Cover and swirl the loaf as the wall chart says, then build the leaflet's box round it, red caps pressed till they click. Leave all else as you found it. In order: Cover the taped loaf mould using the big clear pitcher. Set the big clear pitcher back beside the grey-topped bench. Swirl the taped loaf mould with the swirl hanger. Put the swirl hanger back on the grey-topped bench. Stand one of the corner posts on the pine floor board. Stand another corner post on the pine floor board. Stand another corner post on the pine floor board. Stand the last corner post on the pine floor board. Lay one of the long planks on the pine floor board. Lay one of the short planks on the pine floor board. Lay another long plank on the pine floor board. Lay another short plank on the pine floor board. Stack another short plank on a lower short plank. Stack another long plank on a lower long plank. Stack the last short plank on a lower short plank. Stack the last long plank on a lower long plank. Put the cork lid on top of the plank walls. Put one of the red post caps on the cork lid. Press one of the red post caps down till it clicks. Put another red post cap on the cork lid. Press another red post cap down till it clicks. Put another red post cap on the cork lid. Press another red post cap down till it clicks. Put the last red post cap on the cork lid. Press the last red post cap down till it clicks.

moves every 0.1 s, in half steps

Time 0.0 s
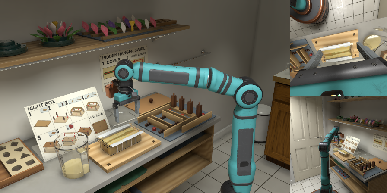C523 R477659545500600500426500433110

R503498500
E503511
E510535
E519565
E525586
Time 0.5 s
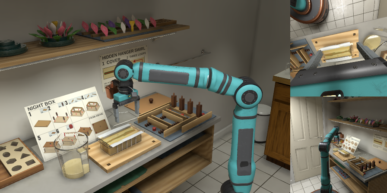C523 R477659545500600500426500433110

E525585
E518561
hold
hold
hold
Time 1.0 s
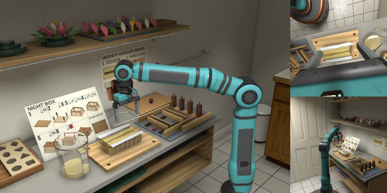C523 R477659545500600500426500433110

hold
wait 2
R494496486503500503500
R482494470507498507500
R456492438513498512500
R435490411518496519500
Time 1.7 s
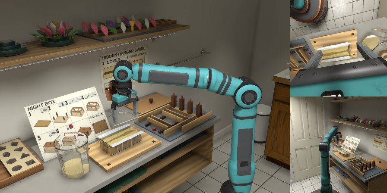C523 R474658541498600503426500432110

R415496386522496523500
R406506372525494526500
R403520364526494528500
R403532364525494526500
R409544370523496525500
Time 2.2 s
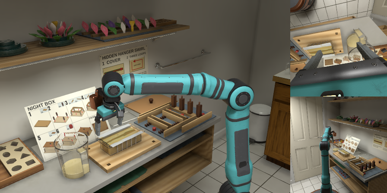C523 R456660517481596520429500430110

R416552380520496522500
R433546405516496518500
R453534431510498513500
R475518460506498509500
R489506480
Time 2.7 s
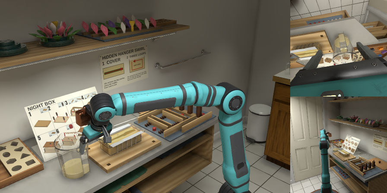C523 R443669499471591529430500429110

hold
hold
R501498499500500500500
hold
R503500500500500500460
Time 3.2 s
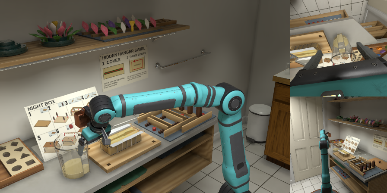C523 R442669498470591529430500428110

R494510506500502500460
R484526512500504500460
R466554525500508500480
R450576535500510500500
R449584540500510500500
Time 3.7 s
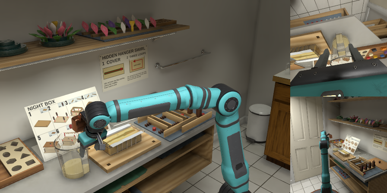C523 R436678502471591531427500431062

R455582538500508500500
R466576531500506500500
R474570528
R480562522
R486550519
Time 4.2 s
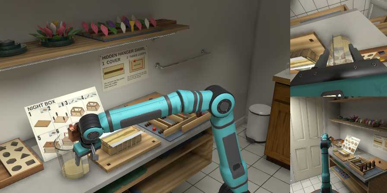C523 R429693508473591531425500434062

R492532512
hold
hold
hold
R503498500500500500460
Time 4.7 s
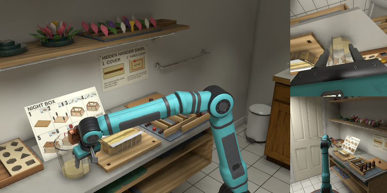C523 R428696509472591532425500434062

R503498500500500500460
R503498500500500500460
R503498500500500500465
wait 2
R503494500
R503480500
R503464500
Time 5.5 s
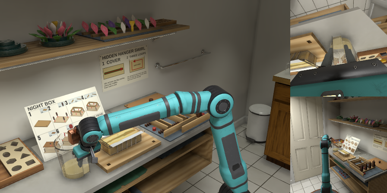C523 R428696509473591531425500434035

R503448500501500501500
R501440501
R503450500
hold
R503482500
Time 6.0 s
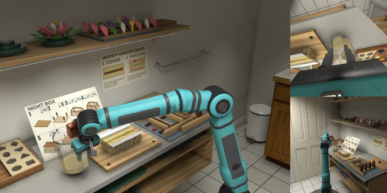C523 R428688509473591531425500434035

hold
hold
R503492500504500504500
hold
hold
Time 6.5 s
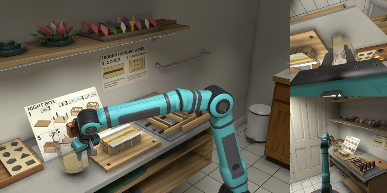C523 R428688509473591531425500434035

R499486504500510503500
R493478507496520502500
R485466514490534499500
R479456516486544499500
R477450518482552497500
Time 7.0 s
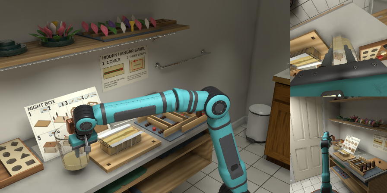C523 R427684510480593530416499446035

R477448518482554498500
R474448518480556499500
R475448517481556498500
R473450518479556499500
R473450518479554501500
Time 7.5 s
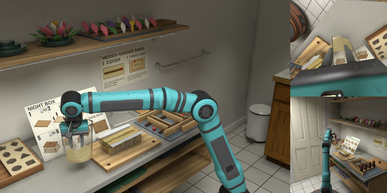C523 R421675514493598520402496483035

R473452516477554502500
R472452515478554504500
R472454515478554506500
R469454516476554507500
R470456516477554509500
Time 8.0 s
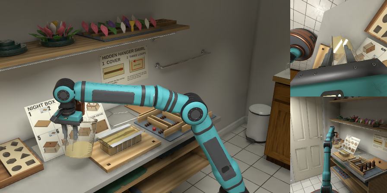C523 R415667517496600504402495521035

R469458517475554509500
R472460517476552511500
R475460518475552514500
R481460525475550517500
R489462529473546518500
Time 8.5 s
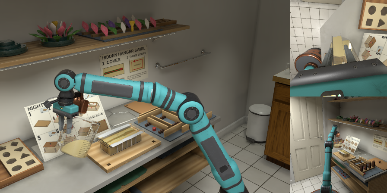C523 R409660520486598487417495556035

R500464532473538518500
R509470534475530517500
R519474534478524517500
R529476539478518518500
R540478542479512521500
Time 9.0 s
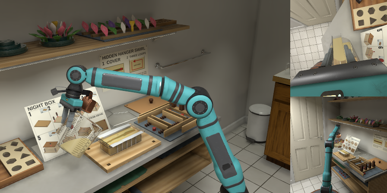C523 R410655526469591474432498573035

R548480548479506522500
R549482544481502521500
R545486537485500516500
R531490525
hold
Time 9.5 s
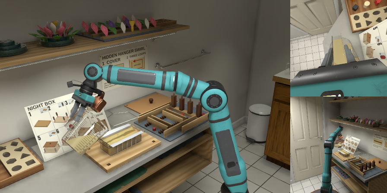C523 R417653534457582463434499575035

hold
hold
R504494501497500500500
hold
hold
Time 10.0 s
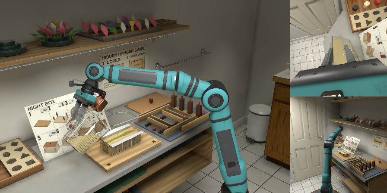C523 R418653535456582462434499575035

hold
R512494505495500506500
R519494512489500512500
R528484520484500518500
R533472524483500519500
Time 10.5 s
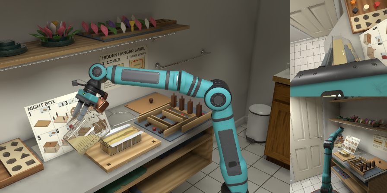C523 R419653536452577458434500575035

R528470522485500516500
R521474516489500512500
R515482510
R510488506496500504500
R512490508
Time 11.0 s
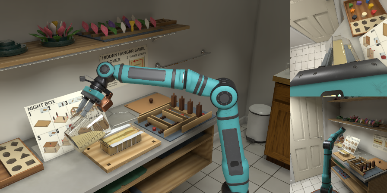C523 R423649539446570453434500575035

R516490509497500503500
R522490514497500503500
R527490518
R528490522497502503500
R531492525
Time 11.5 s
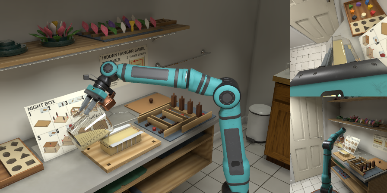C523 R426649542445568452434500575035

R531492525497500503500
R533492526
R534492528
R536492529497500503500
R536492529
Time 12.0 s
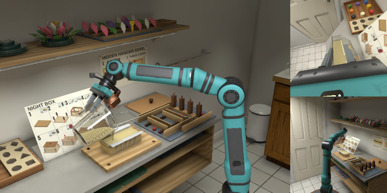C523 R432648547444567451434500575035

R536490529
R536492529499500501500
R537492527497500503500
R537492528
R536490529
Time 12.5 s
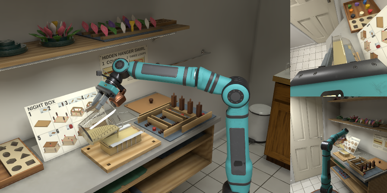C523 R439647552443565449434500575035

R536492529499500504500
R536492529
R536492529497500503500
R536490529
R536492529497500503500
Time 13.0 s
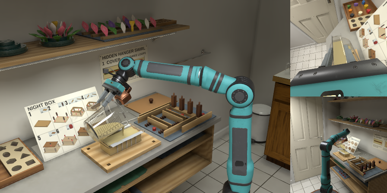C523 R445647558442564449434500575035

R536492529
R537492528
R537492528497500503500
R536492529
R536492529497500503500
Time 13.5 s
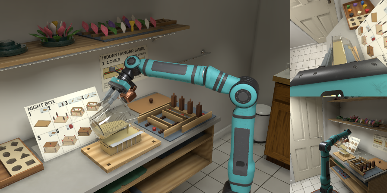C523 R451646564441562448434500575035

R536492529497500503500
R533494526
R518504513504500496500
R500514497513500488500
R479520479523500477500
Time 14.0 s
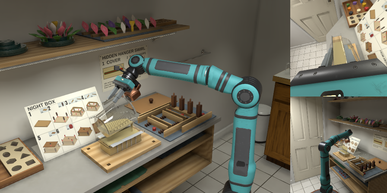C523 R456647568443564449434500575035

R465518467527502470500
R461510463528500469500
R462502464528500469500
R470496471525500474500
R477494477521500479500
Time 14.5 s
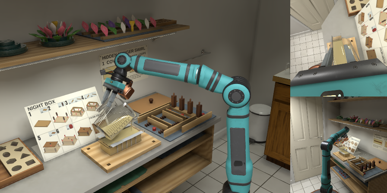C523 R449650561459583464434500575035

R485494484515500483500
R489496488511500488500
hold
hold
hold
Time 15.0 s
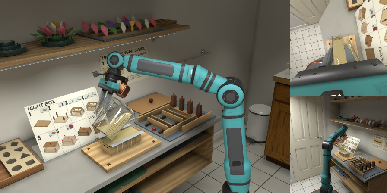C523 R446650559465589470434500575035

hold
hold
hold
R506492500
hold
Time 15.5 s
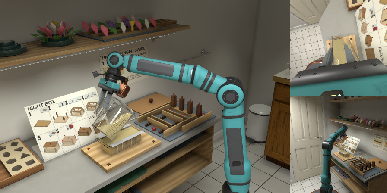C523 R446650559466589470434500575035

R506492500501500498500
R506494500
hold
hold
R495498493504500495500
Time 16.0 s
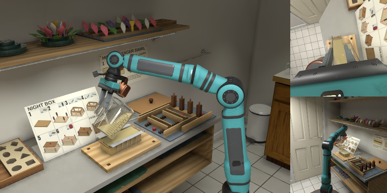C523 R446650559466589470434500575035

R485500484509500490500
R470506471517500480500
R459508461522500474500
R452510455525500471500
R446508450525500471500
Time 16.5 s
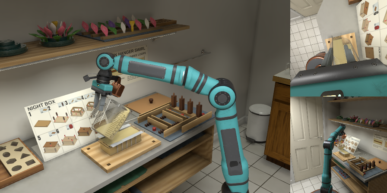C523 R440651554478596481434500575035

R440508444522500474500
R432506435521500476500
R420502424518500479500
R408500414516498482500
R399500406516496485500
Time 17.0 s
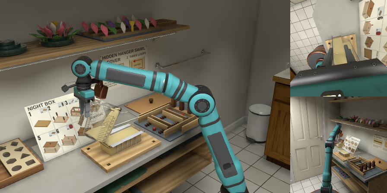C523 R426653541495600495434500575035

R403502404515490486500
R421508411516476488500
R448516423515462489500
R478522440514448491500
R501526453513440493500
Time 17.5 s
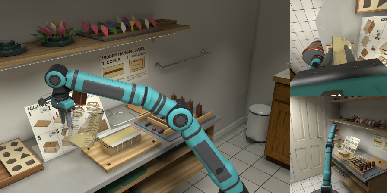C523 R410656524503600506422499562035

R517528466512434493500
R526530474513434494500
R532532479512432493500
R535534479516434496500
R538536480516432497500
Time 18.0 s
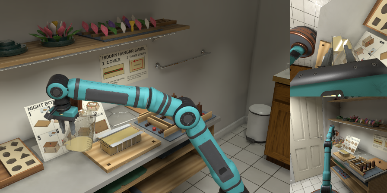C523 R414663519501599514402498520035

R539538480518434498500
R538540480518434500500
R540544480520434502500
R540548477522434504500
R543550475523436506500
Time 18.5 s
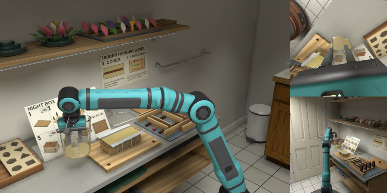C523 R421673515491597524404497474035

R542554474525438507500
R540556474524442509500
R535554479521452508500
R526550483515464506500
R520544489511476505500
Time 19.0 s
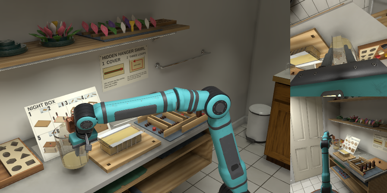C523 R427684510476592531420499439035

R513540493508484503500
R509536495
R507534498
R504534498503498503500
R503530500
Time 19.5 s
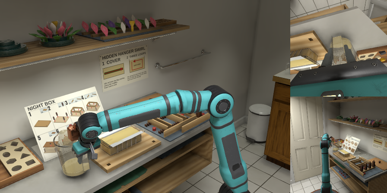C523 R429693509473591531425500434035

hold
R503506500
hold
hold
R503496500503500503500
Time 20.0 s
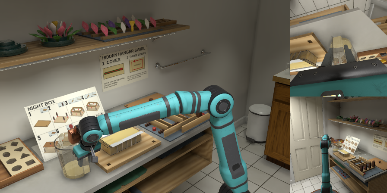C523 R429696509473591531425500434035

hold
R501494501504500504500
hold
hold
hold
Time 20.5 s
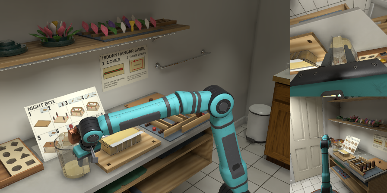C523 R429696509472591532425500434035

hold
hold
hold
hold
hold
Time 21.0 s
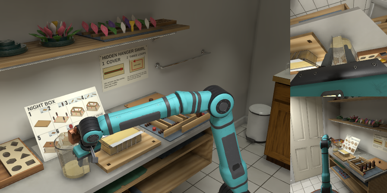C523 R429696509472591532425500434035

R503480500
R503462500
R503442500500502503500
R500430503500506503500
R493428507494518500500
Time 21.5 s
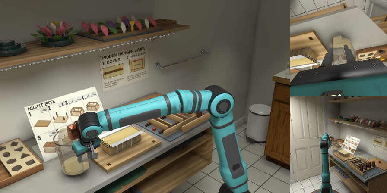C523 R429689509473591532424500434035

R487434512490532499500
R482442516484544497500
R478448516482550497500
R477452516482552495500
R477454517481554497500
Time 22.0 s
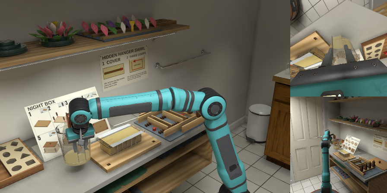C523 R425679512485595527409497458035

R476458518481554498500
R475458516479554499500
R474458518480552498500
R474458515480552500500
R474458517480552502500
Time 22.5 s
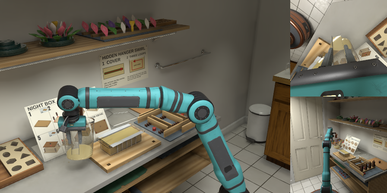C523 R420671515496599515400496495035

R473460515478552505500
R472460515478552507500
R471462515477552508500
R470462515477552510500
R471462516476550510500
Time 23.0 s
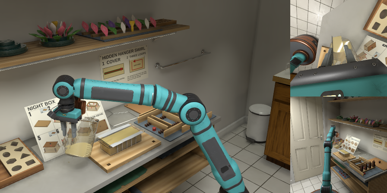C523 R414665518494600499405495532035

R474462517477550512500
R477462518475548513500
R482462522474546515500
R490462527473544516500
R499464530474536518500
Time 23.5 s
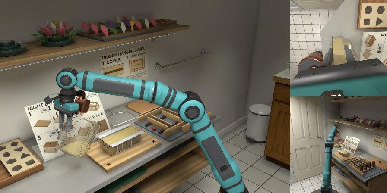C523 R408658521482597484422496562035

R508466529475530517500
R516470531478522517500
R525472535478516518500
R533474538479510521500
R541474541479508522500
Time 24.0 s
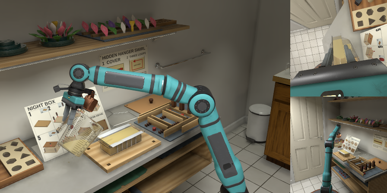C523 R411653527466589471433499574035

R549474542478504524500
R553474542480502522500
R548476540481500521500
R542480534487500518500
R528486522492500512500
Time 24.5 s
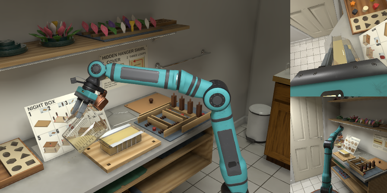C523 R419649535452578459434499575035

hold
R509494505499500502500
hold
R504494501498500499500
hold
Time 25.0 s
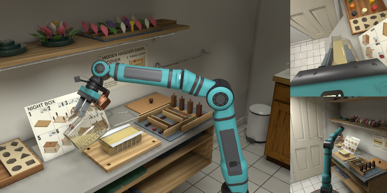C523 R421649537451576458434499575035

hold
hold
hold
hold
hold
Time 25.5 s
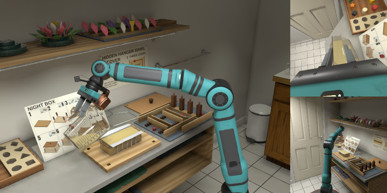C523 R421649537451576458434499575035

hold
R509502505493500505500
R515506510488500511500
R524498518485500517500
R527484521485500517500
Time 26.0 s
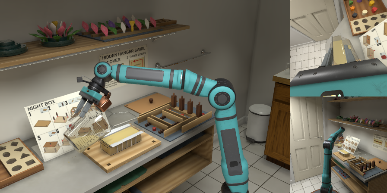C523 R422650538448572454434500575035

R525478520488500514500
R518482513491500511500
R513486509
R512490508
R518492513
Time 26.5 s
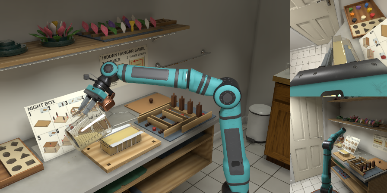C523 R425648540443565450434500575035

R528492522497500503500
R540492533
R551492542
R558492549
R563494553499500502500
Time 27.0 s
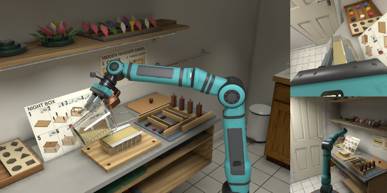C523 R432647547442564449434500575035

R566494555
R569494558
R570494559499500502500
R573494559
R575492563
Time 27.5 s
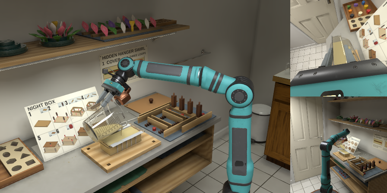C523 R445647558442563449434500575035

R572496561
R552504543505500497500
R528514522513500488500
R498518496521500476500
R477514477526500470500
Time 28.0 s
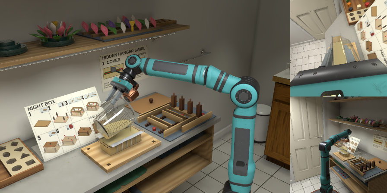C523 R454649566446570453434500575035

R465506467529500467500
R464500465528500468500
R468496469525500474500
R476496476521500479500
R483496483516500485500
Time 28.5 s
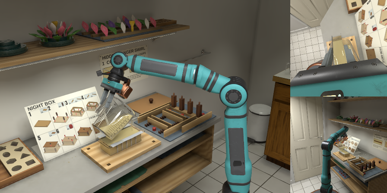C523 R447650560463587467434500575035

R492498488511500488500
R495496493507500492500
R500496497
hold
hold
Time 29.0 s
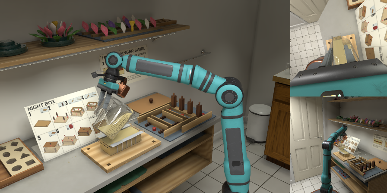C523 R446650559468590472434500575035

hold
R494498492505500494500
R485500484509500489500
R470504471517500480500
R459506462521500476500
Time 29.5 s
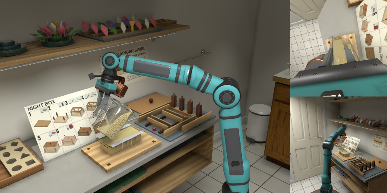C523 R443651557472593476434500575035

R452508452524500473500
R446508447524500473500
R438506440522500474500
R428502434520500477500
R414500422517500480500
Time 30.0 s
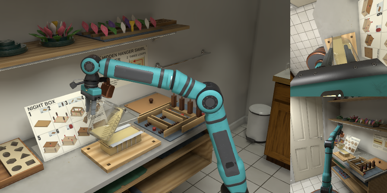C523 R432653546490599491434500575035

R405498411514498483500
R402500406516494485500
R407504405515486486500
R430512413516472488500
R456518427515458489500
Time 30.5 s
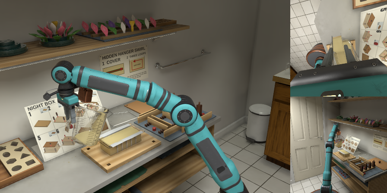C523 R413654529501600502429499571035

R484524445514446492500
R507526459512438492500
R520530470512436493500
R527530476513434494500
R533532477513434496500
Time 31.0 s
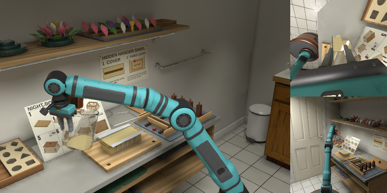C523 R412660520502599511407498537035

R535534480514434497500
R536536481514434498500
R537538481516434499500
R538542480518434500500
R540544478520436502500
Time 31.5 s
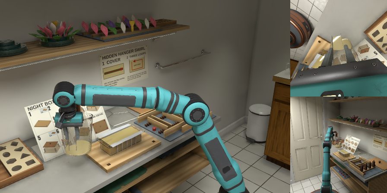C523 R418669516495598520400497491035

R541548476524436504500
R541552475523436506500
R541556474525438507500
R538558474522442509500
R532554480521454508500
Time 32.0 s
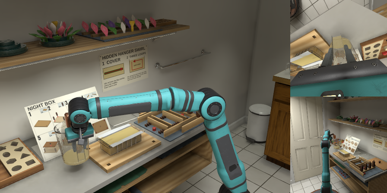C523 R425680511481594529414498449035

R524548484515466507500
R517542490511478505500
R512540491508486503500
R509538495
R507534498503496503500
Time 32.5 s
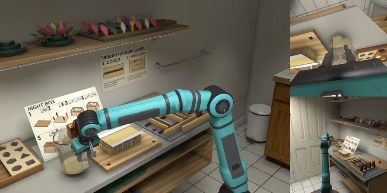C523 R428690509473591531424500435035

R504532501
R504528501
R503518500
R503508500
hold
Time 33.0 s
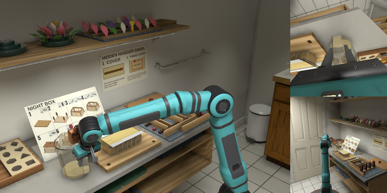C523 R428696509473591531425500434035

hold
hold
hold
hold
hold
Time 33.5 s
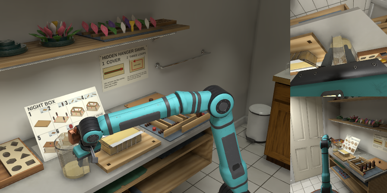C523 R429696509472591531425500434035

hold
R503498500501500501531
hold
R503498500
hold
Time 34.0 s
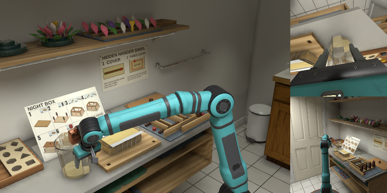C523 R429696509472591532425500434066

R503494500
R507484495
R512466489
R521434479
R532400467
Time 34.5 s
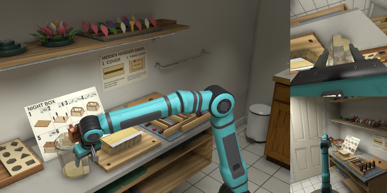C523 R430692508472591532425500434066

R541372459
R547360464
R550382512
R547420571501502501464
R542462622
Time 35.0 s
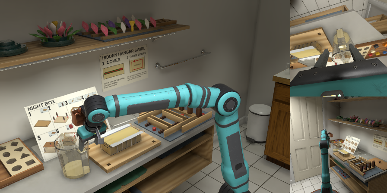C523 R438670506472590532425500434053

R536492649502502501500
R532508661503502503500
R530516664
R529518665503502503500
R529518668503504503500
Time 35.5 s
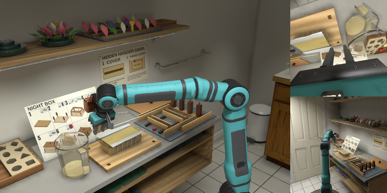C523 R444671537471590533424500435030

R530520668
R529520667506504502500
R530520666
R528520666
R530518668503502503500
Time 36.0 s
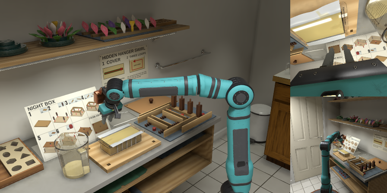C523 R449675570471589536423500436030

R530518668505502504500
R530518668505504504500
R529520666
R529520668503504503500
R528518669
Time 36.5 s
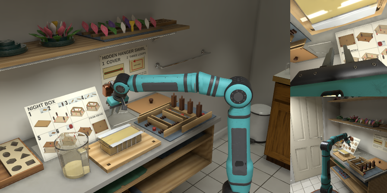C523 R454680602470588537422500438030

R529518669505504504500
R527518669
R526520668
R524522668504502501500
R517528665504502501500
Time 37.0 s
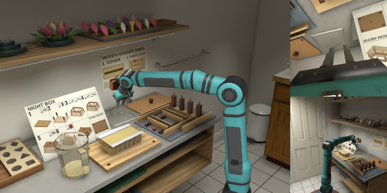C523 R459684635469587539421500439030

R503536659506504502500
R486546646
R472554629
R457562610503502502500
R446566599
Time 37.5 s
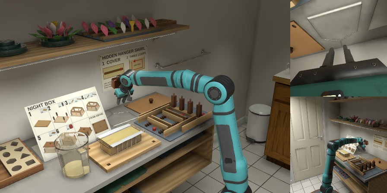C523 R456693663469586541420500440030

R439572589
R436570582
R446560567
R456544550
R474526528502502501500
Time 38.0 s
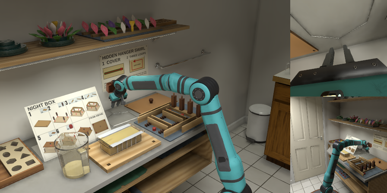C523 R445706679469585542419500441030

hold
R496504505
hold
R502498501
hold
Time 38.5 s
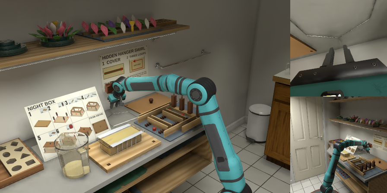C523 R443708681469585543419500441030

R502498501500500500490
R496508505
R492520511
R485534517
R482544521
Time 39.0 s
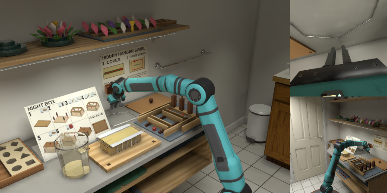C523 R441711682469585543419500441020

R484544518
R489538515
R495528506
R500522503
R500516500
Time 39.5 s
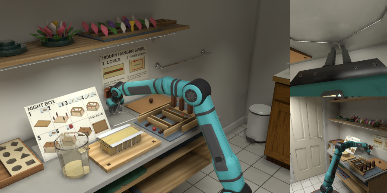C523 R439719685469585543419500441020

hold
hold
hold
R503498500500500500480
hold
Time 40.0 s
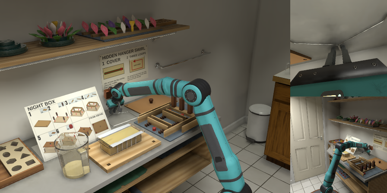C523 R439720685469585543419500441012

hold
hold
hold
hold
R502498501500500500509
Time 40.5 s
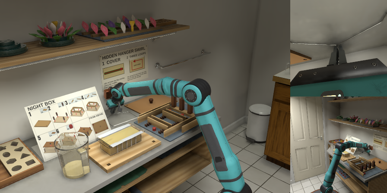C523 R439720685469585543419500441004

hold
R502498501500500500509
R501496498500500500509
R501484498
R502470497
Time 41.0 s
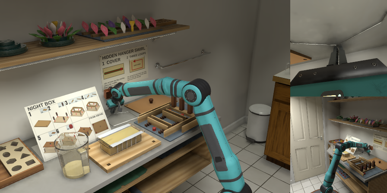C523 R439720685470585543419500441005

R505452496498500499500
R506442495497500498509
R507438493494500495500
R510434490492500494500
R512436487489500492500
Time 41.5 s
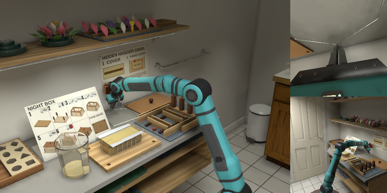C523 R440710684471587541419501441005

R513436482483500490500
R515438479479500488509
R519440477476500482500
R522440474474500481500
R523444472472500480500
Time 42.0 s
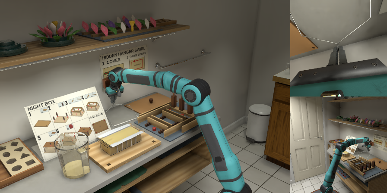C523 R442698680479594528419500441005

R525446469472500480500
R527448466472500480500
R527452466472500480500
R527456466472500480500
R523462472474500481500
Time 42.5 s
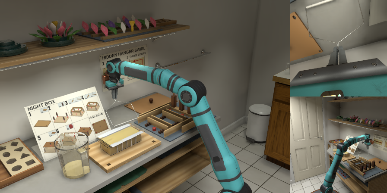C523 R447688674492599511419500441005

R519468477477500484500
R511480485484500488500
hold
R504492495
hold
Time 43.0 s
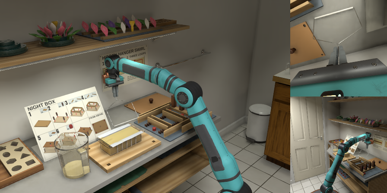C523 R449685671500600500419500441005

hold
hold
R503498500500500500490
hold
hold
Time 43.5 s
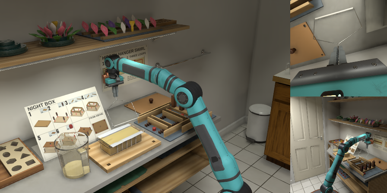C523 R449685671500600500419500441004

R503496500502500501500
R505486496506500505500
R509474491513500509500
R515450483524498518500
R519430477534498525500
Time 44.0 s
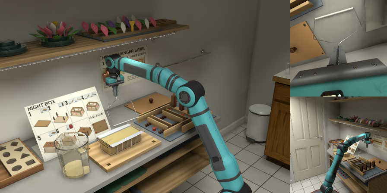C523 R450682670496600505419500441004

R523414472540500529500
R524408471544500532500
R528408466545500533500
R532410456544498532500
R546418434539498528500
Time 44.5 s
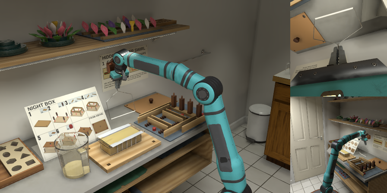C523 R454665664476591533419501441004

R556430412531498522500
R568446394521496518500
R574460383515496513500
R576470377512496511500
R574472373510496507500
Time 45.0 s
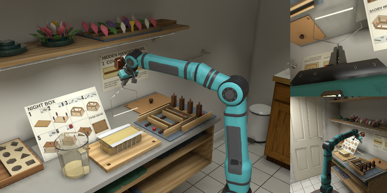C523 R466655644465581547420500440004

R569474367508496506500
R561474365506494505500
R549474358506494505500
R537474356
R524476352503496503500
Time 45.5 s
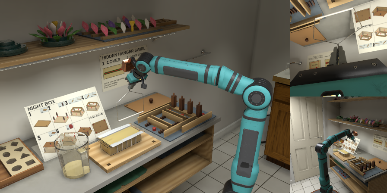C523 R477650617460577550422501437004

R513478351500494503500
R505480352
R500484357500494503500
R496492371503496503500
R493498389506496505500
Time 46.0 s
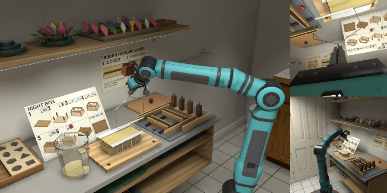C523 R478647589457575550424501435004

R493504401508498507500
R491508410509498508500
R490514411511500509500
R490514414511500512500
R489512424509500511500
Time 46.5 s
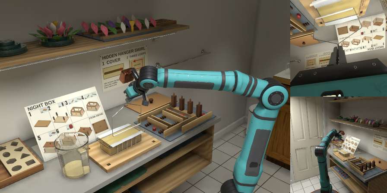C523 R476649571453569555425501434004

R493510438508500509500
R496504462
R500502479
hold
hold
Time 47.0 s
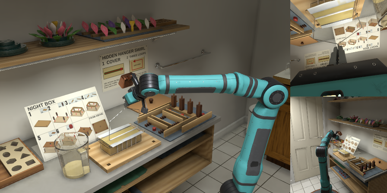C523 R475650563451566557425500434004

hold
hold
R494506510492500493500
R484514521485500487500
R476526527480500483500
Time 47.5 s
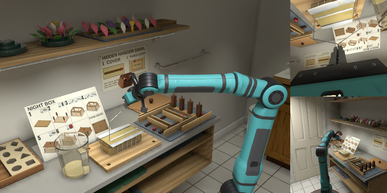C523 R474651564452569555425500434004

R475534529480500483500
R484542521
R492550512
R500554503
R503554500
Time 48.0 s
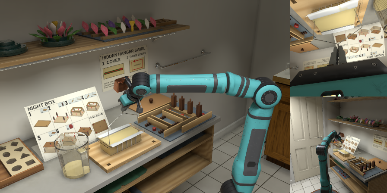C523 R470660568458576549425500434004

R503544500
R502534501
R496520507
R490510515
R478502528
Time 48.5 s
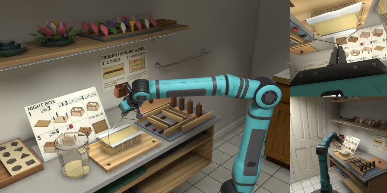C523 R470667569458576549425500434004

R467498540
R459498549
R457498552500500500500
R463496545
R473494534
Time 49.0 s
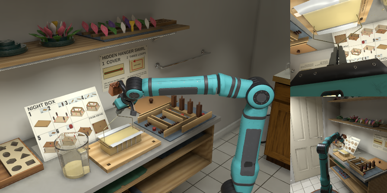C523 R462667577458577548425500434004

R484488521
R494480510
R499466504
R503456500
R503454500
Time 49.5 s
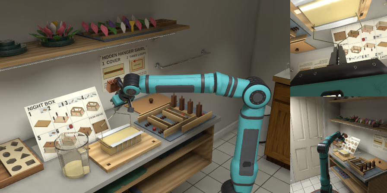C523 R460663580458577548425500434004

R504462498
R508474494
R516484485
R531492471
R541496459
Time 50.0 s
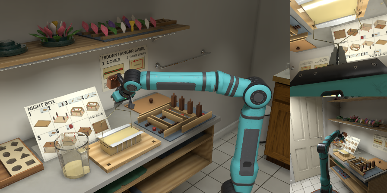C523 R461659578458577549425500434004

R548496449
R549498447
R542498455
R533498465
R521506479
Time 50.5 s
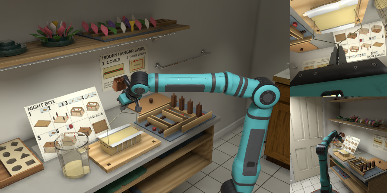C523 R469659569458576549425500434004

R512516489
R507528495
R504538498
R503540500
R502534501
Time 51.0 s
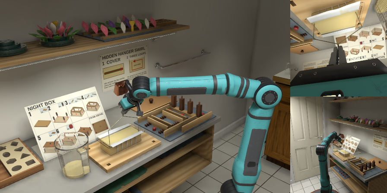C523 R471664568458577549425500434004

R496520507
R490510515
R478502528
R467498540
R459498549
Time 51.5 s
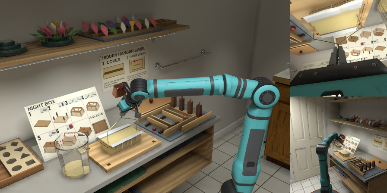C523 R467667571458577548425500434004

R457498552
R462496544
R472494534
R484488521
R494482510
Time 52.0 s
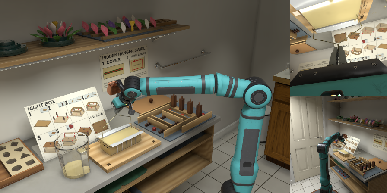C523 R460667580458577548425500434004

R499482504
hold
hold
hold
hold
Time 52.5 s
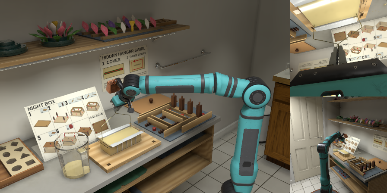C523 R459665580458577549425500434004

R504480498
R504464498
R503456500
R504462498
R508476494
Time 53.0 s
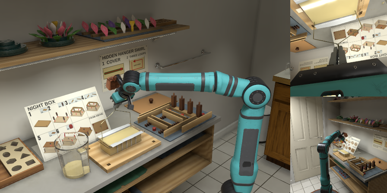C523 R460660580458577548425500434004

R518486486
R531492471
R541494459
R548496449
R547498446
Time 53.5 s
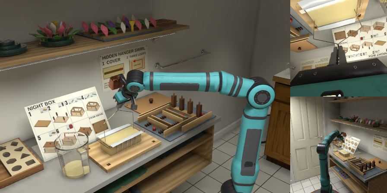C523 R465658574458576549425500434004

R542498455
R533498465
R520506480
R512516489
R507530495
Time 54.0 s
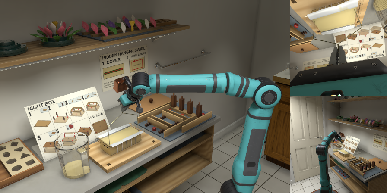C523 R470660568458577549425500434004

R504538498
R503540500
R502534501
R496520507
R490510515
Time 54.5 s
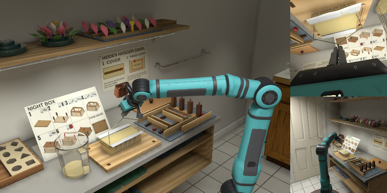C523 R470667568458577549425500434004

R478502528
R467498540
R459496549
R457496552
R462496544
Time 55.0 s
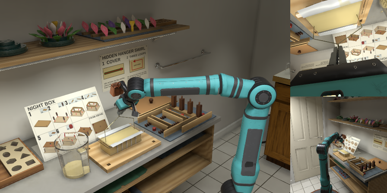C523 R464667576458577548425500434004

R472496534
R484490521
R494480510
R500464503
R503454500
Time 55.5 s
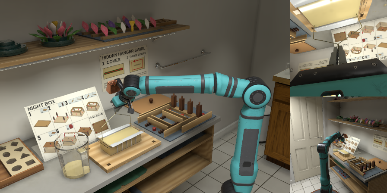C523 R460665580458577548425500434004

R503454500
R503462500
R508476494
R516486485
R531492471
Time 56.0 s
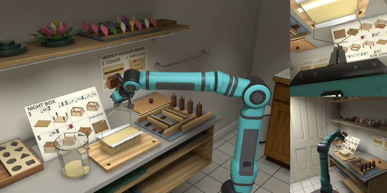C523 R460659579458577549425500434004

R541494459
R548496449
R549498447
R542498455
R533496465
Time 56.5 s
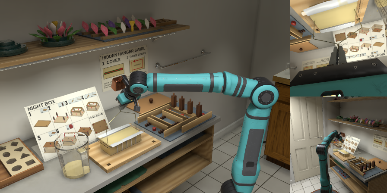C523 R468659570458576549425500434004

R521494479
R512488489
R505478497
R500466503
R496458507
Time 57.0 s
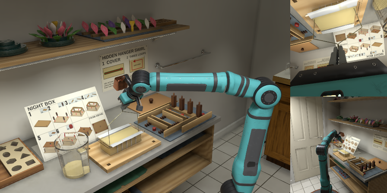C523 R470656568458577548425500434004

R494456510
R492460512
R492470512
R495480509
hold
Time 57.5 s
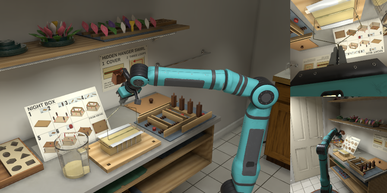C523 R469650570458577548425500434004

hold
hold
hold
hold
hold
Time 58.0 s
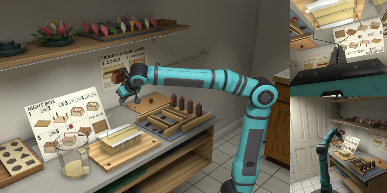C523 R468649570458577549425500434004

hold
hold
hold
hold
hold
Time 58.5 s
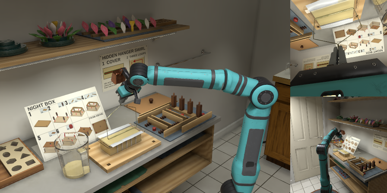C523 R468649570458577549425500434004

hold
hold
hold
hold
hold
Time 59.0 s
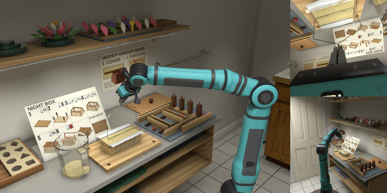C523 R468649570458577549425500434004

hold
R503496503
R512494513
R523490531
R542484564
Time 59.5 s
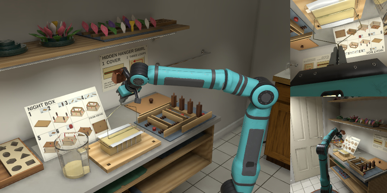C523 R469649572458577548425500434004

R556478594
R556482621500502500500
R547490637
R530504648501504498500
R518512653501506498500
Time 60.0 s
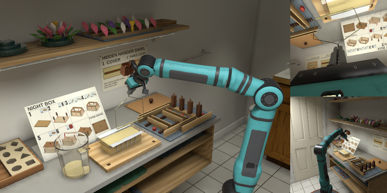C523 R478647595458577548424500435004

R503518656501506498500
R491520653500506500500
R478520644498506499500
R470518634497506497500
R461518623497506495500
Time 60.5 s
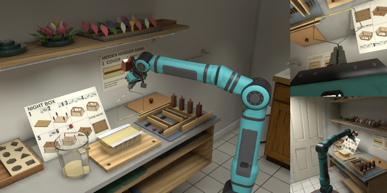C523 R476651624461578549422500438004

R454518615494504495500
R449518610494504495500
R445520607494504495500
R441520606494504495500
R441520603492504494500
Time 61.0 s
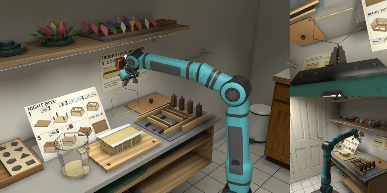C523 R465655646466582546420500440004

R445526593489502492500
R450532583486502489500
R462538564482502487500
R471542549479502485500
R481546533477502483500
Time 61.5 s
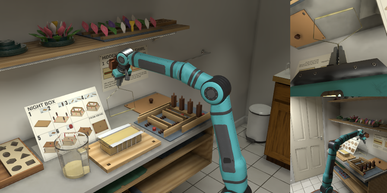C523 R456662662473589538419500441004

R484550525476500482500
R487552521474500481500
R489554519473500480500
R490554517473500480500
R490554517473500480500
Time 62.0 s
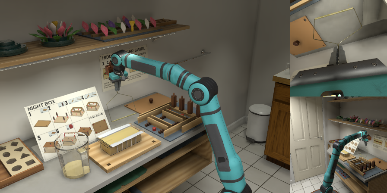C523 R453673666485597521419500441004

R490554517473500480500
R490552517473500480500
R491546516474500481500
R492538514479500485500
R496524509484500491500
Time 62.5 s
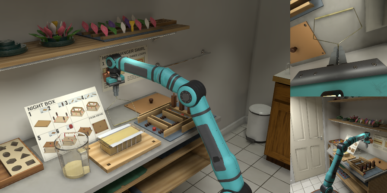C523 R450683670498600504419500441004

R499512504
hold
hold
R501498498500500500500
hold
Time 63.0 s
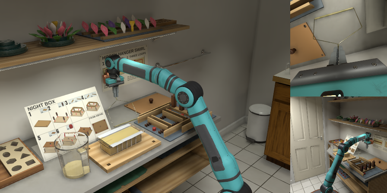C523 R450685670500600500419500441004

hold
R499506504506500505500
R495516511515500511500
R486528519523500517500
R479534529529500521500
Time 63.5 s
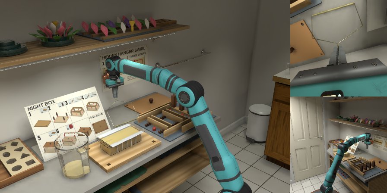C523 R449687672496600505419500441004

R477542535532500524500
R474548538532500524500
R476552537532500524500
R477556535532500524500
R479560532532500524500
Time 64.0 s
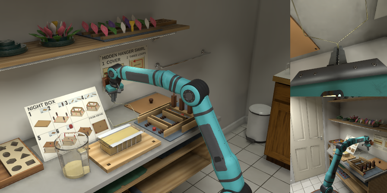C523 R443697679482595526419500441004

R483562527529500521500
R486564522526500519500
R489566519519500514500
R492560514515500511500
R496550509510500507500
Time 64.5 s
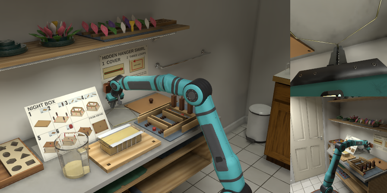C523 R440710683471587540419500441004

R499542504
R500536503505500504500
R500532503
R499528502
R500520500
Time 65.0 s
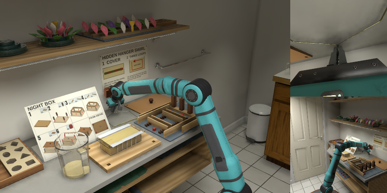C523 R439718684469585543419501441004

hold
hold
hold
hold
hold
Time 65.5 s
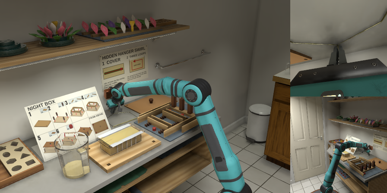C523 R439719684469585543419501441004

R503496500499500502518
hold
hold
hold
hold
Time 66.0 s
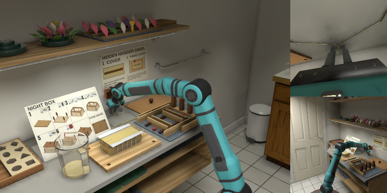C523 R439719684469585543419500441022

R506486495
R511472488
R520440472
R528408461
R529374460
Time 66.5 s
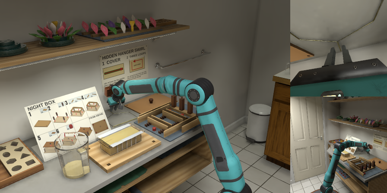C523 R442712681469585543419500441022

R526352467
R539348481498498499500
R558356495495498494522
R594388507490498490500
R627428514484496488500
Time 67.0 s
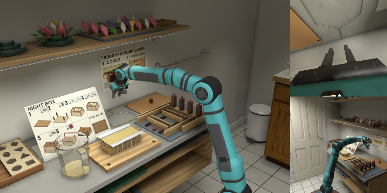C523 R451685678471587541419500441044

R653464518481496486500
R666484519479494484500
R671494519479496484500
R671498520479496484500
R672500520478496483500
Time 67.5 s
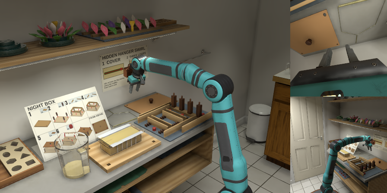C523 R482681681478594528421500438044

R670500520479494481500
R671500519479494481500
R673500519480496481500
R674500519480496481500
R672500519480496480500
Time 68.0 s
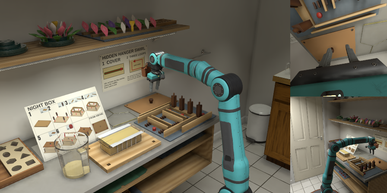C523 R515681686489598513424500435044

R668502519479496482500
R657506517480496483500
R626512514483496486500
R590518510
R551516506494498492500
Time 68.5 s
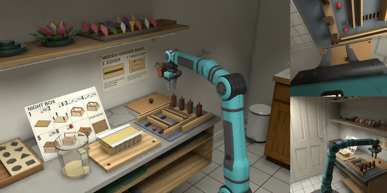C523 R543683689498600501426499433044

hold
hold
hold
hold
hold
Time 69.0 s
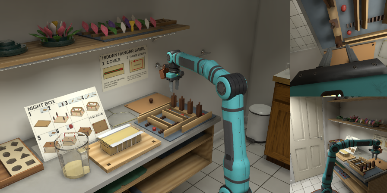C523 R546685690500600500426500433044

R500498497
hold
R497498494
hold
hold
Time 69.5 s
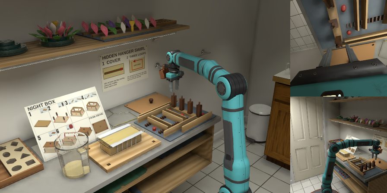C523 R546685689500600500426500433044

hold
hold
R501512499
R503530500501502501500
R503556500
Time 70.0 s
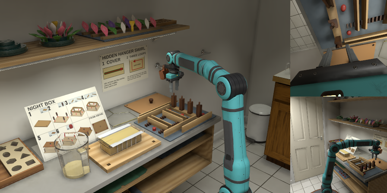C523 R546686689500600500426500433044

R501574499
R501572499
R500560497
R500538497
R500518497500500500460
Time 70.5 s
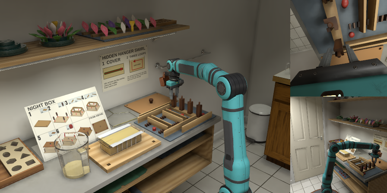C523 R546699690500600500425500434044

R500506497500500500460
R500500497500500500460
hold
hold
hold
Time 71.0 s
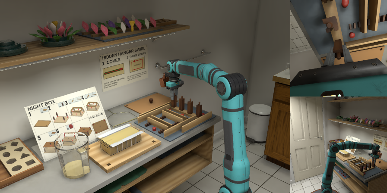C523 R546700689500600500425500434025

R500496497
R500480497
R500458497
R501422499
R500388497
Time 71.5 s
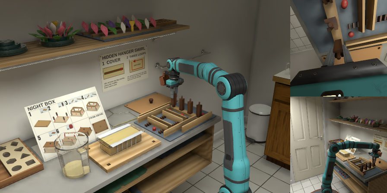C523 R546695689500600500425500434025

R495356488
R486344471
R462366431
R437404393
R418444360
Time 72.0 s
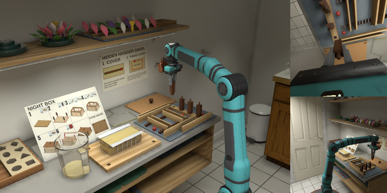C523 R541670682500600500425500434025

R409472344
R407488337
R406496335
R404498334
R404500334
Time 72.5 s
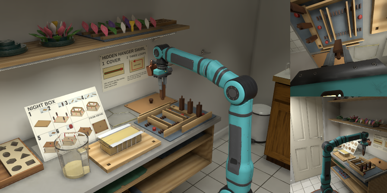C523 R523666651500600501425501434025

R404500334
R404500334
R404500334
R404500334
R406498335
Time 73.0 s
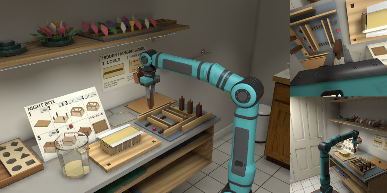C523 R504667619500600501425501434025

R406498335
R404500334
R404500334
R404500334
R404500334
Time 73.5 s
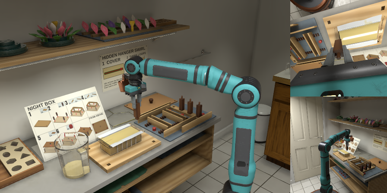C523 R485667587500600501425501434025

R404500334
R406500335
R404500337
R405500335
R407512340
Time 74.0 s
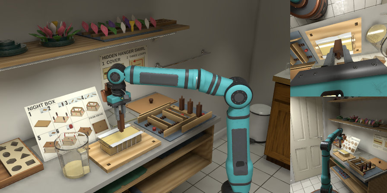C523 R466667555500600501425501434025

R412528349
R431558379
R451588414
R472610451499502501500
R487620475
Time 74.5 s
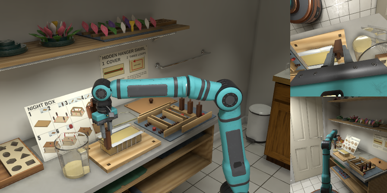C523 R452679533500600500425500434025

R497606492
R503582497
R503550500500500500500
hold
hold
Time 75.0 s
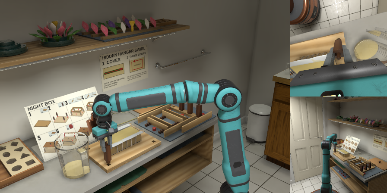C523 R451694531500600500425500434025

R503500500
hold
hold
hold
hold
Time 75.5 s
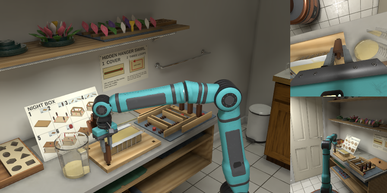C523 R451695531500600500425500434025

R506496502
hold
hold
hold
hold
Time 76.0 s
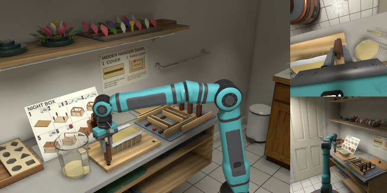C523 R452695532500600500425500434025

R503502500
R504508498502498501500
R504514498
R504516498
R503516500
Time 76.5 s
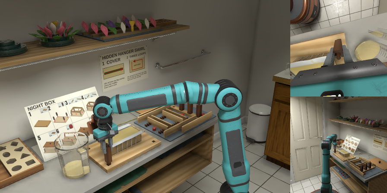C523 R452697532500600501425500434025

R501516501
R503518503
R503518500
R503514500
hold
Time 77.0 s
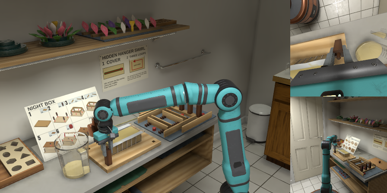C523 R452701532499600500425500433025

hold
hold
R504500501500500500513
hold
hold
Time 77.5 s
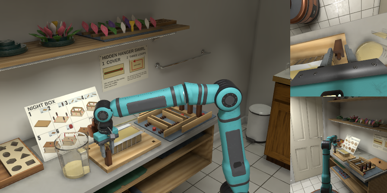C523 R452701532500600501425500433038

R503496500
R501488499
R501472499
R503442500
R503404500
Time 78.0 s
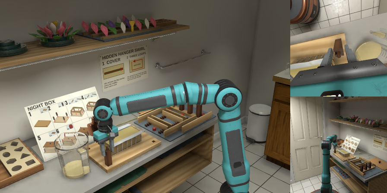C523 R452698532500600501425500433038

R522390517
R554404545
R588436576500500500506
R612464597
R624484608
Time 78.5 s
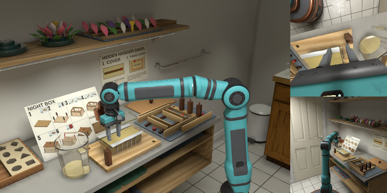C523 R462682541499600500425500433044

R625492612
R628496615
R630498613
R631498614
R630498613
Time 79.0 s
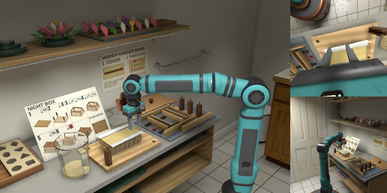C523 R487682563499600500425499433044

R631498614
R631498614
R631498614
R630498613501500499500
R630498613
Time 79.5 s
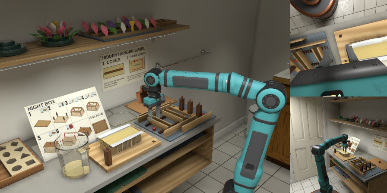C523 R512682586499600500425499434044

R628498615
R631498614
R630498616
R631498614
R630500616
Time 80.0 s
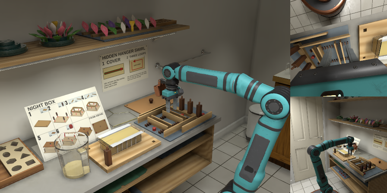C523 R537681608499600500425499433044

R630500616
R630500616
R631498614
R631498614
R628500612
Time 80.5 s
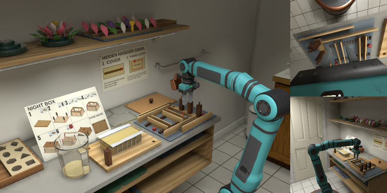C523 R562682631499600500425499434044

R622504609
R606508595
R579516571
R551516542
R527512521
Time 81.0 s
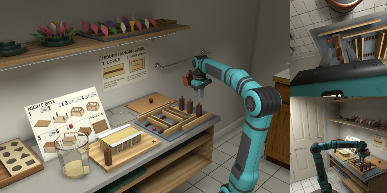C523 R581684648499600500425499434044

hold
hold
hold
hold
hold
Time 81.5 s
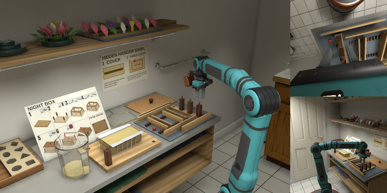C523 R582685649500600500425500433044

hold
hold
R498498496
hold
hold
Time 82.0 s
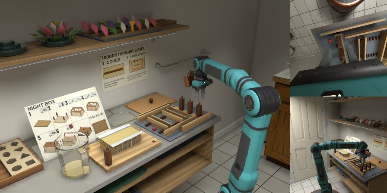C523 R582685649500600500425500433044

hold
hold
R500512500
R500530500499498499500
R501556501
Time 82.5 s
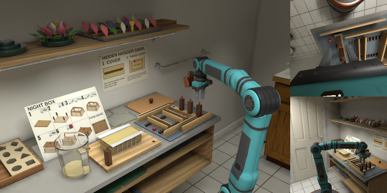C523 R582686649500600500425500433044

R500574500
R501574499
R501562499
R501540499
R501520499501500501460
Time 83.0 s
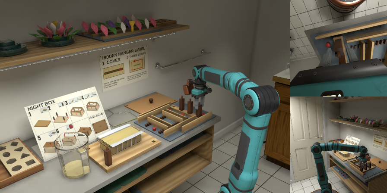C523 R582699649501600500426500433044

R500506497500500500460
R500500497500500500460
hold
hold
hold
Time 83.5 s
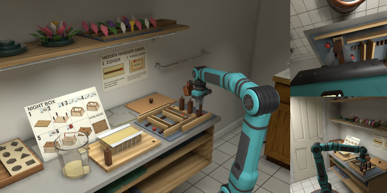C523 R582700649501600499426500433025

R501494499
R501480499
R501456499
R500422497
R498390496
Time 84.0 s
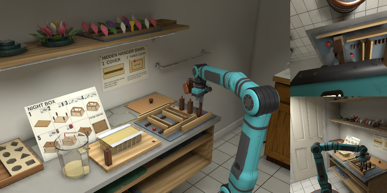C523 R582695649500600499426500433025

R491358492500504500500
R475346486500508500500
R437368465500518500500
R394404444500530500500
R360444427500538500500
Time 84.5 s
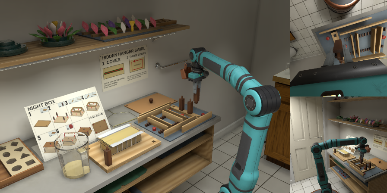C523 R574670645501600500421500439025

R344472418499544502500
R336490414499546502500
R334498412501548503500
R332500411501548503500
R332500411499548502500
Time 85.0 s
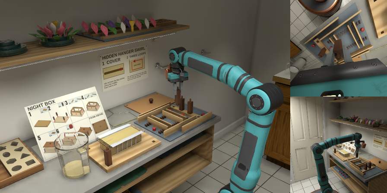C523 R543666630501600500406501466025

R332500411499546502500
R331502414499546502500
R331500411500546502500
R332500412500548502500
R332500412498548502500
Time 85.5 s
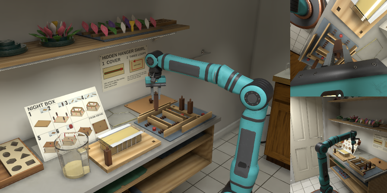C523 R510666613501600501400501497025

R333502413498548502500
R333502412498548502500
R332502412500548502500
R331500411500548502500
R331500412500546502500
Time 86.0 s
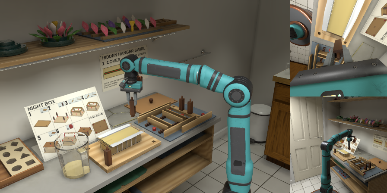C523 R477666596500600501404500529025

R333500413498546501500
R333502413498546501500
R332502413498548501500
R334504413498548501500
R340514415498546501500
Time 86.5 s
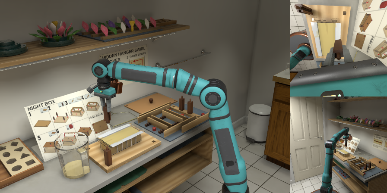C523 R444667580501600500419500558025

R351530422500542503500
R380560438498534501500
R417586456499524501500
R455608475499514501500
R480616489
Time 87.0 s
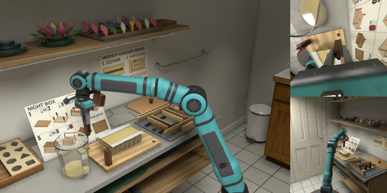C523 R421679568501600500433500574025

R494604495
R499582499
R501550498
R503524500
hold
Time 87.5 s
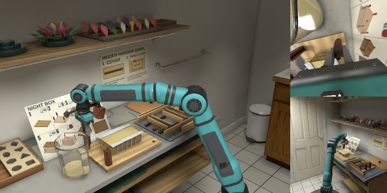C523 R420695567500600500434500575025

hold
hold
hold
hold
hold
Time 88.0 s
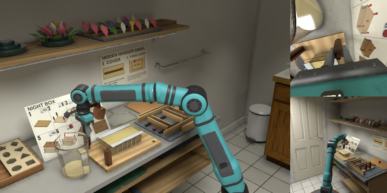C523 R420695568500600500434500575025

R504496501
hold
hold
R506502500
R504510498501502498500
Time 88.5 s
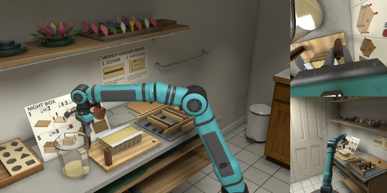C523 R420695568500600500434500575025

R504516498
R504520498
R504524498
R503526500
R503528500
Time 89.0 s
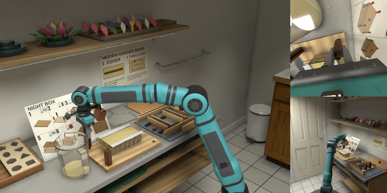C523 R421697567499600501435499576025

hold
hold
hold
R503516500
R503504500
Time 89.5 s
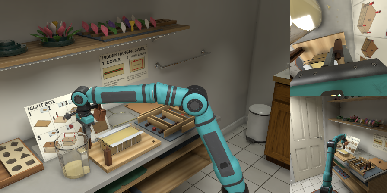C523 R420697567500600501435500576025

R503492500
R503482500
R504480498
hold
hold
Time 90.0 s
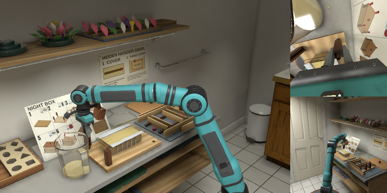C523 R420695567501600500435500576025

R503494500
hold
hold
hold
R503504500499498502500
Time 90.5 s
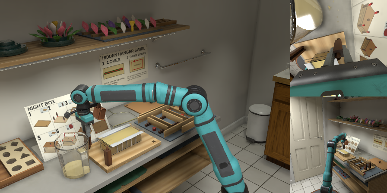C523 R420695567501600500435500576025

R500510500
R500516500
R500520500
R503524500
R504524501
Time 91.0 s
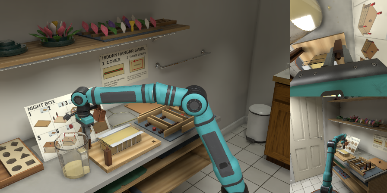C523 R420699567500600500434500575025

R504518501
R504508501502500501500
hold
hold
hold
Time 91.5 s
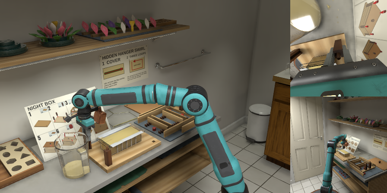C523 R420701567499600500434500575025

R503498500501500498513
hold
hold
R503498500500500500500
R503494500
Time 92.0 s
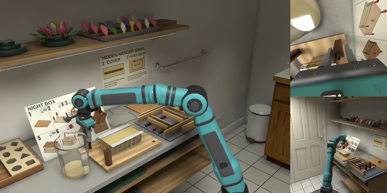C523 R420701567500600500434500575038

R503480500
R503460500
R503422500
R507392504
R537394527
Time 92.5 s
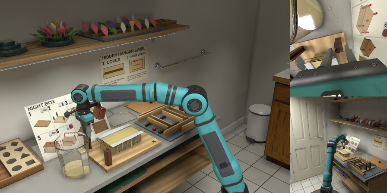C523 R420692568500600500434500575038

R574418555500500500506
R609450582
R626474595
R634488602
R636496603
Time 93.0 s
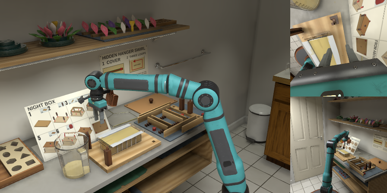C523 R439682582500600500434500575044

R637496605
R637498605
R637496605
R639498606
R639496606
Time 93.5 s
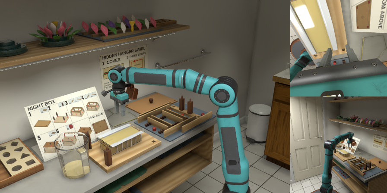C523 R465682603499600499434500575044

R639498606
R637498607
R637498607
R637498607
R639496606
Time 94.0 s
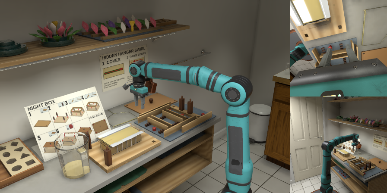C523 R492682624499600499434500575044

R638496606
R637496605
R636498606
R636498606
R637496607
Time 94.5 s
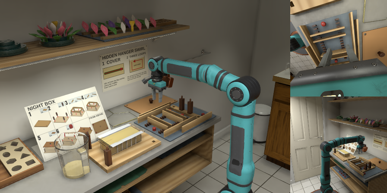C523 R518682645499600499434500575044

R637496607
R637498607
R636498606
R631500602
R624504596
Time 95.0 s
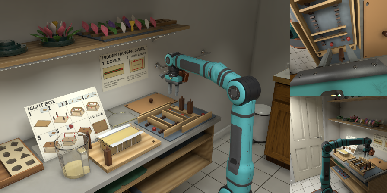C523 R545682665499600499434500575044

R597510575503498497500
R569516552
R536514529
R518508513501500499500
hold
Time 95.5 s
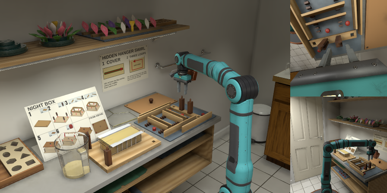C523 R558684676500600500434500575044

hold
hold
hold
hold
hold
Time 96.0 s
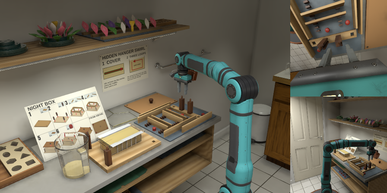C523 R559684676500600500434500575044

R498498496
R497498495
hold
hold
hold
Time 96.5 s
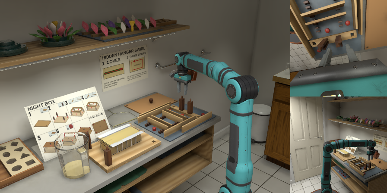C523 R558684676500600500434500575044

hold
R500512497
R499530499
R499556499
R500574500
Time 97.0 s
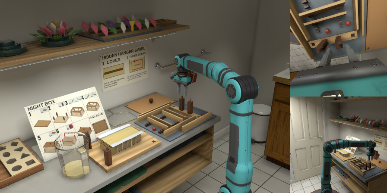C523 R558689676500600500434500575044

R501574499
R501562499
R500538497
R500518497500500500460
R500506497500500500460
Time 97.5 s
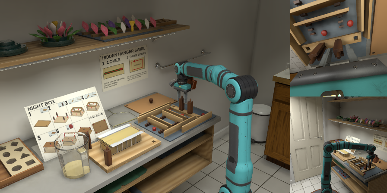C523 R558700676500600500434500575036

R500500497500500500464
hold
hold
hold
R500496497
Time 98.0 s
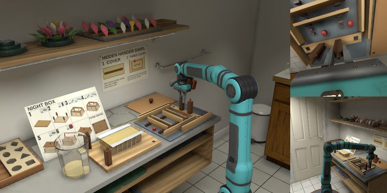C523 R558700676500600500434500575025

R500482497
R500462497
R501430499
R500400497
R500370494501498501500
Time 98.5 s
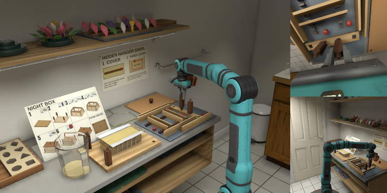C523 R558692676500600500434500575025

R493354483500494500500
R477364450500478500500
R456390414500462500500
R438430380500446500500
R429462359500436500500
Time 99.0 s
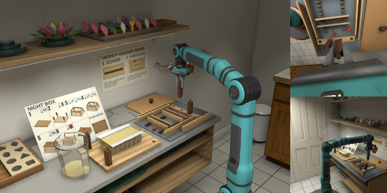C523 R552668666500600500422500563025

R423484349498430501500
R422496346498428501500
R420500345498428501500
R421500344498428501500
R422500344498426501500
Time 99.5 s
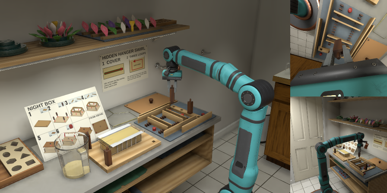C523 R537666636501600501402501519025

R421500344498426500500
R421500343498426502500
R420500343498428502500
R421500344500428502500
R422504346500428502500
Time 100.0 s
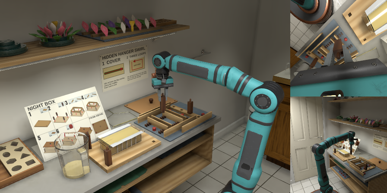C523 R521667606501600501405501470025

R428520356497432501500
R436540370497440501500
R451568402497456501500
R468592433499470502500
R482608464499484502500
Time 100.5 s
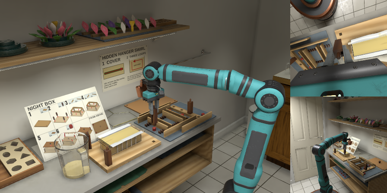C523 R509675583500600501422501437025

R494614482
R498600493
R500578497
R501546498
hold
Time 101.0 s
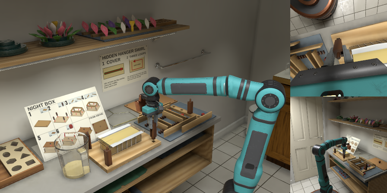C523 R508694581500600500425500434025

hold
hold
hold
hold
hold
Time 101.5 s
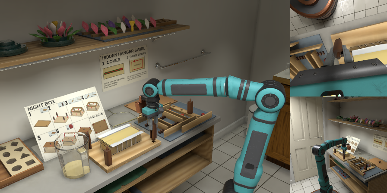C523 R508695581500600500424500434025

R503498500
R504498501
hold
hold
hold
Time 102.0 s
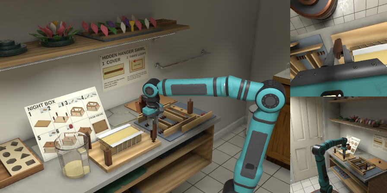C523 R508695581500600500424500434025

hold
R501504498500498500500
R501510498
R501514498
R501516499500498500500
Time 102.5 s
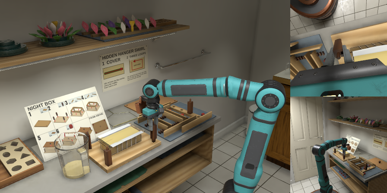C523 R508696581500600500425500434025

R501516499
R501518499
R503520500
R503520500
hold
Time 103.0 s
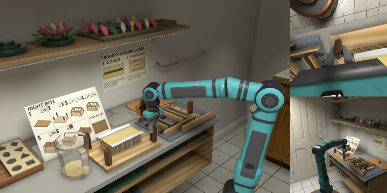C523 R508700581500600500426500433025

hold
hold
R501502499501500499513
hold
hold
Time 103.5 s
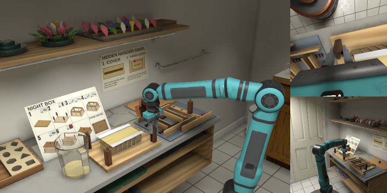C523 R508701581500600500426501433025

hold
hold
hold
hold
hold
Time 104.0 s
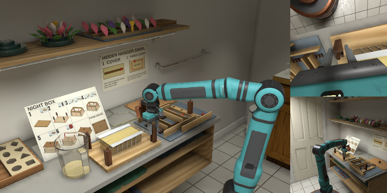C523 R508701581501600501426501433038

R503494500
R503482500
R501462501
R500426500
R506396505501502501500
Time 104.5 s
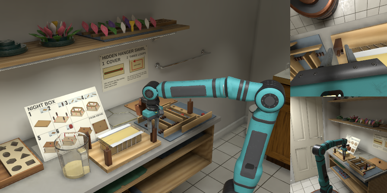C523 R508697581501600501426501433038

R526398531501518501500
R553418564499536501506
R577450595499554502500
R592472616500564500500
R600488625500570500500
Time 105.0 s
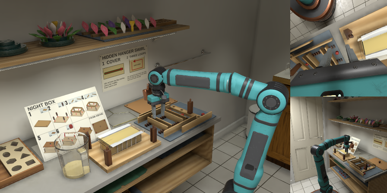C523 R517682594500600500412500453044

R603496630501574498500
R603498632501574498500
R604500632501574498500
R605500632500574498500
R606500632502574498500
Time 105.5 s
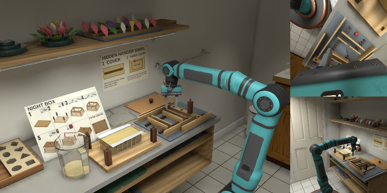C523 R537682620500600499400500501044

R605500633502574498500
R605498633502574500500
R604500633502574500500
R603500631502574499500
R598504623501570497500
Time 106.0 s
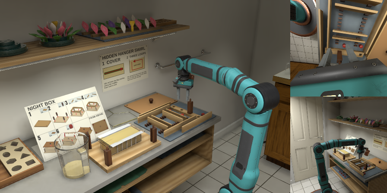C523 R557682646499600500413499549044

R588508611501562497500
R567514585502546499500
R546518558502532499500
hold
R510508513
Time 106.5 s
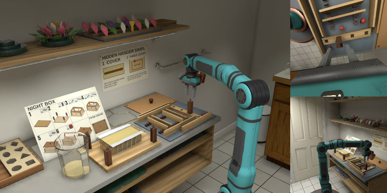C523 R570684662500600500432500574044

hold
R503500500
hold
hold
hold
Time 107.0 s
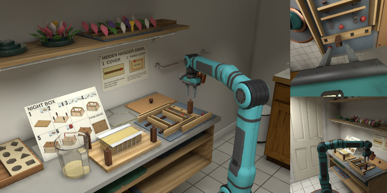C523 R570685663500600500433500574044

hold
R500498497
R498498496
hold
hold
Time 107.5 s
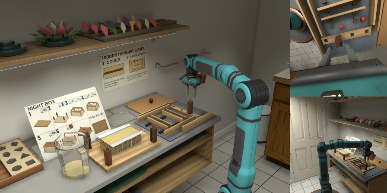C523 R570685663500600500433500574044

hold
hold
R500512497
R500530497
R500556497
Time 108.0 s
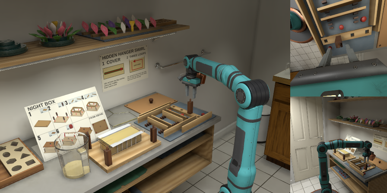C523 R570686663500600500433500574044

R500574497
R501574499
R501562499
R501538499
R500518497500500500460
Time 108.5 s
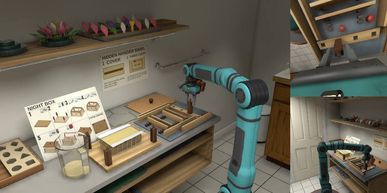C523 R570699663500600500433500574044

R500506497500500500460
R500500497500500500466
hold
hold
hold
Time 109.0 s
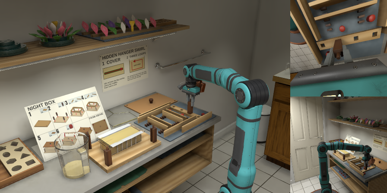C523 R570700663500600500433500574025

R500496497
R500482497
R501460499
R501426499
R500396497
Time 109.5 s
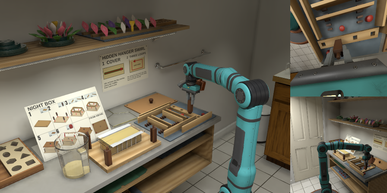C523 R570696663500600500433500574025

R494366495500496500500
R484350491500484500500
R453366474500454500500
R421398459500422500500
R391438443500398500500
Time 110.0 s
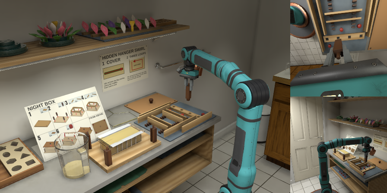C523 R564671660500600500420500560025

R379468439498384501500
R373486435498380501500
R373494435499376503500
R373498433500376502500
R372498433500376502500
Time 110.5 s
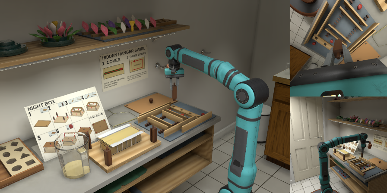C523 R540667648501600500401501484025

R371500432500376502500
R371500434497376501500
R372500434499376502500
R371498433499376502500
R372500435499376501500
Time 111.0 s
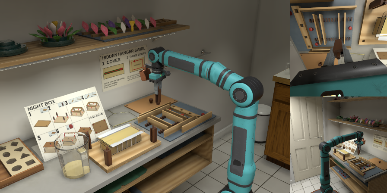C523 R515667636501600500447501415025

R373498433498374501500
R371500434498374501500
R373502434498376500500
R377516438498382502500
R386536442500390502500
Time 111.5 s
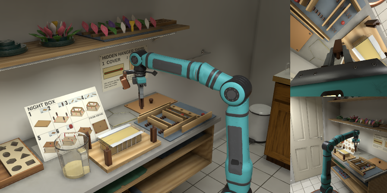C523 R490667623501600500528500404025

R412566453499412502500
R438590467500438500500
R465610480499464502500
R484614491499482502500
R495600496
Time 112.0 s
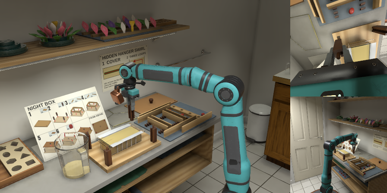C523 R477684617500600500565500424025

R501576498
R503546500
hold
hold
hold
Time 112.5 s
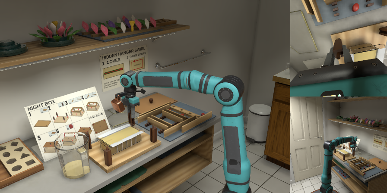C523 R477695617500600500566500425025

hold
R501498498
hold
R501502498
R503506500502500501500
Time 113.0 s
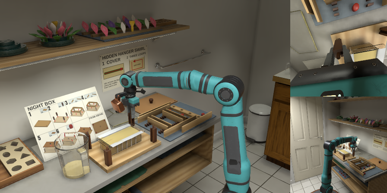C523 R476695617500600500566500425025

R503512500
R503514500
R503516500
R503516500
R503518500
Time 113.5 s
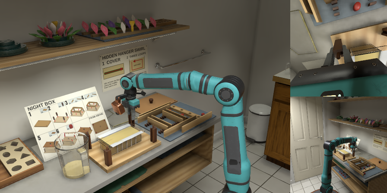C523 R477698617499600501566501425025

R503520500
R503516500
R503510500
hold
hold
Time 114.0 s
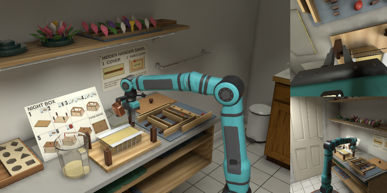C523 R477701617499600501566501425025

R501502498500500500513
hold
hold
hold
R503500500
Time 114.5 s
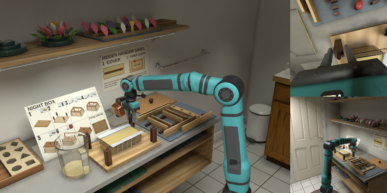C523 R476702617499600501566501425038

R503482500
R503460500
R503422500
R511396499
R551402500
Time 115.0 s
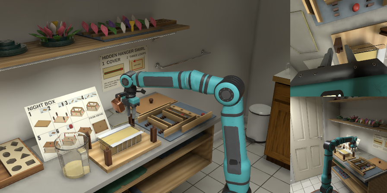C523 R477692617499600501566501425038

R598430498500500500484
R637460498
R660480497498498499500
R667492498
R670498498
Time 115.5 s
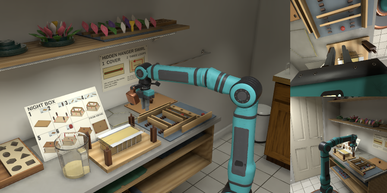C523 R501683617499600500566501425022

R671498497
R673500496501498499500
R670508496
R658522497500498497500
R629548498
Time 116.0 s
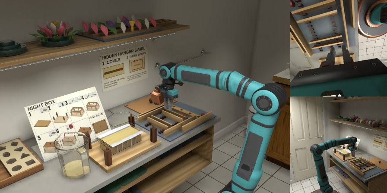C523 R534685616499600500567501426022

R596570498
R558576499
R531564499
R513542498
hold
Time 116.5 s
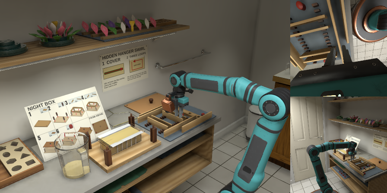C523 R546697616500600500567500426022

hold
hold
hold
R506508503
R510520507
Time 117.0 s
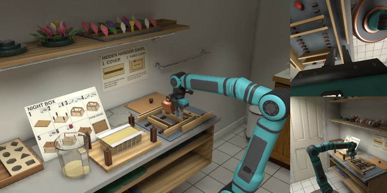C523 R546698616500600500567500426022

R515538514
R519550518501502501500
R516556515
R513556509
R507548504
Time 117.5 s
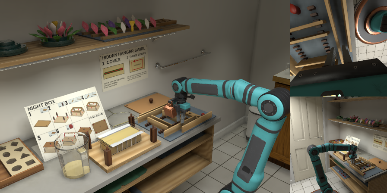C523 R549708619500600500567500426022

R504540501
R503524500
R501512499500500500478
hold
R501500499
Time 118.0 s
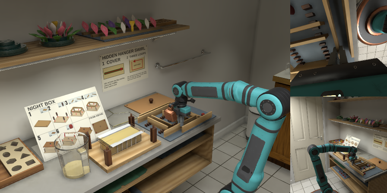C523 R549713619500600500567500426007

hold
hold
hold
R501496499
R501484499
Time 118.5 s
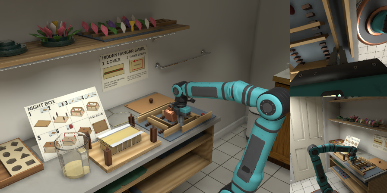C523 R549713619500600500567500426007

R501464499
R501436499
R501410499
R500382500
R494364497
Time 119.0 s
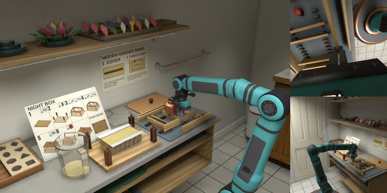C523 R549701619500600500567500426007

R467364489
R431378478
R389416468
R361452461
R345478454
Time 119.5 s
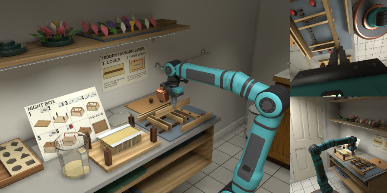C523 R535680616500600501567500426007

R336492452
R335498451
R335500451
R333500452
R333500452499502501500
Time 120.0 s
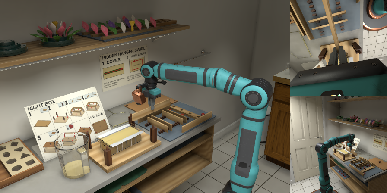C523 R503679607501600501567500426007

R332500451
R333500450
R333502450
R334502452
R340504455
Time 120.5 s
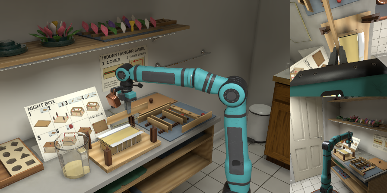C523 R470679598501600500566500425007

R351508457
R386516466
R424522478
R461518487
hold
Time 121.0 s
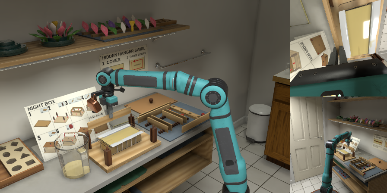C523 R449682592500600500566500425007

hold
hold
hold
hold
hold
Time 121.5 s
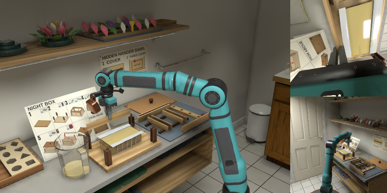C523 R448683592500600500566500425007

hold
hold
R504496501
hold
hold
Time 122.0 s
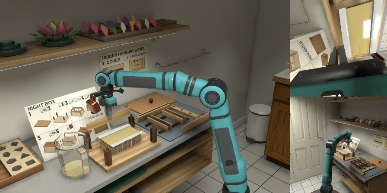C523 R448683592500600500566500425007

R504510501500502500500
R504522501
R504532501
R504532501
R503526500
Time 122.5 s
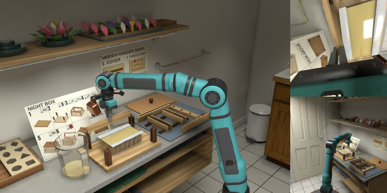C523 R448687592500600500566500424007

R503522500
R503514500
hold
hold
hold
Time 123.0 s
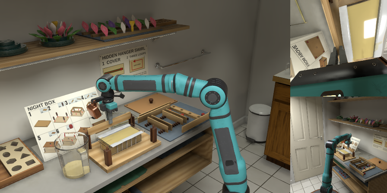C523 R448690592500600500566500424007

R503512500
R503528500
R503552500
R503570500
R503578500
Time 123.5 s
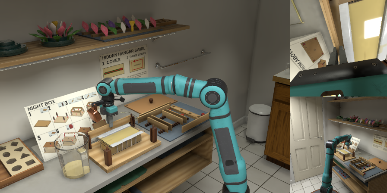C523 R448697592500600500565500424007

R503576500
R503560500
R503542500
R503524500
R503510500500500500510
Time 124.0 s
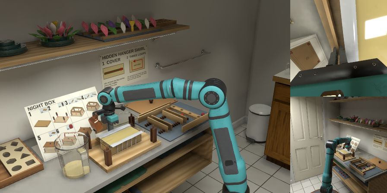C523 R448709592500600500565500424007

R503502500500500500508
hold
hold
R503494500
R503480500
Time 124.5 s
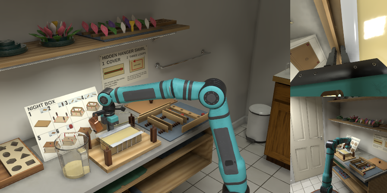C523 R448710592500600500566500424015

R503458500
R503420500
R504386501500502500500
R520368507500512500500
R544372517500526500507
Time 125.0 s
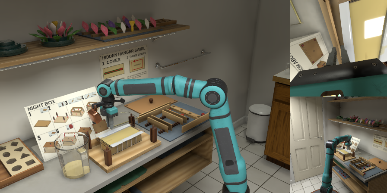C523 R449695592500600500564500424015

R585408533500550500500
R623446548500574500500
R648476557500590500500
R659490563502596501500
R662496564502598501500
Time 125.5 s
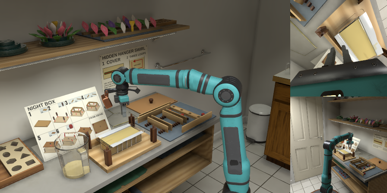C523 R471684601500600499523499403022

R663498565502600500500
R663498564500600500500
R663500563500600500500
R660508563500598498500
R652520560501592497500
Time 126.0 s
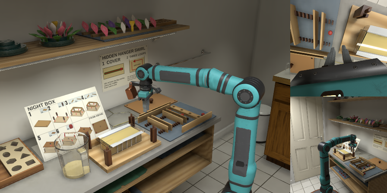C523 R502684614499600499456499410022

R624544549501576497500
R592566535502556499500
R556574521502534499500
R529566511501518499500
R513544504
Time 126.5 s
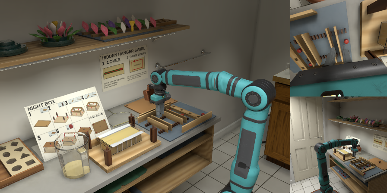C523 R519695621500600499426499433022

hold
hold
hold
hold
hold
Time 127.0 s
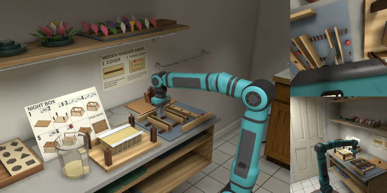C523 R520698621500600500425500434022

hold
hold
R500498497
hold
hold
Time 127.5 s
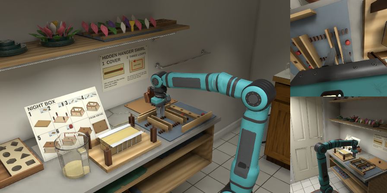C523 R520698621500600500425500434022

R501498499
hold
hold
R501516499
R501534499
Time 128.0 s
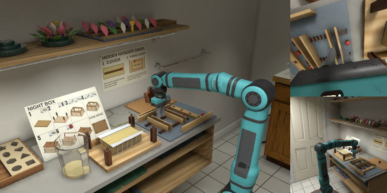C523 R520699621500600500425500434022

R501556499
R501566499
R501566499
R501556499
R501538499
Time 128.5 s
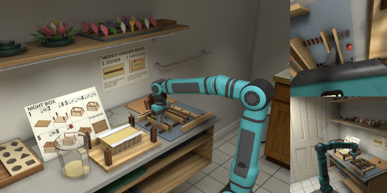C523 R520711621500600500425500434022

R501520499501498501478
hold
hold
R501498499500500500500
hold
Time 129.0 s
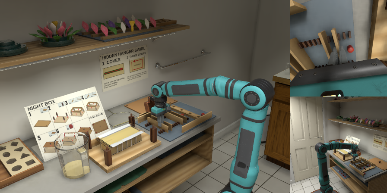C523 R520713621500600500426500433007

hold
R501496499
R501482499
R501464499
R501436499
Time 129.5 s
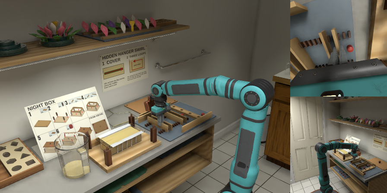C523 R520711621500600500426500433007

R501412499
R501384499
R498366496
R483362477
R462374452
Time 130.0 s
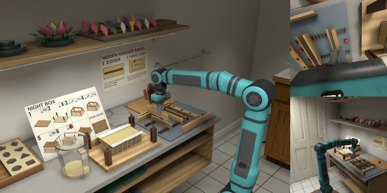C523 R519690620500600500426500433007

R434410418
R413450397500502500500
R403482383
R405500385
R426512409
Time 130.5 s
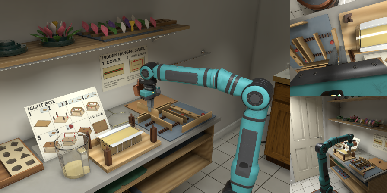C523 R503679602500600501425501434007

R451522438
R475520467
R491512484
hold
hold
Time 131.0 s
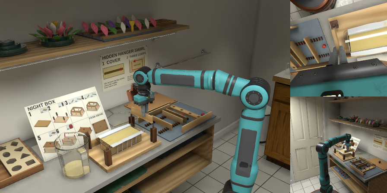C523 R497682594500600500425500434007

hold
hold
R503508500500502500500
R503516500
R503526500
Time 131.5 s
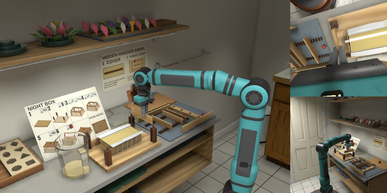C523 R497683594500600500425500434007

R503530500
R503528500
R503524500499500502500
R501518498
R503516500
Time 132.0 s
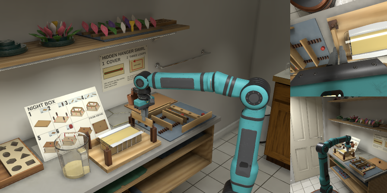C523 R497689594500600500425500434007

hold
R503504500
hold
hold
R501512498
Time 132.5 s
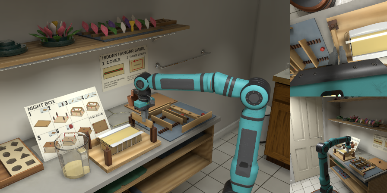C523 R497691594500600500425499434007

R501528498
R501554498
R503572500
R503580500
R503576500
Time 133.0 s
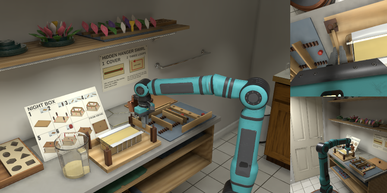C523 R497701594500600499425499434007

R503560500
R501544498
hold
R501510498500500500510
R503502500500500500508
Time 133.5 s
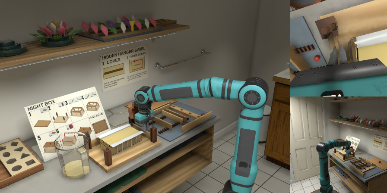C523 R497710594500600500425499434008

hold
hold
R501494498
R501480498
R501458498
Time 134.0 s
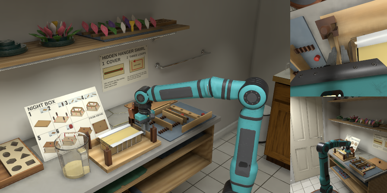C523 R497710594500600499425499434015

R503420500
R506384502500502500500
R523368510500510500500
R548374521500524500507
R587410540500544500500
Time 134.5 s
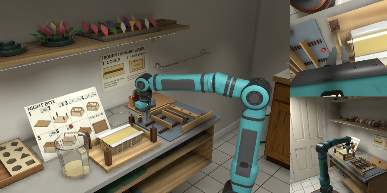C523 R499690595500600500422499438022

R622450556500564500500
R645478568501576498500
R656492573501582498500
R660496574501584498500
R660498577501584498500
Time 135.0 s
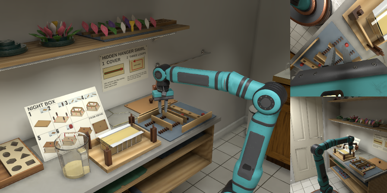C523 R526683608499600499402499482022

R663500575500584498500
R663500576502586498500
R661500575502586498500
R662502575502586498500
R658508573501582498500
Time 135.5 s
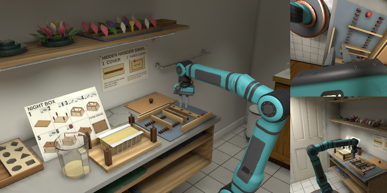C523 R557683623499600499408499539022

R650520569501578497500
R625546556501564497500
R594570543500548497500
R559578526500530497500
R532570513
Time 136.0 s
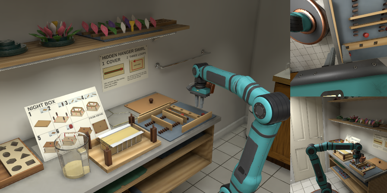C523 R579692634499600499431500573022

R514546505
hold
hold
hold
hold
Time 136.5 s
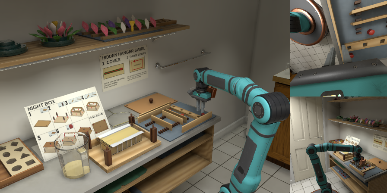C523 R581698635500600500433500575022

hold
R497508495
R492520490
R485536484
R479550481
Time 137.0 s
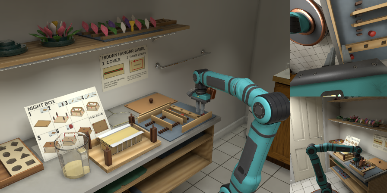C523 R580701634500600500433500574022

R483556482
R488556486
R494548492
R498540496503500500500
R500526497
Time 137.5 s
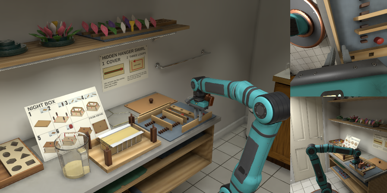C523 R578712632500600500433500574022

R501512499501500499478
R501504499500500500500
R501500499
hold
hold
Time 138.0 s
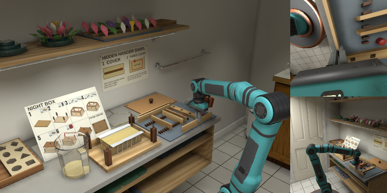C523 R578713632500600500433500574007

hold
R501496499
R501482499
R501462499
R501434499
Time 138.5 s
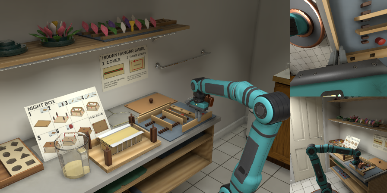C523 R578711632500600500433500574007

R501408499
R500380497
R494360495
R467362473
R435382450
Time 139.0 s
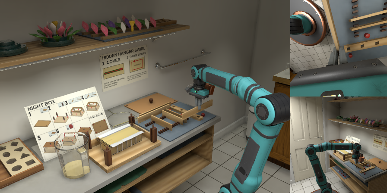C523 R576689631500600500433500575007

R402420423
R381454404
R368480395
R364492391
R361498389499502501500
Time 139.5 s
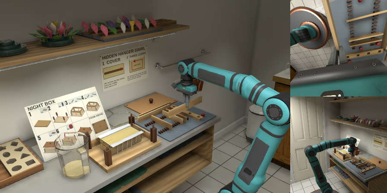C523 R554679614501600501433500575007

R361500389
R361500389
R361500388
R361500388
R360500387
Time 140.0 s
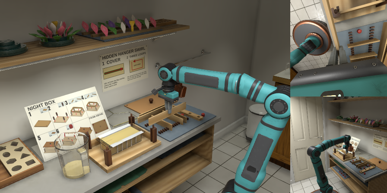C523 R527679593501600501434500575007

R360500387
R360500387
R361500388
R361502388
R366504392497500503500
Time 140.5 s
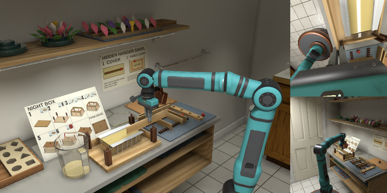C523 R499679572501600501434500575007

R375510400
R403518420
R433522443
R464520468
hold
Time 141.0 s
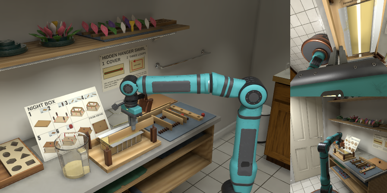C523 R481682557500600500434500575007

hold
hold
hold
R504506498500502500500
R506514500
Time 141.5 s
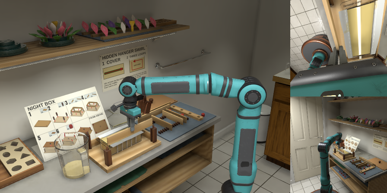C523 R480683557500600500434500575007

R506524500
R504528501
R503526500
R503522500
R503516500
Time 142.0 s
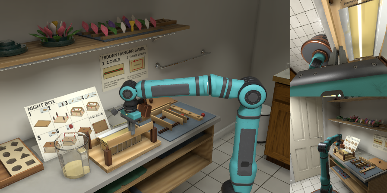C523 R480688557500600500435500576007

R503514500
hold
R503504500
hold
hold
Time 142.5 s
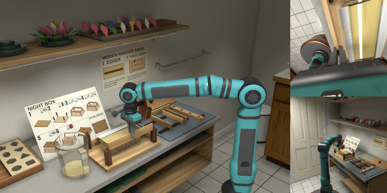C523 R480690557500600500435500576007

hold
hold
hold
hold
R504496501
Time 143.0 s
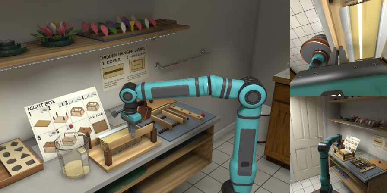C523 R480690557500600500435500576007

hold
hold
hold
hold
R503512500
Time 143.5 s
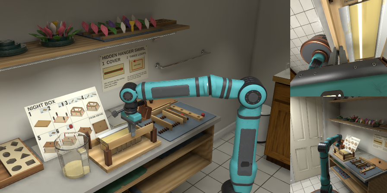C523 R481690557500600500435500576007

R503528500
R503554500
R503572500
R503580500
R503576500
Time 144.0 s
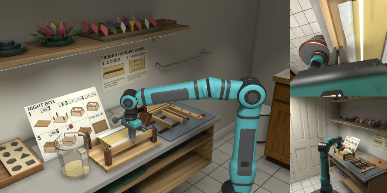C523 R480701557500600500435500576007

R503560500
R503542500
R503524500
R503510500500500500510
R503502500500500500508
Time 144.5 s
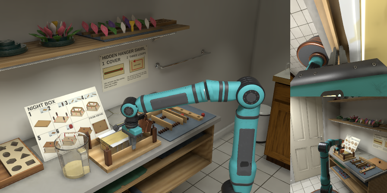C523 R480710557500600500435500576013

hold
hold
R503494500
R503480500
R503460500
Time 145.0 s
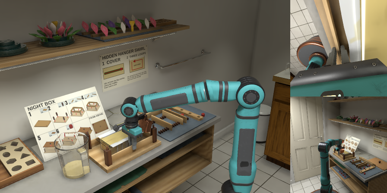C523 R481709557500600500435500576015

R503422500
R503386500
R503354500
R501340496501498498500
R490344478504484498500
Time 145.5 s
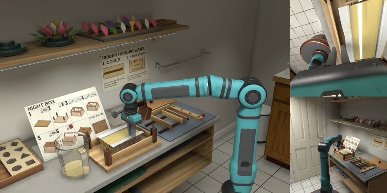C523 R480688557500600500434500576015

R475362452510466495540
R453400417515440492540
R436440388521418490540
R424472368525404489540
R417488358527398489540
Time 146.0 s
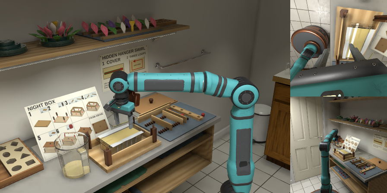C523 R471669542503599511410498544077

R413494355528396493533
R411496355527394498500
R410498355527394501500
R410496356528396505500
R416496365525404509500
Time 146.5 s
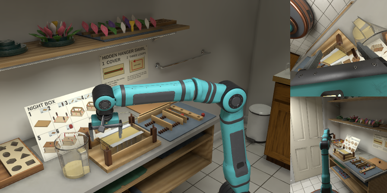C523 R453669514491595529403498474110

R425496380523416508500
R444496407516434509500
R461498434510454506500
R479496464507474505500
R491496483
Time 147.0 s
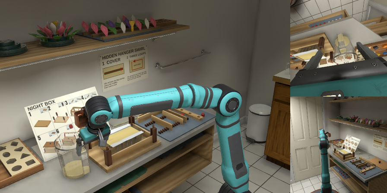C523 R442669496473591532424500435110

hold
R501498498499498502500
hold
hold
R495510509500500500460
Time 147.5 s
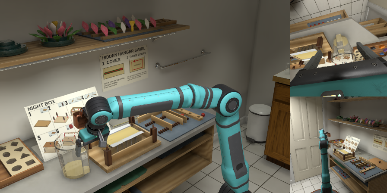C523 R441669495472591532425500434110

R486526519500500500460
R470554537500500500460
R458578551500500500480
R456588552
R460584548
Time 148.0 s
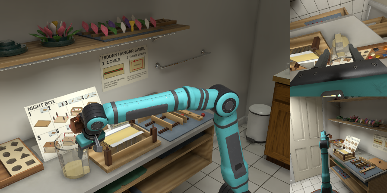C523 R435680502472591532425500434062

R471576539
R476570533
R482564527
R486552519
R491534513
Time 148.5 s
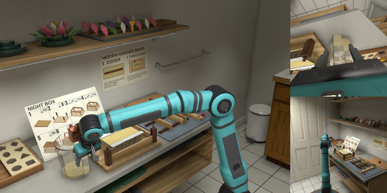C523 R429694508472591532425500434062

hold
hold
hold
R503498500500500500460
R503496500500500500460
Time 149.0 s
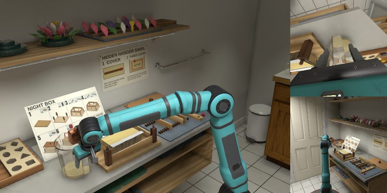C523 R428696509472591532425500434059

R503496500500500500460
R503496500499500501463
hold
hold
R503494500
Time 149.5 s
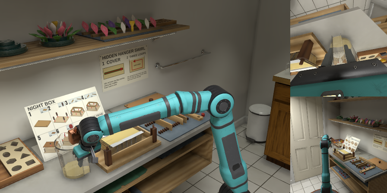C523 R429696509472591531425500434035

R501484499
R498474496
R486472485501500501500
R473476476
R467488471
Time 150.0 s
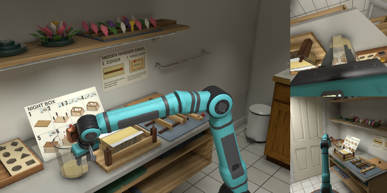C523 R427693507473591531425500434035

R470500473
R481510483
R492514491
R498510496
R501506499503500503500
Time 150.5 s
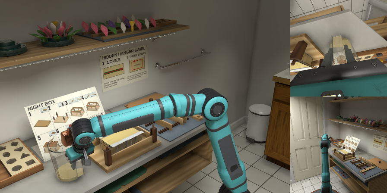C523 R422696504473591531425500434035

hold
hold
R503496500
hold
hold
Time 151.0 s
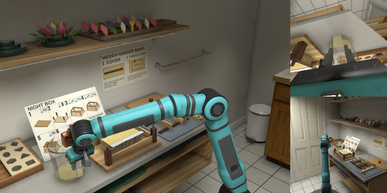C523 R422696504472591532425500434035

R503496500500500500531
hold
hold
hold
R504492498
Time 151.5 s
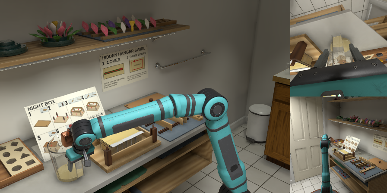C523 R422696504472591531425500434066

R508480494
R516454485
R527420473
R537388464
R547364459
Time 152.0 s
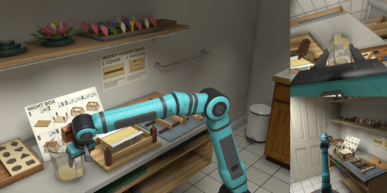C523 R425687500472591532425500434066

R559366475499500499500
R578394518497500497500
R590434567494500495460
R600472607491500492460
R602496626491500492460
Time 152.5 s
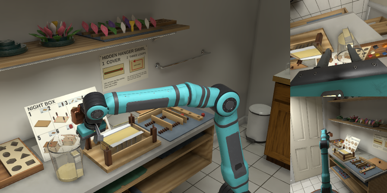C523 R440668505474592529425500434043

R601510633490500491479
R601514633491500492500
R601514636491500492500
R601516636491500492500
R601516636491500492500
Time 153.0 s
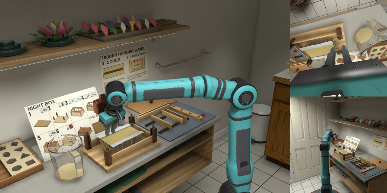C523 R459671532479595522425500433022

R601516636492500491500
R601516636492500491500
R601516636491500489500
R601514636491500492500
R600514638491500492500
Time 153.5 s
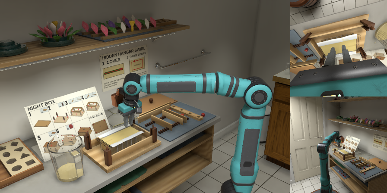C523 R478675559486598516426500433022

R601514636491500492500
R601516636492500490500
R599516638492500490500
R599516638492500490500
R599514638492500490500
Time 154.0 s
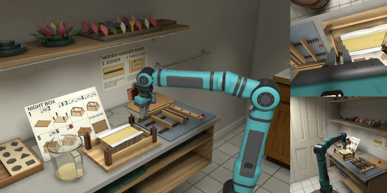C523 R497678586491599509426499433022

R601514636492500490500
R601516636492500490500
R599520635492500490500
R596528632492500490500
R587544622492500490500
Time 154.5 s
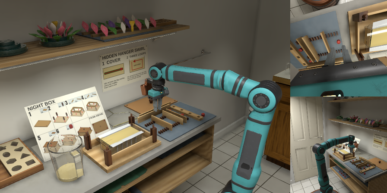C523 R517682613497600503426499433022

R569566594
R549578565497500494500
R529576537
R514560518
R505536507
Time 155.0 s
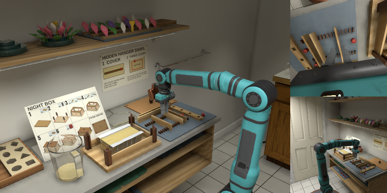C523 R526696626500600500426500433022

hold
hold
hold
hold
hold
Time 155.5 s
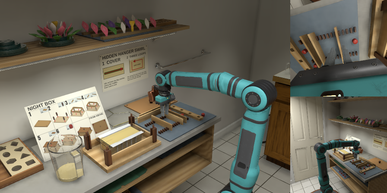C523 R526698626500600500426500433022

hold
R500498497
hold
hold
hold
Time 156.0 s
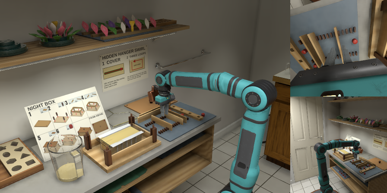C523 R526698626500600500426500433022

R501516499
R501536499
R500556500
R500566500
R501566499
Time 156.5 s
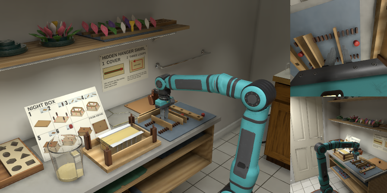C523 R526706626500600500426500433022

R501556499
R501538499
R501520499500500500478
hold
hold
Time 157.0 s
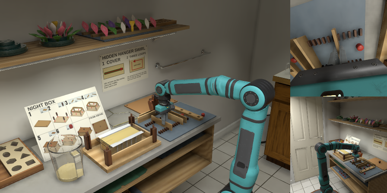C523 R526713626500600500426500433007

hold
hold
hold
R501498499
R501484499
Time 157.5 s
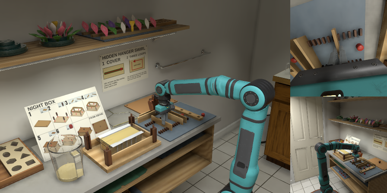C523 R526713626500600500426500433007

R501464499
R501436499
R501410499
R500382500
R497364494
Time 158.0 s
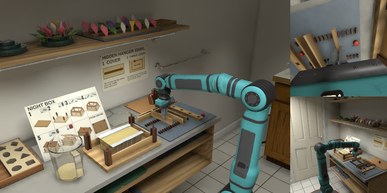C523 R526701626500600500426500433007

R476364476
R449378449
R419414419
R397450399
R385478386
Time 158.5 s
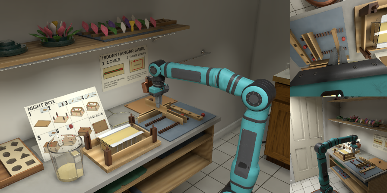C523 R515680616501600500426501433007

R379492380499502501500
R378496379
R377500379
R377500380
R377500380
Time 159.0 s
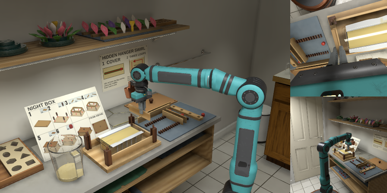C523 R491679593501600501425501434007

R375500379
R376500377
R376500377
R378502378
R377502380
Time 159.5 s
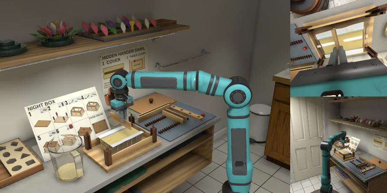C523 R467679570501600500425501434007

R378502381
R381504384
R390508392
R415516414
R444522442
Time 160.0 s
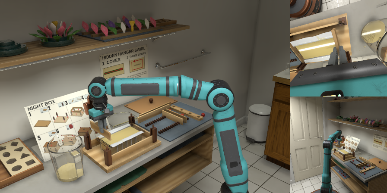C523 R444680548501600500425501434007

R471518469
hold
hold
hold
hold
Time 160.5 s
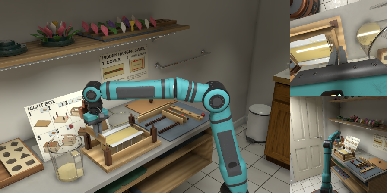C523 R440683545500600500425500434007

hold
hold
hold
hold
R504496501
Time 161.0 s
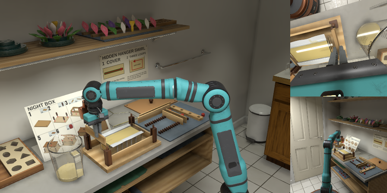C523 R440683545500600500425500434007

hold
hold
R504510501
R506522500
R506530500
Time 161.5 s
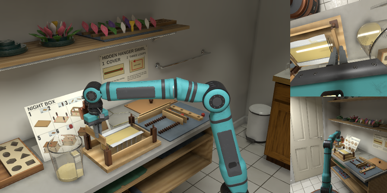C523 R440684545500600500425500434007

R506530500
R503526500
R503522500501502501500
hold
R503506500
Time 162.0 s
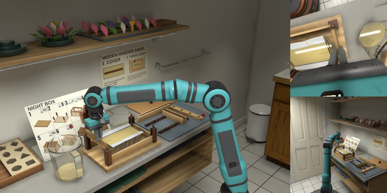C523 R441690545500600500425500434007

hold
hold
hold
hold
R503510500
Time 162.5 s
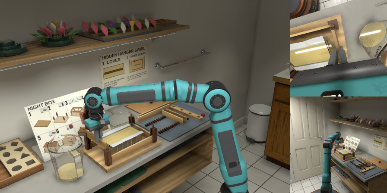C523 R441690545500600500424500434007

R503528500
R503552500
R503570500
R503578500
R504576501
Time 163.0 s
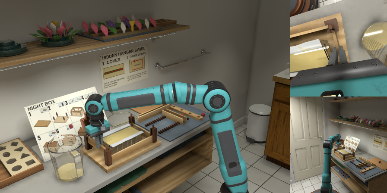C523 R440701545500600500425500434007

R504560501
R503542500
R503524500500500500500
R503512500500500500510
R503502500500500500508
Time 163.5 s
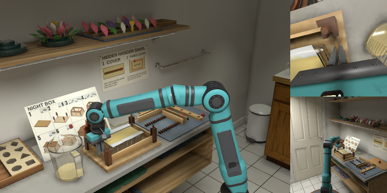C523 R441709545500600500425500434010

hold
hold
R503494500
R503482500
R503460500
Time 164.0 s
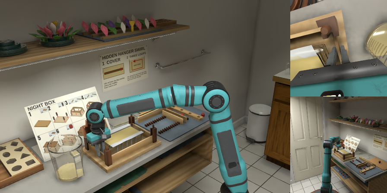C523 R441709545500600500425500434015

R503422500
R506388502
R515368513
R532372530500500500507
R562406560
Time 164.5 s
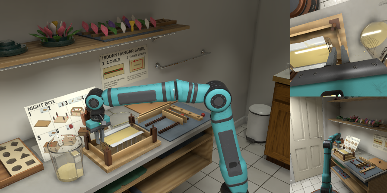C523 R442690546500600500425500434015

R588444588
R609476609
R617490618
R620496621
R621498619
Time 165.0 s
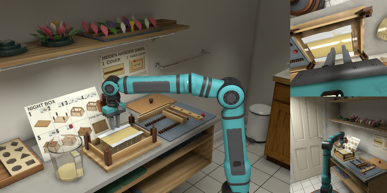C523 R461683566499600500425499434022

R623498621501498498500
R623498621
R621498622
R621498623
R622498622
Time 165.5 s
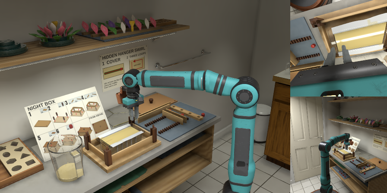C523 R485683590500600500425500434022

R622498622
R622498622
R622498622
R623498623
R622498625
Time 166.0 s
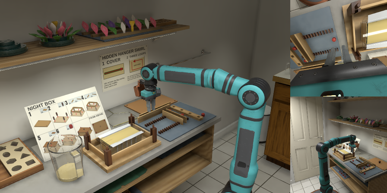C523 R508683614500600500425499434022

R621498623
R621500623
R619508619
R614522615501498499500
R593546594
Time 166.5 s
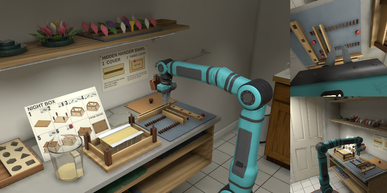C523 R531685638499600500425499434022

R571568571
R543574542
R522564520
R509542508
hold
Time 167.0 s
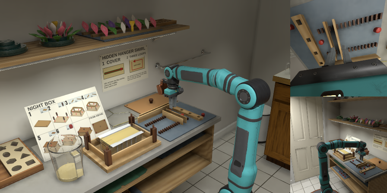C523 R540697647500600500426500433022

hold
hold
hold
hold
hold
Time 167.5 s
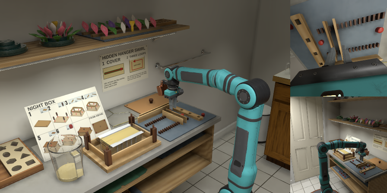C523 R540698648500600500426500433022

R500498497
R498498496
hold
hold
hold
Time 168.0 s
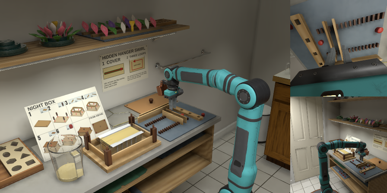C523 R540698648500600500426500433022

hold
R501516499
R501536499
R500558500
R500568500
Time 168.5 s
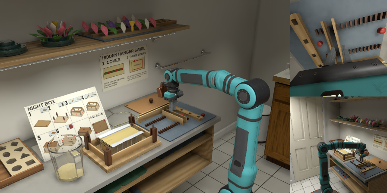C523 R540703648500600500426500433022

R499566499
R500556497
R500536497
R503518497500502500478
hold
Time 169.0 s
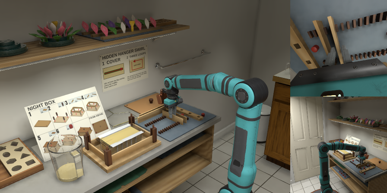C523 R540713648500600500426500433016

R501500499
hold
hold
hold
R501496499
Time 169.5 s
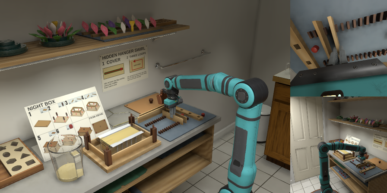C523 R540713648500600500425500434007

R501484499
R501466499
R501436499
R501410499
R501384499
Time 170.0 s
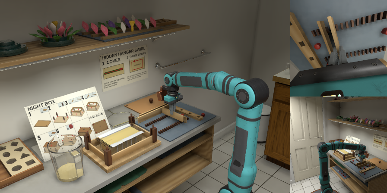C523 R540706648500600500425500434007

R497368495
R476366476
R450378451
R420412424
R399446402
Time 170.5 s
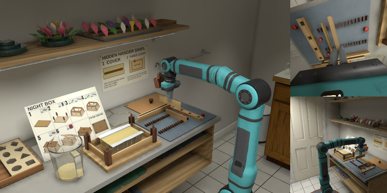C523 R534682642500600500425501434007

R386476391
R381490384
R378496381
R378498381
R377500380
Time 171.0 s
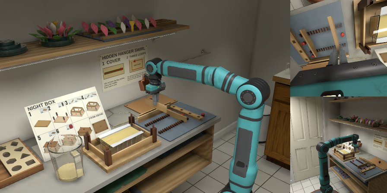C523 R511679620501600501425501434007

R377500380
R377502380
R378500381
R378500381
R378500381
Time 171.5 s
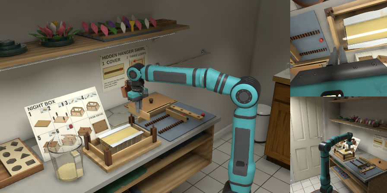C523 R486679597501600501425501434007

R378500381
R378500381
R378500381
R378500381
R378502381
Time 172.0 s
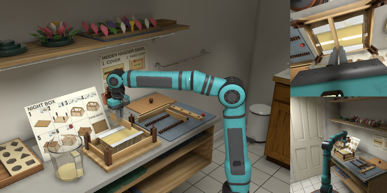C523 R462679574501600501425501434007

R380502382
R383504388499502501500
R392508396
R417516419
R445522444
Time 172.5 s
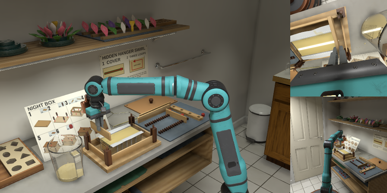C523 R440680553501600501425501434007

R471516469
hold
hold
R501500498
hold
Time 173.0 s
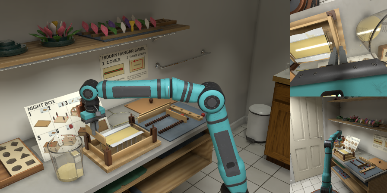C523 R436683549500600500425500434007

hold
hold
hold
R504496501
hold
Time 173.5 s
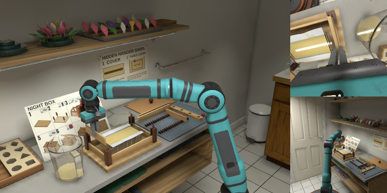C523 R436683549500600500425500434007

hold
R504510501
R504522501
R504530501
R504530501
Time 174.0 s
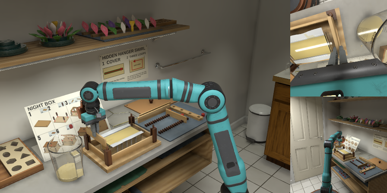C523 R436686550500600500425500434007

R506526500
R506522500
R503514500
hold
hold
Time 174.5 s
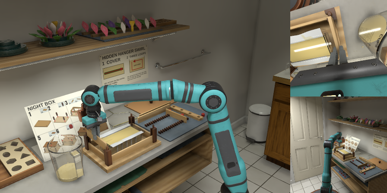C523 R436690550499600501425500434007

hold
hold
R503496500
R503490500
R503484500
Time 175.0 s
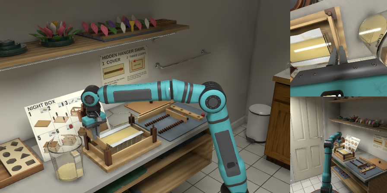C523 R436690550500600501425500434007

R503478500
hold
hold
hold
R503496500
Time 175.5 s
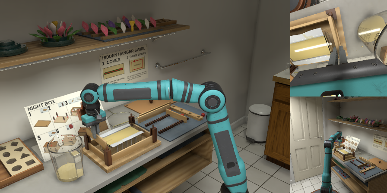C523 R436687550500600500425500434007

hold
hold
R504488498499498502500
R503482497497498500500
R504490498
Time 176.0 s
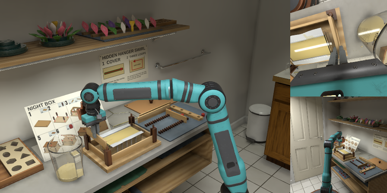C523 R436686549500600499425500434007

R503506500497500497500
R503518500
R503520500
R503518500
R503514500
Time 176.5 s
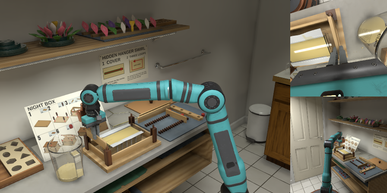C523 R436689549501600498425500434007

hold
hold
hold
R503498500
hold
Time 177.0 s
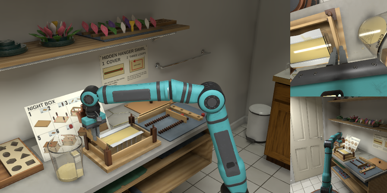C523 R436690549501600498425500434007

hold
R503508500
R503520500
R503534500
R503542500
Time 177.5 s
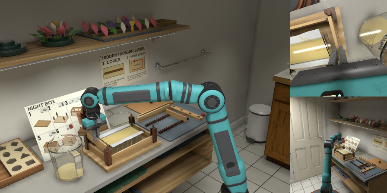C523 R436693549501600498425500434007

R503538500
R503530500
hold
R503508500501500501510
R501502501501500501506
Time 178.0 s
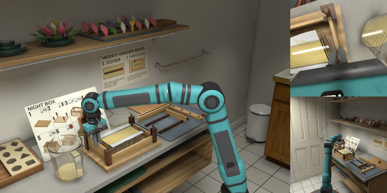C523 R436699549502600498425500434016

hold
R503496500
R503494500
R503480500
R503460500
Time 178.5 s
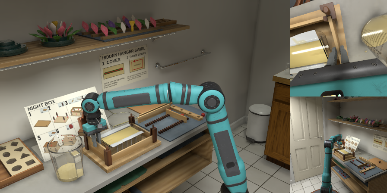C523 R436699549501600498425500434013

R506424505500498500500
R514400518500492500500
R537412557500478500500
R561442596500462500500
R579474629500452500500
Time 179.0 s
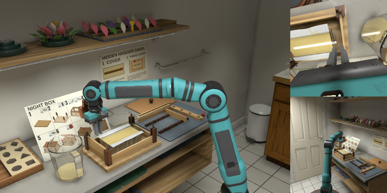C523 R440685556501600498432500427013

R588488642501446501500
R590496646501444502500
R592496646501444502500
R590498646500444500500
R591496647500444500500
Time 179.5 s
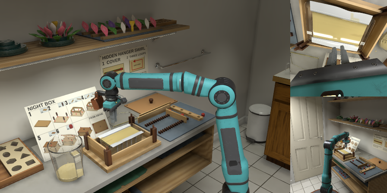C523 R457684585501600499463499407013

R592498646502444499500
R591496648502444501500
R593496647502444502500
R590498649502444500500
R592498648502444500500
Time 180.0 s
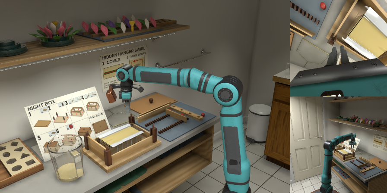C523 R475684614501600499501499400013

R591498647500444500500
R592496646500444500500
R591496649500442500500
R590498647502442500500
R589502645502444501500
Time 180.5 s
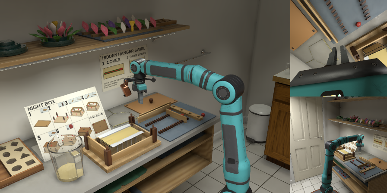C523 R492684643500600499539499408013

R584514635502448501500
R574528622502454501500
R558550594502464501500
R540568565501476498500
R523582536501486498500
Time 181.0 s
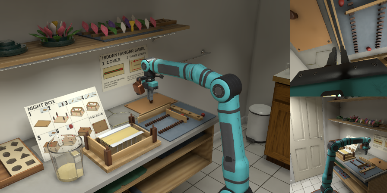C523 R506690665500600499564500423013

R512588517
R505580507
R502564501
R501540499
R501520499
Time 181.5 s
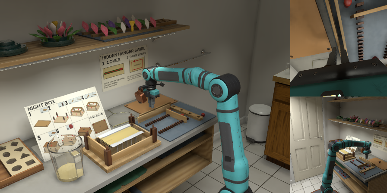C523 R507705668500600500566500425013

hold
hold
hold
hold
hold
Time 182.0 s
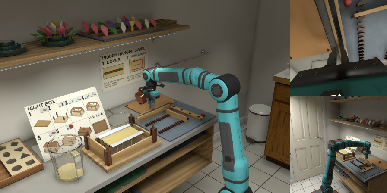C523 R507706668500600500566500425013

hold
R500498497
hold
hold
R500502497500498500500
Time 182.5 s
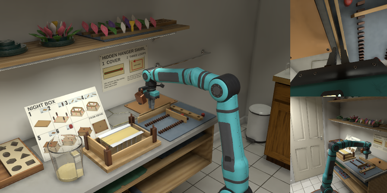C523 R507706668500600500566500425013

R500508497
R500514497
R501518499
R500520500
R500522500
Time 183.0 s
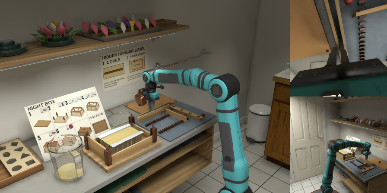C523 R507709667500600500567500426013

R501522499
R501520499
R501514499
R501506499500500500487
hold
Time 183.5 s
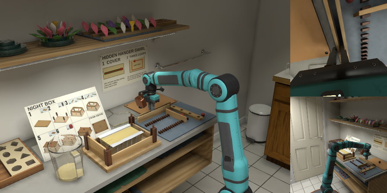C523 R507713668500600500567500426007

hold
hold
hold
hold
R501496499
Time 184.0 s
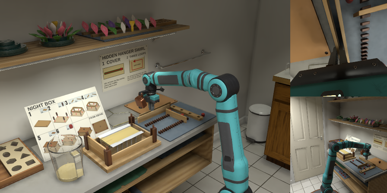C523 R507713668500600500567500426007

R501482499
R501462499
R501434499
R500410497
R500384497
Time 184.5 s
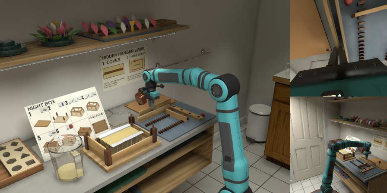C523 R507705668500600500567500426007

R495366493
R480364471
R457378443
R431412409
R412448386
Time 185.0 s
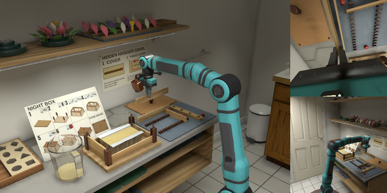C523 R501682661500600500567500425007

R401476374
R395490368
R395496365
R395498365
R395500365
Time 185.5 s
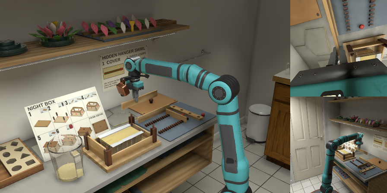C523 R481679636501600500567500426007

R395500365499502501500
R395500365
R396498364
R396498365
R397500366
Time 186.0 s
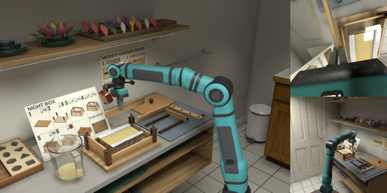C523 R460679609501600500566500425007

R398504370
R406508380
R428514407
R452522436
R475518465
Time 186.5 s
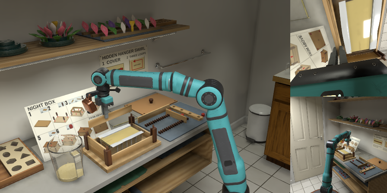C523 R443681588501600500566500425007

hold
hold
R501498499
hold
hold
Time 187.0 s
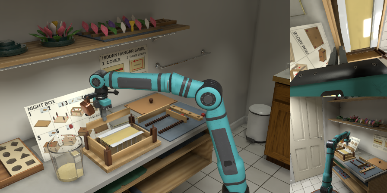C523 R441683586500600500566500425007

hold
hold
R504496501
hold
hold
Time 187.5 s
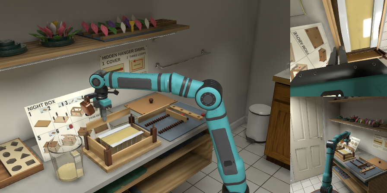C523 R441683586500600500566500425007

R504504501501502501500
R507514501
R506524500
R506528500
R503526500
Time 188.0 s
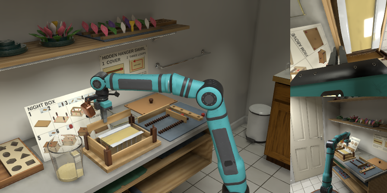C523 R442686586500600500565500424007

R503522500
R503516500
R503514500
R503508500
hold
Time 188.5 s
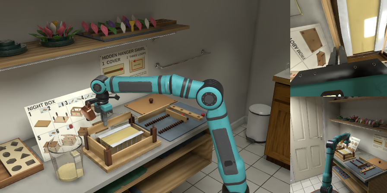C523 R442690586500600500565500424007

hold
hold
R503508500
R503520500
R503534500
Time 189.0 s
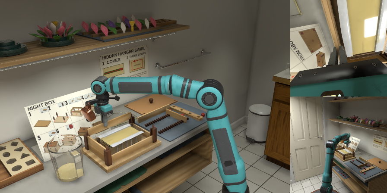C523 R442692586500600500565500424007

R503542500
R503538500
R503530500
R503518500
R503508500500500500510
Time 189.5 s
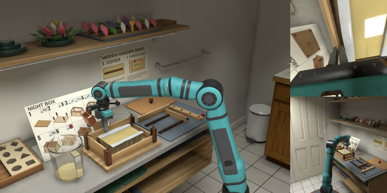C523 R442699586500600500565500424007

R503500500500500500508
hold
hold
R503494500
R503482500
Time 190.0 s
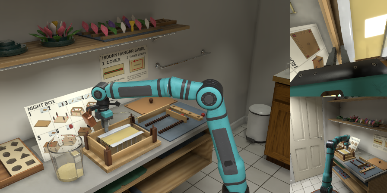C523 R442699586500600500565500424015

R504462501
R507426504500502500500
R518400510500506500507
R553412533500522500500
R593442558500538500500
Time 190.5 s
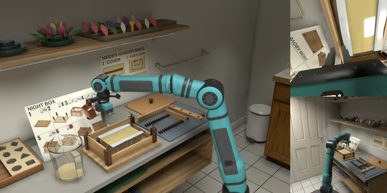C523 R444687588500600500563500422022

R625472578500552500500
R639486585500558500500
R643494588500560500500
R643496590502560501500
R644498591502560501500
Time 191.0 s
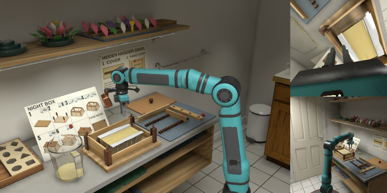C523 R469683604500600500530500405022

R645498591502560501500
R646498590500560498500
R645498591500560498500
R643498590500560498500
R645498590500560500500
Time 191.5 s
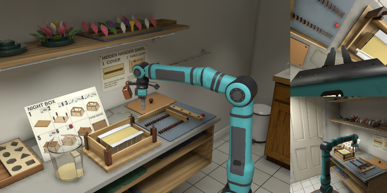C523 R497684622500600500489500401022

R645498589502560500500
R644498590502562500500
R644498590501562498500
R643500590501560497500
R640508588501558497500
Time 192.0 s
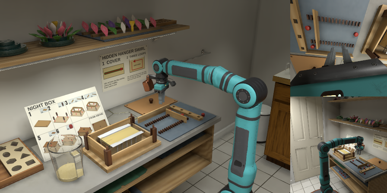C523 R525684640500600500449499414022

R632520583502556499500
R610546567502546499500
R582568549502534499500
R550572530
R524564515501510499500
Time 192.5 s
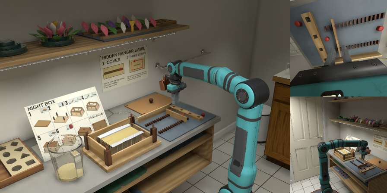C523 R545693653500600500426500432022

R509542505
hold
hold
hold
R501498499
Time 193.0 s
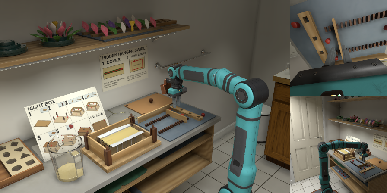C523 R546698653500600500425500434022

hold
hold
hold
R500498497
hold
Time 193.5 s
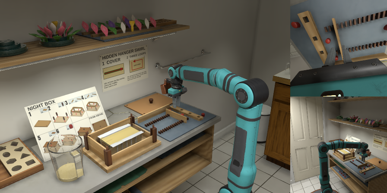C523 R547698653500600500425500434022

R498498496
hold
hold
hold
R501516499
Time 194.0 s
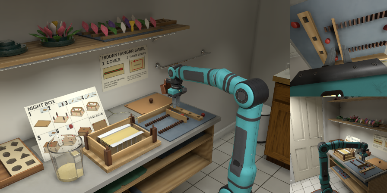C523 R546698653500600500425500434022

R501534499500498500500
R501556499
R500568497
R500566497
R500556497
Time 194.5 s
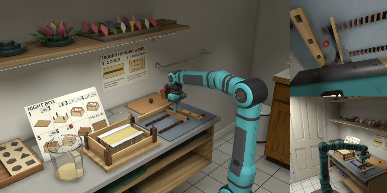C523 R546708653500600500426500433022

R501536499
R501520499500500500478
R501506499
hold
hold
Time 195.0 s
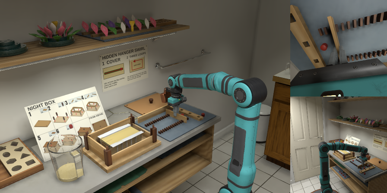C523 R546713653500600500426500433007

hold
hold
R501496499
R501482499
R501464499
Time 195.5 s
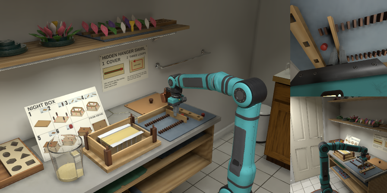C523 R546713653500600500426500433007

R500436497
R500412497
R500386497
R497368494
R478364474
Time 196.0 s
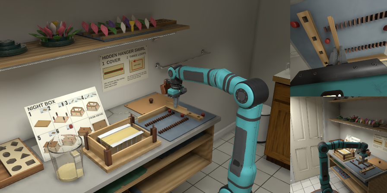C523 R546696653500600500426500433007

R454376450
R424412420
R403448399
R391476385499502501500
R385490380
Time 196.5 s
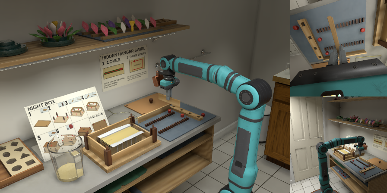C523 R532679639501600500426501433007

R382496377
R383500376
R382500376
R382500376
R387504380
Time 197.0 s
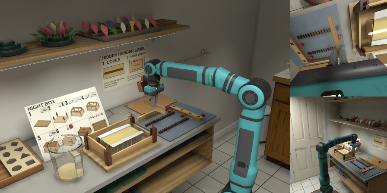C523 R509679615500600500425501434007

R395508390499502501500
R419516414
R446522441
R472520468
hold
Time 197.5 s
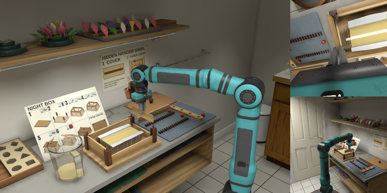C523 R493682599500600500425500434007

R497504495
hold
hold
hold
R503506500
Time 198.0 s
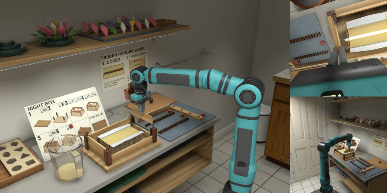C523 R492683599500600500425500434007

R503514500
R503524500
R503530500
R503528500
R503524500
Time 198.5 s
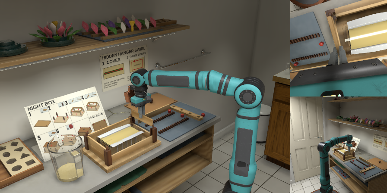C523 R493687599500600500425500434007

R501518498
R503514497
R503510497
R503504500
hold
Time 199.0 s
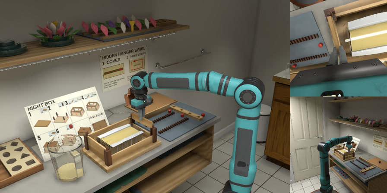C523 R493691599500600500425500434007

hold
hold
R501508498
R501520498
R501534498
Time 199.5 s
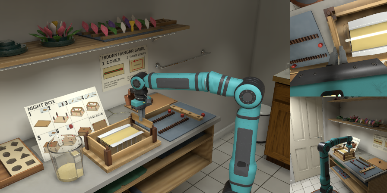C523 R492692599500600500425500434007

R503542500
R503540500
R503532500
hold
R503508500500500500510
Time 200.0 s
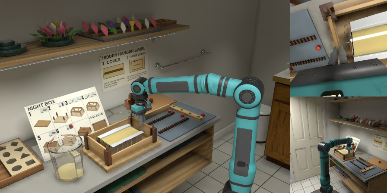C523 R493699599500600500425500434007

R501502498500500500508
hold
hold
R503494500
R503480500
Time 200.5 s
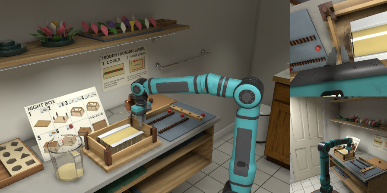C523 R492700599500600500425500434015

R503460500
R505426507500504500500
R510402519500512500507
R523412559502538501500
R536442603500568500500
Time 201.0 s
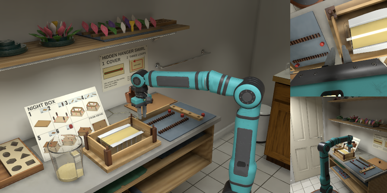C523 R493687602500600500421500439022

R548474638500590500500
R554490656500600500500
R557496660501604498500
R558496663501606498500
R559498664502606498500
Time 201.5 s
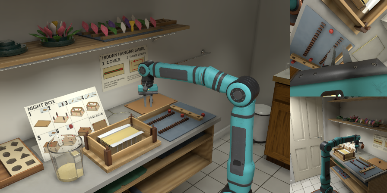C523 R503684631500600499400500500022

R558500664502606498500
R557508657502604500500
R552520649502598499500
R543548621502580499500
R532568591502558499500
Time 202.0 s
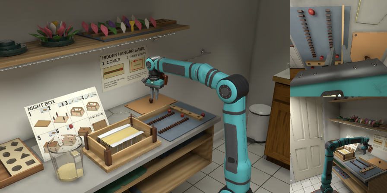C523 R513686661500600499422500563022

R520574553502536499500
R512564527
R506542508
hold
hold
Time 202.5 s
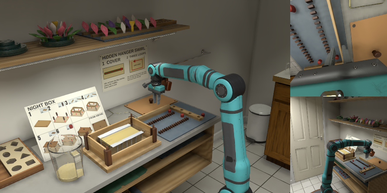C523 R516698668500600500433500574022

hold
hold
R497508494
R492520490
R486536485
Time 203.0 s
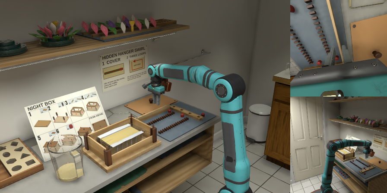C523 R515699667500600500433500574022

R482550481
R482556484
R488556486
R494548492
R498538496
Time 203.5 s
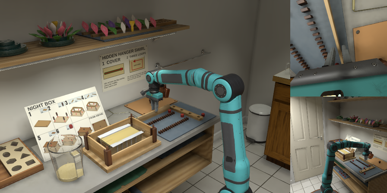C523 R512710665500600500433500574022

R500524497
R501512499500500500478
hold
hold
hold
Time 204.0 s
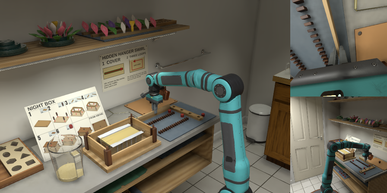C523 R512713665500600500433500574007

hold
hold
R501496499
R501482499
R501460499
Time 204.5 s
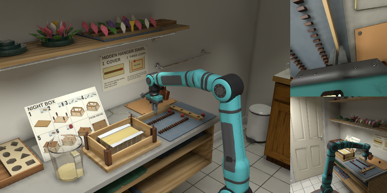C523 R512713665500600500433500574007

R501430499
R501404499
R500376497
R497356489
R488360454
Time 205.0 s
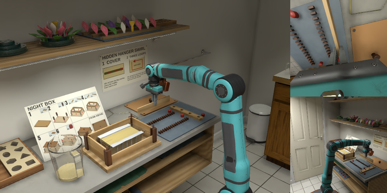C523 R512694665500600500433500574007

R476382411
R464422370
R456458345
R453482334
R451494330
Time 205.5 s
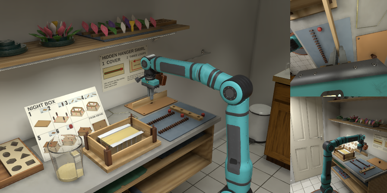C523 R505679642500600501433500574007

R451498327499502501500
R453500325
R452500326
R452500326
R451498326
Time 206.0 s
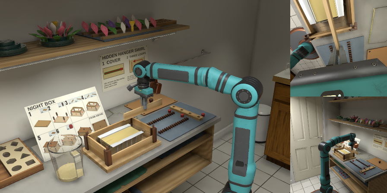C523 R495679608500600501434499575007

R451500326
R451500326
R452500327
R454502331
R456508341
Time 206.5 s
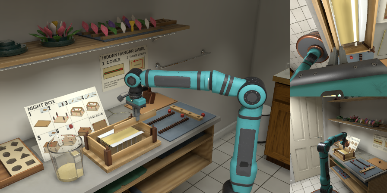C523 R485679574500600501434499575007

R467516375
R478522414
R489518453
hold
R499504492
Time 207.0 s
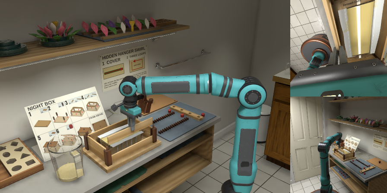C523 R480682557500600500434500575007

hold
hold
hold
hold
hold
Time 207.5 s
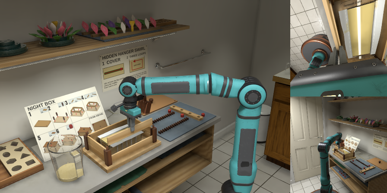C523 R480683557500600500434500575007

R504496501
hold
hold
hold
hold
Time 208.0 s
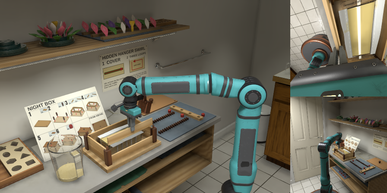C523 R480683557500600500434500575007

R503506500500502500500
R504514498
R504524498
R506530500
R504528501
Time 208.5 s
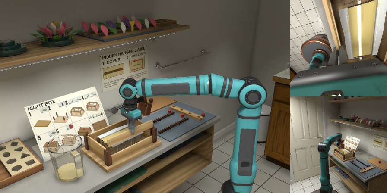C523 R480686557500600500434500576007

R503522500
R503518500
R503514500
R503510500
hold
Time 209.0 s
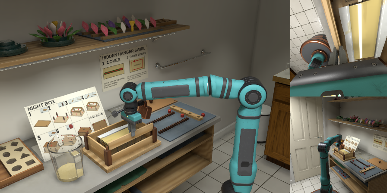C523 R481690557500600500434500576007

hold
hold
hold
R503508500
R503520500
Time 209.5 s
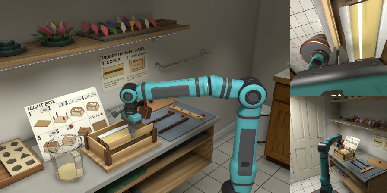C523 R481691557500600500434500576007

R503534500
R503540500
R503538500
R503530500
R503518500
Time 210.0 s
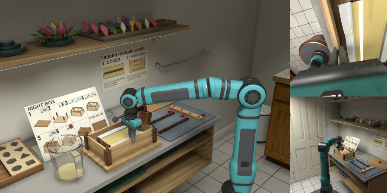C523 R480698557500600500434500576007

R503508500500500500510
R503502500500500500508
hold
hold
R503494500
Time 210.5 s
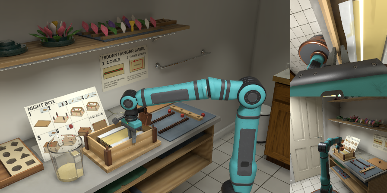C523 R481700557500600500434500575015

R503478500
R503458503
R504422511
R508400528500500500537
R514412573
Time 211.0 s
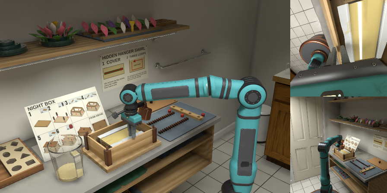C523 R481690558500600500434500576018

R524446619
R529476655
R533492669
R533496675
R535498676
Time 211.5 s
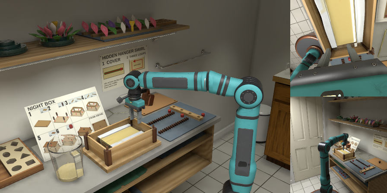C523 R485684586500600499434501575052

R533498678
R533500678
R533498678
R535500679
R535500679
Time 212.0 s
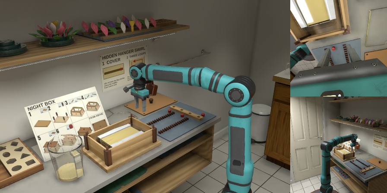C523 R491683620500600499434501575052

R535500679
R533500678
R533500678
R533500678
R533500678
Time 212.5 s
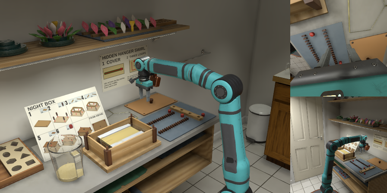C523 R497683655500600499434500575052

R533500678
R533500678
R531500678
R532502676
R532508674
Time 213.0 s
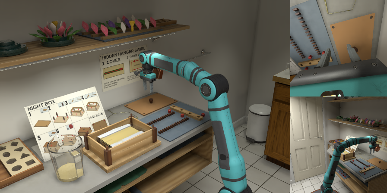C523 R503683690500600499434500575052

R530520667
R525544639
R520568605
R513576562
R506566529
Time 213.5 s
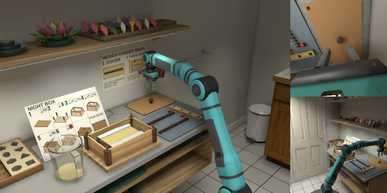C523 R508693716500600499434501575052

R502542510
R502522501
hold
hold
R500498497
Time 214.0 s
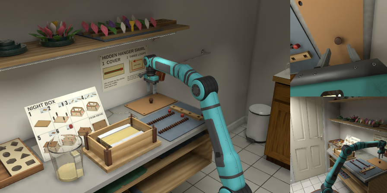C523 R508699718500600500434500575052

hold
hold
hold
R498496496
R497496495
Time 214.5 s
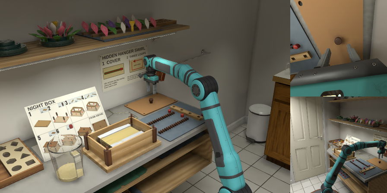C523 R508699718500600500434500576052

hold
hold
hold
hold
R500508497500498500500
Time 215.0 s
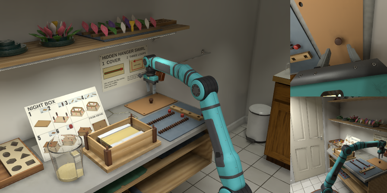C523 R508698717500600500434500575052

R498522496
R495546493
R492566491
R495576490
R497576492
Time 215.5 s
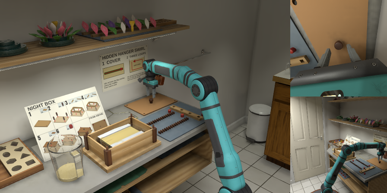C523 R507708717500600500434500575052

R500562494
R498546496
R500528497
hold
hold
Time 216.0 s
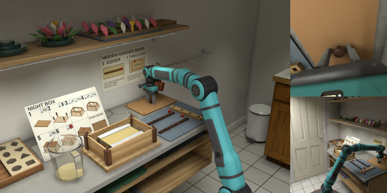C523 R507717716500600500434500575052

hold
R500498497501500501460
R500496497501500501460
R500496497500500500460
R500496497500500500490
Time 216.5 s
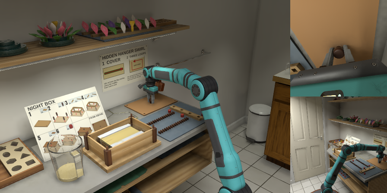C523 R507718716500600500434500575031

R499496499500500500490
R500496497500500500490
R501494499
R501482499
R501466499
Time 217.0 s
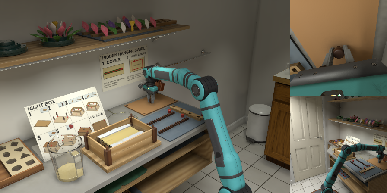C523 R507717716500600500434500575031

R500440497
R500418497
R500396497
R498384496
R499372486
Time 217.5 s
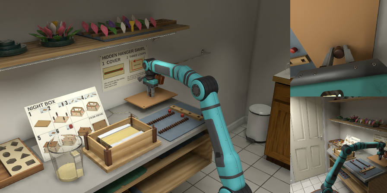C523 R507702716500600500434500575031

R497368470
R493384432
R485412396
R482446366
R481470352
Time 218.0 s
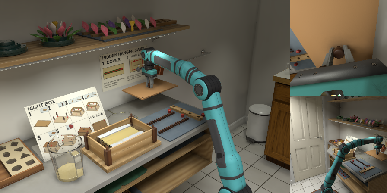C523 R505682703500600500434500575031

R479486345
R481492344
R481496344
R481496344
R480496344
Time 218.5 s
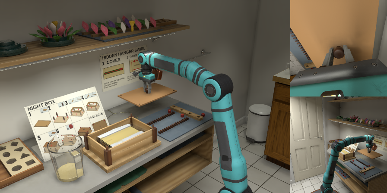C523 R501681673500600500434500575031

R480496344
R478496344
R474496346
R468496346
R462496349
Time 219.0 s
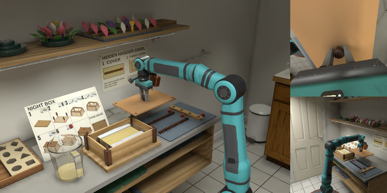C523 R495681642500600501434500575031

R455496351
R447496354
R440496356
R433496358
R430496358
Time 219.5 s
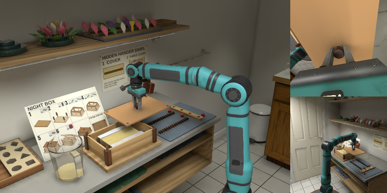C523 R485681614500600501434500575031

R429496360
R429498360
R429498363
R434502369
R439506379
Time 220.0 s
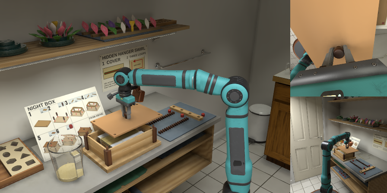C523 R471681587500600501434500575031

R453514408
R469516438
R484512467
hold
hold
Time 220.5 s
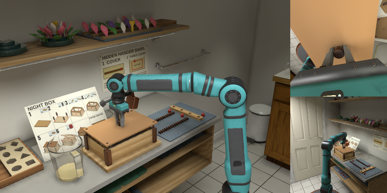C523 R464684574500600500434500575031

R501498499
hold
hold
hold
hold
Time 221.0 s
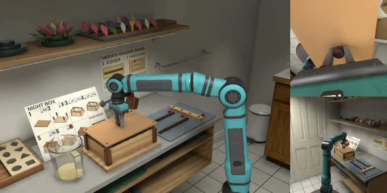C523 R464684574500600500434500575031

R506496502
hold
hold
hold
hold
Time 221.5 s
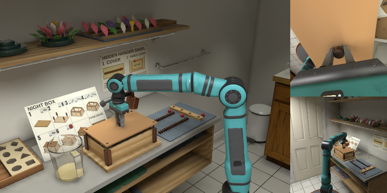C523 R464684574500600500434500575031

R503502500
R503506500
R503510500
R503512500
R503512500
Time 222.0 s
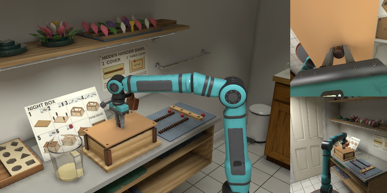C523 R464686574500600500434500575031

R503512500
hold
hold
hold
hold
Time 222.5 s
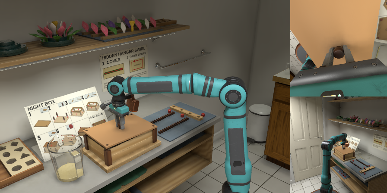C523 R464688574500600500434500575031

R503504500
R503510500
R503514500
R503516500
R501518501
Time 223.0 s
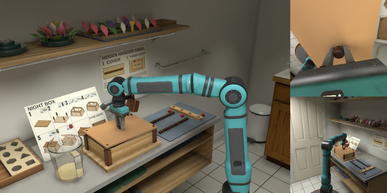C523 R464689574500600500434500575031

R501520501500500500515
hold
hold
hold
R501508499
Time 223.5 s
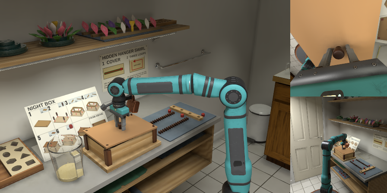C523 R464690575499600500434500575045

R501496499
R504478501
R522450511
R544428526500500500490
R581436550
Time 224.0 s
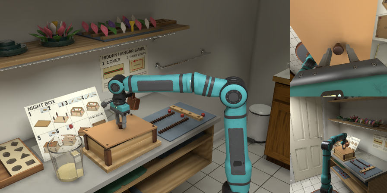C523 R466684576500600500434500575044

R609462570
R630486586
R639494591
R643498592
R644498593
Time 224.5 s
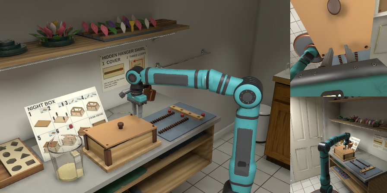C523 R490680592499600499434500575036

R644498593
R643498595
R643500595
R643500595
R644500593
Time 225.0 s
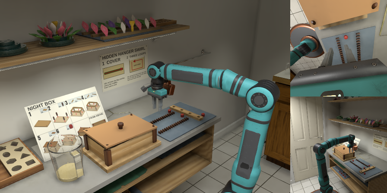C523 R517680610499600499434500575036

R644500594
R643500592
R642500594
R644500593
R644500594
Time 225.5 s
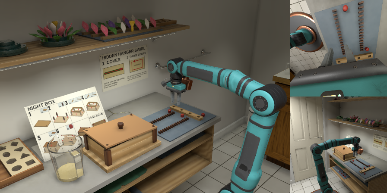C523 R545681629499600499434500575036

R644500593
R643500595
R643500595
R642502594
R637512590
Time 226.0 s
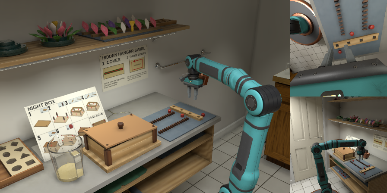C523 R573681647499600499434500575036

R627528580
R597556562
R565584541
R534602522
R516610509
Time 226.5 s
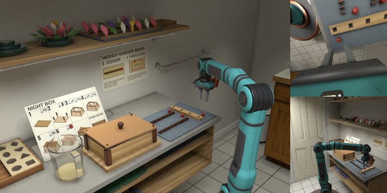C523 R590692659499600499434500575036

R506596502
R501574499
R501544499
hold
hold
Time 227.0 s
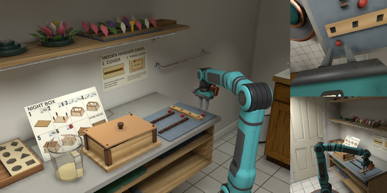C523 R591707659500600500434500575036

R500500497
hold
hold
hold
hold
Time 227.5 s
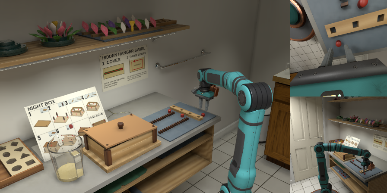C523 R591707659500600500434500575036

R498498496
hold
hold
hold
hold
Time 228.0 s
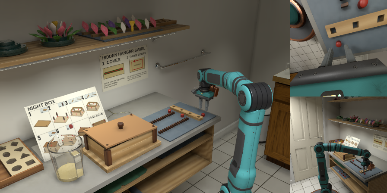C523 R591707659500600500434500575036

R500510497
R500524497
R498540496
R500548497
R500548497
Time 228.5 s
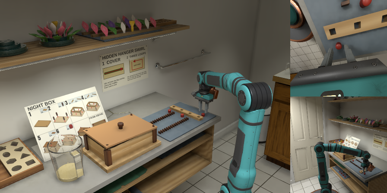C523 R591712659500600500434500575036

R500542497
R500528497
R500514497501500499464
hold
hold
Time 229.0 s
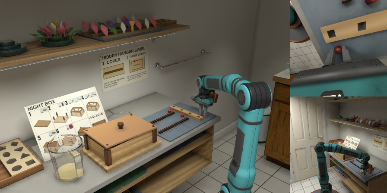C523 R591718659500600500434500575021

hold
hold
hold
R500496497
R500482497
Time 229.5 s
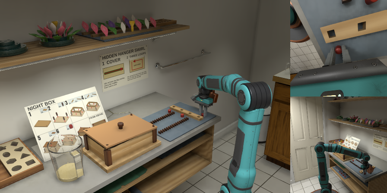C523 R591718659500600500434500575020

R500460497
R501424499
R500392500
R500362497
R491346492
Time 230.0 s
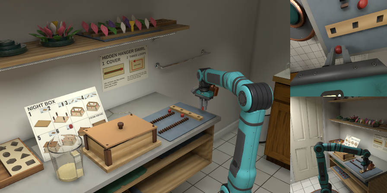C523 R591703659500600501434500575020

R462354477
R425380458
R387420437
R362458423499500501500
R350482415
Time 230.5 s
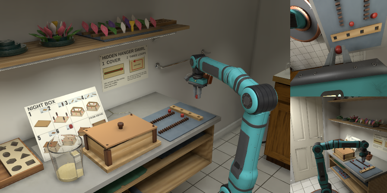C523 R576682651501600501434500575020

R345494413
R343498412
R343500412
R343500412
R343502412
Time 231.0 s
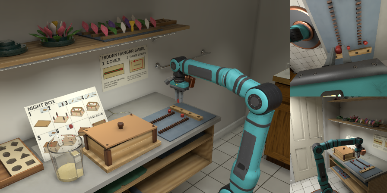C523 R546681635501600501434500575020

R343502412
R343500412
R343500412
R342500410
R342500410
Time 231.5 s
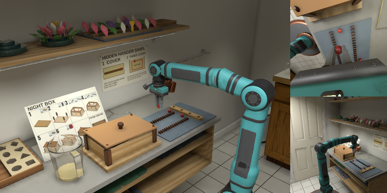C523 R515681618501600501434500575020

R342502410
R343502412
R343502412
R343500412
R343500412
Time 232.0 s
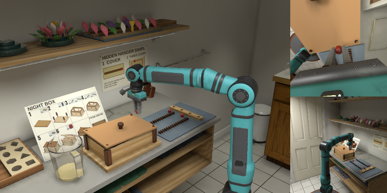C523 R484681602501600501434500575020

R343500412
R342502413
R342502413
R342502413
R345502413
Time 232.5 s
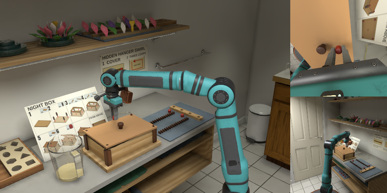C523 R453681585501600501434500575020

R346502414
R352508417
R362514423
R396526440
R435532461
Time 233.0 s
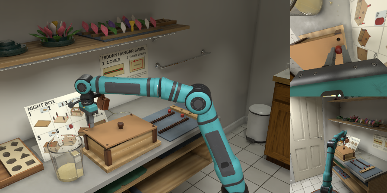C523 R424684569501600500434500575020

R471526482
R490514494
hold
hold
hold
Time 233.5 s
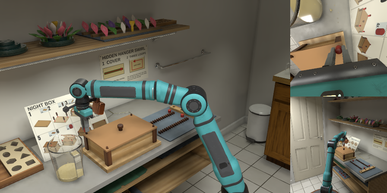C523 R420687567500600500434500575020

hold
hold
hold
R504496501
R506496502
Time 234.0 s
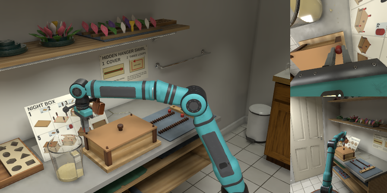C523 R420687567500600500434500575020

hold
hold
hold
hold
R503502500
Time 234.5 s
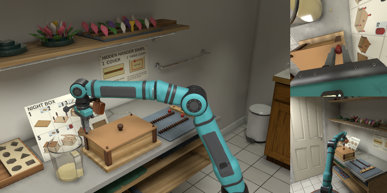C523 R420687567500600500434500575020

R503508500
R503512500
R503512500
R503512500
R503512500
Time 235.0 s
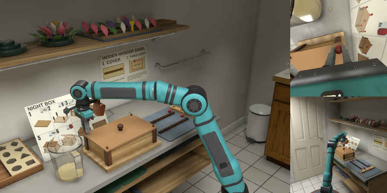C523 R420690567500600500434500575020

hold
hold
hold
R503500500500500500510
R503500500500500500508
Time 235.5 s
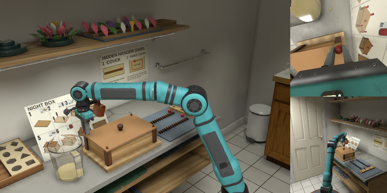C523 R420691567500600500434500575031

R503496500
R504484498
R504474498
R503466500
R503464500
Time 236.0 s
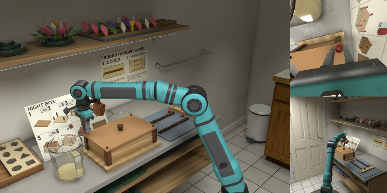C523 R420688567500600500434500575028

R503472500
hold
hold
R503494500500500500478
hold
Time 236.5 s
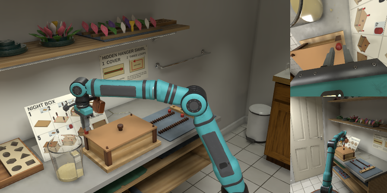C523 R420685567500600500434500575016

hold
hold
R503498500
R503506500
R503514500
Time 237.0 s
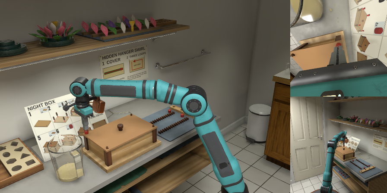C523 R420685567500600500434500575003

R503522500
R503526500
R503530500
R501536501
R501538501
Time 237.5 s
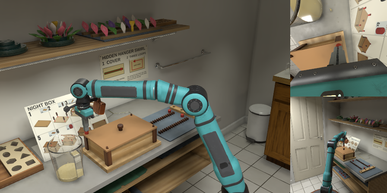C523 R421687567499600500434499575003

hold
hold
hold
R500520500
R501502501
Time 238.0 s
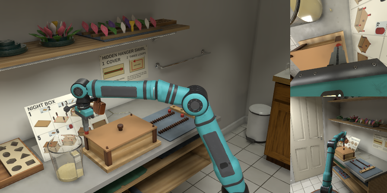C523 R421687567499600500434499575003

R512474508
R529450518500500500533
R568446541
R604458563
R630480583
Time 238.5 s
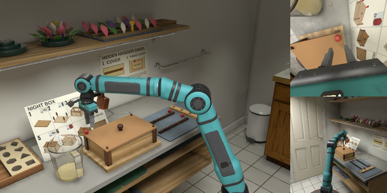C523 R428681573500600500434500575036

R639492591
R642496593
R644496593
R644496593
R644496593
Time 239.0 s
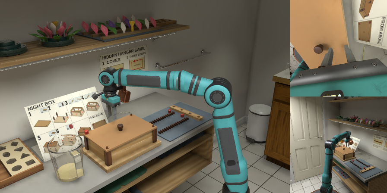C523 R455681591499600499434500575036

R643498595
R643498595
R645498596
R646498595
R646498595
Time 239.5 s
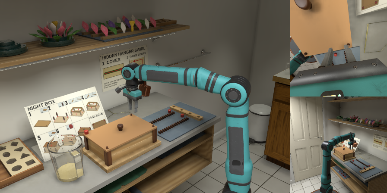C523 R483681609499600499434500575036

R643498595
R643498595
R643498595
R643498595
R643498595
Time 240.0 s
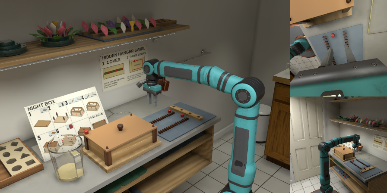C523 R511681628499600499434500575036

R643498595
R643498595
R643496595
R643500595
R637510592
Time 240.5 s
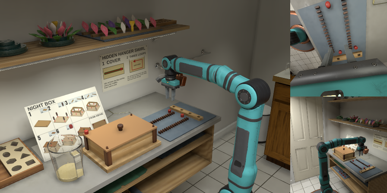C523 R539681647499600499434500575036

R627526583
R596554564
R565582541
R534602522
R515610510
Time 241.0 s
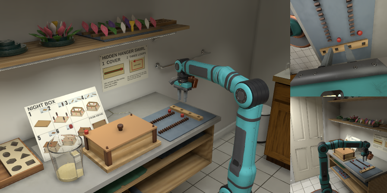C523 R557692659499600499434500575036

R506596502
R503574500501500499500
R501544499
R501520499
hold
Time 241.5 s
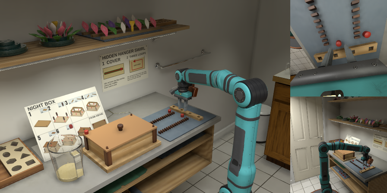C523 R557707659500600500434500575036

hold
hold
hold
hold
R498498496
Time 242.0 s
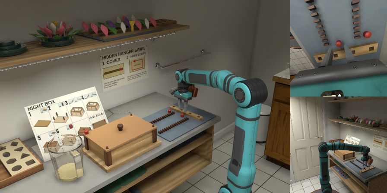C523 R557707659500600500434500575036

hold
hold
hold
hold
R499510499
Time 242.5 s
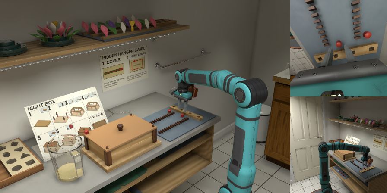C523 R557707659500600500434500575036

R499524499
R499540499
R501550499
R501550499
R501542499
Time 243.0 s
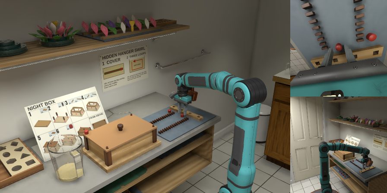C523 R557715659500600500434500575036

R500526497
R500514497500500500464
hold
hold
hold
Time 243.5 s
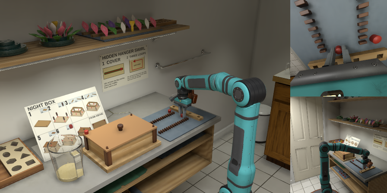C523 R557718659500600500434500575021

hold
hold
R501496499
R501482499
R501460499
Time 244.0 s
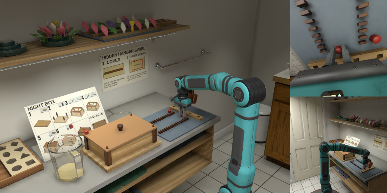C523 R557718659500600500434500575021

R501424499
R500392497
R500360497
R494344489
R472354465
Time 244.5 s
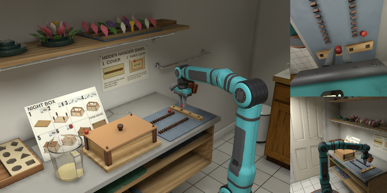C523 R557697659500600500434500575021

R446380431
R419422399
R402458378
R394482366
R390494362
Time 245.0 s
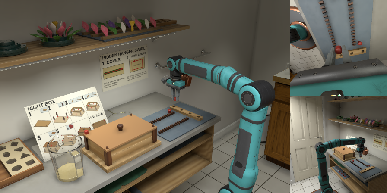C523 R542682641501600501434500575021

R388498358
R388500358
R387500360
R387500360
R387500360
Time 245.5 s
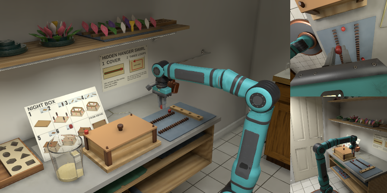C523 R520681614501600501434500575021

R388500358
R388500358
R388500358
R387500360
R387500360
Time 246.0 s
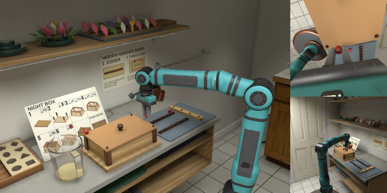C523 R497681587501600501434500575021

R389500359
R388500358
R389500359
R387502360
R387502360
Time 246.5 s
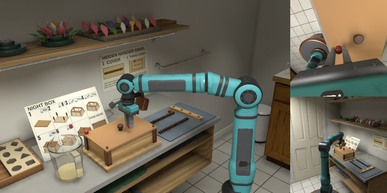C523 R475681560500600501434500575021

R388502361
R393506365
R400514374
R425526404
R452534439
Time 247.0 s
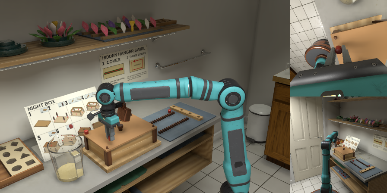C523 R454683535501600501434500575021

R477528469
R492518488
hold
hold
hold
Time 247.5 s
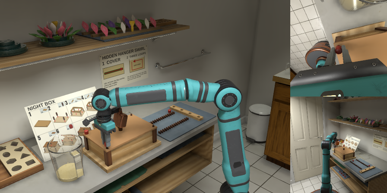C523 R451687532500600500434500575021

hold
hold
hold
R504496501
hold
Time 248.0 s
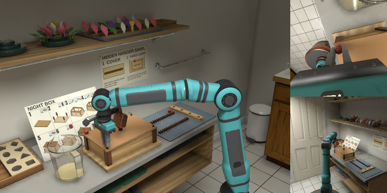C523 R451687531500600500434500575021

hold
R504502501
R504508501
R504512501
R504512501
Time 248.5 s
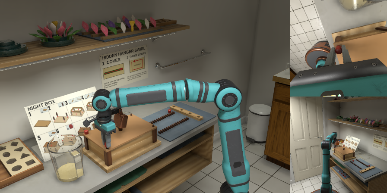C523 R452689532500600500434500575021

R503512500
R503512500
hold
hold
hold
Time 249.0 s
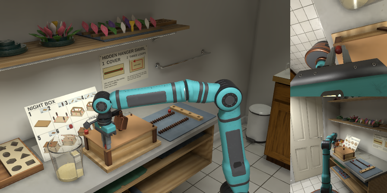C523 R452691532500600500434500575021

hold
hold
R503500500500500500510
R503500500500500500508
hold
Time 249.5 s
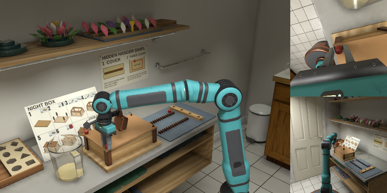C523 R452691532500600500434500575029

hold
R503490500
R503478500
R503468500
R504462501
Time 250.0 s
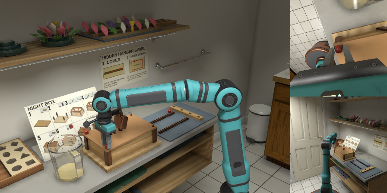C523 R452689532500600500434500575029

R503466500
hold
hold
hold
R503496500500500500478
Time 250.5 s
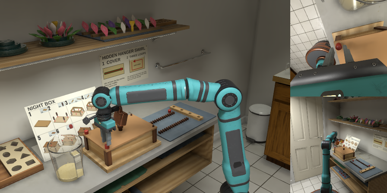C523 R452685532500600500434500575029

hold
hold
hold
R503502500
R503510500
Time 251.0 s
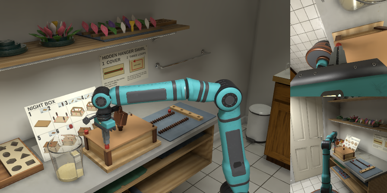C523 R452685532500600500434500575004

R503518500
R503524500
R504526501
R503532500
R503536500
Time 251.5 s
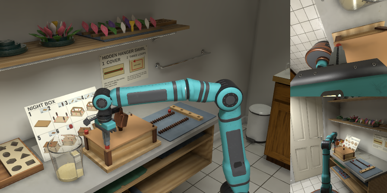C523 R452687532499600500434500575004

hold
hold
hold
R503518500
R503498503
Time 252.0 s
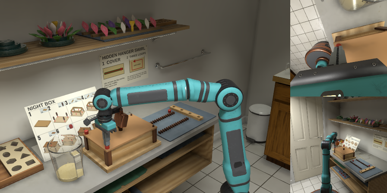C523 R452687532499600500434500575004

R512472513
R525450533501500499532
R554446569
R576462605
R591484629
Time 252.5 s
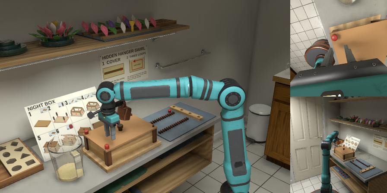C523 R458681540500600500434500575036

R599494642
R602496644
R602498644
R602498644
R602498647
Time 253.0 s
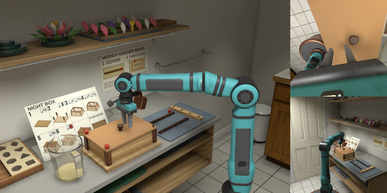C523 R477681568500600499434500575036

R602498647
R602498647
R602500647
R602500647
R600508643
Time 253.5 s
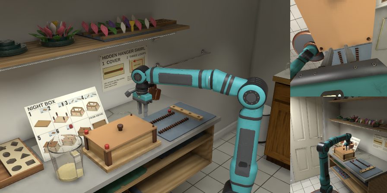C523 R496681597500600499434500575036

R594522635
R574550606
R552578573
R529602539
R515612519
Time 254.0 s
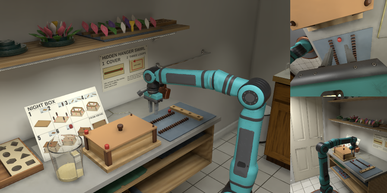C523 R510692617500600499434500575036

R506600505
R503578503
R501546499
R501522499
R501506499
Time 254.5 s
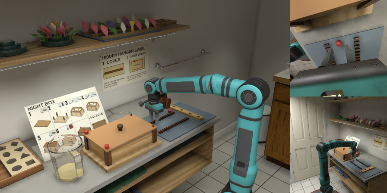C523 R510706618500600500434500575036

hold
hold
hold
hold
R501512499
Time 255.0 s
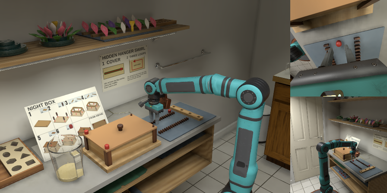C523 R510707618500600500434500575036

R501526499
R499542499
R499550499
R501550499
R501544499
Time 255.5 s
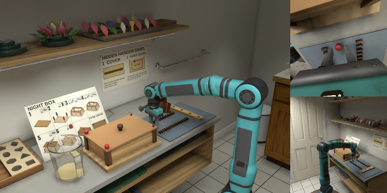C523 R510714618500600500434500575036

R503528497
R501514499499500501464
hold
hold
hold
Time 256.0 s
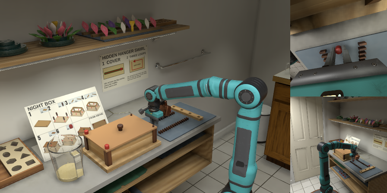C523 R510718618500600500434500575021

hold
hold
R503496500
R503484500
R501464499
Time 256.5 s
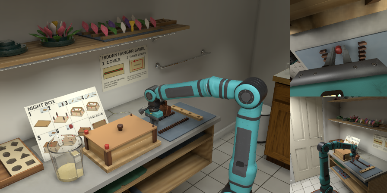C523 R510718618500600499434500575021

R501432499
R500402500
R500372500
R496354499
R472352499
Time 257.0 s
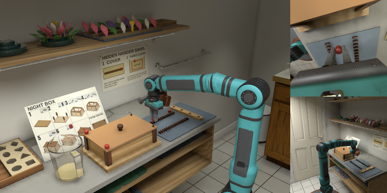C523 R510699618500600500434500575021

R442368496
R401408497
R368450495
R352486495500500500500
R357510496
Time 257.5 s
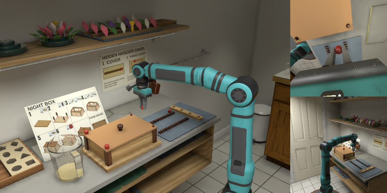C523 R491682617500600500434500575021

R392526495
R435534495
R470526498
hold
hold
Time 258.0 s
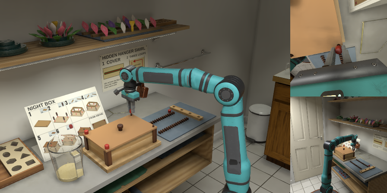C523 R477687617500600500434500575021

hold
hold
R503504500
R503508500
R503512500
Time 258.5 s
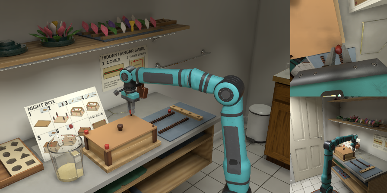C523 R477688617500600500434500575021

R503514500
R503514500
R503512500
R503508500
hold
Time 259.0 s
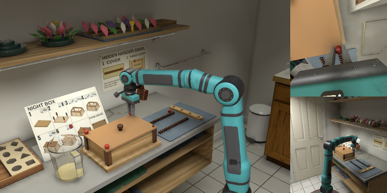C523 R477691617500600500434500575021

hold
R503500500501502499510
R503500500501500499508
hold
R501498498500500500500
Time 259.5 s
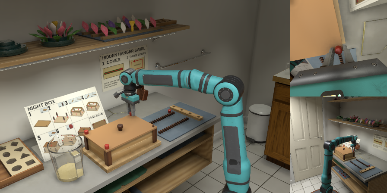C523 R477691617501600500434500575029

R501496499
R503486500
R503474500
R504464498
R504462498
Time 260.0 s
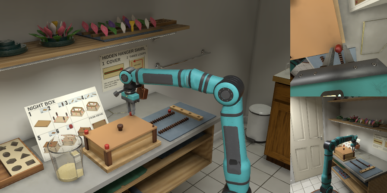C523 R477689617501600500434500575029

R503472500
hold
hold
R501496498500500500478
hold
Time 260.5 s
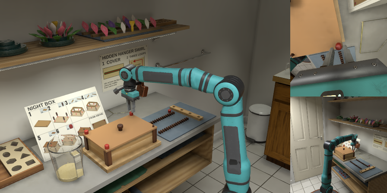C523 R477685617501600500434500575021

hold
hold
R503498500
R503506500
R503514500
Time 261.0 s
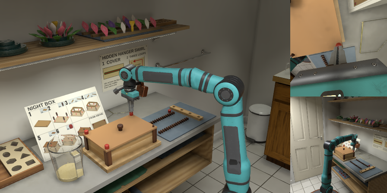C523 R477686617501600500434500575003

R503522500
R503526500
R503530500
R502536501
R502536501
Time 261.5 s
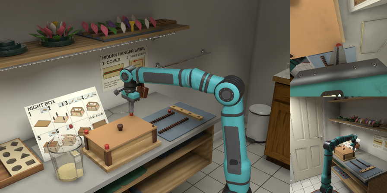C523 R477687617500600501434499575003

hold
hold
hold
R500520500
R502502501
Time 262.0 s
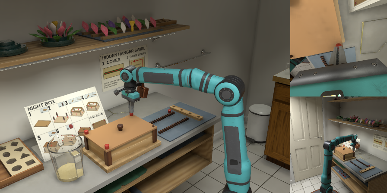C523 R477687617500600500434499575003

R511476509500496500500
R527452524500492500533
R560448553500480500500
R590460582500468500500
R610482605500460500500
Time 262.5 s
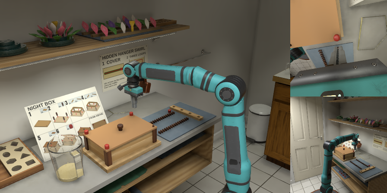C523 R484681624500600500428500569003

R620494617500456500500
R625496619500456500500
R626498621502454499500
R627498620502454499500
R626498619502454499500
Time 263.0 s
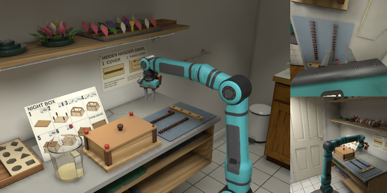C523 R507681647500600499410500544036

R626498621502454499500
R626502621502456499500
R621512617502456499500
R610526606502460499500
R585554582502468500500
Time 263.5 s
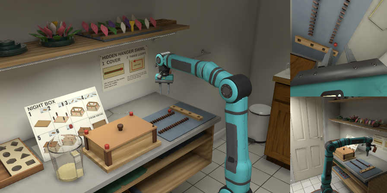C523 R531682670500600500401500516036

R557582554500480500500
R531604529
R515610511
R506596502502498498500
R502574498
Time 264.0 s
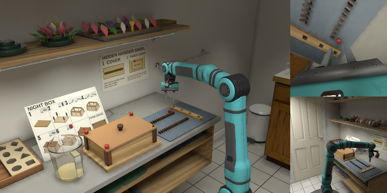C523 R538701677500600499400500507036

R500546498
hold
hold
hold
hold
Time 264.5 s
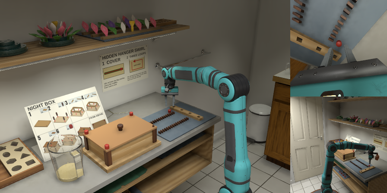C523 R538707677500600500400501506036

hold
hold
R500498496
hold
hold
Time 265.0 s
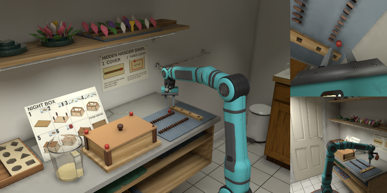C523 R538707677501600500400501506036

R500510496500500502500
R500524496
R500540496
R500550496
R500550496
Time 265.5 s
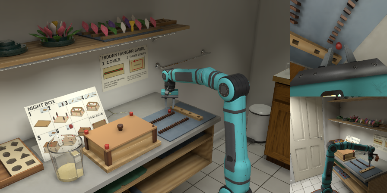C523 R538712677500600500400500506036

R500542496
R500526498
R500512498500500500464
hold
hold
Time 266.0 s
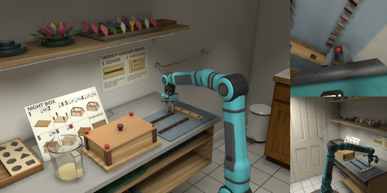C523 R538718677500600500400500506021

hold
hold
hold
R500496498
R500484498
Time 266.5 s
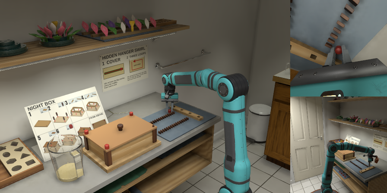C523 R538718677500600500400500506020

R500464498
R502432498
R502402498
R502372498
R500352494
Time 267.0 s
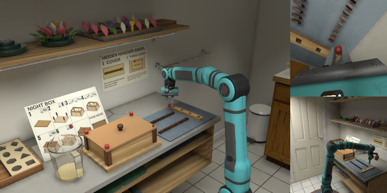C523 R538705677500600500400500506020

R490352469
R480368435
R469408396
R462446366
R456478348
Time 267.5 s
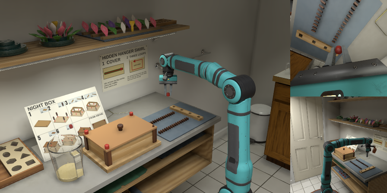C523 R534683664500600500400500506020

R452492341
R452498339
R452498337
R452498337
R452498337
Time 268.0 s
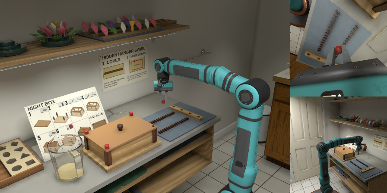C523 R524682633500600500400500506020

R452500337
R452498337
R454498339
R454500339
R456508344
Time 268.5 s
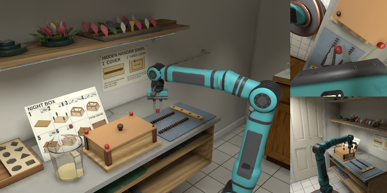C523 R514682601500600501400500506020

R459516358
R469526394498500500500
R480532433
R490526467
hold
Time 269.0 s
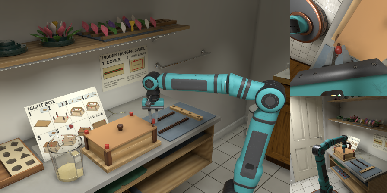C523 R508686582500600500400500506020

hold
R502500498
hold
hold
hold
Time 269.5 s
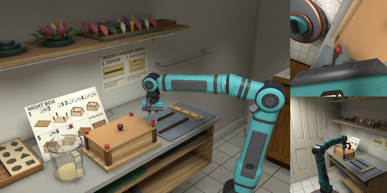C523 R508687581500600500400500506020

hold
hold
R504498500
hold
hold
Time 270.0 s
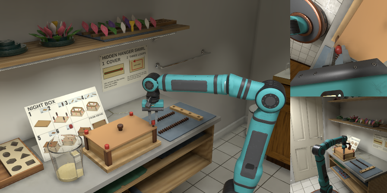C523 R508687581500600500400500506020

R502498500
hold
hold
R502504500
R502510500
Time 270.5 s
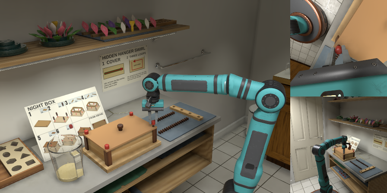C523 R508687581500600500400500506020

R502514500
R502514498
R502514498
R502514498
hold
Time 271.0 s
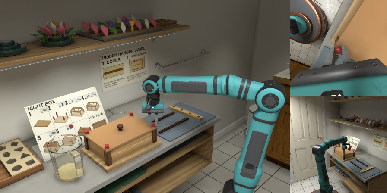C523 R508690581500600500400500506020

hold
hold
R502502500502500500510
R502502500500500500509
hold
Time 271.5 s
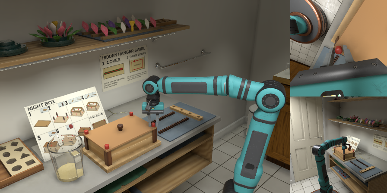C523 R508691581500600500400500506029

R502498500500500500500
R502494500
R502486500
R502474500
R502466500
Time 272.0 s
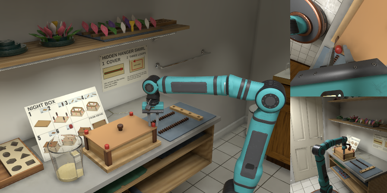C523 R508690581500600500400500506029

R502464498
R502474498
hold
R502492500
R502496500500500500477
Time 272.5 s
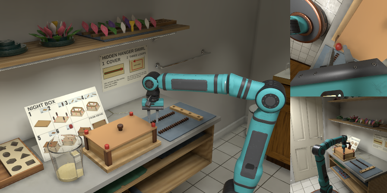C523 R508685581500600500400500506029

hold
hold
hold
hold
R502506498
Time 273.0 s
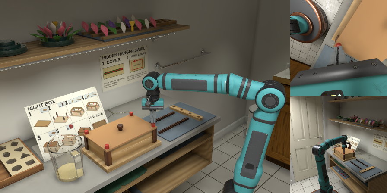C523 R508685581500600500400500506003

R502514500
R502522500
R502526500
R502532500
R502536500
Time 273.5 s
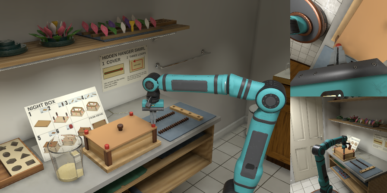C523 R508687581500600500400500506003

R502538500
hold
hold
hold
R500524500
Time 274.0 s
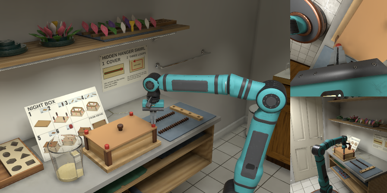C523 R508687581499600500400499506003

R502510500
R502480498
R506448494500500498540
R521416479500500500540
R538398460500500500540
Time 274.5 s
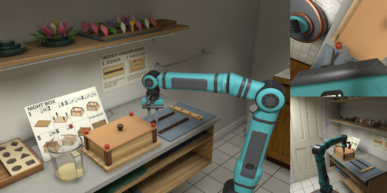C523 R509682581500600500400500506037

R549398447500500500540
R551406445500500500525
R543424453
R532446466
R519466479
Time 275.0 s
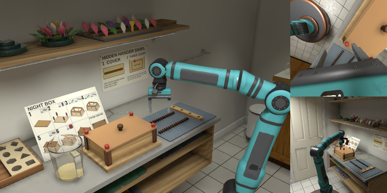C523 R517665571500600500400500507080

hold
hold
hold
hold
hold
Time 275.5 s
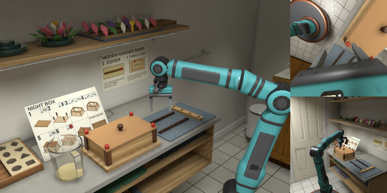C523 R518663570500600500400500507080

hold
hold
hold
hold
hold
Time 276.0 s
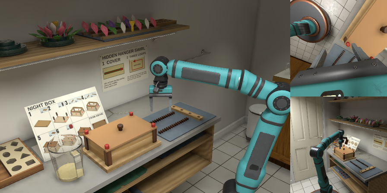C523 R518663570500600500400500507080

hold
hold
hold
hold
hold
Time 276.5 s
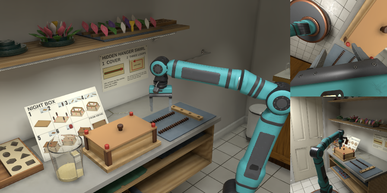C523 R518663570500600500400500507080

done
